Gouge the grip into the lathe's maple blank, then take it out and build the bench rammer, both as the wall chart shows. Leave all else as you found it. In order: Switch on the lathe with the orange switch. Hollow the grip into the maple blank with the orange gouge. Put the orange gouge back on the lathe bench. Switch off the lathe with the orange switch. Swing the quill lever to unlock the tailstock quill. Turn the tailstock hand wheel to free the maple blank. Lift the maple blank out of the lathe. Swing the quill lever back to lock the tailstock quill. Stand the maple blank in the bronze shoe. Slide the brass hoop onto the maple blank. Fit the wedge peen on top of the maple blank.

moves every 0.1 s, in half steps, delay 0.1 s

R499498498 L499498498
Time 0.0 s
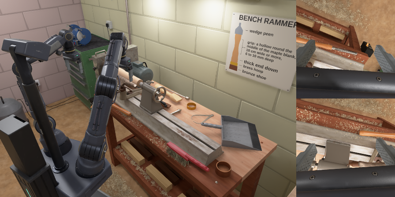C531 R455640536500600500417500555110e446614465 L372642577500600500417500555110e318613528

R499494498 L499494498
R499482498e500482500 L499482498e500482500
R499466498e501464497 L499466498e500464500
R499452496e500456500 L499452496e500456500
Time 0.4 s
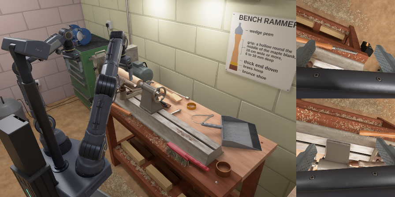C531 R455637536500600500417500555110e446613466 L372639577500600500417500555110e318612529

R499442496e489454506 L499444496e505456502
R499448498e491454505 L499446498e505456502
R499456498e501458502 L499454498e501458502
R501460497e504460501 L499460498e500460500
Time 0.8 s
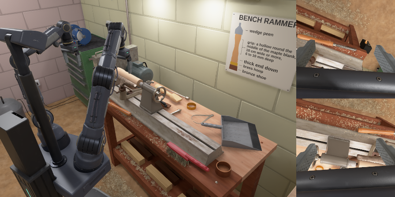C531 R455625536500600500417500555110e445601466 L372627577500600500417500555110e319600529

R499456498e502458499 L499458498e500458500
R497464497e507460495 L499466496e497458499
R499480496e506468494 L499480496e495468498
R499494498 L499492498
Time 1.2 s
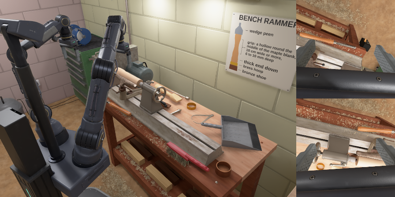C531 R455618536500600500417500555110e446594466 L372621577500600500417500555110e319593529

L499498498
hold
hold
hold
B500504497
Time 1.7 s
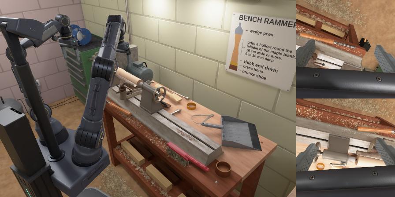C531 R455618536500600500417500555110e446592466 L372621577500600500417500555110e318591528

B502513490
B504526481
R494498502 B506539472
B507549465
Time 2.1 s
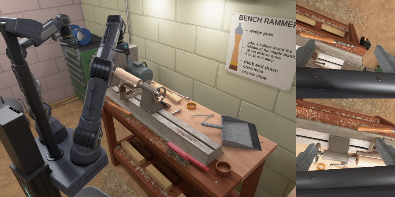C531 R453618536500600500418500558110e442592467 L372620580500600500418500558110e316591533

B509556459
B510561456
B510563454
B510561455
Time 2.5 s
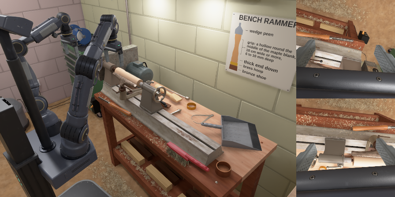C531 R443618543500600500426500567110e424592475 L368620596500600500426500567110e307591556

B510558457
B508549464
B506540470
B504530478
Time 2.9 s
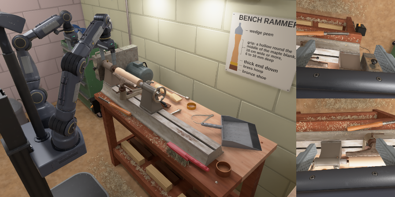C531 R434618551500600500434500575110e407592485 L366621613500600500434500576110e301591580

B502517488
hold
hold
hold
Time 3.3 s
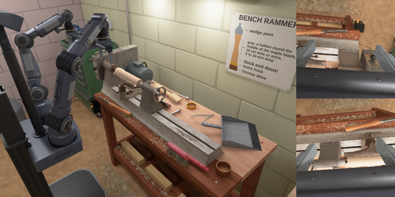C531 R431618553500600500438500578110e401592488 L365621618500600500438500578110e300591588

hold
hold
R497510499500492500460 L496522506502500499460
R497520499500482500460 L493548511501500497460
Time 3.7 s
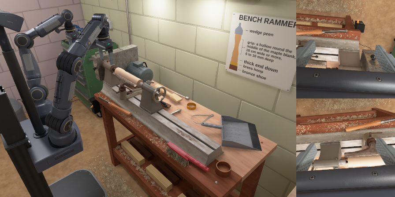C531 R432618553500600500438500578110e401592489 L366620618500600500438500578110e300591588

R496532499500472500460 L488572519501500497460
R494540502500466500460 L486588526503500497500
R495544504500464500463 L487598528503500497460
R495544504502464499500 L485598529502500495460
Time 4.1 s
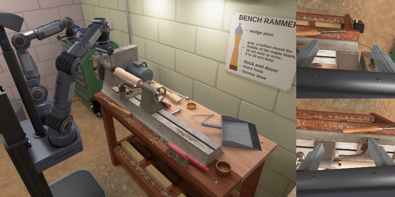C531 R431625553500600499424500565075e402592486 L364635622501600501438500578090e294591586

R495544504502462499500 L485598529504500494460
R496544501500462500500 L484600527504500494460
R494544502500462500500 L488602526506500494460
R494544502500464500500 L489602523506502494460
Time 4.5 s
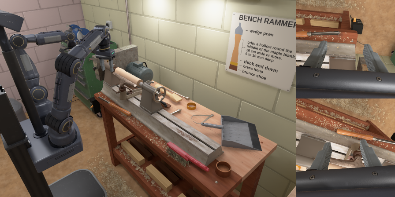C531 R430635555500600500409500541052e402592483 L361657629505600503438500578059e292592585

R494546502500462500500 L486604522507502491460
R497544503500462500500 L488600521509500488470
R495544504500462500500 L490604519511500488500
R494544502500462500500 L491604516511500488500
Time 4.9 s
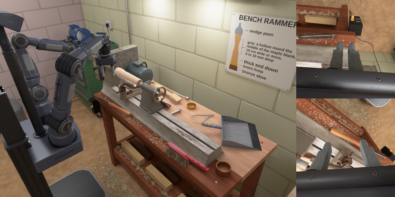C531 R430645556500600500401500514052e403593482 L359680634511599508439500579001e293592587

R494544502502464499500 L491602512512500485500
R494546502502462499500 L491604512513500483500
R494546502500462500500 L493604511515500482500
R497546503500462500500 L493604509515500482500
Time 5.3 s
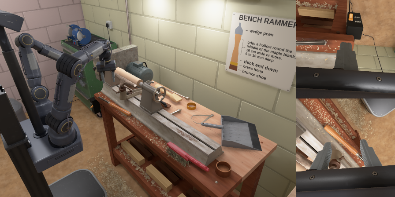C531 R429655557500600500401500486052e404593482 L357703637521596516439500579000e299593592

R497546503500462500500 L494604508514500480500
R495544504500464500500 L494600508514500480500
R496552506500462500500 L492600507515498482500
R501560508500464500500 L492592507516498484500
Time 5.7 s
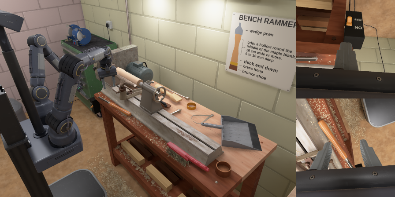C531 R428665558500600500409500459052e406594484 L356726639534591525439501579000e313600607

R507576513500468500500 L494572506512500487500
R514592521502474499500 L495552504509500488500
R519600525502484499500 L499526503
R524598527500492500500
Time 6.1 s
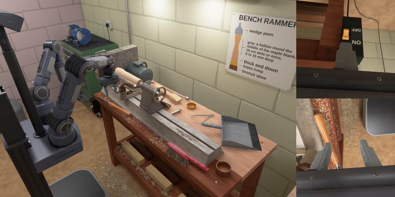C531 R430682561500600500421500438052e412597489 L354742640542584533438500579000e326614622

R527598529
R526590527
R522572520
R514550514
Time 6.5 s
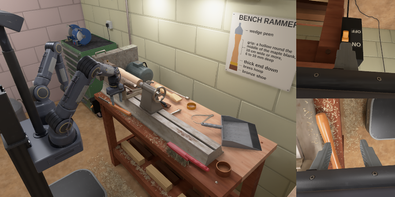C531 R435703567500600499424499436052e421605501 L354743640543584533438500579000e326616623

R506526506
hold
hold
hold
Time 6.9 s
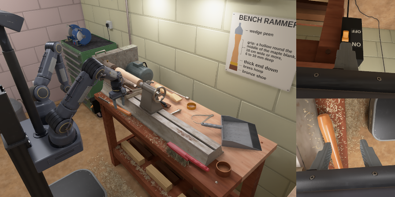C531 R437710570500600499423500436052e423609505 L354743640543584533438500579000e326616623

hold
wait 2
R499496496
hold
hold
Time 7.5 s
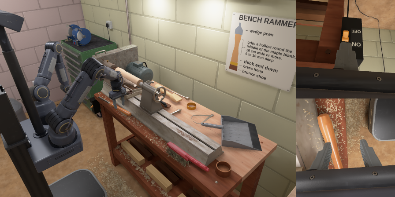C531 R437709569500600500423500436052e423608505 L354743640543584533438500579000e326616623

hold
L501510497506500494500
L502524499512500485500
L501540502518500479500
L502548506520500474500
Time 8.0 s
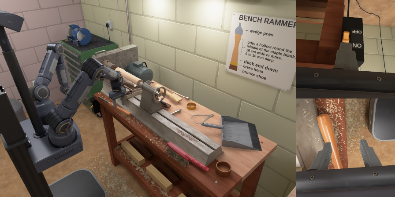C531 R437709569500600500423500436052e423608505 L355746640547580537438500579000e328621627

L503552503524500471500
L503552503524500471500e498642556
L506546504520500474500e497624539
L512538509516500479500
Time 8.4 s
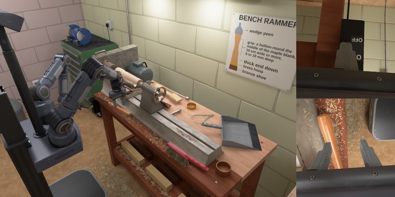C531 R437709569500600500423500436052e423608505 L355757642561563548438500579000e329647640

L520524514509500488500
L523512517
L517494511
L505482502
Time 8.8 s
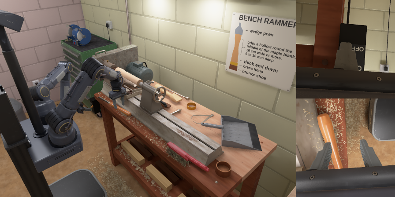C531 R437709569500600500423500436052e423608505 L359763645567553552438500579000e329660643

L499476498
L497470497
L485464488
L473464478502500499540
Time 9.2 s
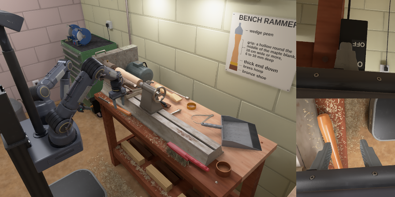C531 R437709569500600500423500436052e423608505 L359759645567554552438500579000e329656642

L463460468498502505500
L467450467492504513500
L485446476486508522500
L502448487482510527500
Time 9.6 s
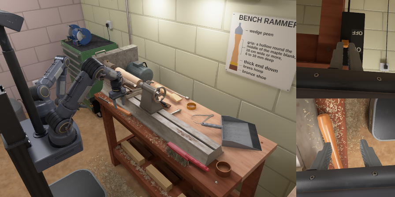C531 R437709569500600500423500436052e423608505 L353750639565558550439499580016e326646640

L509450490481510530500
L509450490481510530500
L509448490481510530500
L509450488481510530500
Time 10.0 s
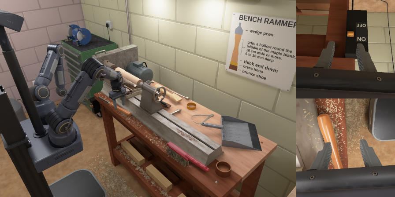C531 R437709569500600500423500436052e423608505 L354738637552578534447498585040e324612620

L511450488481512530500
L511450488481514530500
L511456490487516528500
L513464489492518524500e435498495
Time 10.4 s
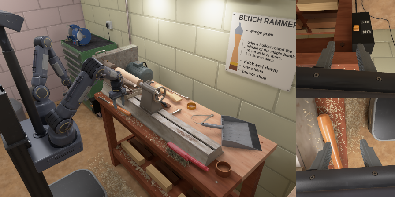C531 R437709569500600500423500436052e423608505 L357729635539590520454500589040e313602610

L524468483494522519500
L536470475495528515500
L543472472496534514500
L545478471498536511500
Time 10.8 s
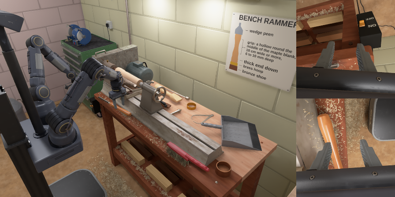C531 R437709569500600500423500436052e423608505 L362722632527596511469498595040e304601609

L547480471499536509500
L546480473500536506500
L546480473500536506500
L546480473501536508500
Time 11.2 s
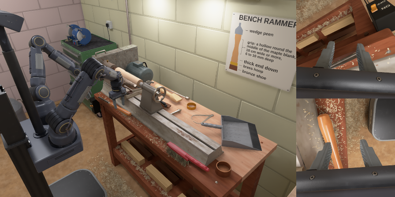C531 R437709569500600500423500436052e423608505 L372717626522597504496497600040e307603611

L546480473501536508500
L548480473501538508500
L546480473501536508500
L546482475501536508500
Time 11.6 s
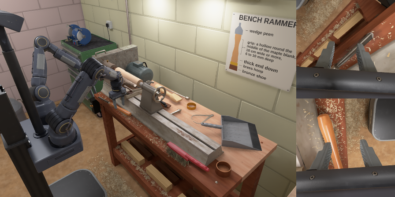C531 R437709569500600500423500436052e423608505 L382713621516599498523498597040e313605614

L549488476500536506500
L554500479499538504500
L559516481499536504500
L560528485501534502500e561548529
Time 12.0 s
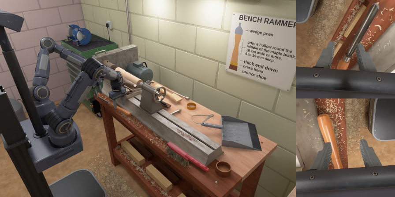C531 R437709569500600500423500436052e423608505 L393711616510599495549500587040e322609618

L555530487500530500500
L543524489499524498500
L527514493501516497500
L512506498
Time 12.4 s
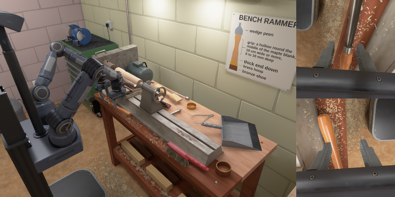C531 R437709569500600500423500436052e423608505 L405717613507599492567501574040e333618623

L502500499500502500500
hold
hold
L500518500
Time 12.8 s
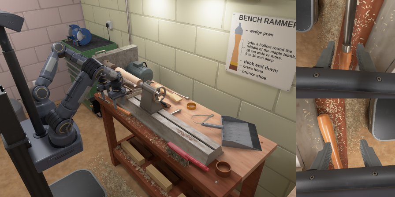C531 R437709569500600500423500436052e423608505 L406718613507599492570500572040e335619623

L503536501
L503544501
L503540501502500499460
L500534500
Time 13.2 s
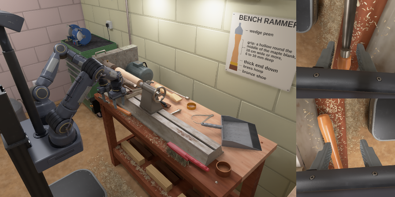C531 R437709569500600500423500436052e423608505 L407724614507599492570500572040e337623624

L499526498
L497516499
hold
hold
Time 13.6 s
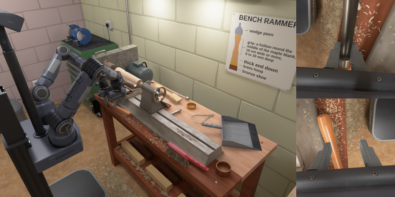C531 R437709569500600500423500436052e423608505 L407730614507599493570500572017e340625625

hold
hold
R500502500
R503512503 L499496498500504500500
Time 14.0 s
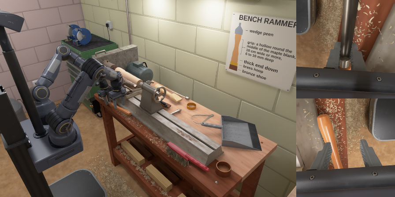C531 R437709569500600500423500436052e423608505 L407730614508599493570500572017e340625625

R506524506 L499494498500508500500
R509532507 L499494498499512498500
R510536509 L499496498499512498500
R510532509 L498496501500512500500
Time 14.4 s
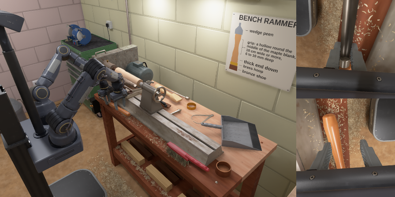C531 R439714571500600499423500436052e425611507 L407730614507599493573500568017e340626625

R509526507 L500496500500510500500
R503514503
R500504500 L499498498499502498500
hold
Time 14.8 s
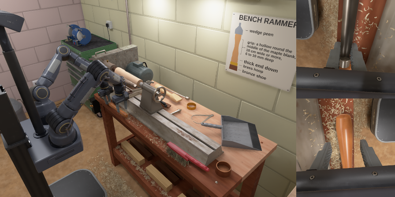C531 R441720573500600499423500436052e427614511 L407730614506600493578500563017e340626626

hold
hold
hold
R497514499502502499500
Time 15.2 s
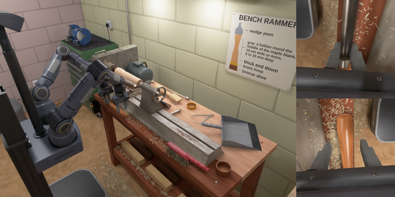C531 R441720573500600500423500436052e427614511 L407730614507599492578499563017e339626626

R497530497
R497536497500502500500
R497534497501502502460
R499528498500502500460
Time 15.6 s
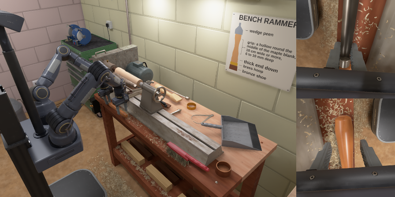C531 R440725572500600500423500437052e428616513 L407730614507599492578499563017e339626626

R499524496500502500460
R497512499
hold
R500498500500500500462
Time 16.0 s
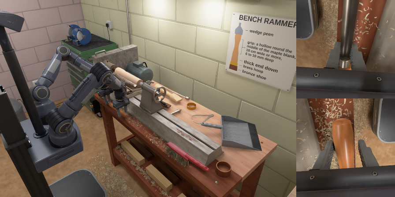C531 R440730572500600500422500438038e429619515 L407730614507599492578499563017e339626626

L499498498500500500500
hold
hold
R497498499
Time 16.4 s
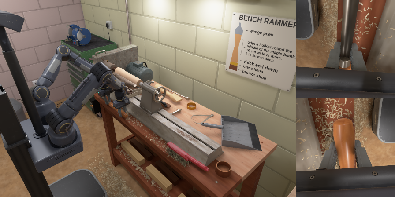C531 R440730572500600500422500437030e429619515 L407730614507599492578500562017e339626626

hold
hold
R494480494 L494478494
R485460488 L485460488
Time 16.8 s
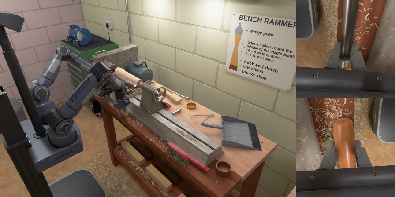C531 R440730572500600500422500438030e429619515 L407730614507599492578500562017e339626626

R471452478500502500500 L476452479500504500500
R457454468500506500500 L467454473498508501500
R444454456500510500500 L461452467498512501500
R436450446500514500500 L458450460500516500500
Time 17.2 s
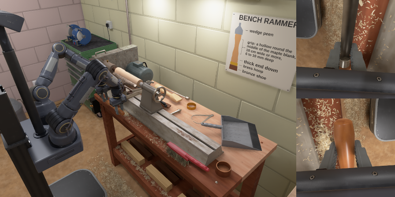C531 R435721568500600500420500439030e425612509 L403721611507599492580500561017e334620624

R438444439502520499500 L470440457500520500500e466470487
R445434434502524499500 L485430457501526502500
R457430437503528501500 L502424459501528504500
R465428438503530501500 L514420461503530503500
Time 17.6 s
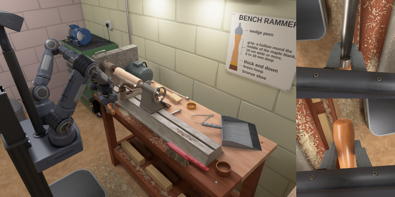C531 R422709556500600501413501452030e415600495 L396708602506600492588499548017e326612620

R467430444503530501500 L521422463503530503500
R467436448503530501500 L522430465503530501500
R470444456504532501500 L523438469503532501500
R470452462504530501500 L524446472503532501500
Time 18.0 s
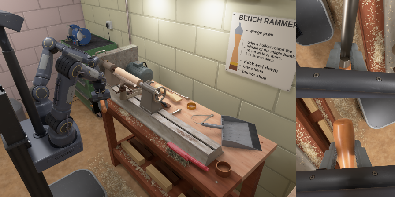C531 R415695543499600504404500472030e402593477 L400693595502600494596499528017e327608615

R473462471503530501500 L526456478503530501500
R473470478503530501500 L528464482503530501500
R473476484502532499500 L530470483503532501500
R474478486504532499500 L530474483502532499500
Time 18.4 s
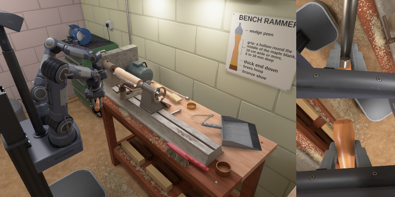C531 R409687537500600507400500494030e393591466 L406683590500600496600500505017e332609614

R475480490504530499500 L530476483502530499500
R474482492504530499500 L528478484502530499500
R475482494504532499500 L529478481504532499500
R477482495504530499500 L527478480504528501500
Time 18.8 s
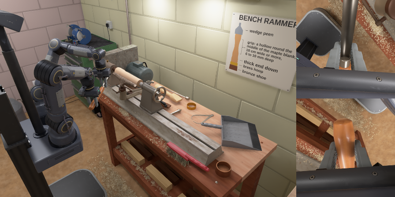C531 R404683534502600508402501518030e389592460 L413678587500600497598499481017e339611612

R480482497503526501500 L523480481503524501500
R487486498502518499500 L516486486502518499500
R492492501502510499500 L508492493
hold
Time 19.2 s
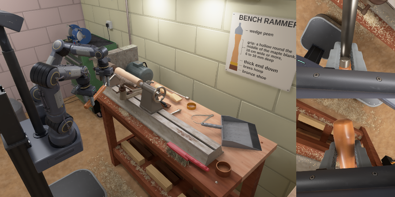C531 R400680533504599509407500536030e386592456 L419674583500600499593500463017e345612610

L497500499500500500500
hold
hold
R510504509 L509504507
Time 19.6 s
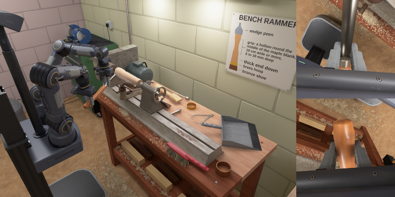C531 R399680534504599509407500537030e386592456 L419674583500600499593500463017e346612610

R521510518 L521510518e519520506
R527514522 L527514522
R524512521 L522514520
R515512512 L513512512
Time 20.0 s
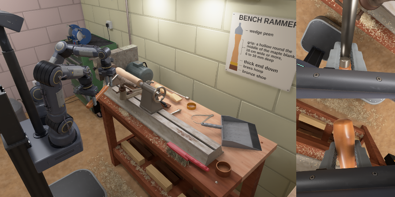C531 R403682537504599509407500537030e389592460 L423676586499600499593500463017e349616611

R506512506 L506512506
R501508502 L503508501
hold
R500498500
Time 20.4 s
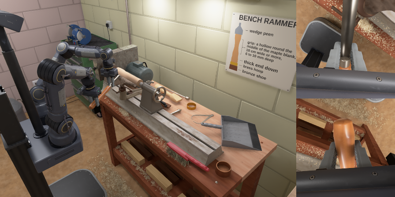C531 R406684538504599510407500536030e391591463 L425678588500600500593500463017e350617611

hold
hold
R499498503 L501504502
R501496504 L503502503
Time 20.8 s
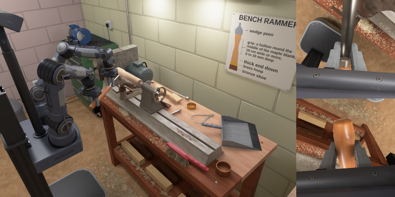C531 R406685538504599510407500536030e391591463 L425678588500600500593500463017e350617611

R504496505 L506502504
R504496505 L505504502
R503496501 L504504499
R503496497 L505504496
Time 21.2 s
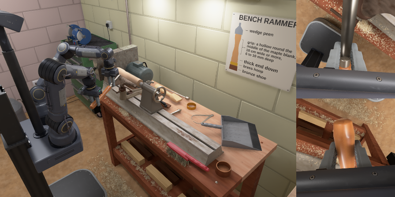C531 R407685539504599510407500537030e392591464 L426678589500600500593500463017e351618611

R505496496 L506504494
R506496494 L506504494
R506496494 L506504494
R505496496 L506504494
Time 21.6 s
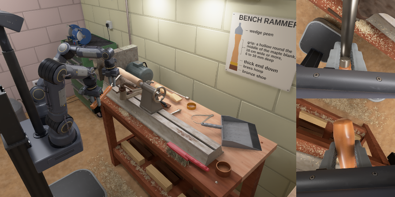C531 R408684538504599510407500536030e392591464 L428678588500600500593500463017e353618610

R505496496500502500500 L506504494
R507496495 L509504495
R505498496 L508504493
R504498494 L508504493
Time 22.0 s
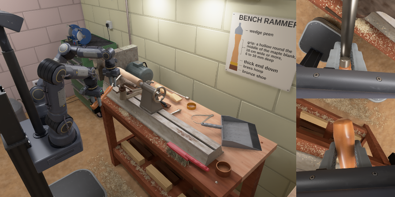C531 R410684538504599510407500536030e391592463 L429677587499600500593500463017e354619609

R502498495 L509504490
R502496495 L508504493
hold
hold
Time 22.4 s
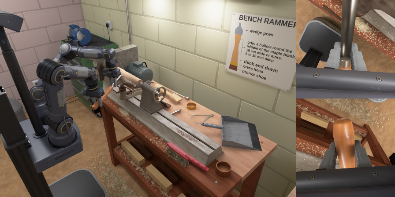C531 R411684536504599509407501537030e391592463 L429678586499600500593501463017e355619609

L504504499
hold
hold
hold
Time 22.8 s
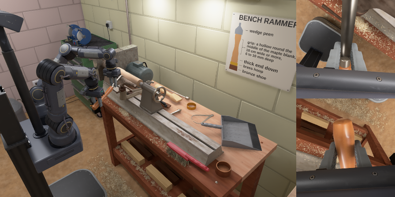C531 R411684536504599509407500537030e391592463 L430678586499600500593501463017e355619608

R503498497 L509504495
R508496493 L514504491
R511496490 L517504488
R509496490 L519504487
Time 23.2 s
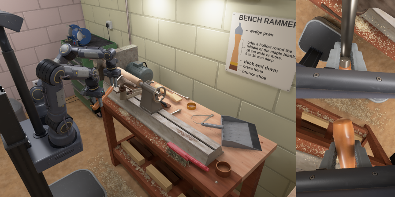C531 R412684535504599509407500536030e390592462 L430678585498600500593501463017e356619608

R510498492 L519504487
R510498492 L519504489
R511498494 L526504489
R510498492 L523504488
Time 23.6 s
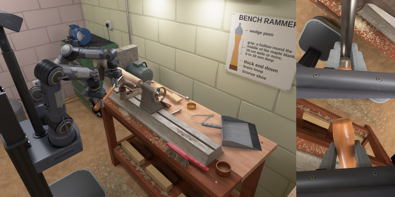C531 R414684533504599509407500536031e390592461 L432678583498600500593502464017e359620606

R508496493 L523502488
R508498493 L521504488
R508498493 L521502488
R508498493 L523502488
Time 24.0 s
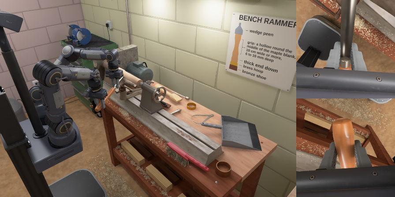C531 R417684531504599509407500537030e388592460 L434678580498600500593502464017e361621604

R508498493 L523502488
R508498493 L523502488
R508498493 L523502488
R508498493 L523502488
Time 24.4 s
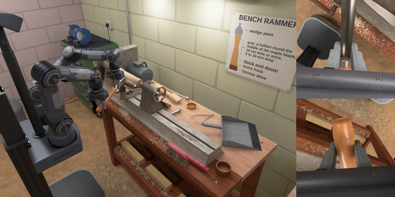C531 R419684528504599509407500537031e387592459 L436678578498600500593502464017e363622602

R507498491 L523502488
R507498491 L523502486
R507498491 L523502488
R508498493 L523502488
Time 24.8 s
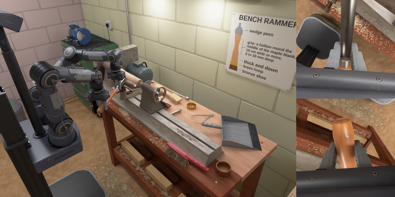C531 R421684526504599509407500537030e386592457 L438678575498600500593502464017e366622600

R506498494 L521502488
R507500491 L523502488
R507500491 L523502486
R507498491 L523502486
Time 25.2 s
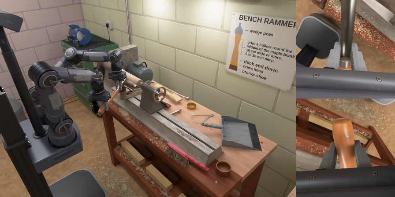C531 R423684523504599510407501537031e385592457 L440678573498600500593502464017e368623598

R506498492 L521502488
R506498494 L521502488
R504500494 L520502491
R502498495 L518502490
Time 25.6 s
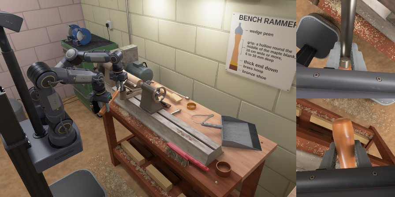C531 R425684521504599510407500537030e384592456 L442678570498600500593502464017e370624595

hold
R495498504 L511502500
R493500509 L504502505
R488500513 L501502508
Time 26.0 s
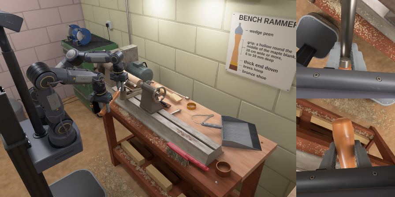C531 R425684520504599510407500538030e384592455 L443678569498600500593502463017e370624594

R486498515 L498502513
R487496517 L495502517
R488496521 L494502519
R489498523 L493502522e491502518
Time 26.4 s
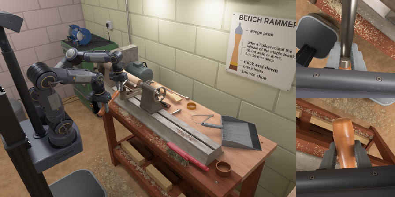C531 R423684521504599509408500538030e384592456 L442678570499600499593501463017e368623597

R490498520 L494502519
R491496522 L493502522
R488496521 L494502519
R491496522 L495502521
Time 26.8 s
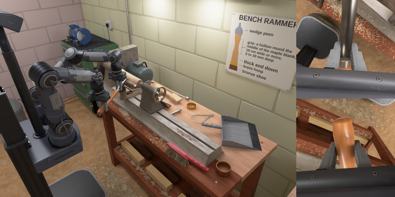C531 R421684524504600509407500538030e385592457 L440678573499600499593500463017e367623599

R490496520 L494502519
R490496520 L495500521
R489496523 L493502524
R488498521 L495502521
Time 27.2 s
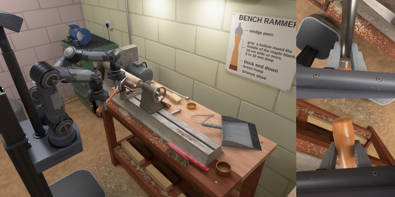C531 R419684526504600509407500538030e387592458 L438678575499600499593501463017e365622601

R491496522 L495502523
R490496520 L495502521
R491496522 L495502521
R491498522 L495502523
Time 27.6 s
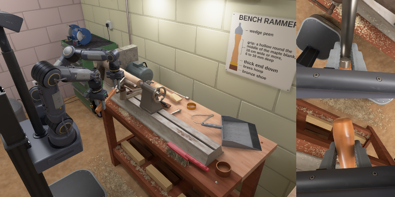C531 R417684529504600509407500538030e388592459 L436678578499600499593501463017e362622603

R490498520 L497502520
R490496525 L495502523
R489496523 L495502521
R491496522 L495500523
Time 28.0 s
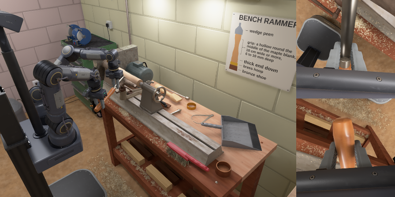C531 R415684531504600509407500538030e389592460 L434678580499600499593501462017e360621605

R492496524 L494502525
R491496522 L495502521
R491498522 L495502521
R488498521 L495502521
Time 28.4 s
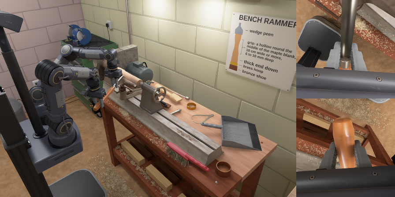C531 R413684534504600509407500537030e390592462 L432678583499600499593501463017e358620607

R490496525 L493502524
R488496521 L495502521
R489496523 L495502523
R488498521 L494502519
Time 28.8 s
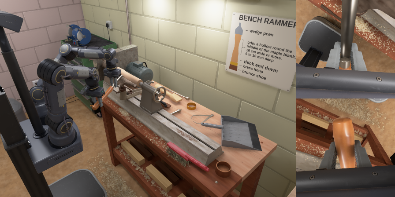C531 R411684537504600509407500538030e392592464 L430678586499600499593501463017e355619609

R491496522 L495500523
R492496524 L493500524
R490496520 L495500521
R492496524 L495500523
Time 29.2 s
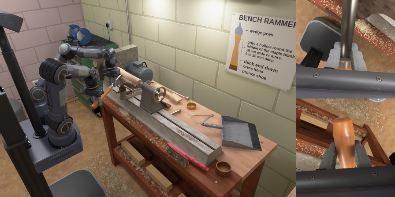C531 R409684539504600509407500538030e393591466 L428678588499600499593501463017e353619610

R492498520 L498500518
R495496517 L502500516
hold
R503496508 L508500506
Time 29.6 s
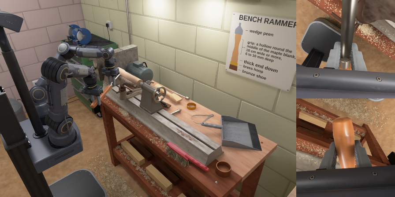C531 R408684542504600509407500537030e394591467 L426678591498600499593501463017e352618611

R507498502 L513500502
R510498499 L516500497
R509498495 L518500491
R508498493 L519500489
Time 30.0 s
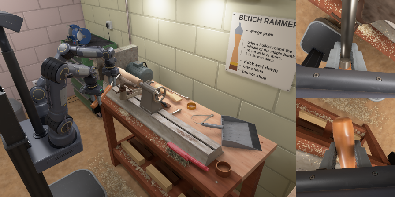C531 R409684541504600509407500536030e394591467 L427678591498600499593501464017e352618611

R509498488 L523500486
R509498490 L523500486
R509498488 L523500486
R507498491 L521500486
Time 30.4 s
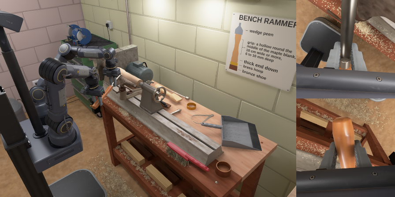C531 R411684539504599509407500537030e392592465 L429678588498600500593502464017e355619609

R504498494 L518500491
hold
hold
L513500500
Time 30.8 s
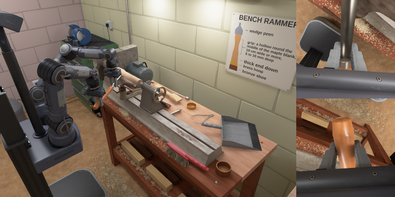C531 R412684537504599509407500537030e392592464 L430678587498600499593502463017e356619608

hold
hold
hold
hold
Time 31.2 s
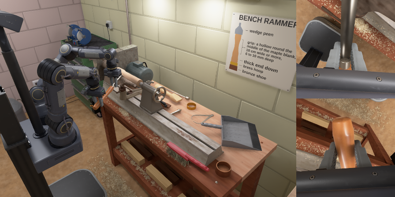C531 R412684537504599509407501537030e392592464 L430678586498600499593502463017e356619608

R503498497 L515500495
R509498490 L521500486e516510497
R512498485 L526500483
R512498487 L526500483
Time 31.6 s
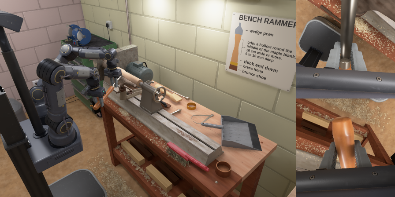C531 R413684536504599509407501537030e391591463 L431678585498600500593502464017e358620608

R511498488 L526498484
R511498490 L527498486
R509498490 L525498487
R508500493 L526498489
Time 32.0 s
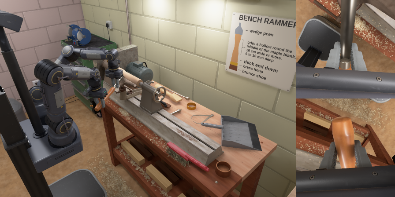C531 R416684532504599510407500536030e390591461 L434678582497600500593502464017e361621605

R507500495 L522498490
R507500495 L524498489
R508498493 L526498489
R508498493 L526498489
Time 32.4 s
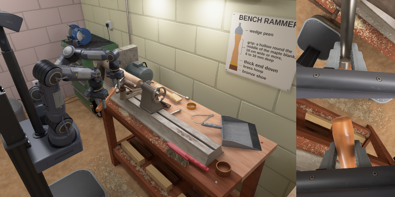C531 R418684530504599510407501537030e389592460 L435678580497600500593502464017e363622604

R506500494 L526498489
R506500494 L526498489
R507500491 L525498487
R508500493 L526498489
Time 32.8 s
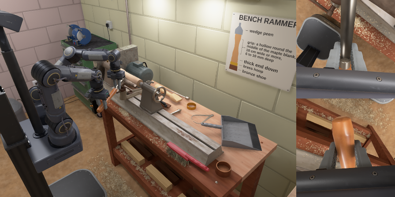C531 R420684528504599510407500537030e387592459 L437678578497600500593502464017e365623602

R508500493 L524498489
R506500494 L526498489
R506498494 L526498489
R508498493 L526498489
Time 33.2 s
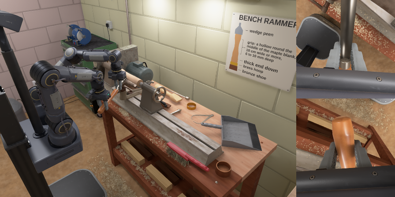C531 R422684525504599510407500537030e387592458 L439678575497600500593502464017e367623599

R508500493 L526498489
R506500494 L526500489
R506500494 L526500489
R506500494 L526500489
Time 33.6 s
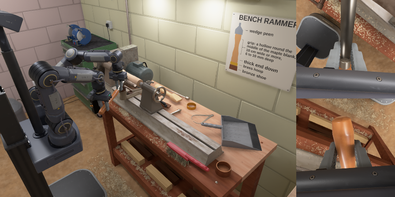C531 R424684523504599510407500537030e386592457 L441678573497600500593503464017e369624597

R506500494 L524498489
R505500496 L523498492
R503500497 L521498493
hold
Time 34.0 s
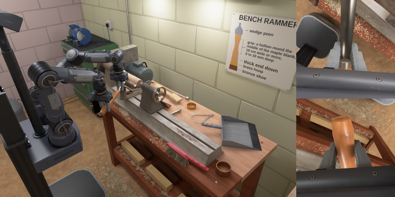C531 R426684521504599510407500537030e385592457 L443678571497600500593502464017e371625595

R497498503 L515498499
R493500509 L510498505
R489500512 L505498509
R488500515 L502498512
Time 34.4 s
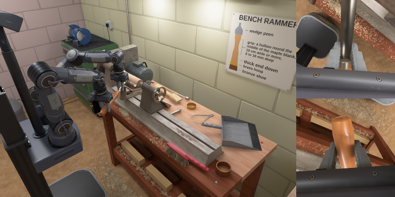C531 R426684521504599509407500538030e385592456 L443678570498600500593502463017e371625595

R489498517 L501498515
R488498519 L500498519
R488498521 L498498520
R490498520 L498498520
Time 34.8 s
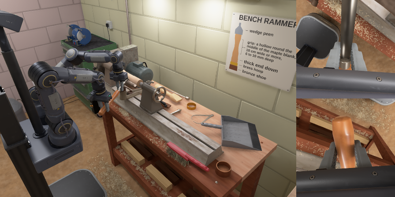C531 R424684522504599509408500538030e385592457 L442678571498600499593501463017e369624597

R490498520 L498498520
R491498522 L497498522
R488498521 L498498520
R491498522 L497498522
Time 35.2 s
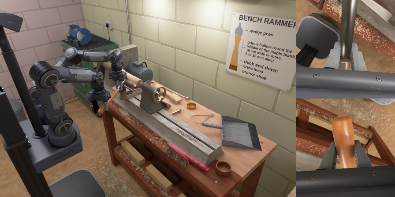C531 R422684524504600509407500538030e386592458 L440678573499600499593501463017e367623599

R490498520 L497498522
R490498520 L499498522
R488498521 L498498520
R490498520 L498498520
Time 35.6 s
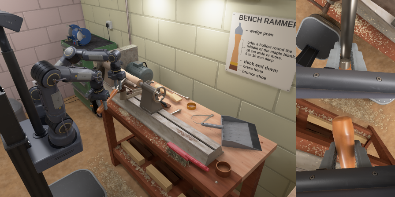C531 R420684527504600509407500538030e387592459 L438678576498600499593501463017e365622601

R491498522 L497498522
R491498522 L497498522
R490496520 L499498522
R490498520 L499498522
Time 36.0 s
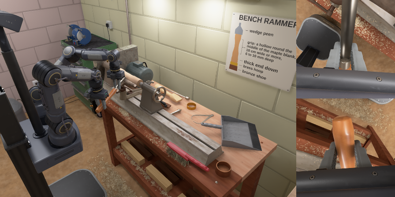C531 R418684529504600509407500537030e388592460 L437678578498600499593501463017e363621603

R490498520 L498500520e492504513
R491498522 L497498522
R489498523 L497498522
R488496526 L494498525
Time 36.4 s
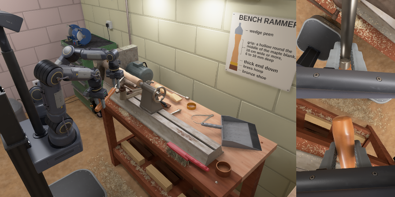C531 R416684532504600509407500538030e389592461 L435678581499600499593501463017e361622605

R487498528 L493498528
R486498526 L494498525
R486498526 L495498527
R487496528 L493498528
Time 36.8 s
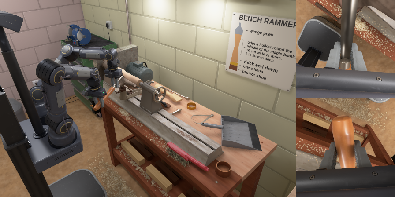C531 R414684535504600509407500538030e391591463 L432678584499600499593501463017e358621607

R486498526 L495498527
R488498526 L496498525
R487498524 L495498523
R488498526 L494498525
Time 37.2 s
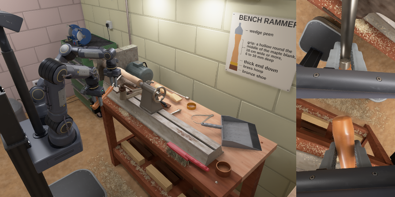C531 R411684538504600509407500538030e393591465 L430678587498600499593501463017e355620610

R487498524 L493498524
R490496525 L495498527
R492498520 L500498519
hold
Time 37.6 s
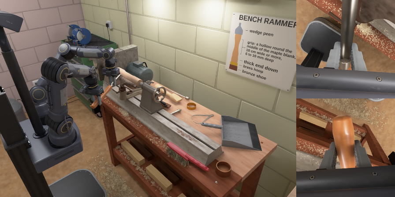C531 R409684541504600509407500538030e394591467 L427678591499600499593501463017e352619611

R504498505 L510498505
R508498499 L516498498
R513498493 L521498495
R514498491 L524498489
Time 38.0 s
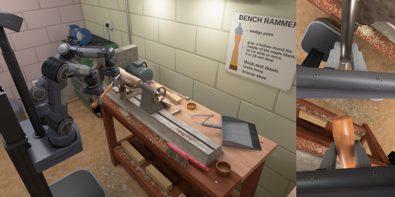C531 R409684542504600509407500537030e394591468 L427678591498600499593501463017e353619611

R513498489 L525498487
R511498488 L526498484
R511498488 L526498484
R512498485 L528498484
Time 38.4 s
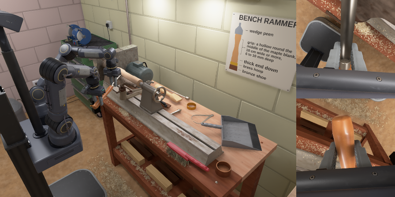C531 R412684539504599509407500537030e393591465 L429678589498600499593502464017e355620609

R512498485 L528498482
R512500485 L529498481
R512500485 L528498482
R511500488 L526498484
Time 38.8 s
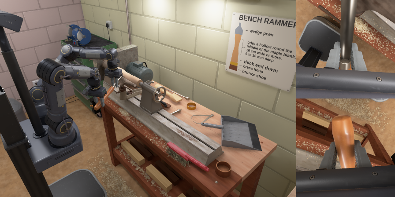C531 R415684535504599509407501537030e391592463 L432678585498600500593502464017e359621607

R506498494 L522498490
R500498500
hold
hold
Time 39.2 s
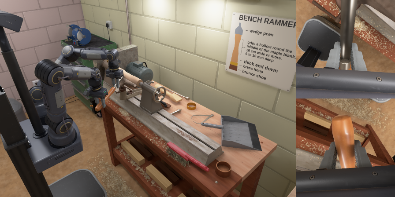C531 R417684533504599509407501537030e390592462 L434678583498600500593502464017e361621605

L513498502
hold
hold
hold
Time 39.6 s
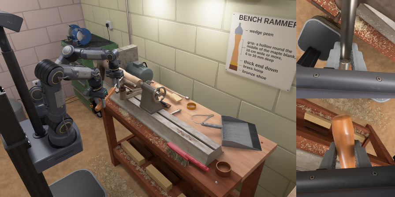C531 R417684533504599509407500537030e390592461 L434678582498600499593502463017e361621605

R503498501 L515498499
R507498495 L519498493
R507500491 L521498488
R507500491 L523498488
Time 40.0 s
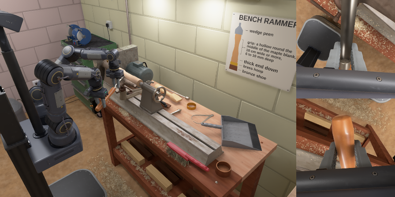C531 R417684532504599509407500537030e390592461 L435678582498600499593502464017e362621604

R507498491 L523498488
R507498491 L523498488
R507500491 L523498488
R507500491 L523498488
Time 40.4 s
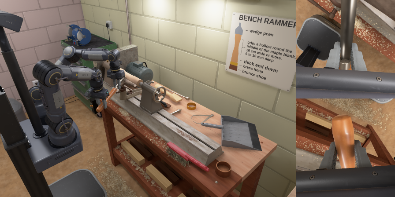C531 R419684530504599510407500537030e388592460 L437678579498600500593502464017e364622602

R507500491 L524498489
R507500491 L521498488
R507500491 L522496490
R507498491 L523496488
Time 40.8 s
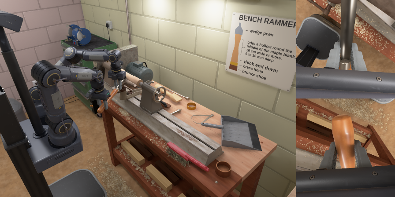C531 R421684527504599510407500537030e387592459 L439678577498600500593502464017e366623600

R507498491 L521496488
R507500491 L524498489
R506500494 L522498490
R506500492 L522496490
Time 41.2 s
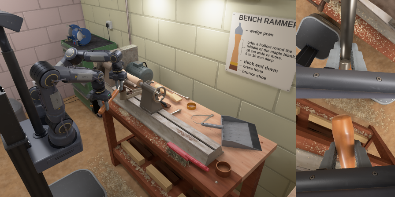C531 R424684525504599510407500537030e386592458 L441678574498600500593502464017e368624598

R506500494 L522496490
R506500494 L520496491
R505500496 L521496493
R503498497 L519496493
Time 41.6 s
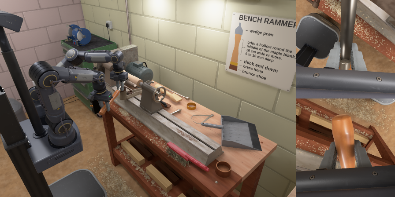C531 R425684522504599510407500537030e385592457 L443678572497600500593502464017e370624596

R501498497 L519496493
R501500497
R498500501
R495500504 L511496500
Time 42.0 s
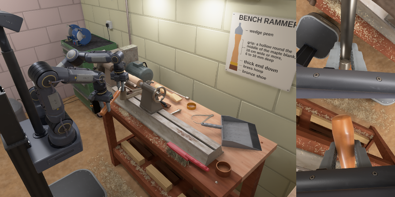C531 R426684521504599510407500537030e385592457 L444678570498600500593502464017e371625594

R492500507 L508496504e501506508
R491500510 L506496506e497504510
R489500512 L503496509
R489500512 L502496512
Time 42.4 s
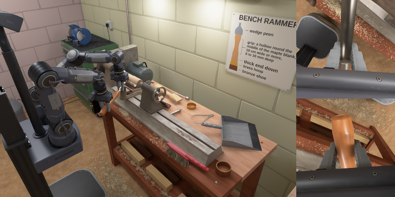C531 R426684521504599510407500538030e385592457 L444678571498600500593502463017e371625596

R489500517 L499496515
R487498517 L497496516
R488498519 L498496518
R488498519 L496496518
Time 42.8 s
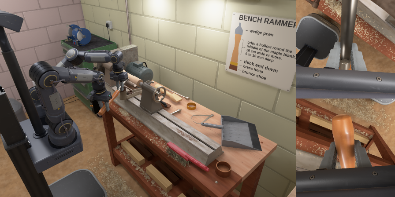C531 R424684523504599509408500538030e386592457 L442678572498600499593501463017e369624597

R488498519 L497496520
R488498519 L497496520
R488498521 L497496520
R488498521 L495496523
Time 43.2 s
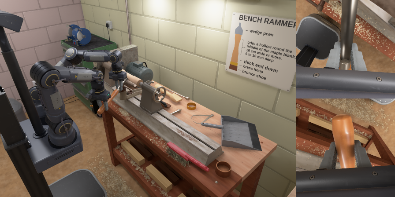C531 R422684525504600509408500538030e387592458 L440678574499600499593501462017e367624600

R490498520 L497496520
R490498520 L497496522
R490498519 L497496520
R490498520 L497496520
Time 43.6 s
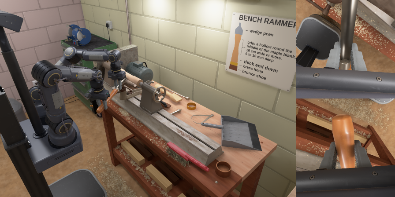C531 R420684528504600509407500538030e388592459 L438678577498600499593501463017e365623602

R488500521 L497498520
R488498519 L497498520
R488498521 L495496523
R488498521 L495496521
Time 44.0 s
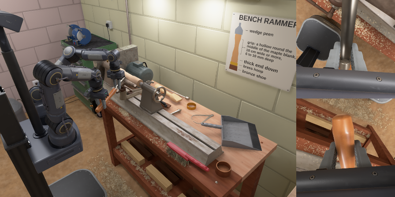C531 R418684530504600509407500538030e389592460 L437678579499600499593501463017e363622604

R488498521 L495496521
R488498521 L495496521
R488498521 L495496521
R488498519 L495498521
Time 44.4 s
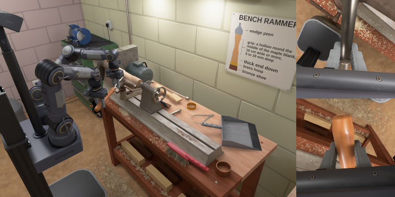C531 R416684533504600509407500538030e390592462 L434678582499600499593501463017e360621606

R488498521 L495496521
R488498521 L495498523
R488498521 L495496523
R489498523 L494496525
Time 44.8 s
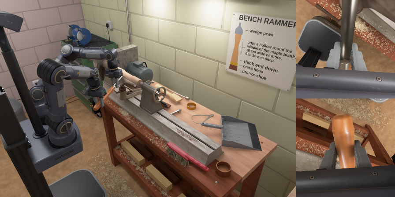C531 R414684536504600509407500538030e392591463 L432678585499600499593501463017e358620607

R486498522 L495498521
R488498521 L495496523
R488498519 L497498520
R488498521 L497498520
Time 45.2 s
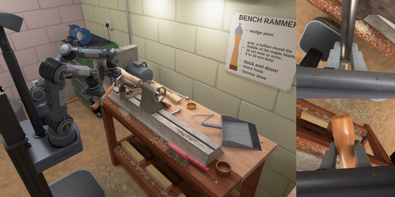C531 R411684539504600509407500537030e393591466 L430678588499600499593501463017e355619609

R488498519 L497498520
R490498520 L495498523
R491498518 L498498518
R493498517 L502496516
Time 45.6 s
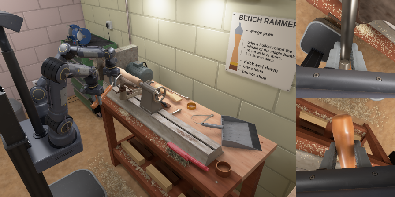C531 R409684542504600509407500538030e394591468 L428678591499600499593501463017e353619611

R498498511
R502498506 L509496507
R507498502 L513496502
R508498497 L516496498e512508498
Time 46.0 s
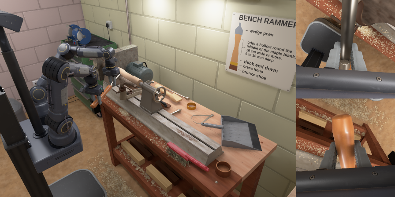C531 R409684543504600509407500537030e395591468 L427678592498600499593501463017e352619611

R509498495 L519496493
R509498490 L521496488
R511498488 L523496488
R509500488 L523496488
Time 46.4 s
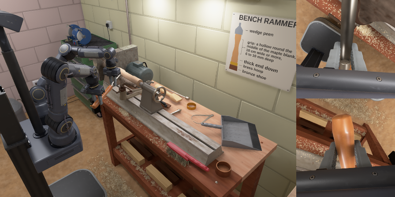C531 R411684541504599509407500537030e394591467 L429678590498600499593502464017e354620611

R509500490 L521496488
R509500488 L523496486
R509498488 L523496486
R509498488 L524496485
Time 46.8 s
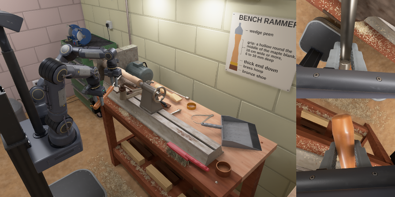C531 R413684538504599510407500536030e392591465 L431678588498600499593502464017e357620609

R509498490 L521496488
R507500489 L523496486
R507500489 L523496486
R507500489 L523496488
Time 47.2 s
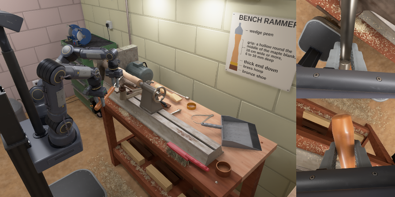C531 R416684535504599510407500537030e391592463 L433678585498600499593502464017e359621607

R504500494 L517496494
hold
hold
hold
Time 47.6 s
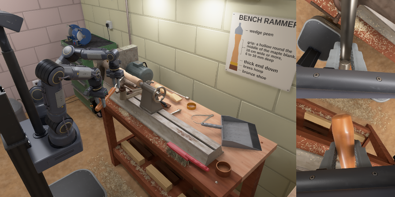C531 R417684533504599509407500537030e390592462 L435678583498600499593502463017e361622605

hold
L509496501
R502498499 L512496498
R505498496 L517496494
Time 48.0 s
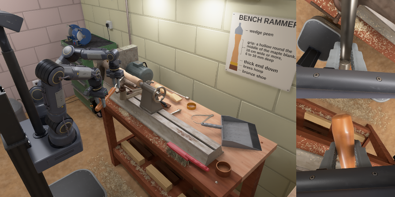C531 R417684533504599509407500537030e390592462 L435678583498600499593501463017e361622605

R506498494 L518496491
R506500492 L520496491
R507500491 L521496488
R507500491 L521496488
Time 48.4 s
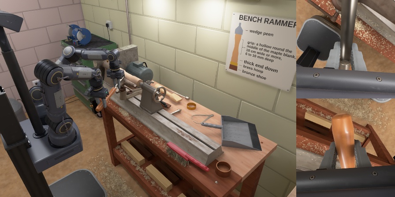C531 R418684532504599510407500537030e389592461 L436678581498600499593502464017e363622604

R506500494 L520496491
R506500494 L520496491
R506498494 L520494491
R506498494 L522494490
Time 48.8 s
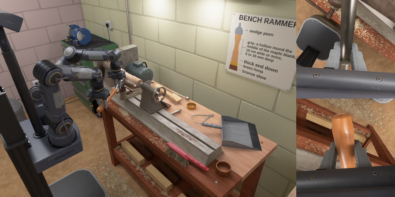C531 R420684530504599509407500537030e389592460 L438678579498600499593502464017e365623602

R506500492 L522496490
R506500494 L522496490
R506500494 L522496490
R506500494 L520496491
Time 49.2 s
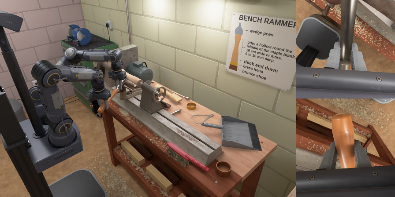C531 R422683527504599509407500537030e388592459 L440678577498600499593502464017e367624600

R506500492 L522496490
R506500492 L521496488
R506500494 L520496491
R506500494 L520496491
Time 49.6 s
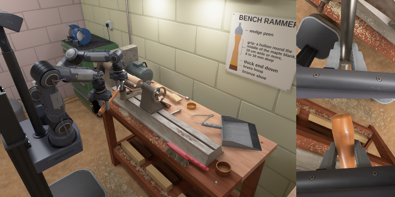C531 R424684525504599510407500537030e387592458 L442678574498600499593502464017e368624598

R504500494 L518496491
R504498494 L519494493
R505500496 L519494493
R503500497 L517496494
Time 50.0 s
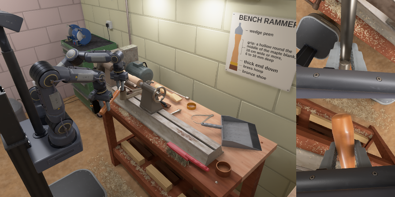C531 R426683523504599510407500537030e386592457 L443678573498600499593502464017e370625596

R501500497 L517496494
R501500497 L518494496
L516496497
hold
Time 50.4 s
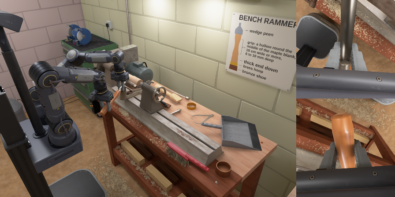C531 R427683522504599510407500537030e385592457 L444678571498600499593502464017e371625595

R495500504 L511496500
R491500505 L510494503
R490500508 L506494506
R489500510 L503496508
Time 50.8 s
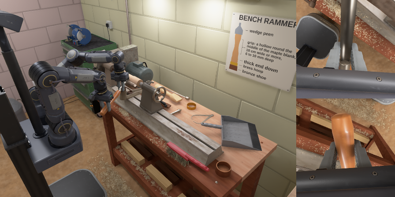C531 R426683522504599510407500538030e385592457 L444678571498600500593502463017e371625595

R489500512 L502496512
R488500515 L501494515
R488500515 L499494515
R489500517 L499494515
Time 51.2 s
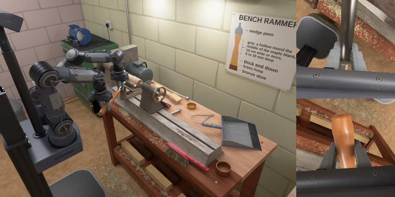C531 R425684523504599510408500538030e386592457 L443678572498600499593501463017e370625596

R489500517 L497494516
R489498517 L498494518
R490498519 L496494518
R489498517 L496494518
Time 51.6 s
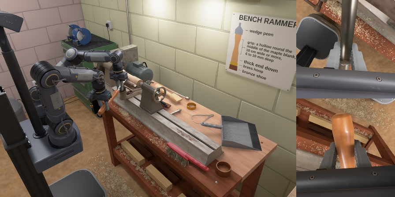C531 R423684525504599509407500538030e387592458 L442678574498600499593501463017e368624598

R490498519 L496494518
R490498519 L496494518e494502513
R490500519 L498496518
R490500519 L497496520
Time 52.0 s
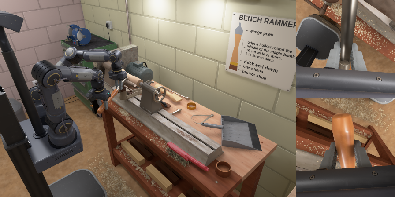C531 R421684527504600509407500538030e388592459 L440678576499600499593501463017e366623600

R490498519 L496494518
R490498519 L496494518
R490498519 L498494518
R489498517 L498494518
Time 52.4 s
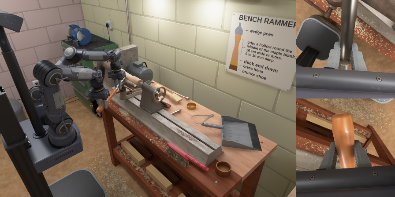C531 R420684530504600509407500538030e389592460 L438678579498600499593501463017e364623603

R490498519 L496494518
R490500519 L497496520
R490500519 L498496518
R490498519 L496494518
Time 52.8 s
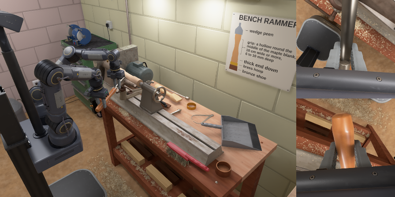C531 R418684532504599509407500538030e390592461 L436678581499600499593501463017e362622604

R489498517 L498494518
R490498519 L496494518
R487498517 L496496518
R488498519 L494496519
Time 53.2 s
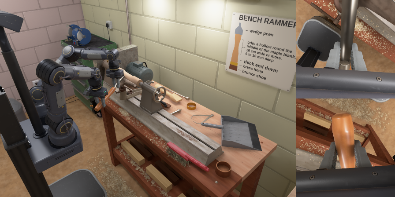C531 R416684534504600509407500538030e391592463 L435678583499600499593501463017e360622606

R488498521 L495494523
R490500520 L495496521
R490498520 L495496521
R490498520 L497494520
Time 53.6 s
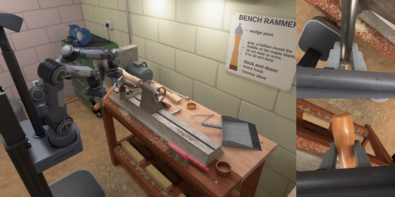C531 R414684536504600509407500538030e392592464 L433679586499600499593501463017e358621608

R490498519 L498494518
R492498520 L497494520
R491498518 L498496518
R490498519 L498496520
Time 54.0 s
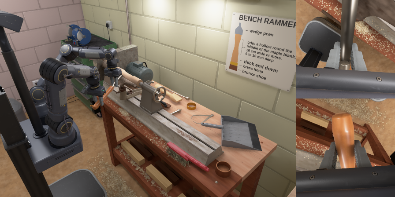C531 R412684539504600509407500537030e393591466 L431679588499600499593501463017e356620609

R490498519 L498496518
R490498519 L496496518
R490498520 L497496520
R491500518 L498496518
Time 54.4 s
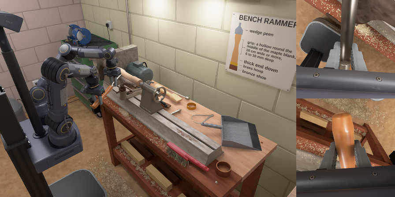C531 R410684542504600509407500538030e394591468 L429678591499600499593501463017e354620611

R493498517 L500496517
L503496514
L508496510
R505498507 L511496507
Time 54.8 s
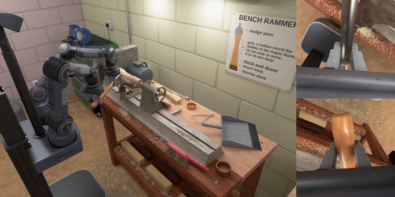C531 R409684543504600509407500538030e395591469 L427678592499600499593501463017e352619612

R507498502 L516496503
R510498499 L518496498
R509498495 L520494495
R510498492 L522496490
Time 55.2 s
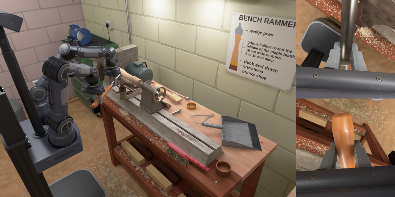C531 R410684543504600509407500536030e395591468 L428678592498600499593502464017e353620611

R509498490 L522496490
R506500494 L520496491
R503500497 L518496496
hold
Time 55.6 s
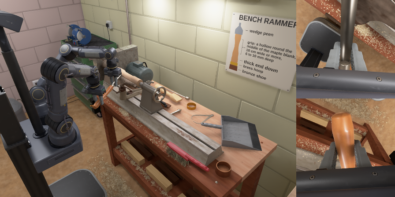C531 R412684541504599509407500537030e394591467 L430678590498600499593502464017e355620610

R499498503 L511496500
hold
hold
hold
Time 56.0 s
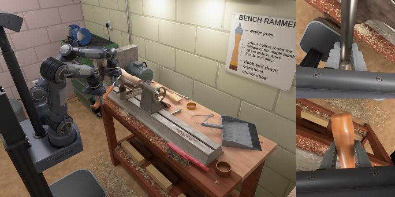C531 R413684540504599509407500537030e394591466 L430678589498600499593502463017e356620609

R503498497 L516494497
R509498490 L521494488
R511500488 L524494485
R509500488 L525496487
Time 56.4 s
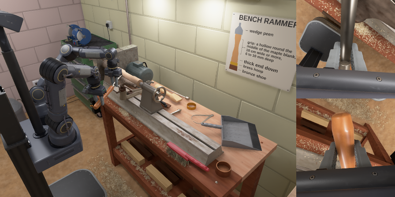C531 R414683539504599509407500537030e393591465 L431678588498600499593502464017e357620608

R507500491 L521494488
R507500491 L523494488
R507498491 L521494488
R507498491 L523494488
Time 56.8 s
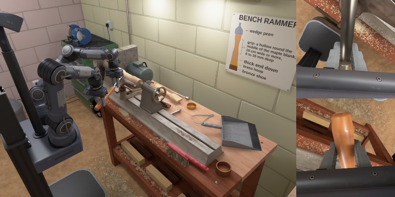C531 R416684536504599510407500537030e392592463 L434678585498600499593502464018e360621606

R509500490 L521494488
R509500490 L521494488
R507500491 L521494488
R507500491 L521494486
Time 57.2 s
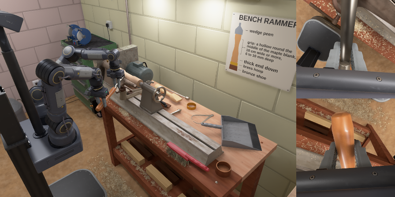C531 R418683533504599509407500537030e390592462 L436679583498600499593502464017e362622604

R507500489 L521494486
R507500491 L521494488
R507500491 L521494488
R507498491 L521494488e514510493
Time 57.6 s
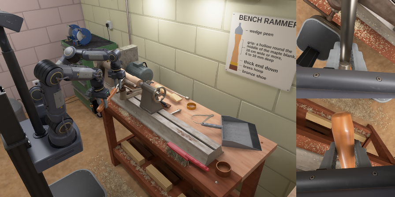C531 R420684531504599510407500537030e389592461 L438679580498600499593502463017e364623602

R507500491 L523494488
R507500491 L521494488
R507500491 L521494488
R507500491 L521494486
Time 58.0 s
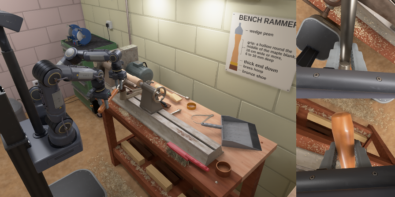C531 R423683528504599510407500537030e388592459 L440678577498600500593502463017e367624600

R507500491 L521494488
R507500491 L519494489
R506500492 L519494489
R506500492 L518494490
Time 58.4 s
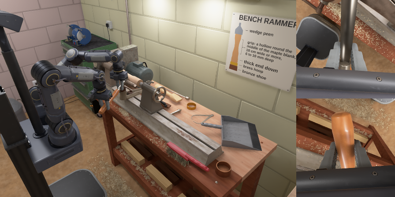C531 R425683525504599510407500537030e387592458 L442678575498600499593501463017e369625598

R504500494 L518494491
R505500496 L518494491
R503500497 L516494492
R503500497 L517494494
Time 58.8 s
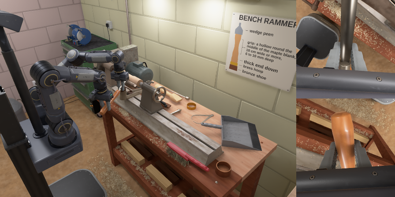C531 R426683523504599510407500537030e386592458 L444679573498600499593502464018e371626596

R501500497 L515494495
hold
R496500501 L512494498
R493502505 L509494501
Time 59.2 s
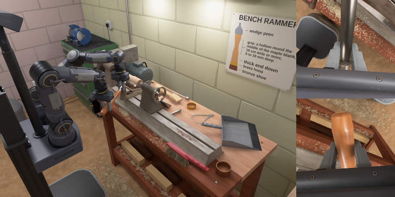C531 R427683522504599510407500537030e386592458 L445679572498600500593502464018e372626595

R490500508 L506494504
R489500510 L503494508
R488500515 L501494510
R488500515 L498494513
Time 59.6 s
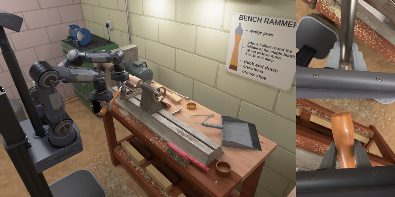C531 R426683523504599510407500538030e386592457 L444679572498600499593501463018e371626596

R487500517 L497494516
R487500517 L495494517
R487500517 L495494517
R488498519 L494494519
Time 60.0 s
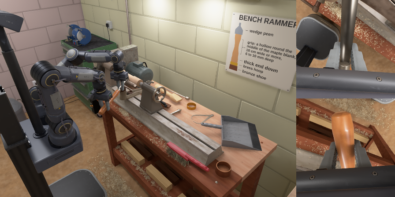C531 R424684525504599509408500538030e387592458 L443679574499600499593501463018e369625598

R488498519 L494494519
R488498519 L494494519
R488498519 L494494519
R488500519 L493494517
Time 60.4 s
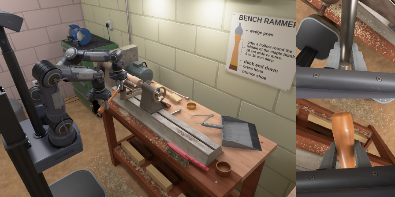C531 R422683528504600509407500538030e388592459 L441679577499600499593501463017e367624600

R488500519 L494494519
R487498517 L493494517
R488498519 L494494519
R487498517 L493494517
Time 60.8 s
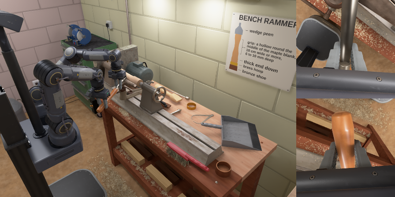C531 R420684530504599509407500537030e389592461 L439679580499600499593501463017e364623602

R488498519 L494494519
R486500520 L494494519
R486500520 L494494519
R488500519 L494494519
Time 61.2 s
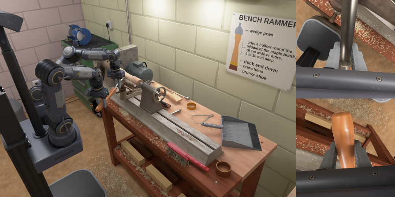C531 R418684533504599509407500537030e391591462 L436679583498600499593501463018e362622605

R488498519 L494494519
R488498519 L493494517
R488498519 L495494517
R488500519 L496492518
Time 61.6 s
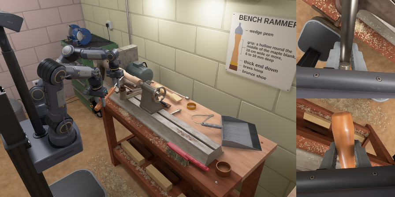C531 R416684536504600509407500538030e392591464 L434679585499600499593501463018e360621607

R488500519 L493492517
R488498521 L493492522
R486498522 L493492522
R486498522 L493492522
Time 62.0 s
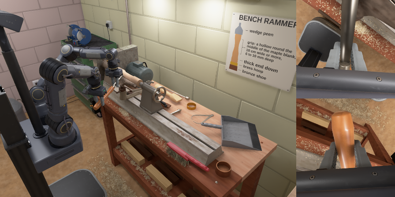C531 R414684538504600509407500537030e393591465 L432679588498600499593501463017e357620608

R486500520 L494494519e489502512
R487500517 L495494515
R489498517 L495492515
R490498519 L495492517
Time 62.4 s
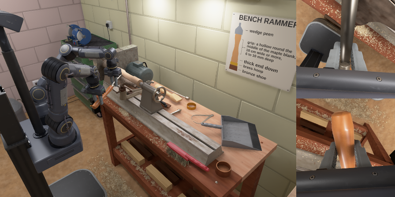C531 R411684541504600509408500538030e394591467 L430679591499600499593501462018e355620611

R489498517 L496492514
R493498515 L498492513
L502492512
R500500506 L506492506
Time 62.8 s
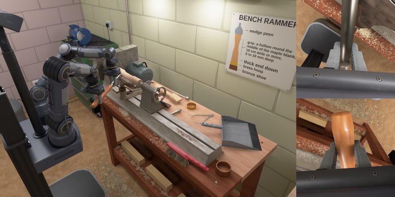C531 R410683544504600509407500538030e395591469 L428679593499600499593501463017e353620612

R505498502 L511492502
R508498499 L516492497
R509500495 L519492493
R510500492 L519492489
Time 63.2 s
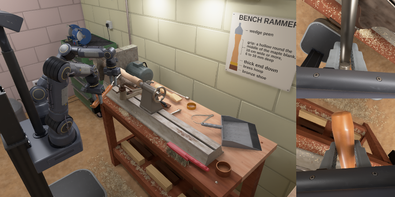C531 R411683543504600509407500537030e395591469 L428679593498600499593502463018e354620612

R509500490 L521492486
R509500490 L521492486
R509498488 L522492484
R511498488 L522492484
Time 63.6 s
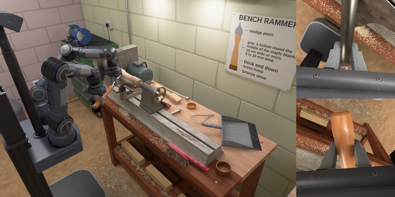C531 R413683541504599509407500537030e394591467 L431679591498600499593502464018e356621610

R506500492 L519492489
hold
hold
hold
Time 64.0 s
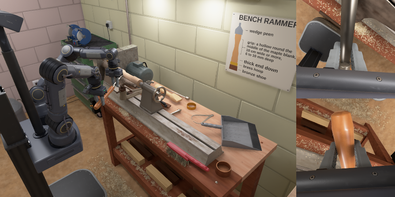C531 R414683539504599509407500537030e393591465 L432679588498600499593502463018e358621608

hold
R505500496 L514492493
R509500490 L521492486
R510500486 L522492484
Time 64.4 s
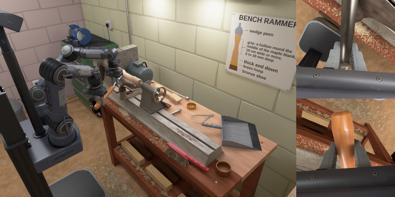C531 R415683538504599509407500537030e393591465 L433679588498600499593501464018e358621608

R509500488 L520492484
R509500490 L521492486
R507500491 L519492489
R507498491 L519492487
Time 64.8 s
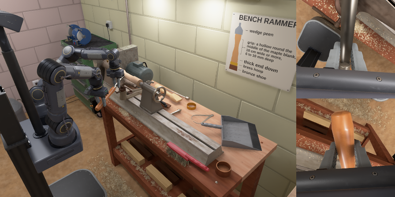C531 R417683535504599510407500537030e391592463 L435679585498600499593502464018e361622606

R507500491 L519492487
R507500491 L519492489
R507500491 L517494488
R507498491 L519492489
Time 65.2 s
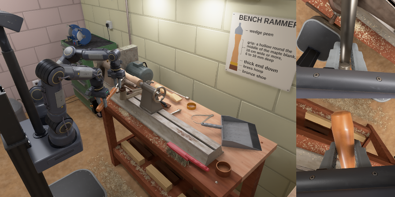C531 R419683532504599509407500537030e390592462 L437679582498600499593502463018e363623604

R507500491 L517492488
R506500494 L518492490
R507500491 L519492487
R507500491 L519492487
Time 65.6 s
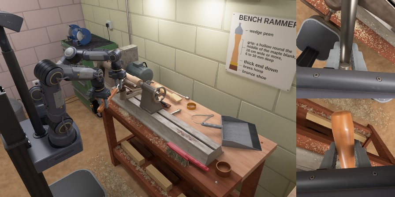C531 R421683530504599509407500537030e389592461 L439679580498600499593501463018e365623602

R507500491 L519492489
R506500492 L518492490
R506500492 L518492490
R507500491 L519492489
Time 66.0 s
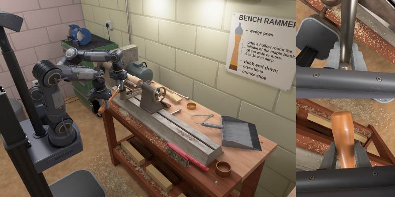C531 R423683528504599510407500537030e388592459 L441679577498600499593502464018e367624599

R507500491 L518492490
R506500492 L518492490
R506500492 L516492490
R504500494 L516492492
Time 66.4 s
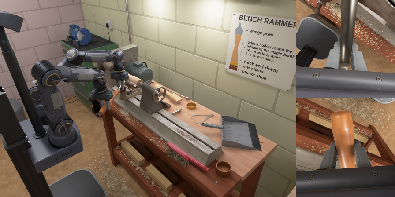C531 R425683525504599510407500537030e387592459 L443679575498600499593502463018e370625597

R504500494 L516492492
R504498494 L516490492
R503500497 L514492493
R502500499 L513492495
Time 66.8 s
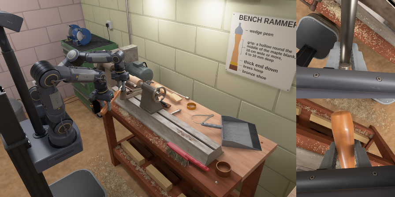C531 R427683523504599510407500537030e386592458 L445679573498600499593502463018e371626595

R500500500
R496500501 L510490499
R491500505 L507490502
R490500508 L504492505
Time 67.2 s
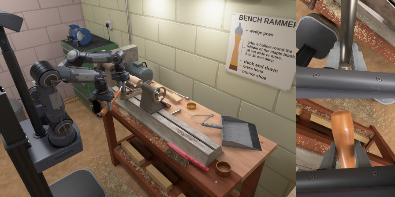C531 R428683523504599510407500537030e386592458 L445679572498600499593502463018e372626595

R489500510 L501492508
R488500513 L500492511
R488500515 L498490513
R489500517 L495492515
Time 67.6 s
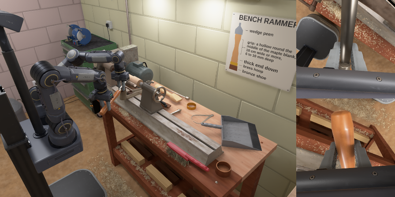C531 R426683524504599509408500538030e386592458 L444679573498600499593501463018e370625596

R486500515 L495492515
R486500515 L495490515
R487498517 L493490515
R486498515 L492492513e492500513
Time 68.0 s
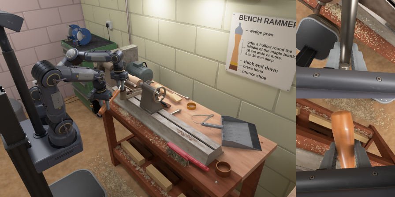C531 R424683526504599509407500538030e387592459 L443679575499600499593501463018e368624598

R487498517 L495490515
R489500517 L495492515
R488500515 L495492515
R487500517 L493490515
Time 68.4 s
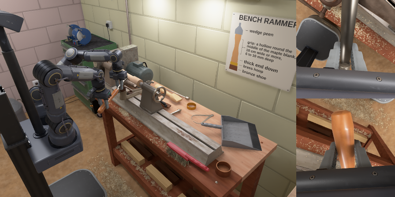C531 R422683528504600509407500538029e388592460 L441679578499600499593501463018e367624601

R487500517 L493490515
R487498517 L493490515
R486498515 L495492515
R486498515 L495492515
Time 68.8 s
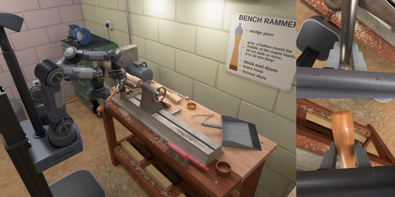C531 R420683531504599509407500537029e390592461 L439679581499600499593501463018e364623603

R487500517 L493490515
R487500517 L493490515
R489498517 L493490517
R489500517 L495490515
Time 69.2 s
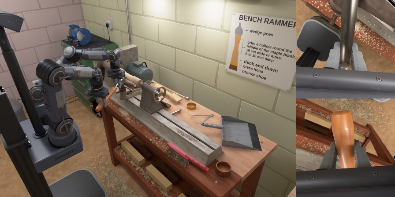C531 R418683534504600509407500537029e391592462 L437679583499600499593501463018e362623605

R487500517 L495490515
R485500518 L493490517
R486498520 L491490518
R486498522 L492490520
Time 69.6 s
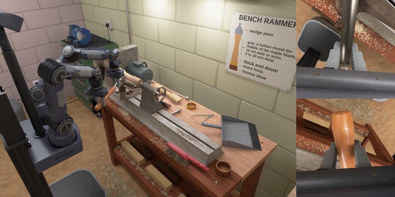C531 R416683536504599509407500537029e392592464 L435679586499600499593501463018e360622607

R486500520 L491490518
R487500517 L493490517
R487498517 L495490515
R487498517 L493490515
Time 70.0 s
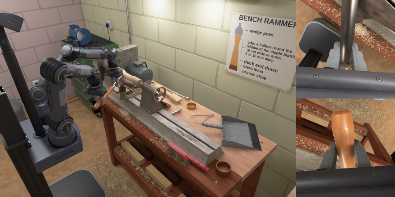C531 R414683540504599509407500537029e393591466 L432679589499600499593501463018e357621609

R487500517 L493490517
R487500517 L493490517
R487500517 L495490515
R489500517 L495490517
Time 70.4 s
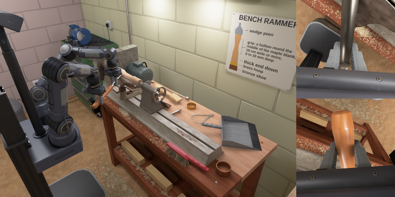C531 R411683543504599509407500538029e395591469 L430679592499600499593501463018e354620611

R492498513 L498490513
R498498511
R500500506 L506490504
R504498501 L510490499
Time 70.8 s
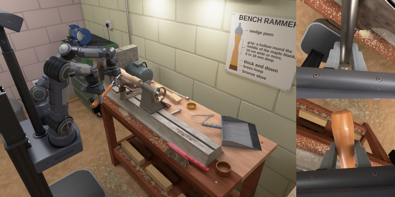C531 R410683544504600509407500538029e395591470 L429679594499600499593501463018e353620612

R508498497 L515492495
R510500492 L518492490
R509500490 L521490486
R511498488 L522490484
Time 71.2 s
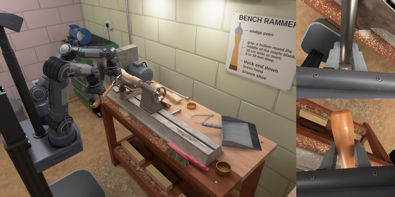C531 R412683543504600509407500537030e395591469 L430679593498600499593502463018e355620611

R509498490 L520490484
R509500488 L520492484
R509500488 L518492485
R509500488 L520490484
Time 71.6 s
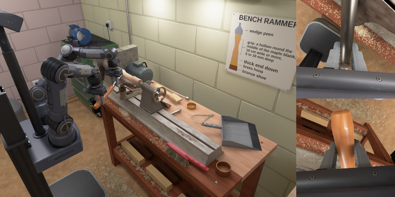C531 R415683540504599509407500537030e393591466 L433679589498600499593501463018e358621608

R509500488 L520490484
R506500492 L517492488
hold
hold
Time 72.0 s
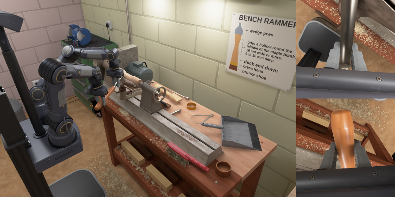C531 R416683537504599509407500537029e392592464 L434679587498600499593502463018e360621607

L506492500
hold
hold
hold
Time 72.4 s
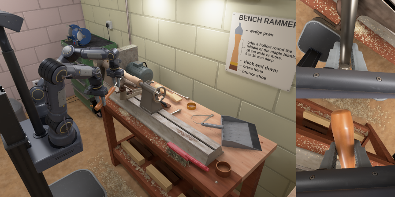C531 R416683537504599509407500537030e392592464 L435679587499600499593501463018e360621607

hold
hold
R503500497 L512492492
R509500490 L518490485
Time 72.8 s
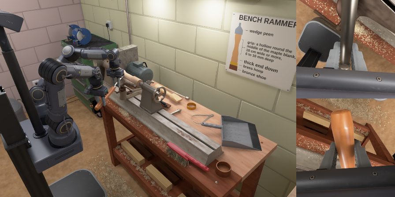C531 R417683537504599509407500538029e392592464 L435679587498600499593501463018e360622607

R512498487 L521490482
R511498490 L520490484
R510500492 L519490489
R508500493 L521490488
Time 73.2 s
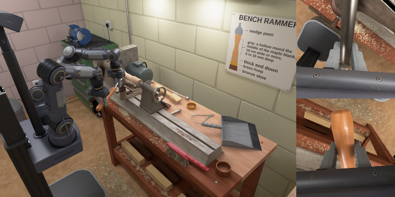C531 R419683534504599509407500537029e391592463 L437679584498600499593502464018e362622604

R509498495 L519490489
R507498495 L520490491e514508493
R509500495 L519490489
R509500495 L521490488
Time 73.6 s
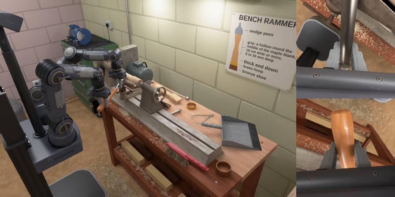C531 R421683532504600509407500537029e390592462 L439679582498600499593502464018e365624603

R508500493 L521490488
R508500493 L519490487
R507500495 L519490489
R506500494 L519490489
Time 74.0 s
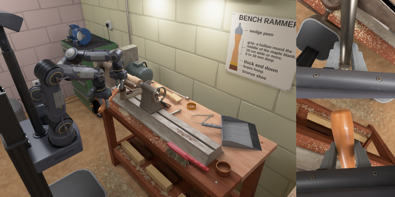C531 R423683529504599509407500537029e389591461 L441679579498600499593502463018e367625601

R506500494 L519490489
R508500493 L521490488
R507500495 L519490489
R507500495 L519490489
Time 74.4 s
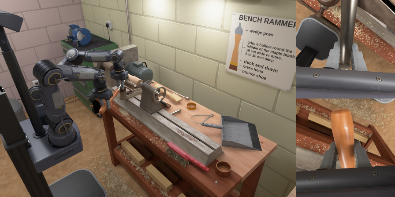C531 R425683527504599509407500537029e388592460 L443679577498600499593502464018e369625599

R505500496 L518490491
R506500498 L518490491
R504500499 L518490491
R504500499 L516490492
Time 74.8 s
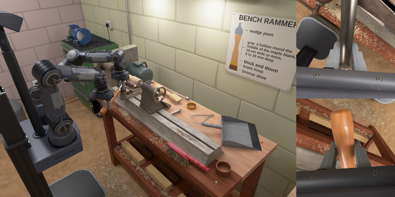C531 R427683525504599509407500537029e388592459 L444679575498600499593502464018e371626597

R504500499 L517488494
R503500501 L515488495
R501500502 L515488495
R499500503
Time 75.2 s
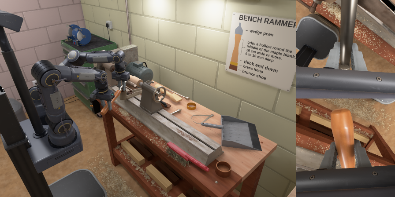C531 R428683524504599509407500537029e387592459 L445679574498600499593502464018e372627595

L512490498
R496502506 L508490499
R493502509 L505490502
R491500510 L504488505
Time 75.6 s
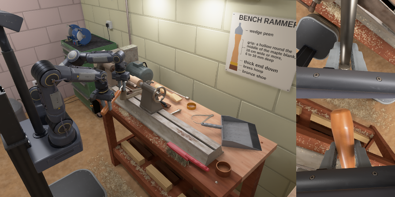C531 R428683524504599510407500537029e387592459 L445679573498600500593502464018e372626595

R491500512 L502488506
R491500512 L501490508
R490500514 L499490509
R488500515 L498488511
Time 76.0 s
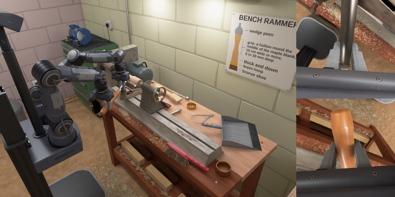C531 R427683525504599509407500538029e387592459 L445679574498600499593501463018e371626596

R488500515 L498488511
R488500515 L497490510
R489500517 L496490512
R487498517 L494490513
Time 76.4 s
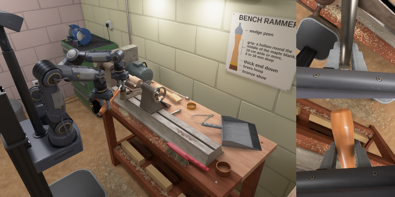C531 R425683527504599509407500538029e388592460 L444679576498600499593501463018e369625598

R487498517 L494488513
R490498519 L495488515
R490498519 L495488515
R488498519 L495488515
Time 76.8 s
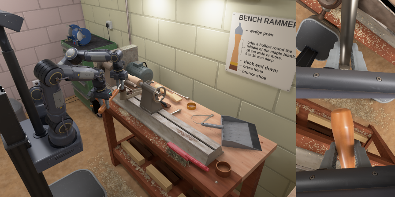C531 R423683529504600509407500538029e389591460 L442679579499600499593501463018e367624600

R487500517 L494490513
R488500519 L495490515
R488500521 L493488517
R488498519 L495488515
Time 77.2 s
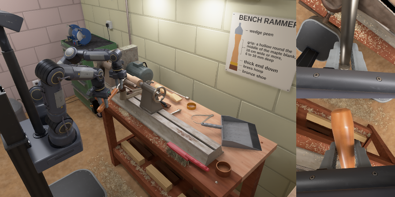C531 R421683531504600509407500537029e390591462 L440679581498600499593501463018e365623603

R490498519 L495488517
R488498519 L495488515
R488500521 L493488517
R488500521 L493488517
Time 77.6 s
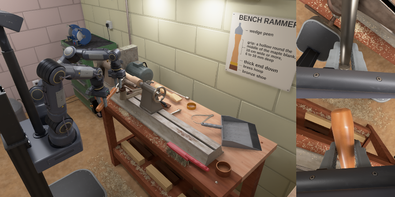C531 R419683534504600509407500537029e391591463 L438679584499600499593501463018e363623605

R485500522 L491490518
R483500525 L490488520
R483498525 L490488520
R485498522 L491490518e488500513
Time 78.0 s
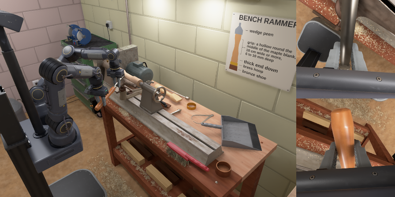C531 R416683538504599509407500537029e393591465 L435679587499600499593501463018e360622607

R487498524 L492488520
R486500522 L491488518
R487500524 L492488520
R486500522 L493488517
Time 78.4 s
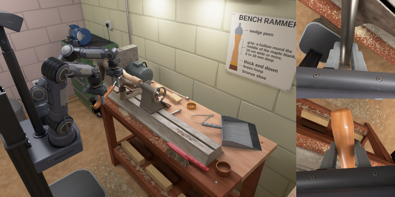C531 R414683541504600509407500537029e394591467 L432679591499600499593501463018e357621610

R488500521 L495488517
R488498521 L495486517
R491498516 L496488512
R493498515 L498486511
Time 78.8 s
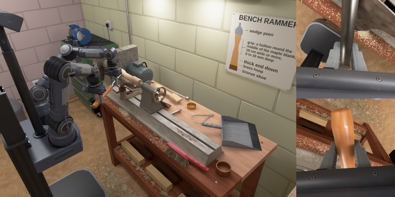C531 R411683544504600509407500537029e396591470 L430679594498600499593501463018e354621612

R496500512 L501488508
hold
R504498505 L507488502
R508498504 L513486500
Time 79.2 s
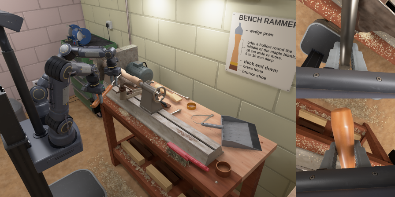C531 R410683545504600508407500537029e396591471 L429679595498600499593501463018e353621612

R511500500 L518488496
R513500495 L520488491
R513500493 L523486488
R514500491 L524486485
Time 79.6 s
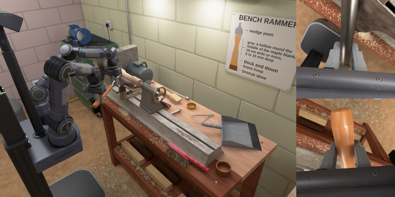C531 R412683544504600509407500536029e396591470 L430679594498600499593502464018e355621611

R511500490 L524488483
R513500489 L526486483
R513500489 L526486483
R513500489 L526486483
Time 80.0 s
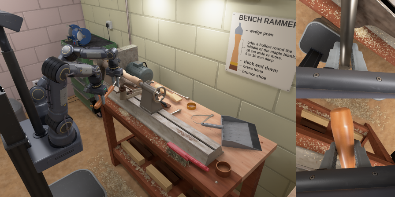C531 R415683541504600509407500537029e394591467 L433679591498600499593502464018e358622609

R513500489 L526486483
R512500487 L526486483
L521486488
hold
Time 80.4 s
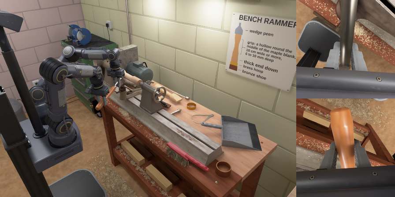C531 R418683537504600509407500537030e393591465 L436679587498600499593502463018e361623606

L513488500
R498500505
hold
hold
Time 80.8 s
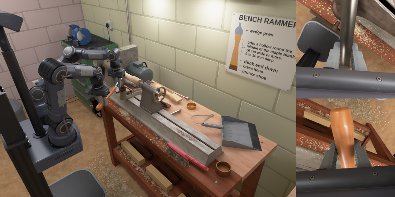C531 R419683536504599509407500537029e393591464 L436679586498600499593501463018e362623606

hold
hold
L509486501
R494500513 L505486507
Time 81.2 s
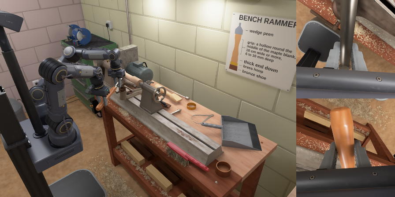C531 R419683536504600509407500537029e393591464 L437679586498600499593501463018e362623606

R480500528 L493486524
R468502543 L480486539
R466500548 L477486544
R470500542 L480486539
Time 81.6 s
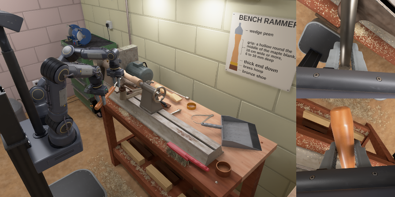C531 R416683540504599509407501538029e394591467 L434679590498600500593501463018e359622608

R482500532 L491486529
L505486513
R509500497 L521486495e514508493
R524500483 L536484481
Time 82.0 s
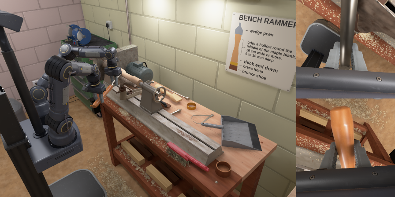C531 R412683545504600508407501537029e396591471 L430679595498600499593501463018e354620611

R532500472 L546486467
R533500467 L549484464
R527502474 L546486469
R518502485 L537486479
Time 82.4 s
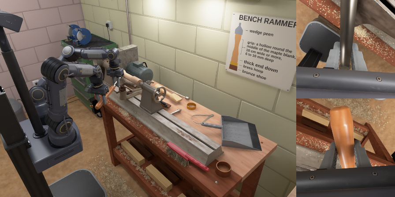C531 R418683539504600509407500536029e394592466 L435679589497600499593502464018e360623607

R514502491 L531486487
R512502492 L530486487
R512504492 L531486485
R511502494 L530486487
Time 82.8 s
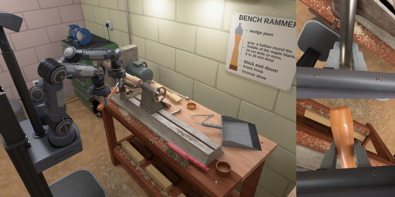C531 R421683535504599510407500536029e392592464 L438679585497600500593502464018e364624604

R509502495 L528486490
R509502497 L528486490
R507502495 L529486492
R507502495 L528486490
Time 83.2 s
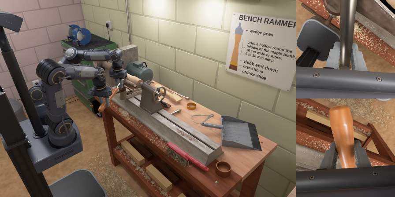C531 R424683532504599510407500537029e391592463 L440679582497600500593502464018e366625602

R509502495 L528486490
R509502495 L529486492
R508502497 L527486493
R508504497 L527486493
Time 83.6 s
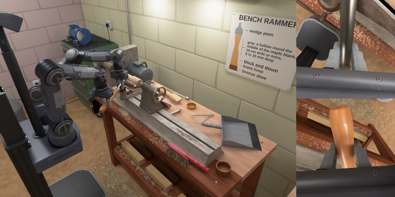C531 R425683530504599510407500537029e390592462 L442679579498600499593502464018e368625600

R508502497 L527486493
R506502498 L525486493
R504502501 L524486496
R504502501 L525486498
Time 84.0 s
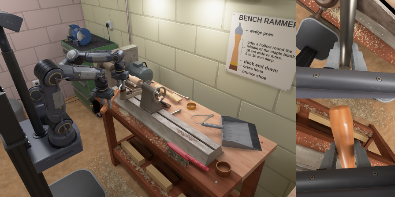C531 R427683528504599510407500537029e390592461 L444679577498600499593502464018e370626598

R505502502 L523486498
R503504503 L523486498
R503502503 L521486499
R503502503 L521486499
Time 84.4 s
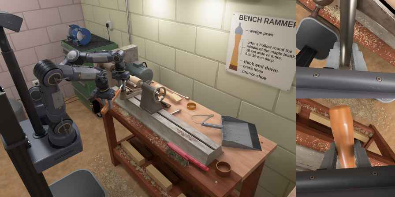C531 R428683526504599510407500537029e389592460 L445679576497600499593502464018e371627596

R501502504 L522486501
R501502504 L521486499
R501502502 L521486499
R497502503 L519486500
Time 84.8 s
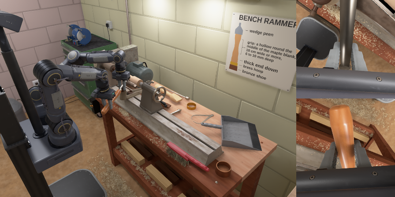C531 R429683526504599510407500537029e389592460 L446679575497600499593502464018e372627595

R488504508 L508486506
R480502509 L498486507
R478500504 L492484503
R481498494 L492484494
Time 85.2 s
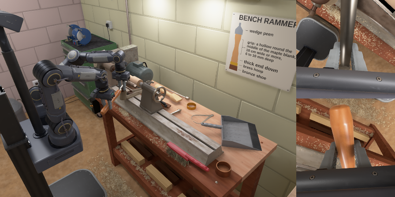C531 R428683526504599510408500538029e388592460 L445679575499600499593501463018e371626596

R484500491 L493486492
hold
hold
hold
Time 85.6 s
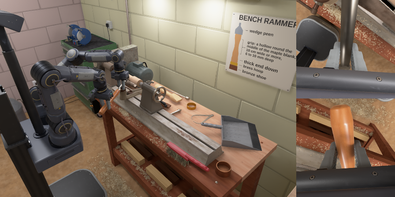C531 R426682526505599511408500539029e386592458 L444678574499600500592501462018e370624596

hold
hold
hold
hold
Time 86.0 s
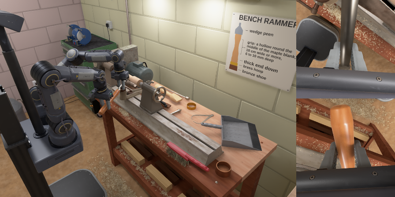C531 R426682526505599511408500539029e386592458 L444678574499600500593501462018e370624596

hold
hold
hold
hold
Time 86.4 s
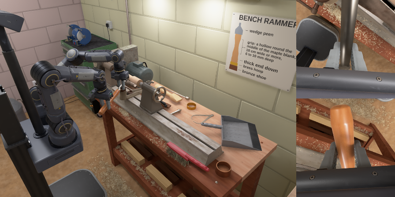C531 R426682526505599511408500539029e386592458 L444678574499600500593501462018e370624596

hold
hold
hold
hold
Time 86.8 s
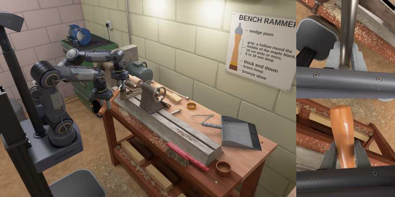C531 R426682526505599511408500539029e386592458 L444678574499600500593501462018e370624596

hold
hold
hold
hold
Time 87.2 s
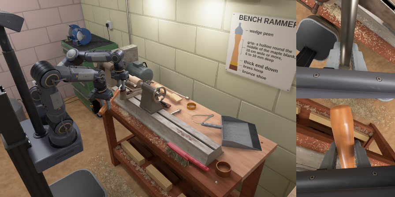C531 R426682526505599511408500539029e386592458 L444678574499600500593501462018e370624596

hold
hold
hold
hold
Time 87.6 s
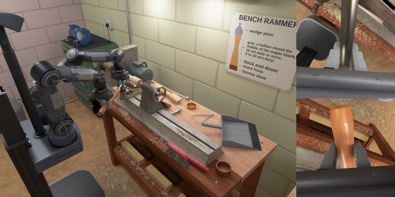C531 R426682526505599511408500539029e386592458 L444678574499600500593501462018e370624596

hold
hold
hold
hold
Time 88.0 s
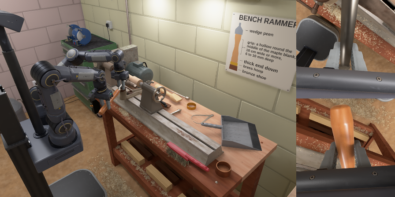C531 R426682526505599511408500539029e386592458 L444678574499600500593501462018e370624596

hold
hold
hold
hold
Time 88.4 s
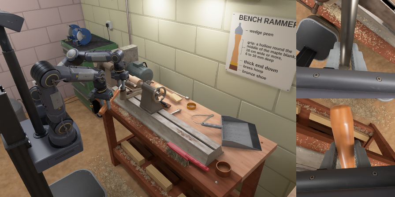C531 R426682526505599511408500539029e386592458 L444678574499600500593501462018e370624596

hold
hold
hold
hold
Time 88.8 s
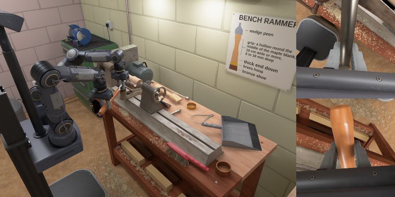C531 R426682526505599511408500539029e386592458 L444678574499600500593501462018e370624596

hold
R489490481498498501500 L490490484500500500500
R484480465500500500500 L481484469
R472478463502498499500 L465480468502498499500e483482506
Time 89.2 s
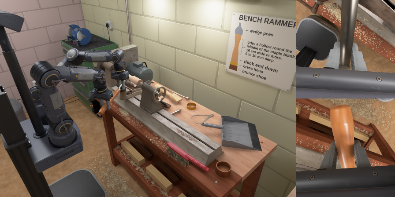C531 R425682524504599510408500538029e385592457 L444677573499600500593501462018e369624596

R462480475502496499500 L449482482502496499500
R447484500501492497500 L429486508502492499500
R435490521500488500500 L409492532500488500500
R434496534500484500500 L401498545500484500500
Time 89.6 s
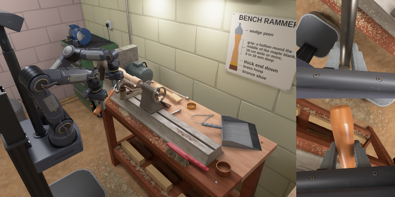C531 R418678519504599511406500535029e377593450 L434674569500600500594500466018e362618600

R439502538500480500500 L401502550500480500500
R458510538500476500500 L409510549501476502500
R479518537500472500500 L423520546499472503500
R502524535498470501500 L442528541496470501500e443490524
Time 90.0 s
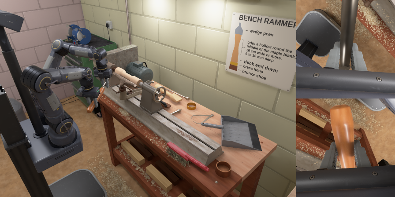C531 R406679527503599511402501520029e381593451 L415675579501600500598500480018e343610609

R516528533498470501500 L458532538496470501500
R524532532499472498500 L467536533498472501500
R527534535499472498500 L471538531498470501500
R528540539497470499500 L471544533498470501500
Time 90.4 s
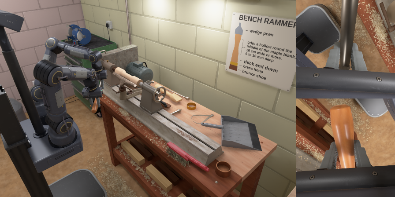C531 R409685534500600509400500498029e390591461 L406682587500600498600500503018e333608613

R530548544497470499500 L473554537496470499500
R531554546497472499500 L477560536496470499500
R532560550497470499500e570524577 L477566538497470499500
R534566554497472497500e571532581 L479570537497472499500
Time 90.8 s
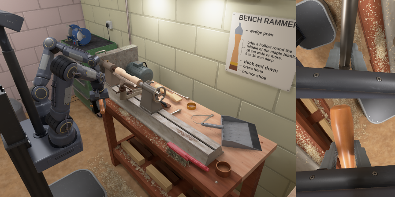C531 R415695544498600507403500475029e402593476 L400693594501600496597500525018e328609615

R532568555497474497500 L482574538497472499500
R534568556497474497500 L490572537497474499500
R538564554499476498500 L498568537497476499500
R543558551499480498500 L508560533497480499500
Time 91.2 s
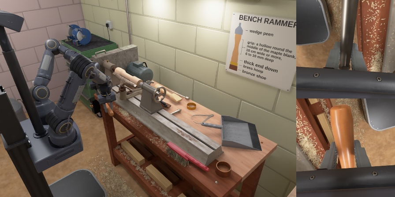C531 R422709556498600504411500455029e416601494 L397709602503600494589500545018e328613620

R548548547499484498500 L518550534499482498500
R553540543499488498500 L528540532499486498500
R554536538501490497500 L534534530500490500500
R550532533502492499500 L533530527500492500500
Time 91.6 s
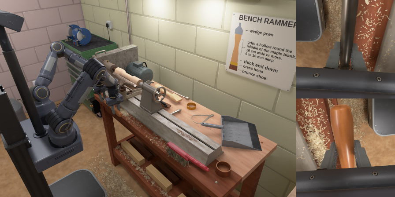C531 R432720567498600503417500444029e425611506 L401721609505600493582500557018e334619624

R541528526500494500500 L527526522500494500500e524536515
R527524516 L518524515
R515522505501500497500 L509520507
R506518500 L503516503
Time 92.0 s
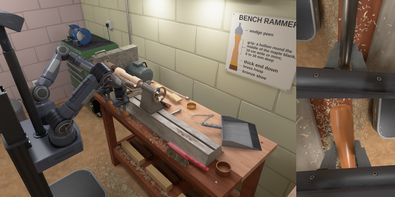C531 R440727573498600502420500440029e430619512 L407728614505600493579501561018e339626626

R506518498 L501516502500500500500
R504512499500500500500 L500510500
R503504497500500500521 L498502501500500500522
hold
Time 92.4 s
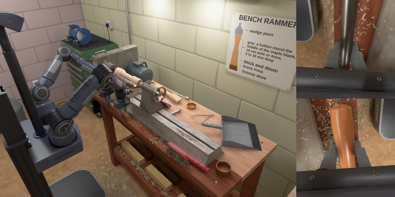C531 R441731574498600503421500439029e431621513 L408731615505600494579500561018e341628627

hold
L497500497
hold
hold
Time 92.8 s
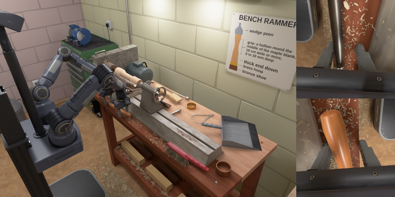C531 R442731574498600503421500439050e432621513 L408731615505600494579500561039e341628627

hold
hold
hold
hold
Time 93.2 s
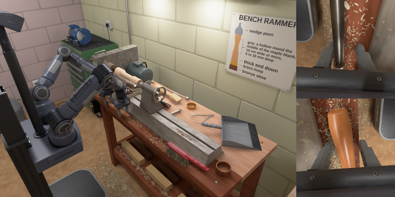C531 R442731574498600503420500439050e432621513 L408731615505600494579500561039e341628627

R497476497 L495476498
R494452496500500500478 L491452499
R489438493 L483436500500494500500
R488432489 L471436502500488500500
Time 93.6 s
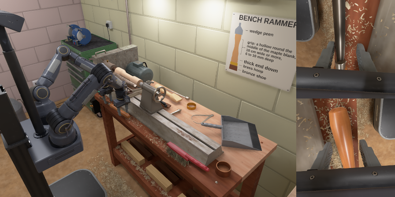C531 R441726573498600503420500439050e430618511 L407726615505600494579500561040e338625626

R486428484 L453450504500476500500
R482426479 L438468505498468501500
R479426476 L432476507498462501500
R478424474 L433480509499460498460
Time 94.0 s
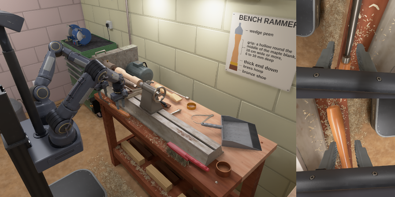C531 R438711570498600503420501439028e425610504 L398716616506600494569500573040e328616623

R481422475 L440488510501462497500
R483422481 L447496512501462496500
R486424486500502500500 L457504515500462494500
R488420491 L462510518499462492500
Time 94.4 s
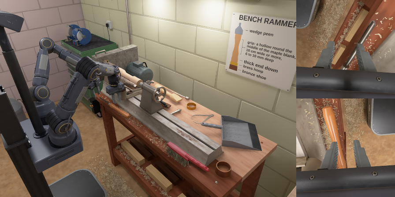C531 R434695566498600503420501439028e419603495 L386714619510599497545499589039e317608618

R492418496497502499500 L464512519499464490500
R497420503497504499500 L464512519500464489500
R499422509497504499500 L462512520501464491500
R500420511497504499500 L462512520501462491500
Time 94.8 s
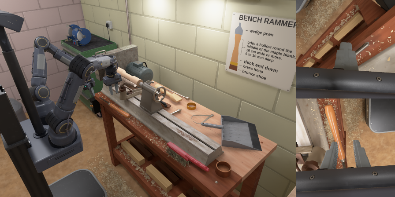C531 R433678565499600502419501441028e414599491 L378716623517599500518497598000e311605614

R501422515497504499500 L464512519500464489500
R503422516 L464514519500464489500
R505422520 L463514521500462489500
R507428525497494499500 L462512520501462491500
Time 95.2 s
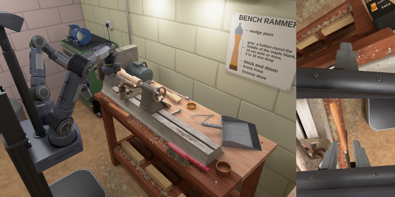C531 R433661568500600501418500443028e412598493 L370719627524597506491497600000e307603611

R509440537497482499500 L462512520501464491500
R511454545500474500500 L463514521500464489500
R511472537500476500500 L466524525500464489500
R507482527500480500500 L469536526500464489500
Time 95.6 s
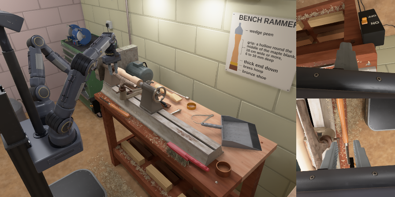C531 R435648576500600500424500435028e413600502 L362722632528595513464498593000e305601609

R503492514500488500500 L476546523503472490500
L486550522504482492500
L491550522504486494500
L490550525507486495500
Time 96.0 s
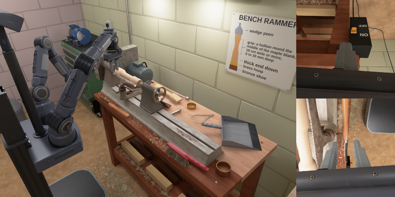C531 R436646580500600499431499428028e414603507 L358732638532593520445501584000e319603611

L495552523507490495500
L504554522503492497500
L509550518
L512544511
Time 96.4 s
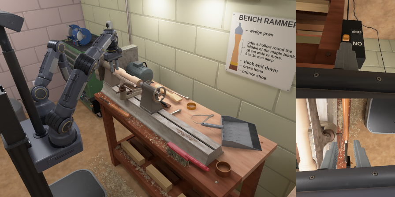C531 R436646580500600499431500428028e414602507 L357744643533591526439500579000e336613616

L511538507502500499500
L508530504
L502524499
L499522498
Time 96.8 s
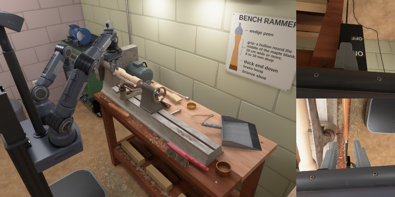C531 R436646580500600499431500428028e414602507 L359752645533591526438500579000e344622620

L500526500e522528509
L500512500e514514504
L490478491e488480491
L481444481498500501540e462446477
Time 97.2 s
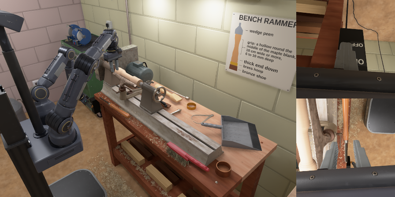C531 R437646580500600499431500428028e414602507 L359757645533591526438500579000e347626622

L479422478497502503540e439422464
L486418477496504506540e422418460
L495424480494506508540e411428464
L501436485493506509533
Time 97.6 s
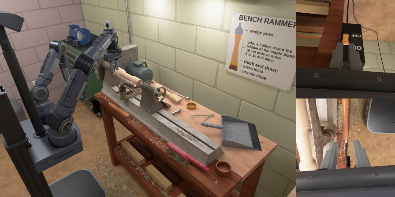C531 R436646580500600499431500428028e414602507 L356742641532592524439500579015e335611615

L502436489495506510500
L500432489495506510500e385474485
L502428487493506511500
L503426484491506512500
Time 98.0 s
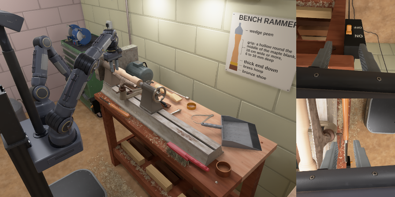C531 R436646580500600499431500428028e414602507 L356728639526595519443499582048e312602610

L508416480490510514500
L509400478491512516500
L512392474490516519500
L514394474490520519500
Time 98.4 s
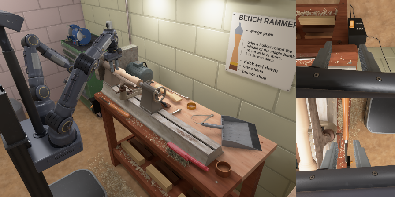C531 R436646580500600499431500428028e414602507 L357710636517598512448498585048e299597601

L519400476491526518500
L524406477494530519500
L527422480498532518500
L528432484500534517500
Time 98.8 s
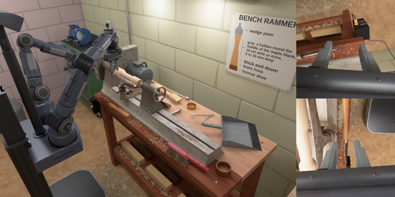C531 R436646580500600499431500428028e414602507 L361688631505600504465498594048e297594595

L527442486499536515500
L527446486499536515500
L529448486499536515500
L529450486500534513500
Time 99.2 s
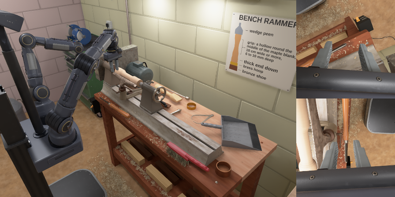C531 R436646580500600499431500428028e414602507 L368674627493600504494496600048e302595598

L530448487500534513500
L528448488500534513500
L528450488500534513500
L528450488500534513500
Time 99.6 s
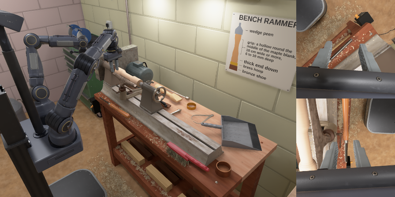C531 R436646580500600499431500428028e414602507 L373664625486599506517496598048e307596600

L526456491501534515500
L528462494503536514500
L527476503505536513500
L527488512507534513500
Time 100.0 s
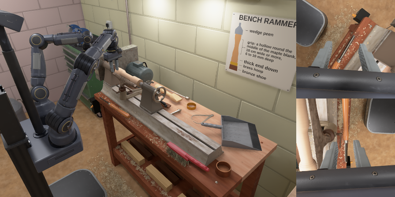C531 R436646580500600499431500428028e414602507 L380655624478597512542499591048e315598603

L527500518508534512500
L526508520508536510500
L522510522508534510500
L522510522510532509500
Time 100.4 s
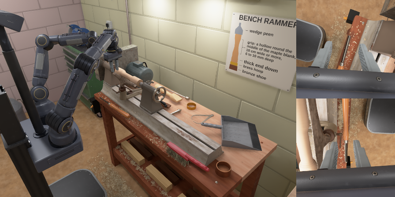C531 R437646580500600499431500428028e414602507 L386654628474594522564499577048e323600605

L519508517509526507500
L513506512506518504500
L506502506503508503500
hold
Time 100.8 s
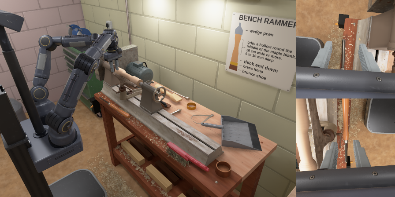C531 R437646580500600499431500428028e414602506 L390656632474591533578500563048e327602606

L497498499500500500500
hold
hold
B503495500
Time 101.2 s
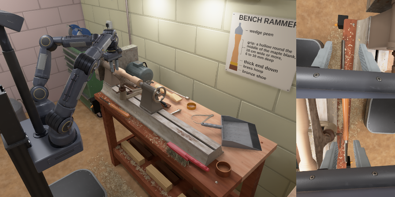C531 R436646580500600499431500428028e414602506 L390656632473591533578500562048e327602606

B509486499
B517475499
B524466499
B529458499
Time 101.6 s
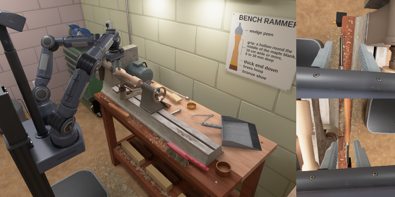C531 R442646578500600499431500428028e420602504 L396656630474591533579500562048e334602604

B532452499
B535447498
B536446498
B536448498
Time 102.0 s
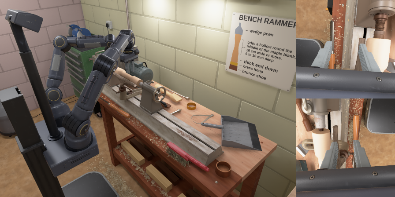C531 R469646569500600499430500428028e450602495 L423656621474591533579500562048e364602595

L497498499 B534451498
B529458498
B525464499
B518474500
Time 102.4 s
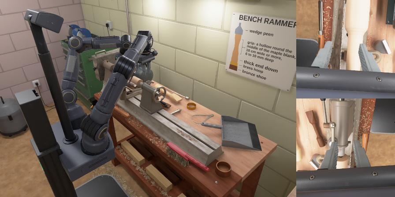C531 R491646562500600500430500429028e467602488 L445656614474590533579500561048e382602589

B511484500
hold
hold
hold
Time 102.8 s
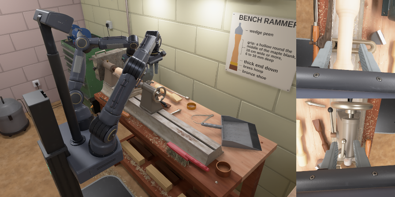C531 R500646559500600500430500429028e476602486 L454656611474590534579500561048e390602587

hold
hold
hold
hold
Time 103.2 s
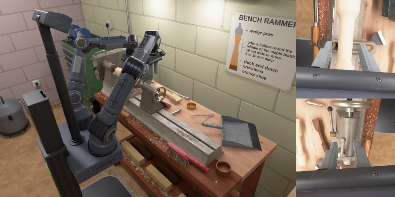C531 R500646559500600499430500429028e476602486 L454656612474591533579500561048e391602587

R494520506 L495518504
R490542514 L491540512
R489556517500498500500 L489552517
R489556517 L490554514
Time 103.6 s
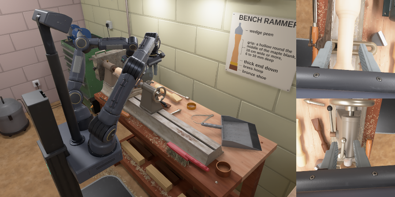C531 R499650561500600499430500429028e477603486 L453660613474591534579500561048e390602588

R493550509 L492544507
R497542503 L495534504
R506528504502496499500 L496528501
R514516510502492499500 L497528499
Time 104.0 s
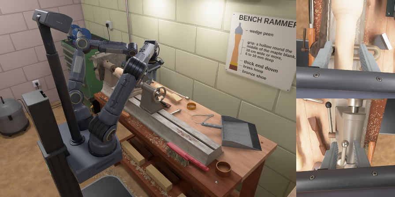C531 R497661563500600500431500428028e478604487 L452670615474590534579500561048e390603589

R518506515500482500500 L499528498
R517500517500472500500 L499526498499500498460
R514498523500466500500 L497514497500500500460
R513498525500464500500 L494504496500500500460
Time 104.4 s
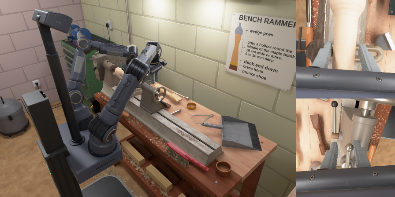C531 R501664566500600500440500420028e480607491 L452676616474591533579500561048e391604591

R509498526502464499500
R507498527502464499500 L497498499500500500461
R506498528500464500500
R503498527500464500500
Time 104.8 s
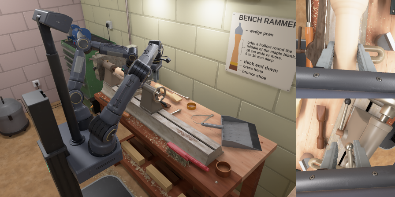C531 R504664572500600500464500407028e482611497 L451677615474591533579500561039e391604591

R499500528500464500500
R495500527500466500500
R492500526502466499500
R492498524502468499500
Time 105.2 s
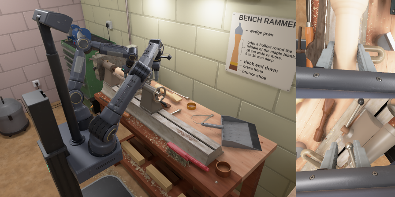C531 R504664579500600499490499401028e482616504 L451677615474591533579500561039e391604591

R492498520500476500500
R492494513500482500500
R494474502
R499454492502498499512
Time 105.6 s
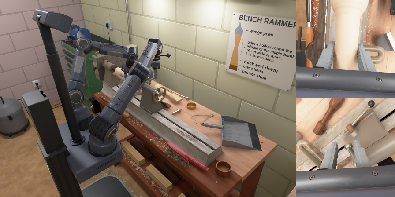C531 R503663583500600500509500400028e480619509 L451677615474591533579500561039e391604591

R503446478501508504500
R506450464503516508500
R510468450505524513500
R509486442505530515500
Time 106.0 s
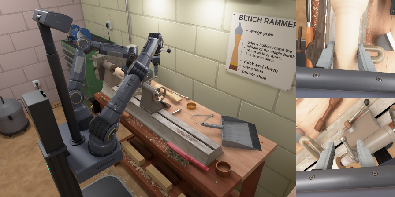C531 R503654580497600501505501400040e479617508 L451677615474591533579500561039e391604591

R510494439506532517500
R509494442506532517500
R511494441504534518500
R511496441504534518500
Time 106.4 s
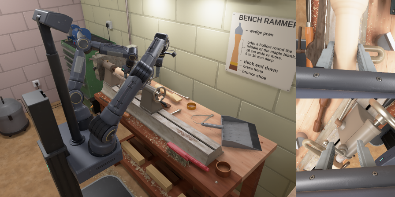C531 R506651568486599507482505402040e485611493 L451677615474591533579500561039e391604591

R509496442506532517500
R509494440506532517500
R511494441506532517500
R512496443506534517500
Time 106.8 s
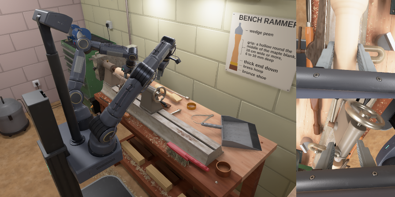C531 R508651555477596516458504409040e486607477 L451677615474591533579500561039e391604591

R512506443506532517500
R510520445507532519500
R509546454510530518500
R509570459512528517500e501504442
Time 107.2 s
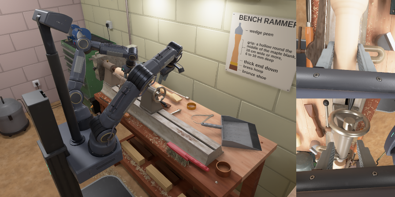C531 R511652544470591527437502422040e485604463 L451677615474591533579500561039e391604591

R506588468514522516500
R505594477513518512500
R502584487510514509500
R498568494506510506500
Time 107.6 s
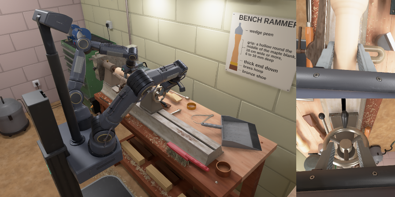C531 R513670537465584541424500435040e485605453 L451677615474591533579500561039e391605591

R494556500
R491550505
R492546507
R494540506
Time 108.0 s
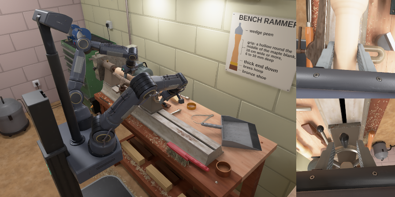C531 R513684537465582545421500438040e488608452 L451677615474591533579500561039e391605591

R495522504
hold
hold
R497498499
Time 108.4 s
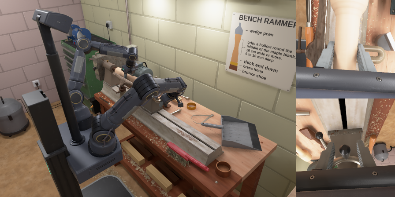C531 R512689538465582545421500438040e490610453 L451677615474591533579500561039e391605591

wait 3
L495498498
R496500499
hold
R497498499
hold
R497498499502500499496
hold
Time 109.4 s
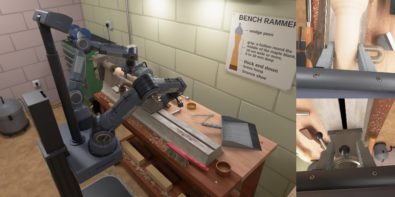C531 R512689538465582545421500438040e490610453 L451677615474591533579500561039e390604591

hold
hold
R498498501500500500496
R498498501500500500496
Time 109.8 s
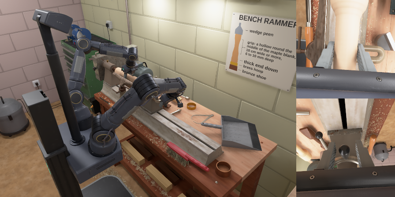C531 R512689538465582545421500438034e490610452 L451677615474591533579500561039e390604591

R497498499500500500496
R497498499500500500496
R497498499500500500496
R497498499500500500496
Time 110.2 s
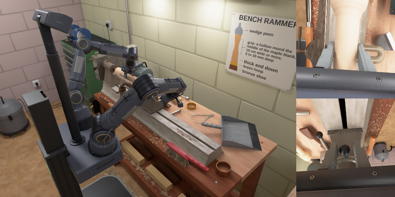C531 R512689538465582545421500438028e490610453 L451677615474591533579500561039e390604591

R497498499500500500496
R497498499500500500496
R497498499500500500496
R497498499500500500496
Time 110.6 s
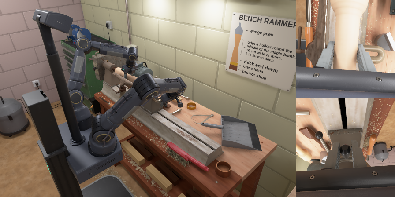C531 R512689538465582545421500438020e490610453 L451677615474591533579500561039e390604591

hold
hold
R497498499500500500496
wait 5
R503498501
R510496509
R523490517
R532480525
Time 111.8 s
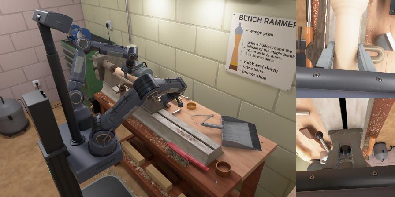C531 R512690539464582545422500438019e491611453 L451677615474591534579500561039e390604591

R535464528
R533444527
R521432516
R503426503
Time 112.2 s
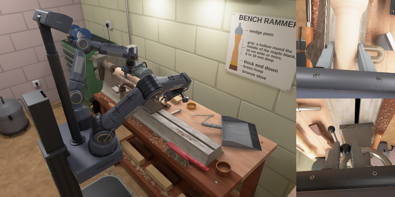C531 R520684544465582545421500438019e494613458 L451677615474591533579500561039e390604591

R485426488
R465436472
R447456459
R433480447
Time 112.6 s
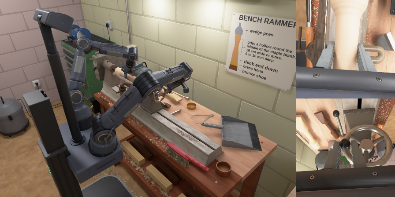C531 R520668545467582547421503439020e489608457 L451677615474591533579501561039e390604590

R424510442
R424546440 L497496499
R444562456 L498496501500498500500
R462566471
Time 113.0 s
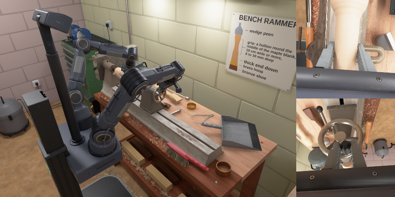C531 R508665535466581547421503439019e478601448 L451677615474591534579500561039e390604591

R477572483
R494576494
R512570509
R531560523 L497498499
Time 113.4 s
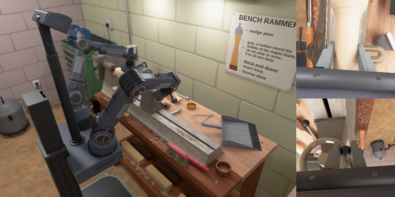C531 R503681531464582545422500438019e481604448 L451677615474591534579500561039e390605591

R547542537
R562518548
R569486552
R563458548
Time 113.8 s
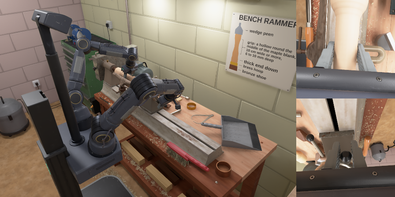C531 R509691536464582544422499438019e490610453 L451677615474590534579500561039e390605591

R544444533
R529436522
R512430509
R494428494
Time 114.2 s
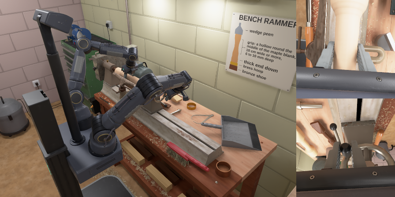C531 R521681545465582545421500438019e494612459 L451677615474591533579500561039e390604591

R476434479
R456446465
R440468451
R430498444
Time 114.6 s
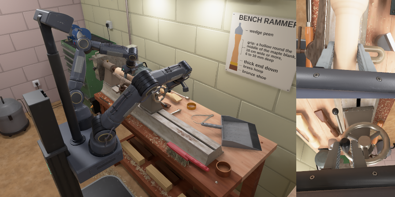C531 R519666544467581548421504439020e487607456 L451677615474591533579500562039e390604590

R426530439490498508506
R432560445488498508506
R456564467
R471570478
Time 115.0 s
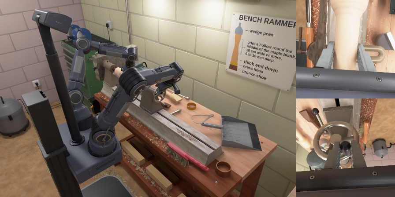C531 R506667534466582546421502439019e477601448 L451677615475591534580500560039e390604590

R488574489
R503576501
R522566515
R540556530
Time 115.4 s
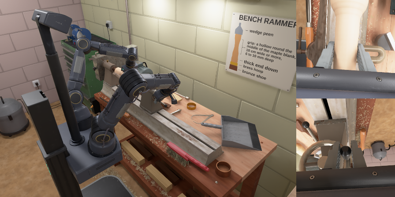C531 R503681531465582545421500438019e479602447 L451677615474591534579500561039e390604591

R555532542
R567502551
R570468554503504497506
R555448542502502499506
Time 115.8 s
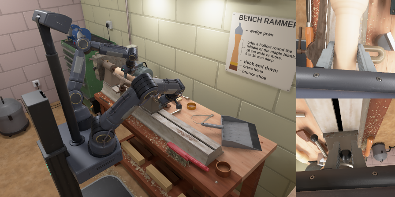C531 R512691538464582544422499438019e490610454 L451677615474591533579500561039e390605591

R535440526
R520432514
R502428499
R485430486
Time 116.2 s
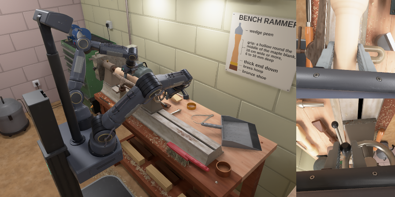C531 R521679546465582545421500439019e493612459 L451677615474591533579500562039e390604591

R464440470
R447460457
R435486449
R429516442492496507506
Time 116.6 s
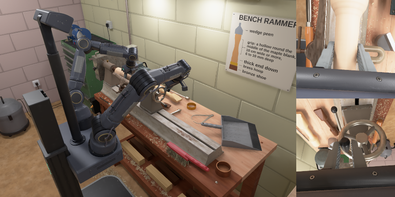C531 R518664543468581548420505440020e485605455 L451677615474591533579500562039e390604590

R429548442490496508506
R444562456493498505506
R462568471
R479574482
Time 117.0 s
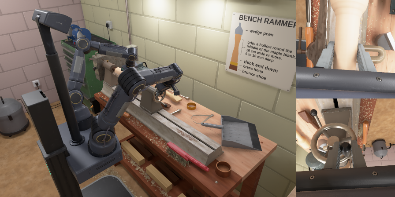C531 R505668533466582546421502439019e476600448 L451677615474591534579500561039e390604590

R496574495
R514570510
R529560522
R540542530
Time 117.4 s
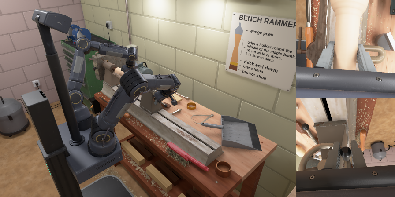C531 R503683531464582545422500438019e480603448 L451677615474591534579500561039e390604591

R544520533
R540500530
R529486522
R512484509502502499500
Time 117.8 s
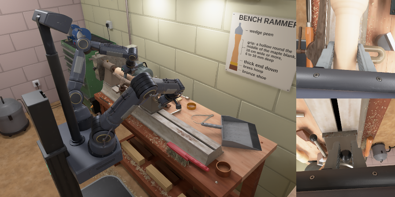C531 R510691537464582544422500438019e489609453 L451677615474591533579500561039e391605591

hold
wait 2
R497498499500500500500
hold
hold
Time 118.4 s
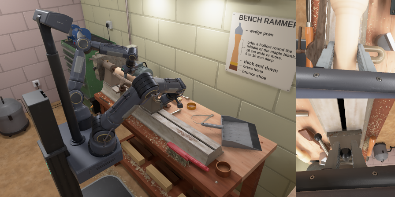C531 R511691538465582545422500438019e490609454 L451677615474591533579500561039e390604591

hold
R497498499500500500521 L501496496
L502494493
L502486493
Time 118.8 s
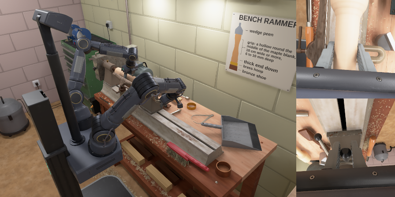C531 R511691538465582545422500438024e490609454 L451677615474591533579500562039e391604590

R497494497 L501474496
R504468494 L497458499
R509438490502500499488 L496442499
R508414493499496496500 L494428502500498500500
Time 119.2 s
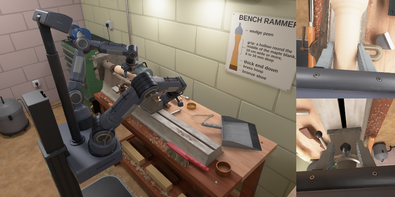C531 R512686537465582545421500438040e489608454 L452671614474591533579500562039e390603589

R503400497493488492500 L491416503499494498500
R496394508487480488500 L482424504499484496500
R493396515484474484500 L472436504499474496500
R490410525483470483500 L467450503497466497500
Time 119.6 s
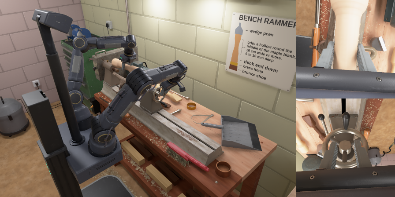C531 R513665538466587536428501430028e484604455 L449656615473591530573499568039e387601587

R488428532485470482500 L469460502496464495500
R487448541489468481500 L469462502496464495500
R486468550491468482500 L469464502498466494500
R486486556494466483500 L473470501498464494500
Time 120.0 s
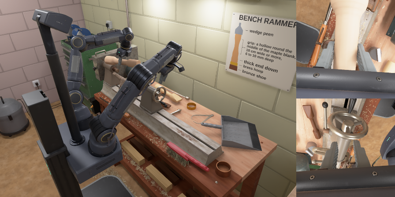C531 R511651545472594520447502416028e484604466 L443647616470593519553499585039e385600585

R484498563494466483500 L477476500499464492500
R484504563496466482500 L484482497499464492500
R483504561496468482500 L488486496501466491500
R484504563496466482500 L490488495500466489500
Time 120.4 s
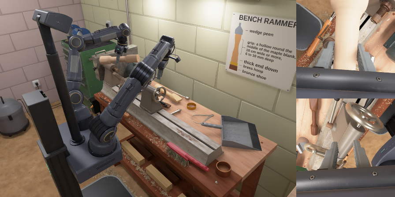C531 R508651559481598510470504405028e486608481 L439643616471595510528498596039e382599584

R485504565496466482500 L492490496502466489500
R485504565496466482500 L494492496502466489500
R486504562496468482500 L494492496503466490500
R488510555497470484500 L494492496503466490500
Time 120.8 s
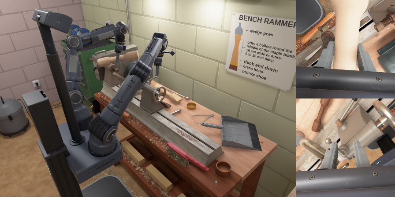C531 R505652575493600502498502400028e481614502 L437642616478597505499495600039e378597583

R488518549497472486500 L494492496502464489500
R494534530499484492500 L494492496500466489500
R497546510501494496500 L494490496502466489500
R503542490499502498500 L495490493502466489500
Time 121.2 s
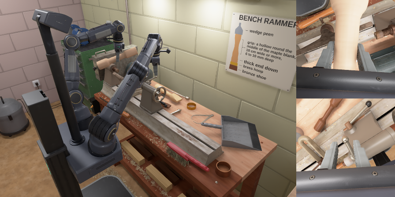C531 R503658582500600500511500401028e478618510 L436641616484599501476495597039e376596582

R506532481500508500500 L495490493502466489500
R504516475503518501500 L494492496502466489500
R504506469502528499500 L495492498503466490500
R500498464500534500500 L494490496501466491500
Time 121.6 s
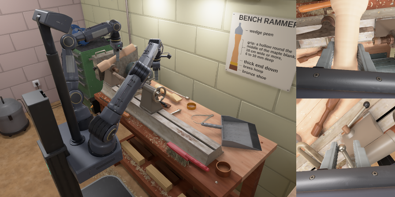C531 R504664579500600500502500400028e481616505 L435640615493600500451496587039e371595579

R496498465500536500500 L494490496501468491500
R492498467500538500500 L495492498501476491500
R490498465500538500500 L495494498502484493500
R488498466501538502500 L497496497501490497500
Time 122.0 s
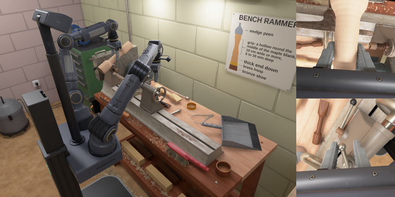C531 R503664572501600500475500403028e481611497 L434639615499600500434500575039e368594577

R484498467501538502500 L499496496
R481498471500540500500 L501496497500500500500
R478498474500538500500
R477498476500536500500
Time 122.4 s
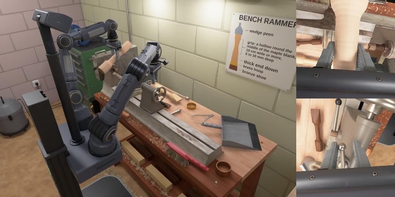C531 R500664566500600500448500415028e480606490 L434639615500600500432500573039e367594576

R478498480500534500500
R479498484500528500500
R485496488500518500500
R494480496
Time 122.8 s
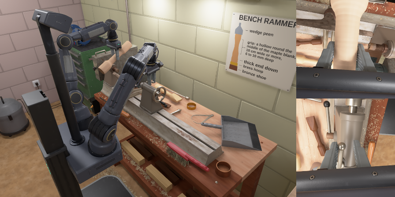C531 R496664563501600501430501428029e477603486 L434639615500600500432500573039e367594576

R499462496
R504444494503500503500
R511444494506504506500
R516456490510510509500
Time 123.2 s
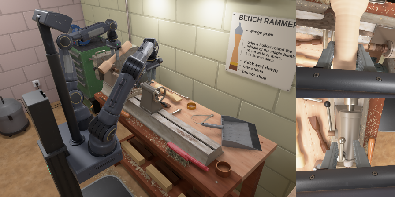C531 R496656562499600502428501430028e476602486 L434639615500600500432500573039e367594576

R515466488512516511500
R511476488510514509500
R505482490507510508500
hold
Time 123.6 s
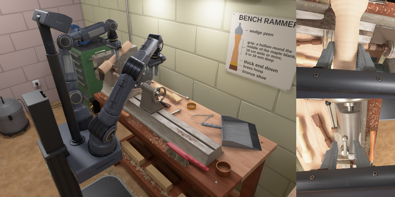C531 R499649560493599509422500437028e476601482 L434639615500600500432500573039e367594576

R501496497503502501500
hold
hold
hold
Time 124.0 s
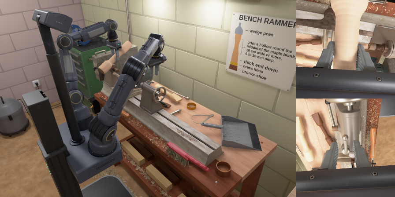C531 R500649560491599511421500439028e477601481 L434639615500600500432500573039e367594576

hold
L499496496
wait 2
R513512502504506501540 L504494499495496493500
R530526506511514502540 L508492499491490486500
R548540511516522503540 L511490502489484481500
R560548513520528503540 L514488504485482476500
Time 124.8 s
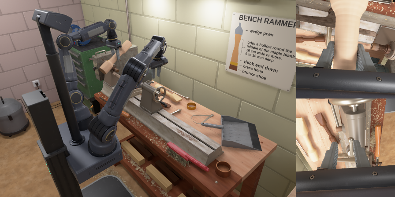C531 R504652562491598517417502444030e478602480 L436638615507600496428508569039e367594576

R563554516521530505540 L515486505483482474500
R565554515521530505534 L515486505482480472500
R567554517523530505500 L517484505482480472500
R567552515523532505500 L514484504482480472500
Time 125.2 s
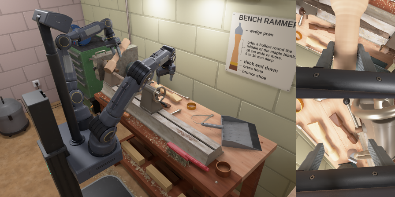C531 R518664566493594533407506464086e483605478 L439636617527595486423531556039e364594576

R569552514523532505500 L515484505482480472500
R569554516523530505500 L515484505482480472500
R569554516522530503500 L515484507484480472500
R569556516522532503500 L515484507484480472500
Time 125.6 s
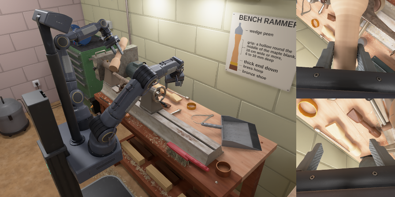C531 R533676569499587549401506488086e489610476 L443633618549585479424553539039e361594575

R569560514520530503500 L513484508483480474500
R571570515520526503500 L513482508483480474500
R569578514518522502500 L515484507482482472500
R563582512513518502500 L513484508482482472500
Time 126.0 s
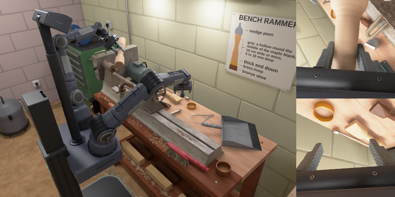C531 R549691573508579561401503510086e497618477 L447631621568570477433571519039e358593572

R557584512510514503500 L512482509482480472500
R552582509507510502500 L512480509482480472500
R541566507506508500500 L513482508484480474500
R529546505 L512482509485482476500
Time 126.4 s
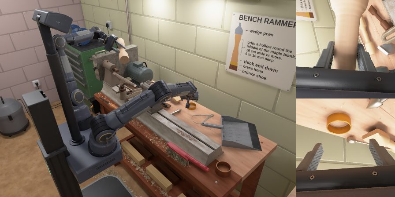C531 R561709576513575564402500519086e506633481 L450628623583552480447585500039e356593570

R515524501502502499500 L506484506486486479500
L504490505490490484500
L503494501
L499496498499498498500
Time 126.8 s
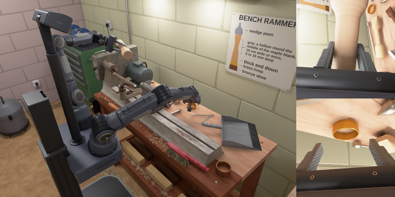C531 R564713576514575565402500521086e509639482 L452625625591539485460591488039e355592569

hold
hold
R500512513
R505526526
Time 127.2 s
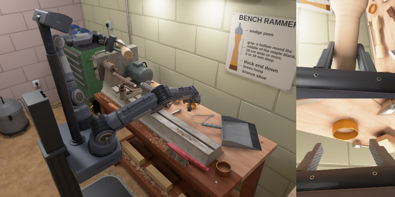C531 R564713576514575565402500521086e508639483 L452625625591539485460591487039e355592568

R506538534
R506538534
R504534530
R506528523
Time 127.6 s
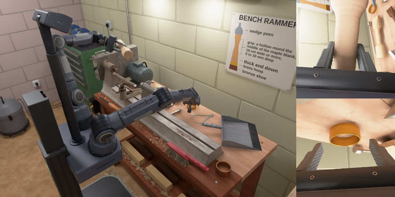C531 R565722584513575565402500520086e509647489 L452625625591539485460591487039e355592568

R505522520
R502520518502500499460
R502520518502502499460
R503518514500502500460
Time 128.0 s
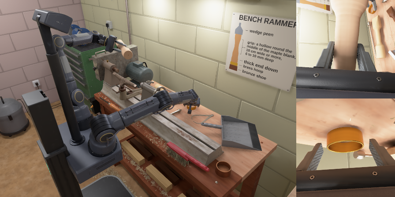C531 R566727588514574566402500520086e509654495 L452625625591539485460591487039e355592568

R501510508500500500500
hold
R497498499500500500460
R497498497500500500490
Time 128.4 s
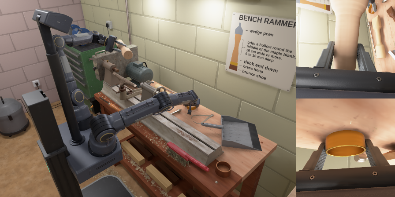C531 R567729590514574565402500521068e509658497 L452625625591539485460591487039e355592568

R497498497500500500490
R499498498500500500490
hold
hold
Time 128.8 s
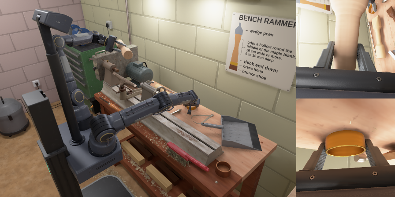C531 R567729590514574565402500521068e509658497 L452625625591539485460591487039e355592568

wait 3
R498480494
R497458491
R493436475
R487424458
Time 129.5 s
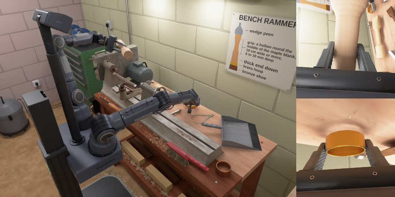C531 R567725590514574565402500521068e509655496 L452625625591539485460591487039e355592568

R478412450503504503500
R464408453505508509500
R451406458507510513500
R445406464507512514500
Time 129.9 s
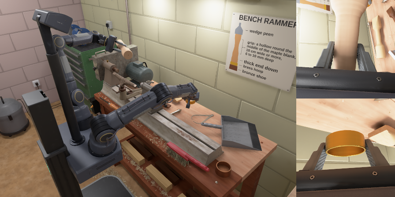C531 R562708581514574566403497524068e507636485 L452625625591539485460591487039e355592568

R443408465509516520500
R443410465510518522500
R446418468511520526500
R452430472514522527500
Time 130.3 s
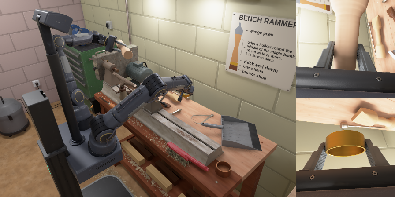C531 R550688573513571569408483534068e498619473 L452625625591539485460591487039e355592568

R457438475514524527500
R461444473514524527500
R462444475514524527500
R462446475514524527500
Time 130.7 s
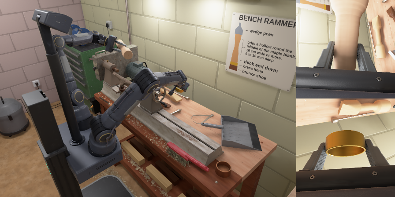C531 R540674567512566574422459548068e488607463 L452625625591539485460591487039e355592568

R460446478514522527500
R462446477514522527500 L501496496
R462446475512524528500 L516496486
R462446475512524528500 L533496474
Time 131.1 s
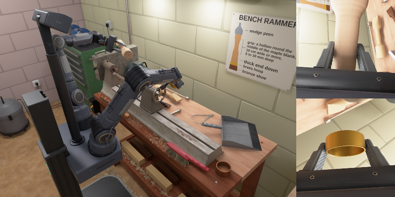C531 R533664563512561578439442554068e481602457 L452625625591539485460591487039e355592568

R462444475514524527500 L542498464
R464446475513522525500 L546498463
R464446475514522527500 L548496462
R462446475514524527500 L550496461
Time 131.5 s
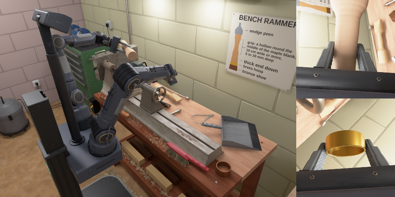C531 R525652558515556581462427557068e470596451 L461625618591539485460591487039e355592569

R462446475514524527500 L549496459
R464446475514524527500 L547498460
R464448477513524525500 L548496462
R464448475511524526500 L550496461
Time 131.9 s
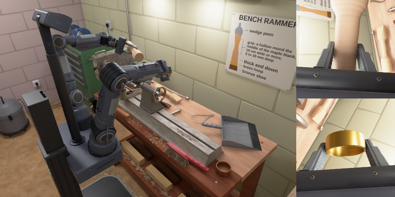C531 R518641553519551584488416554068e458593444 L472625610591539485460591487039e357593570

R464446475512522528500 L548496462
R464446475514522527500 L546498463
R464448481513522525500 L541496466499500498500
R463452492512522523500 L532496472
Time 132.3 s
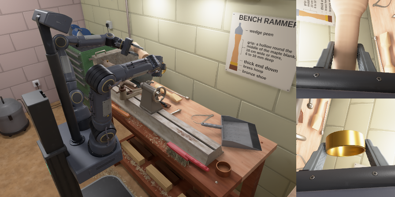C531 R510630548524548585514412546068e447592438 L483625602591539485459591487039e361593573

R465466516508516516500 L517496483
R470482542505508509500 L504496494
R477492550
R482498546
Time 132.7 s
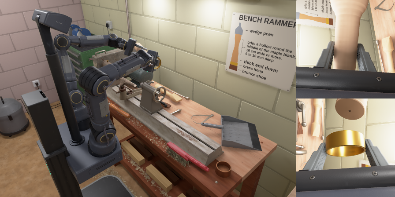C531 R503623552528546584531412537068e445592437 L488625599591538485460591487039e364593575

R488498526
hold
hold
R499498498
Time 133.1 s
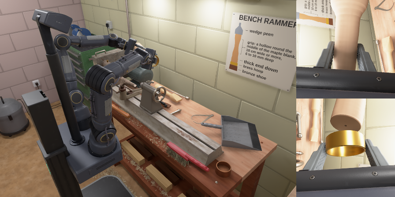C531 R501623557528546585530412537068e448592438 L488625599591538485460591487039e364593575

hold
hold
hold
R492498507
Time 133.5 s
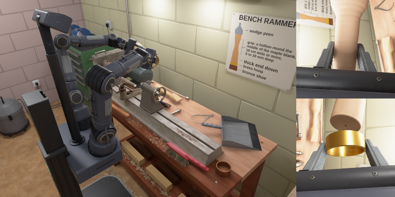C531 R501623557528545585531412537068e448592438 L488625599591538485460591487039e364593575

R488498519
R486496522500498500500
R490496519
R494496513
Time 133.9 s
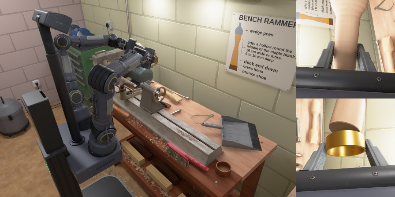C531 R499623561527546585531412537068e450592440 L488625599591538485460591487039e364593575

R494498508
R492504503
R493508498
R492510496
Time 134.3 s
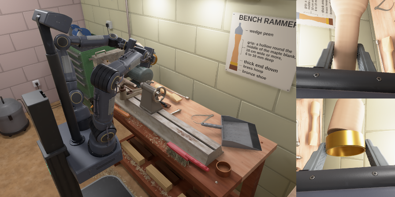C531 R498623563527546585530412538068e452592441 L488625599591538485460591487039e364593575

R492510496503502501500
R493508498510504505500
R494504502517508507500
R494504502520510508500
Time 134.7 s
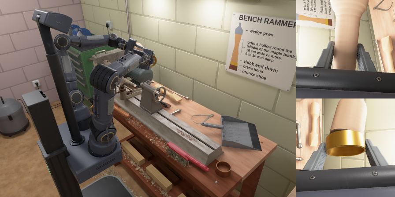C531 R497625563528543586532411533068e451592440 L488626599591539484459591489039e364593575

R495502504521510505500
R498500505518510504500
R494498508515508505500
R493494515508504506500
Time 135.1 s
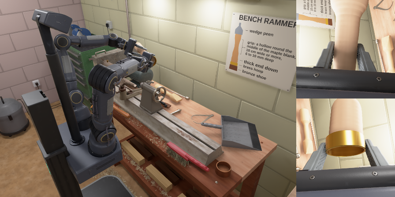C531 R497626564533531589538409517068e450592440 L488626599591539485459591489039e364593575

R490492520
R493492517
R491494512501500497500
hold
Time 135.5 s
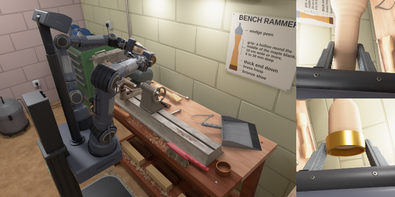C531 R497625567534529590541410513068e452592441 L488625600591538486460591486039e363593575

R493498505
hold
hold
R491498512
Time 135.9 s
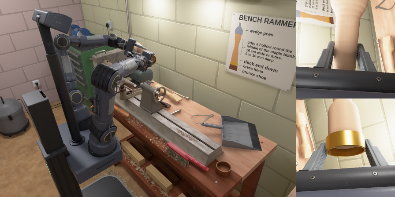C531 R497624567535528590540409513068e452592442 L488625600591538486460591486039e363593575

R491498518
R491498522
R489498523
R488496526
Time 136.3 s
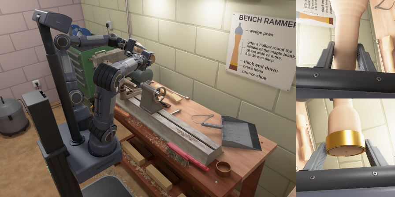C531 R496625570534528590540409513068e454591444 L488625600591538486460591487039e364593575

R485494529
R484496533
R480496534e501494532
R479496531e495494529
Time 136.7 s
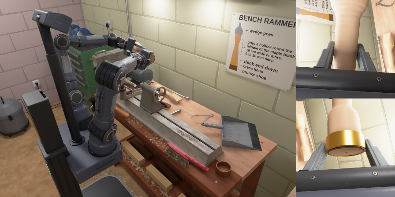C531 R496625573537529589540409513068e456591447 L487625603592538488460591486039e363593575

hold
hold
hold
R477498531503492501500e496494531
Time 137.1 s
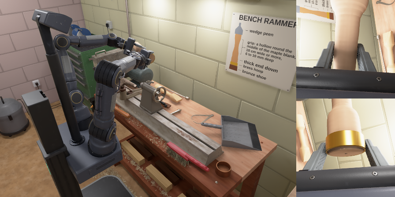C531 R495625575537529588540409512068e454591449 L486625603592538489460591486039e363593574

R474498541e482488545
R470496549e476486551
R470494549e476488551
R473494539e482492540
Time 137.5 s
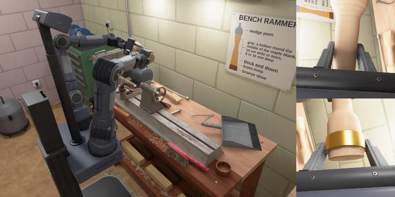C531 R494625578537529588541410512068e451589453 L486625604592538490460591487039e363593574

R476494529
hold
hold
R479496524
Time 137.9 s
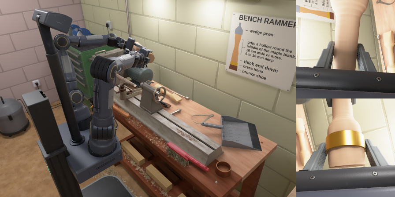C531 R494625580537529588541410513068e449588456 L486625604592538490461591486039e363593574

hold
R479496524
hold
hold
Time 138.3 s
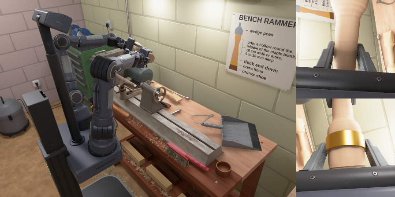C531 R493625581537529588541410513068e449588456 L486625604592538490461591486039e363593574

R483496517 L507498466
R487496511 L505498471
R491498505 L503498478
R494498502 L501498485
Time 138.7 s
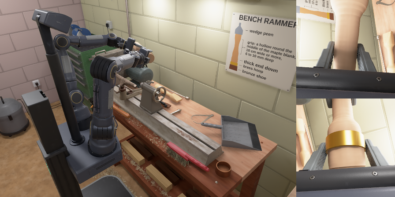C531 R493625580536529589541410513068e449588456 L486625603592538489461591486039e363593574

R494498502 L499498492
R495500504502496499520 L497498497
R494500502 L496500499
hold
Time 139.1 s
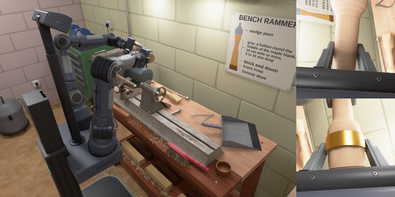C531 R493625581535528589540409513068e449588456 L486625603592538486460591486039e363593575

hold
hold
hold
R499502496500498500500 L499494498
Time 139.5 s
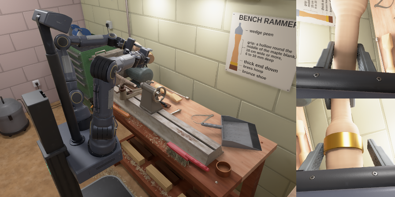C531 R493624581535528590540409513086e449588456 L486626603591538485460591487039e363594575

hold
hold
hold
R498498494
R492492477
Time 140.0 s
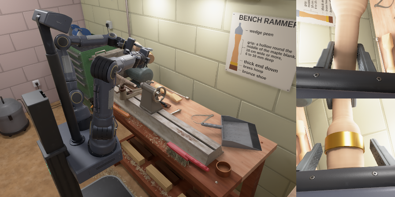C531 R493625581534528590540409513088e449588455 L486625603591538485460591488039e363594575

R483486457
R477482440498500501500
R477484436496498499460
R484494448489496500460
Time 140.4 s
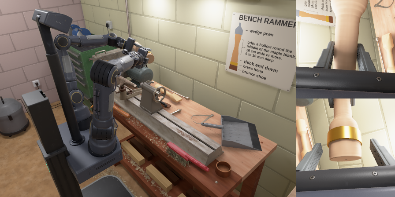C531 R490622573534528590540409513088e450590446 L486625603591538485460591487039e363594575

R489502463483492500460
R492508471478488499500 L497496499502502499500
R494514472472486499460 L492496496508506497500
R497516473468484501472 L489494493514510493500
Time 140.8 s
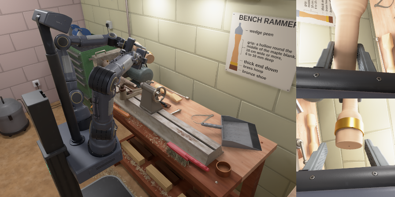C531 R488622564529538588539411526062e450592437 L486625603591539485460591488039e363594575

R498518475466484501500 L483490489522514490500
R496518476466484499500 L481490488526516491500
R499518473466482499500 L481490488528518490500
R501516472466484499500 L481490488528518488500
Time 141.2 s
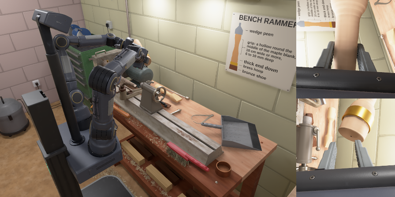C531 R488626559520559579534421550034e451592439 L483624601591536482464593507039e361593574

R500516470464484500500 L479490488530520487500
R498518471466484499500 L478490486528518490500
R500518470466484499500 L481490488528518490500
R502516470466484499500 L480490486528518488500
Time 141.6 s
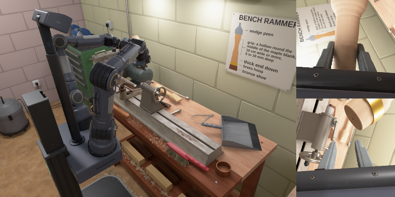C531 R488630553511577563527437573034e451591444 L479623599591534477474591532039e359593572

R502516470466484499500 L478492486530520487500
R502516470466484501500e495492546 L478492486530520489500
R502514470466484501500e496494548 L480492486530518489500
R500512470466484499500 L481492488528518490500
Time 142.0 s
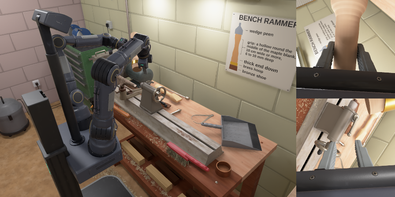C531 R489634547504590543517457589034e451589452 L475622597590533471487583555039e357593571

R503514467464484500500 L480492486528520490500
R502514470466484499500 L479490488528518490500
R502514470468486499500 L479492488528518488500
R502510470470486500500 L478492486530520487500
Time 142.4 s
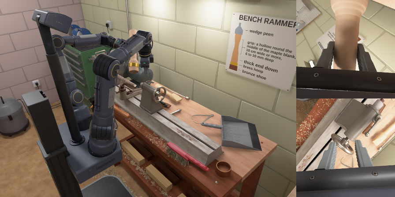C531 R490637541501598519505481598034e451589462 L471621594588533466502569572039e356592569

R502508476477488500500 L480492486530520489500
R501506485485492499500 L481492488528518490500
L481492488528518490500
L478492486528518490500
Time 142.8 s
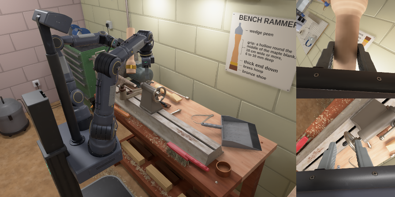C531 R490639536500600501497499600034e451589468 L467620592585535461518550585039e355592567

R499498496498500501500 L478492486528518490500
L479492488530518489500
L479492488530520489500
L481492488528520490500
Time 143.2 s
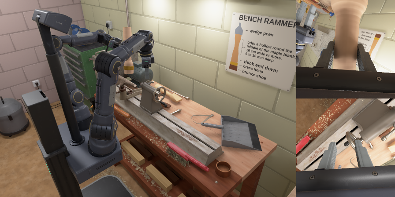C531 R490639536500600500496500600034e451589469 L463619590583538458533529590039e353592565

L481494488528518490500
L481494488526516491500
L486494490520514491500
L489494493513510493500
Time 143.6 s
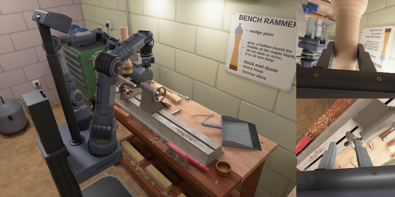C531 R490639536500600500496500600034e451589469 L459618588579541455546507588039e352592563

L494496496506504498500
hold
hold
hold
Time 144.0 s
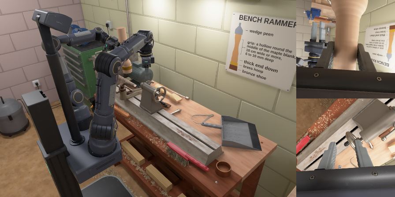C531 R490639536500600500496500600034e451589468 L458618587578542454550500587039e352591563

L499498498502500499500 B500502502
B501510512
B501524528
B500538545
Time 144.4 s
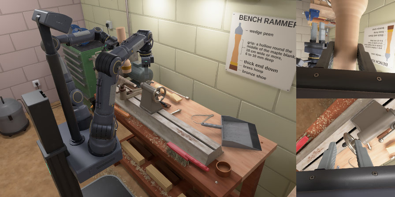C531 R488639539500600500494500600034e451589470 L455618590579543457548499588039e350591564

B500550558
L489496504 B500556565
B500556566
B499555565
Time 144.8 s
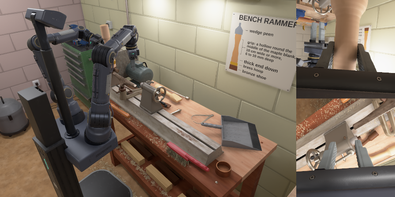C531 R464639573500600499477500597034e441589495 L422618618586542471532500595039e327591572

B499547555
B500536542
B500520525
hold
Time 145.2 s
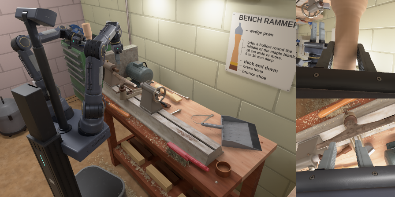C531 R439639598500600499462501593034e427589519 L391618635589542484518500598039e302591575

hold
hold
hold
hold
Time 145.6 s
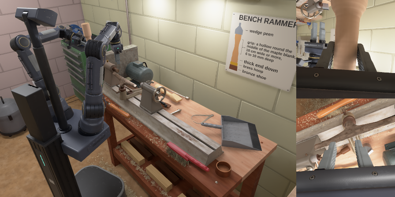C531 R440639598500600500462500593034e426589521 L391618634589543485517499599039e300591575

hold
hold
R510518511499508498500
R523540528501516497500
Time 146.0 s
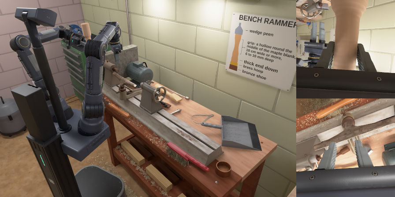C531 R439639598500600500462500593034e426589521 L391618635589542485517500599039e300591575

R535562545501524496500
R542574553500528494500
R543578557500530494500
R547582560502532493500
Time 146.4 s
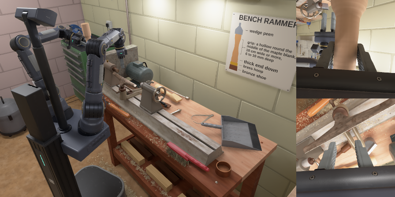C531 R447653609504600499480502598034e425591531 L391618635589543485517500599039e300591575

R547582560502532493500
R547582560502532493500
R545582561502532493500
R547582560502532493500
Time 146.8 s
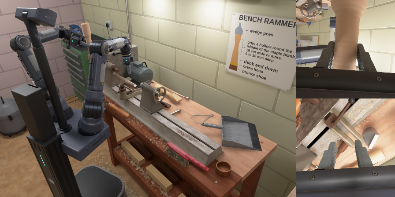C531 R457671622508600497504503600034e425598549 L391618635589542485517500599039e300591575

R547578562504532494500
R550576565504530494500
R552568569502526495500
R552554569501520496500
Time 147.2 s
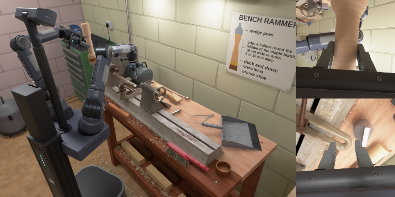C531 R467688636511599496526501597034e427611566 L391618635589542485517500599039e300591575

R544540559501514496500
R529524541501508497500
R514510521502504499500
hold
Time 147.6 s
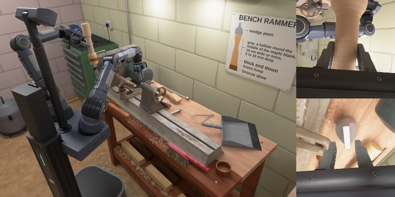C531 R475696648513599494535501594034e434629579 L391618635589542485517500599039e300591575

hold
hold
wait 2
R501498496
R502498495
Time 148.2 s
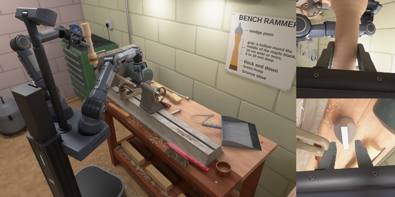C531 R475696648513599495535500594034e434631580 L391618635589542485517500599039e300591575

hold
hold
hold
R508520493
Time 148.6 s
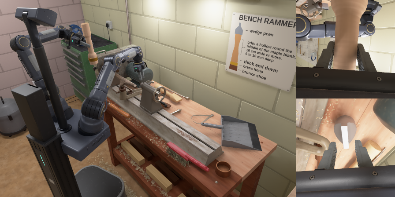C531 R476696648513599495535500594034e434631580 L391618635589542485517500599039e300591575

R515542488
R519556487
R518554490
R512546492
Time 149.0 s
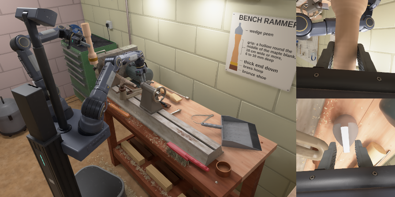C531 R479706646513599495535500593034e436632580 L391618635589543485517500599039e300591575

R508536493502498499466
R506532494
R505530496
R501518497
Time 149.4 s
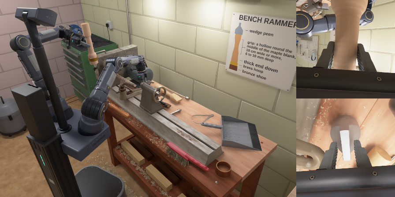C531 R480714645513599495535500594023e437634581 L391618635589542485517500599039e300591575

hold
R499504498 L499498498
hold
hold
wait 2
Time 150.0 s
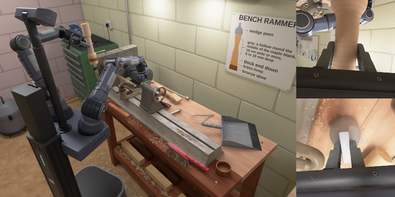C531 R481715645513599495535500594016e437635581 L391618635589542485517500599039e300591575

R501486502
R503464508
R503436509
R499416504
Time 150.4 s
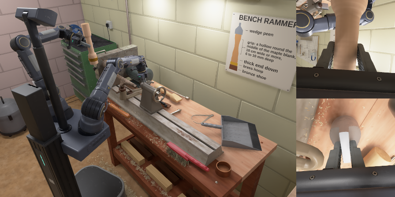C531 R481712646513599495535500594016e437636581 L391618635589543485517500599039e300592575

R498400501
R498392494
R496396476500496500500
R492400454500490500500
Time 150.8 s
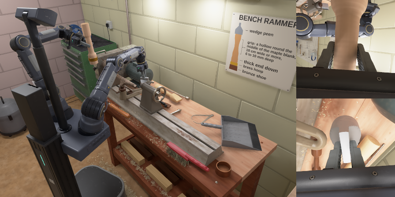C531 R481693647513599495535500594016e438632579 L391618635589542485517500599039e300591575

R486418429499484503500
R481432411499480503500
R481438403499478503500
R481438403499476503500
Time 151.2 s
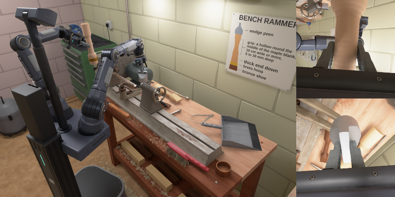C531 R478676634512599496525501597016e434613567 L391618635589542485517500599039e300591575

R479438405499472503500
R481436409499470503500
R481438416498466505500
R483438421498464505500
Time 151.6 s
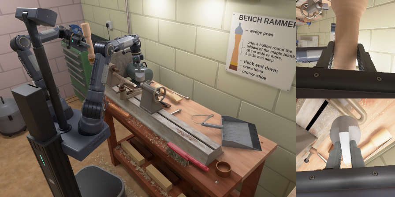C531 R474664614511599498505501600016e431598546 L391618635589542485517500599039e300591575

R487444433499462504500
R489448445499462503500
R488450449497462503500
R487452452498462505500
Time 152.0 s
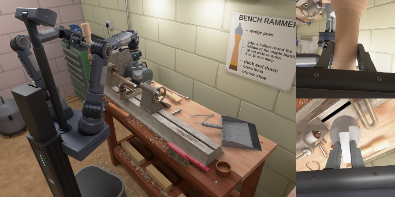C531 R472652600509600500477502597016e432592529 L391618635589543485517500599039e300591575

R487452452499462504500
R489454451499464504500
R490454453499464504500
R490454453499462503500
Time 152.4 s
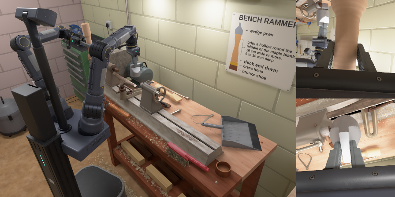C531 R469643590505600501451502587016e433590518 L391618635589543485517500599039e300591575

R488454453499462503500
R487454452498462505500
R490456453498466505500
R491458457499466503500
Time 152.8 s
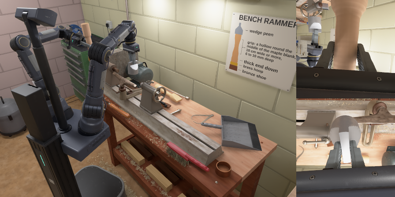C531 R467634580502600501429501570016e434590509 L391618635589543485517500599039e300591575

R491464463499472503500
R493474473499482503500
R495484485501490502500
hold
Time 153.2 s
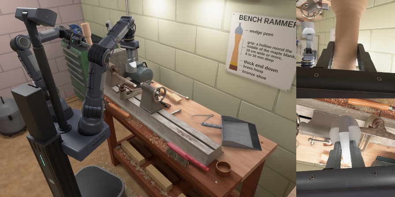C531 R465627572500600500416500554016e434590504 L391618635589543485517500599039e300591576

hold
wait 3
R497498499
hold
R497496499
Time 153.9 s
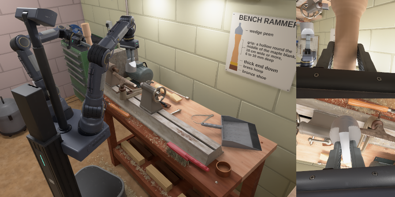C531 R465626572500600500415499553016e434590503 L391618635589543485517500599039e300591576

hold
hold
R499496498
B499497499
B498491497
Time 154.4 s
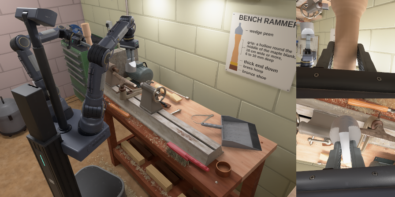C531 R465626572500600500415500553016e435590503 L391618635589542485517500599039e300591575

B497484496
R502496493500500500500 B496478494
B495472492
B493466489
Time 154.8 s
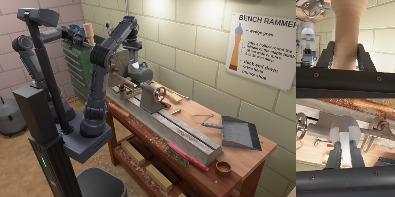C531 R471626565500600500416500554016e439590498 L398618629589542483519500598039e305591572

B492460488
R502498495 B491455486
B490450485
B489446484
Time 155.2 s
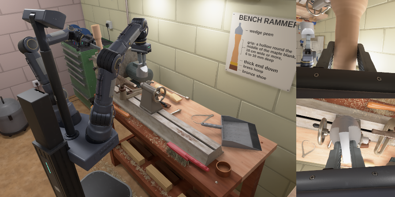C531 R486626549500600500418500557016e450590484 L415618615588543480522500597039e319591562

B488441482
B488438481
B487435480
B486432480
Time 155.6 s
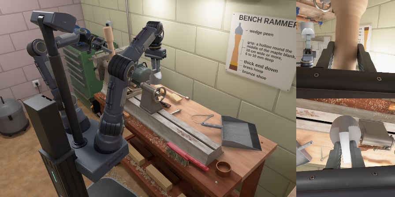C531 R506626524500600500421500562016e466590462 L439618594587542475528500596039e339591547

B485430479
B485429478
B485429478
B485426478
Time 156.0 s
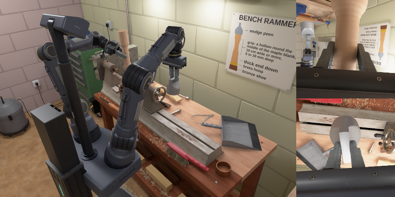C531 R527627493500600500425500567016e483590434 L465618567585543470534500594039e362591527

B485428478
B485428478
B485429479
B486432480
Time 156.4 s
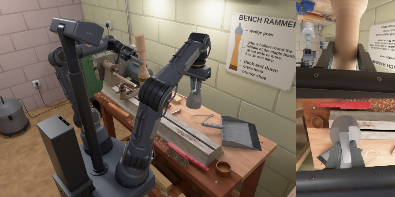C531 R548627460500600500430500571016e500590404 L490618538583543464540500592039e385591504

B487435480
B487437480
B488439482
B489446484
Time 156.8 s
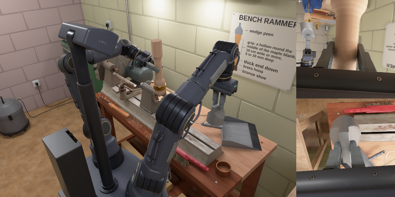C531 R565627429500600500434500575016e514590375 L512618510581543459545500589039e405591483

B490450485
B491454485
B492459488
B493464489
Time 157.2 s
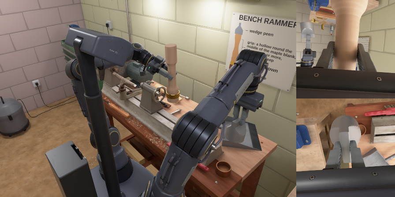C531 R576627405500600500438500578016e523590353 L527618489579543456549499587039e419591465

B494470491
B495477493
B497483495
B498490497
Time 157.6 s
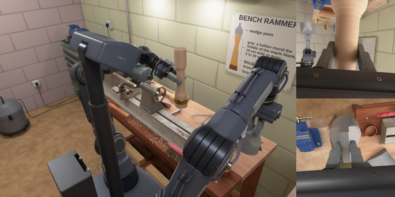C531 R581627391500600500439499580016e528590339 L534618476578543454551499586039e428591454

hold
hold
hold
hold
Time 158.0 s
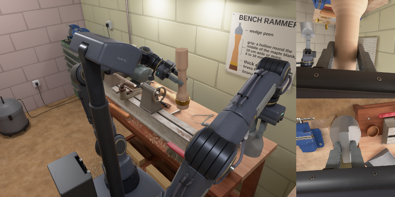C531 R582627389500600500440500580016e529590336 L535618475578543454551500586039e429591452

hold
R503498516501500497500 L515514488496500501500
R508500535502500495500 L533534480491500505500
R512504547504498494500 L554556473486500507500
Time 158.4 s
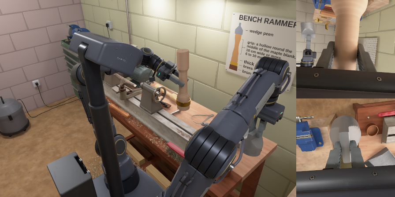C531 R583627393502600501440500580016e529590339 L539622473577543452551503586039e431592454

R512504547504498494500 L565566467484498508500
R511502545504500494500 L567570462484498510500
R512502547504500494500 L570572458482500510500
R512502547504498494500 L571572460482500510500
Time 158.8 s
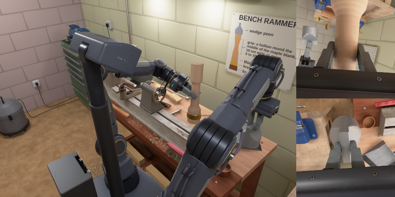C531 R586628402505600504439500579016e531590344 L552635466575542448550515585039e437593462

R512502547504498494500 L571572460482498510500
R510502541504500494500 L569572461482498509500
R508500535505500496500 L571574460482500509500
R505498520503500497500 L571572462482500510500
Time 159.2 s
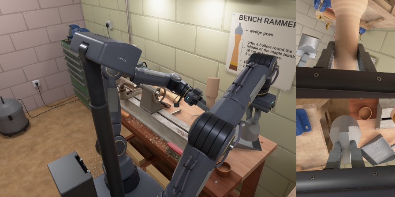C531 R589630412509599507439500579016e532590350 L568652458572540443548530582039e452599474

L570572463482498510500
L555562470487498507500
L543556477491500505500
L531550487494500502500
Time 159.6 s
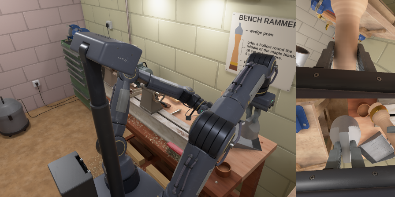C531 R589630414510599508439500579016e533590352 L582667451570538440546541579039e469608483

L526546491
L523546494
L521544493498500501500
L517544494
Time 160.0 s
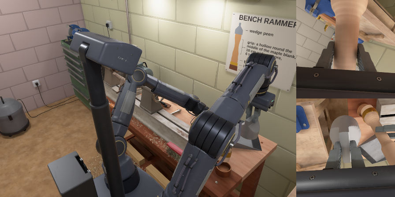C531 R589630414510599508439500579016e533590352 L588679449569538439545543578039e480617488

L515538495
L508522497
hold
R496496499
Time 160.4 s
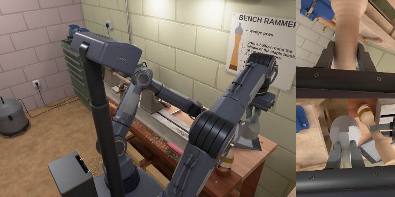C531 R589630414510599508439500579016e533590352 L591685449569538439545544578039e483622490

hold
hold
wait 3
L496494499
hold
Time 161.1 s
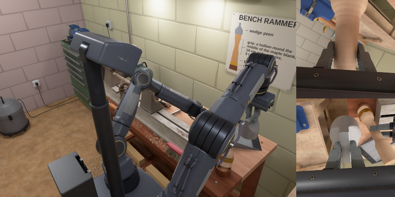C531 R589630414510599508439500579016e533590352 L591685449569538439545544578039e483622490

hold
hold
L498506501
L498514501
L498518501
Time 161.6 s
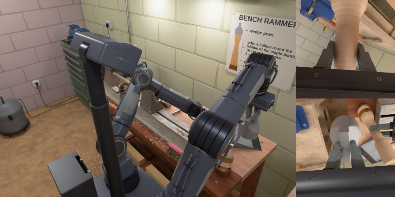C531 R589630414510599508439500579016e533590352 L591686449569538439545544578039e483622490

L498516501
L502510506
L506502511
L506498511502500499500
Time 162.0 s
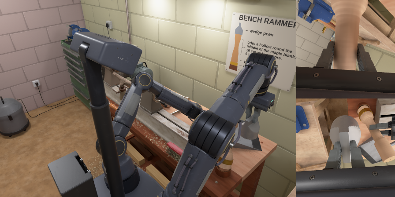C531 R589630414510599508439500579016e533590352 L591689450569538439545544578039e484625492

L502496506505500496500
L496494495512498492500
L490494484517498488500
L486494479523498486500
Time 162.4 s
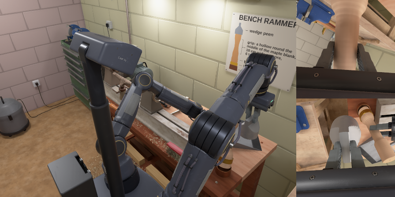C531 R589630414510599508439500579016e533590352 L591689450570539440546538580039e484624491

L486494479523500486500
L487496481521500486500
L488498483519500487500
L488500485519500487500
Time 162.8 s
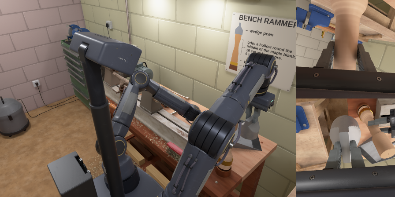C531 R589630414510599508439500579016e533590352 L589688445574541446549522584039e481623492

L491502486519500489500
L491506486519498489500
L491506486519498489500
L490510491516500490500
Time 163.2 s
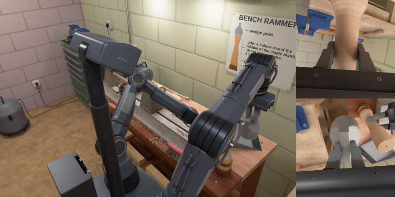C531 R589630414510599508439500579016e533590352 L586688441577542451550509586039e478625495

L494514496514500491500
L498518501
L501522504
hold
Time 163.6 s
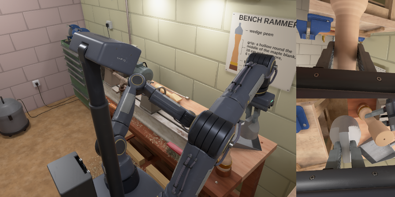C531 R589630414510599508439500579016e533590352 L585690440578541453551502586039e477631499

L501510504
hold
hold
L502514506
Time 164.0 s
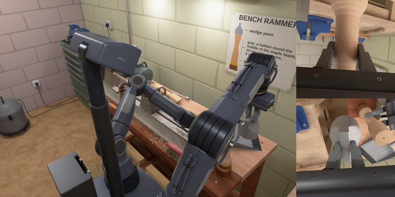C531 R589630414510599508439500579016e533590352 L585691440578541453551502586039e477633500

L502524506
L502528506
L502528506
L500536506
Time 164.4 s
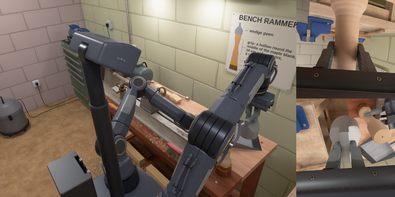C531 R589630414510599508439500579016e533590352 L585693439578541453551502586039e478636502

L501544508
hold
L501544510
hold
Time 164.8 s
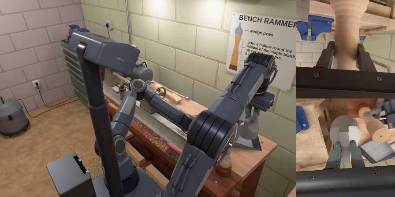C531 R589630414510599508439500579016e533590352 L585693439579538452552501586039e477641505

hold
R499498522506500504500 L501538510
R495500546512500509500 L500532513
R492504573517500513500 L500528513
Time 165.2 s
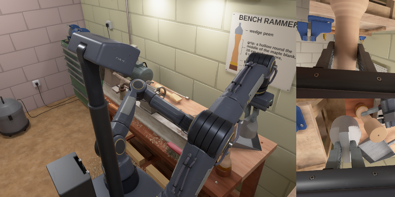C531 R588630417508599511439497579016e533590353 L585693439579538452551500586039e477642505

R490508586521500516500 L500524511
R491510582523500517500 L500522511
R492512567523500517500
R496514535520500514500
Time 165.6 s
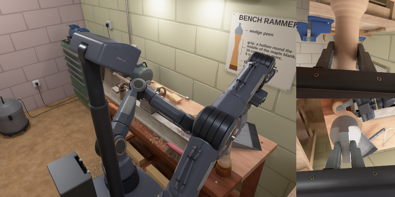C531 R587633434496597525440477577016e537593361 L585694439579539452551501586039e477640504

R497514510514500510500
R499512498
R502512499503500501500
R501512502
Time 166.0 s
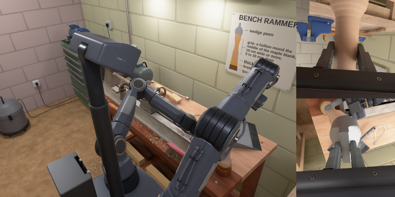C531 R586636437491594533442468575016e539593361 L585694439579539452551501586039e477640504

R498510501
R495502504
R492498507
R491496510
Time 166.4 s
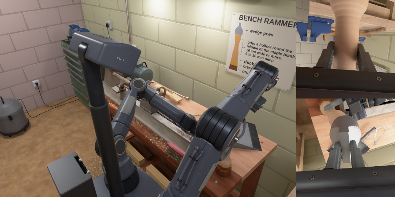C531 R586639438490594533442468575016e540593361 L585694439579539452551501586039e477640504

R489498510500500500500
R484498516491500493500
R483498519480500486500
R482500521477498483500
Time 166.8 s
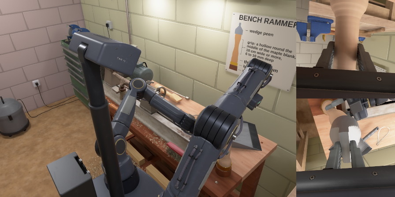C531 R585638439496596527441476577016e539593363 L585693439579539453551501586039e477640504

R483504519478498485500
R484508516480500486500
R489512510485500488500
R497518503492500494500
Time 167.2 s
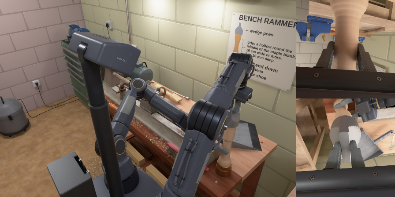C531 R582639442509599510439498579016e535594371 L585693439579539453551501586039e477640504

R501524497498500501500
R503530497
R503534497
R502536499
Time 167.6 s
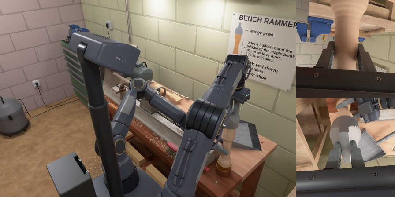C531 R582641442511599509438500579016e535594372 L585694439579540453551501586039e478639503

R502534499
R500528500
hold
hold
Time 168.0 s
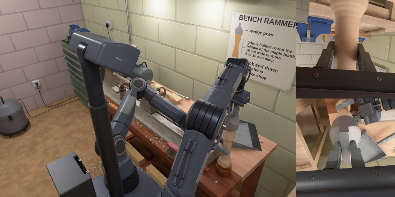C531 R582643442511599509438499579016e535593371 L585694439579540453551501586039e478639503

hold
R502528499
R502536499
R500542500
R500544500
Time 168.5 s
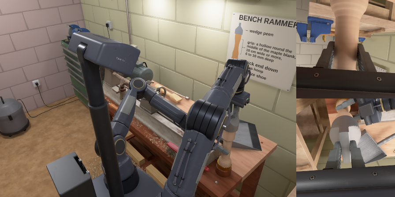C531 R582645442511599509438499579016e535593371 L585694439579540453551501586039e478639503

R503546501
hold
hold
hold
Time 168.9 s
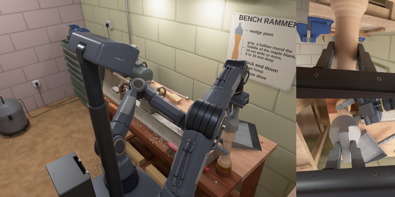C531 R582645442512599509439500579016e534593371 L585694439579540453551500586039e478639503

R503538501 L501516508
R502532499 L500510506
R502526499 L499502503
R499520498 L498498501
R499514496 L496496499
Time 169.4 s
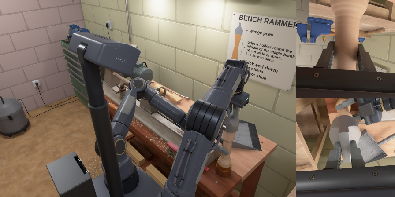C531 R582645442511599509439500579016e534593371 L585694439579541453551500586039e478638503

R496508495 L496496499
R494502496
R494500496497500503529 L497498499503498501536
R494498496
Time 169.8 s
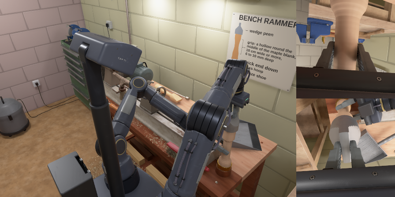C531 R582645442511599509438500579016e534593370 L585694439578542454550501586039e478637502

hold
hold
L496500499502500499500
L497502499
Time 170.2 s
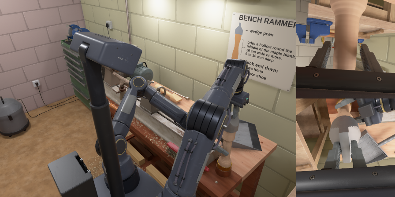C531 R582645442511599508438500579027e534593370 L585693439579542455550500587061e478636502

hold
hold
hold
hold
hold
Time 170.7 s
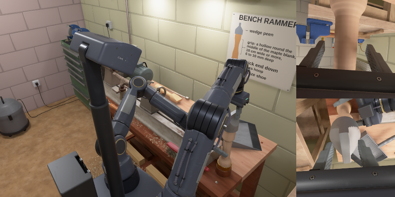C531 R582645442510599507439500579045e534593371 L585693439579542455550500587075e478636502

hold
R497496497 L496498499
R491478493 L483492506
R485458486 L469482515
R479442482 L457476523
R479438482 L452474525
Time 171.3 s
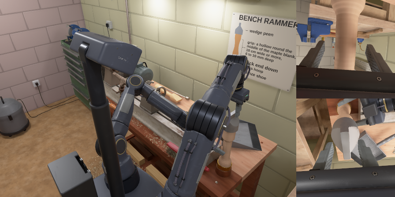C531 R580639440510599508439500579045e534593370 L581691441579542455550499587075e474634502

R479442484 L450474528e445456488
R483454487 L452474525e447454483
R490474491 L459478521e456462484
L467484516e466470487
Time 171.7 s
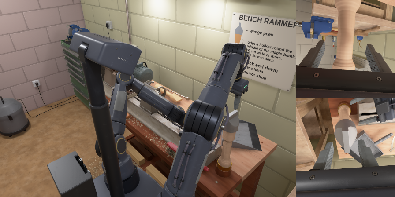C531 R576628437510599508439500579045e532592368 L571685447579542455550499587075e462625500

L482492509
hold
hold
L499498498
hold
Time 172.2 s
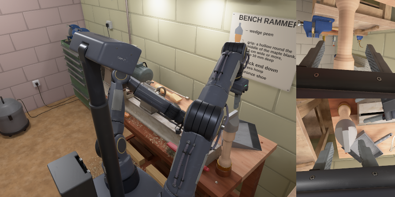C531 R576627437510599508439500579045e532592368 L567684449579542455550500587075e457621498

hold
hold
hold
hold
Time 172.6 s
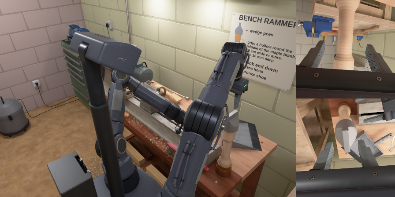C531 R576627437510599507439500579045e532592368 L567684449579542455550500587075e457620498

hold
hold
hold
hold
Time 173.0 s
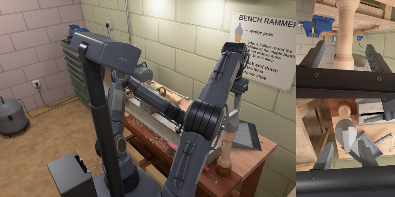C531 R576627437510599507439500579045e532592368 L567684449579542455550500587075e457620498

hold
hold
hold
R499498496
hold
hold
hold
R499500498
done
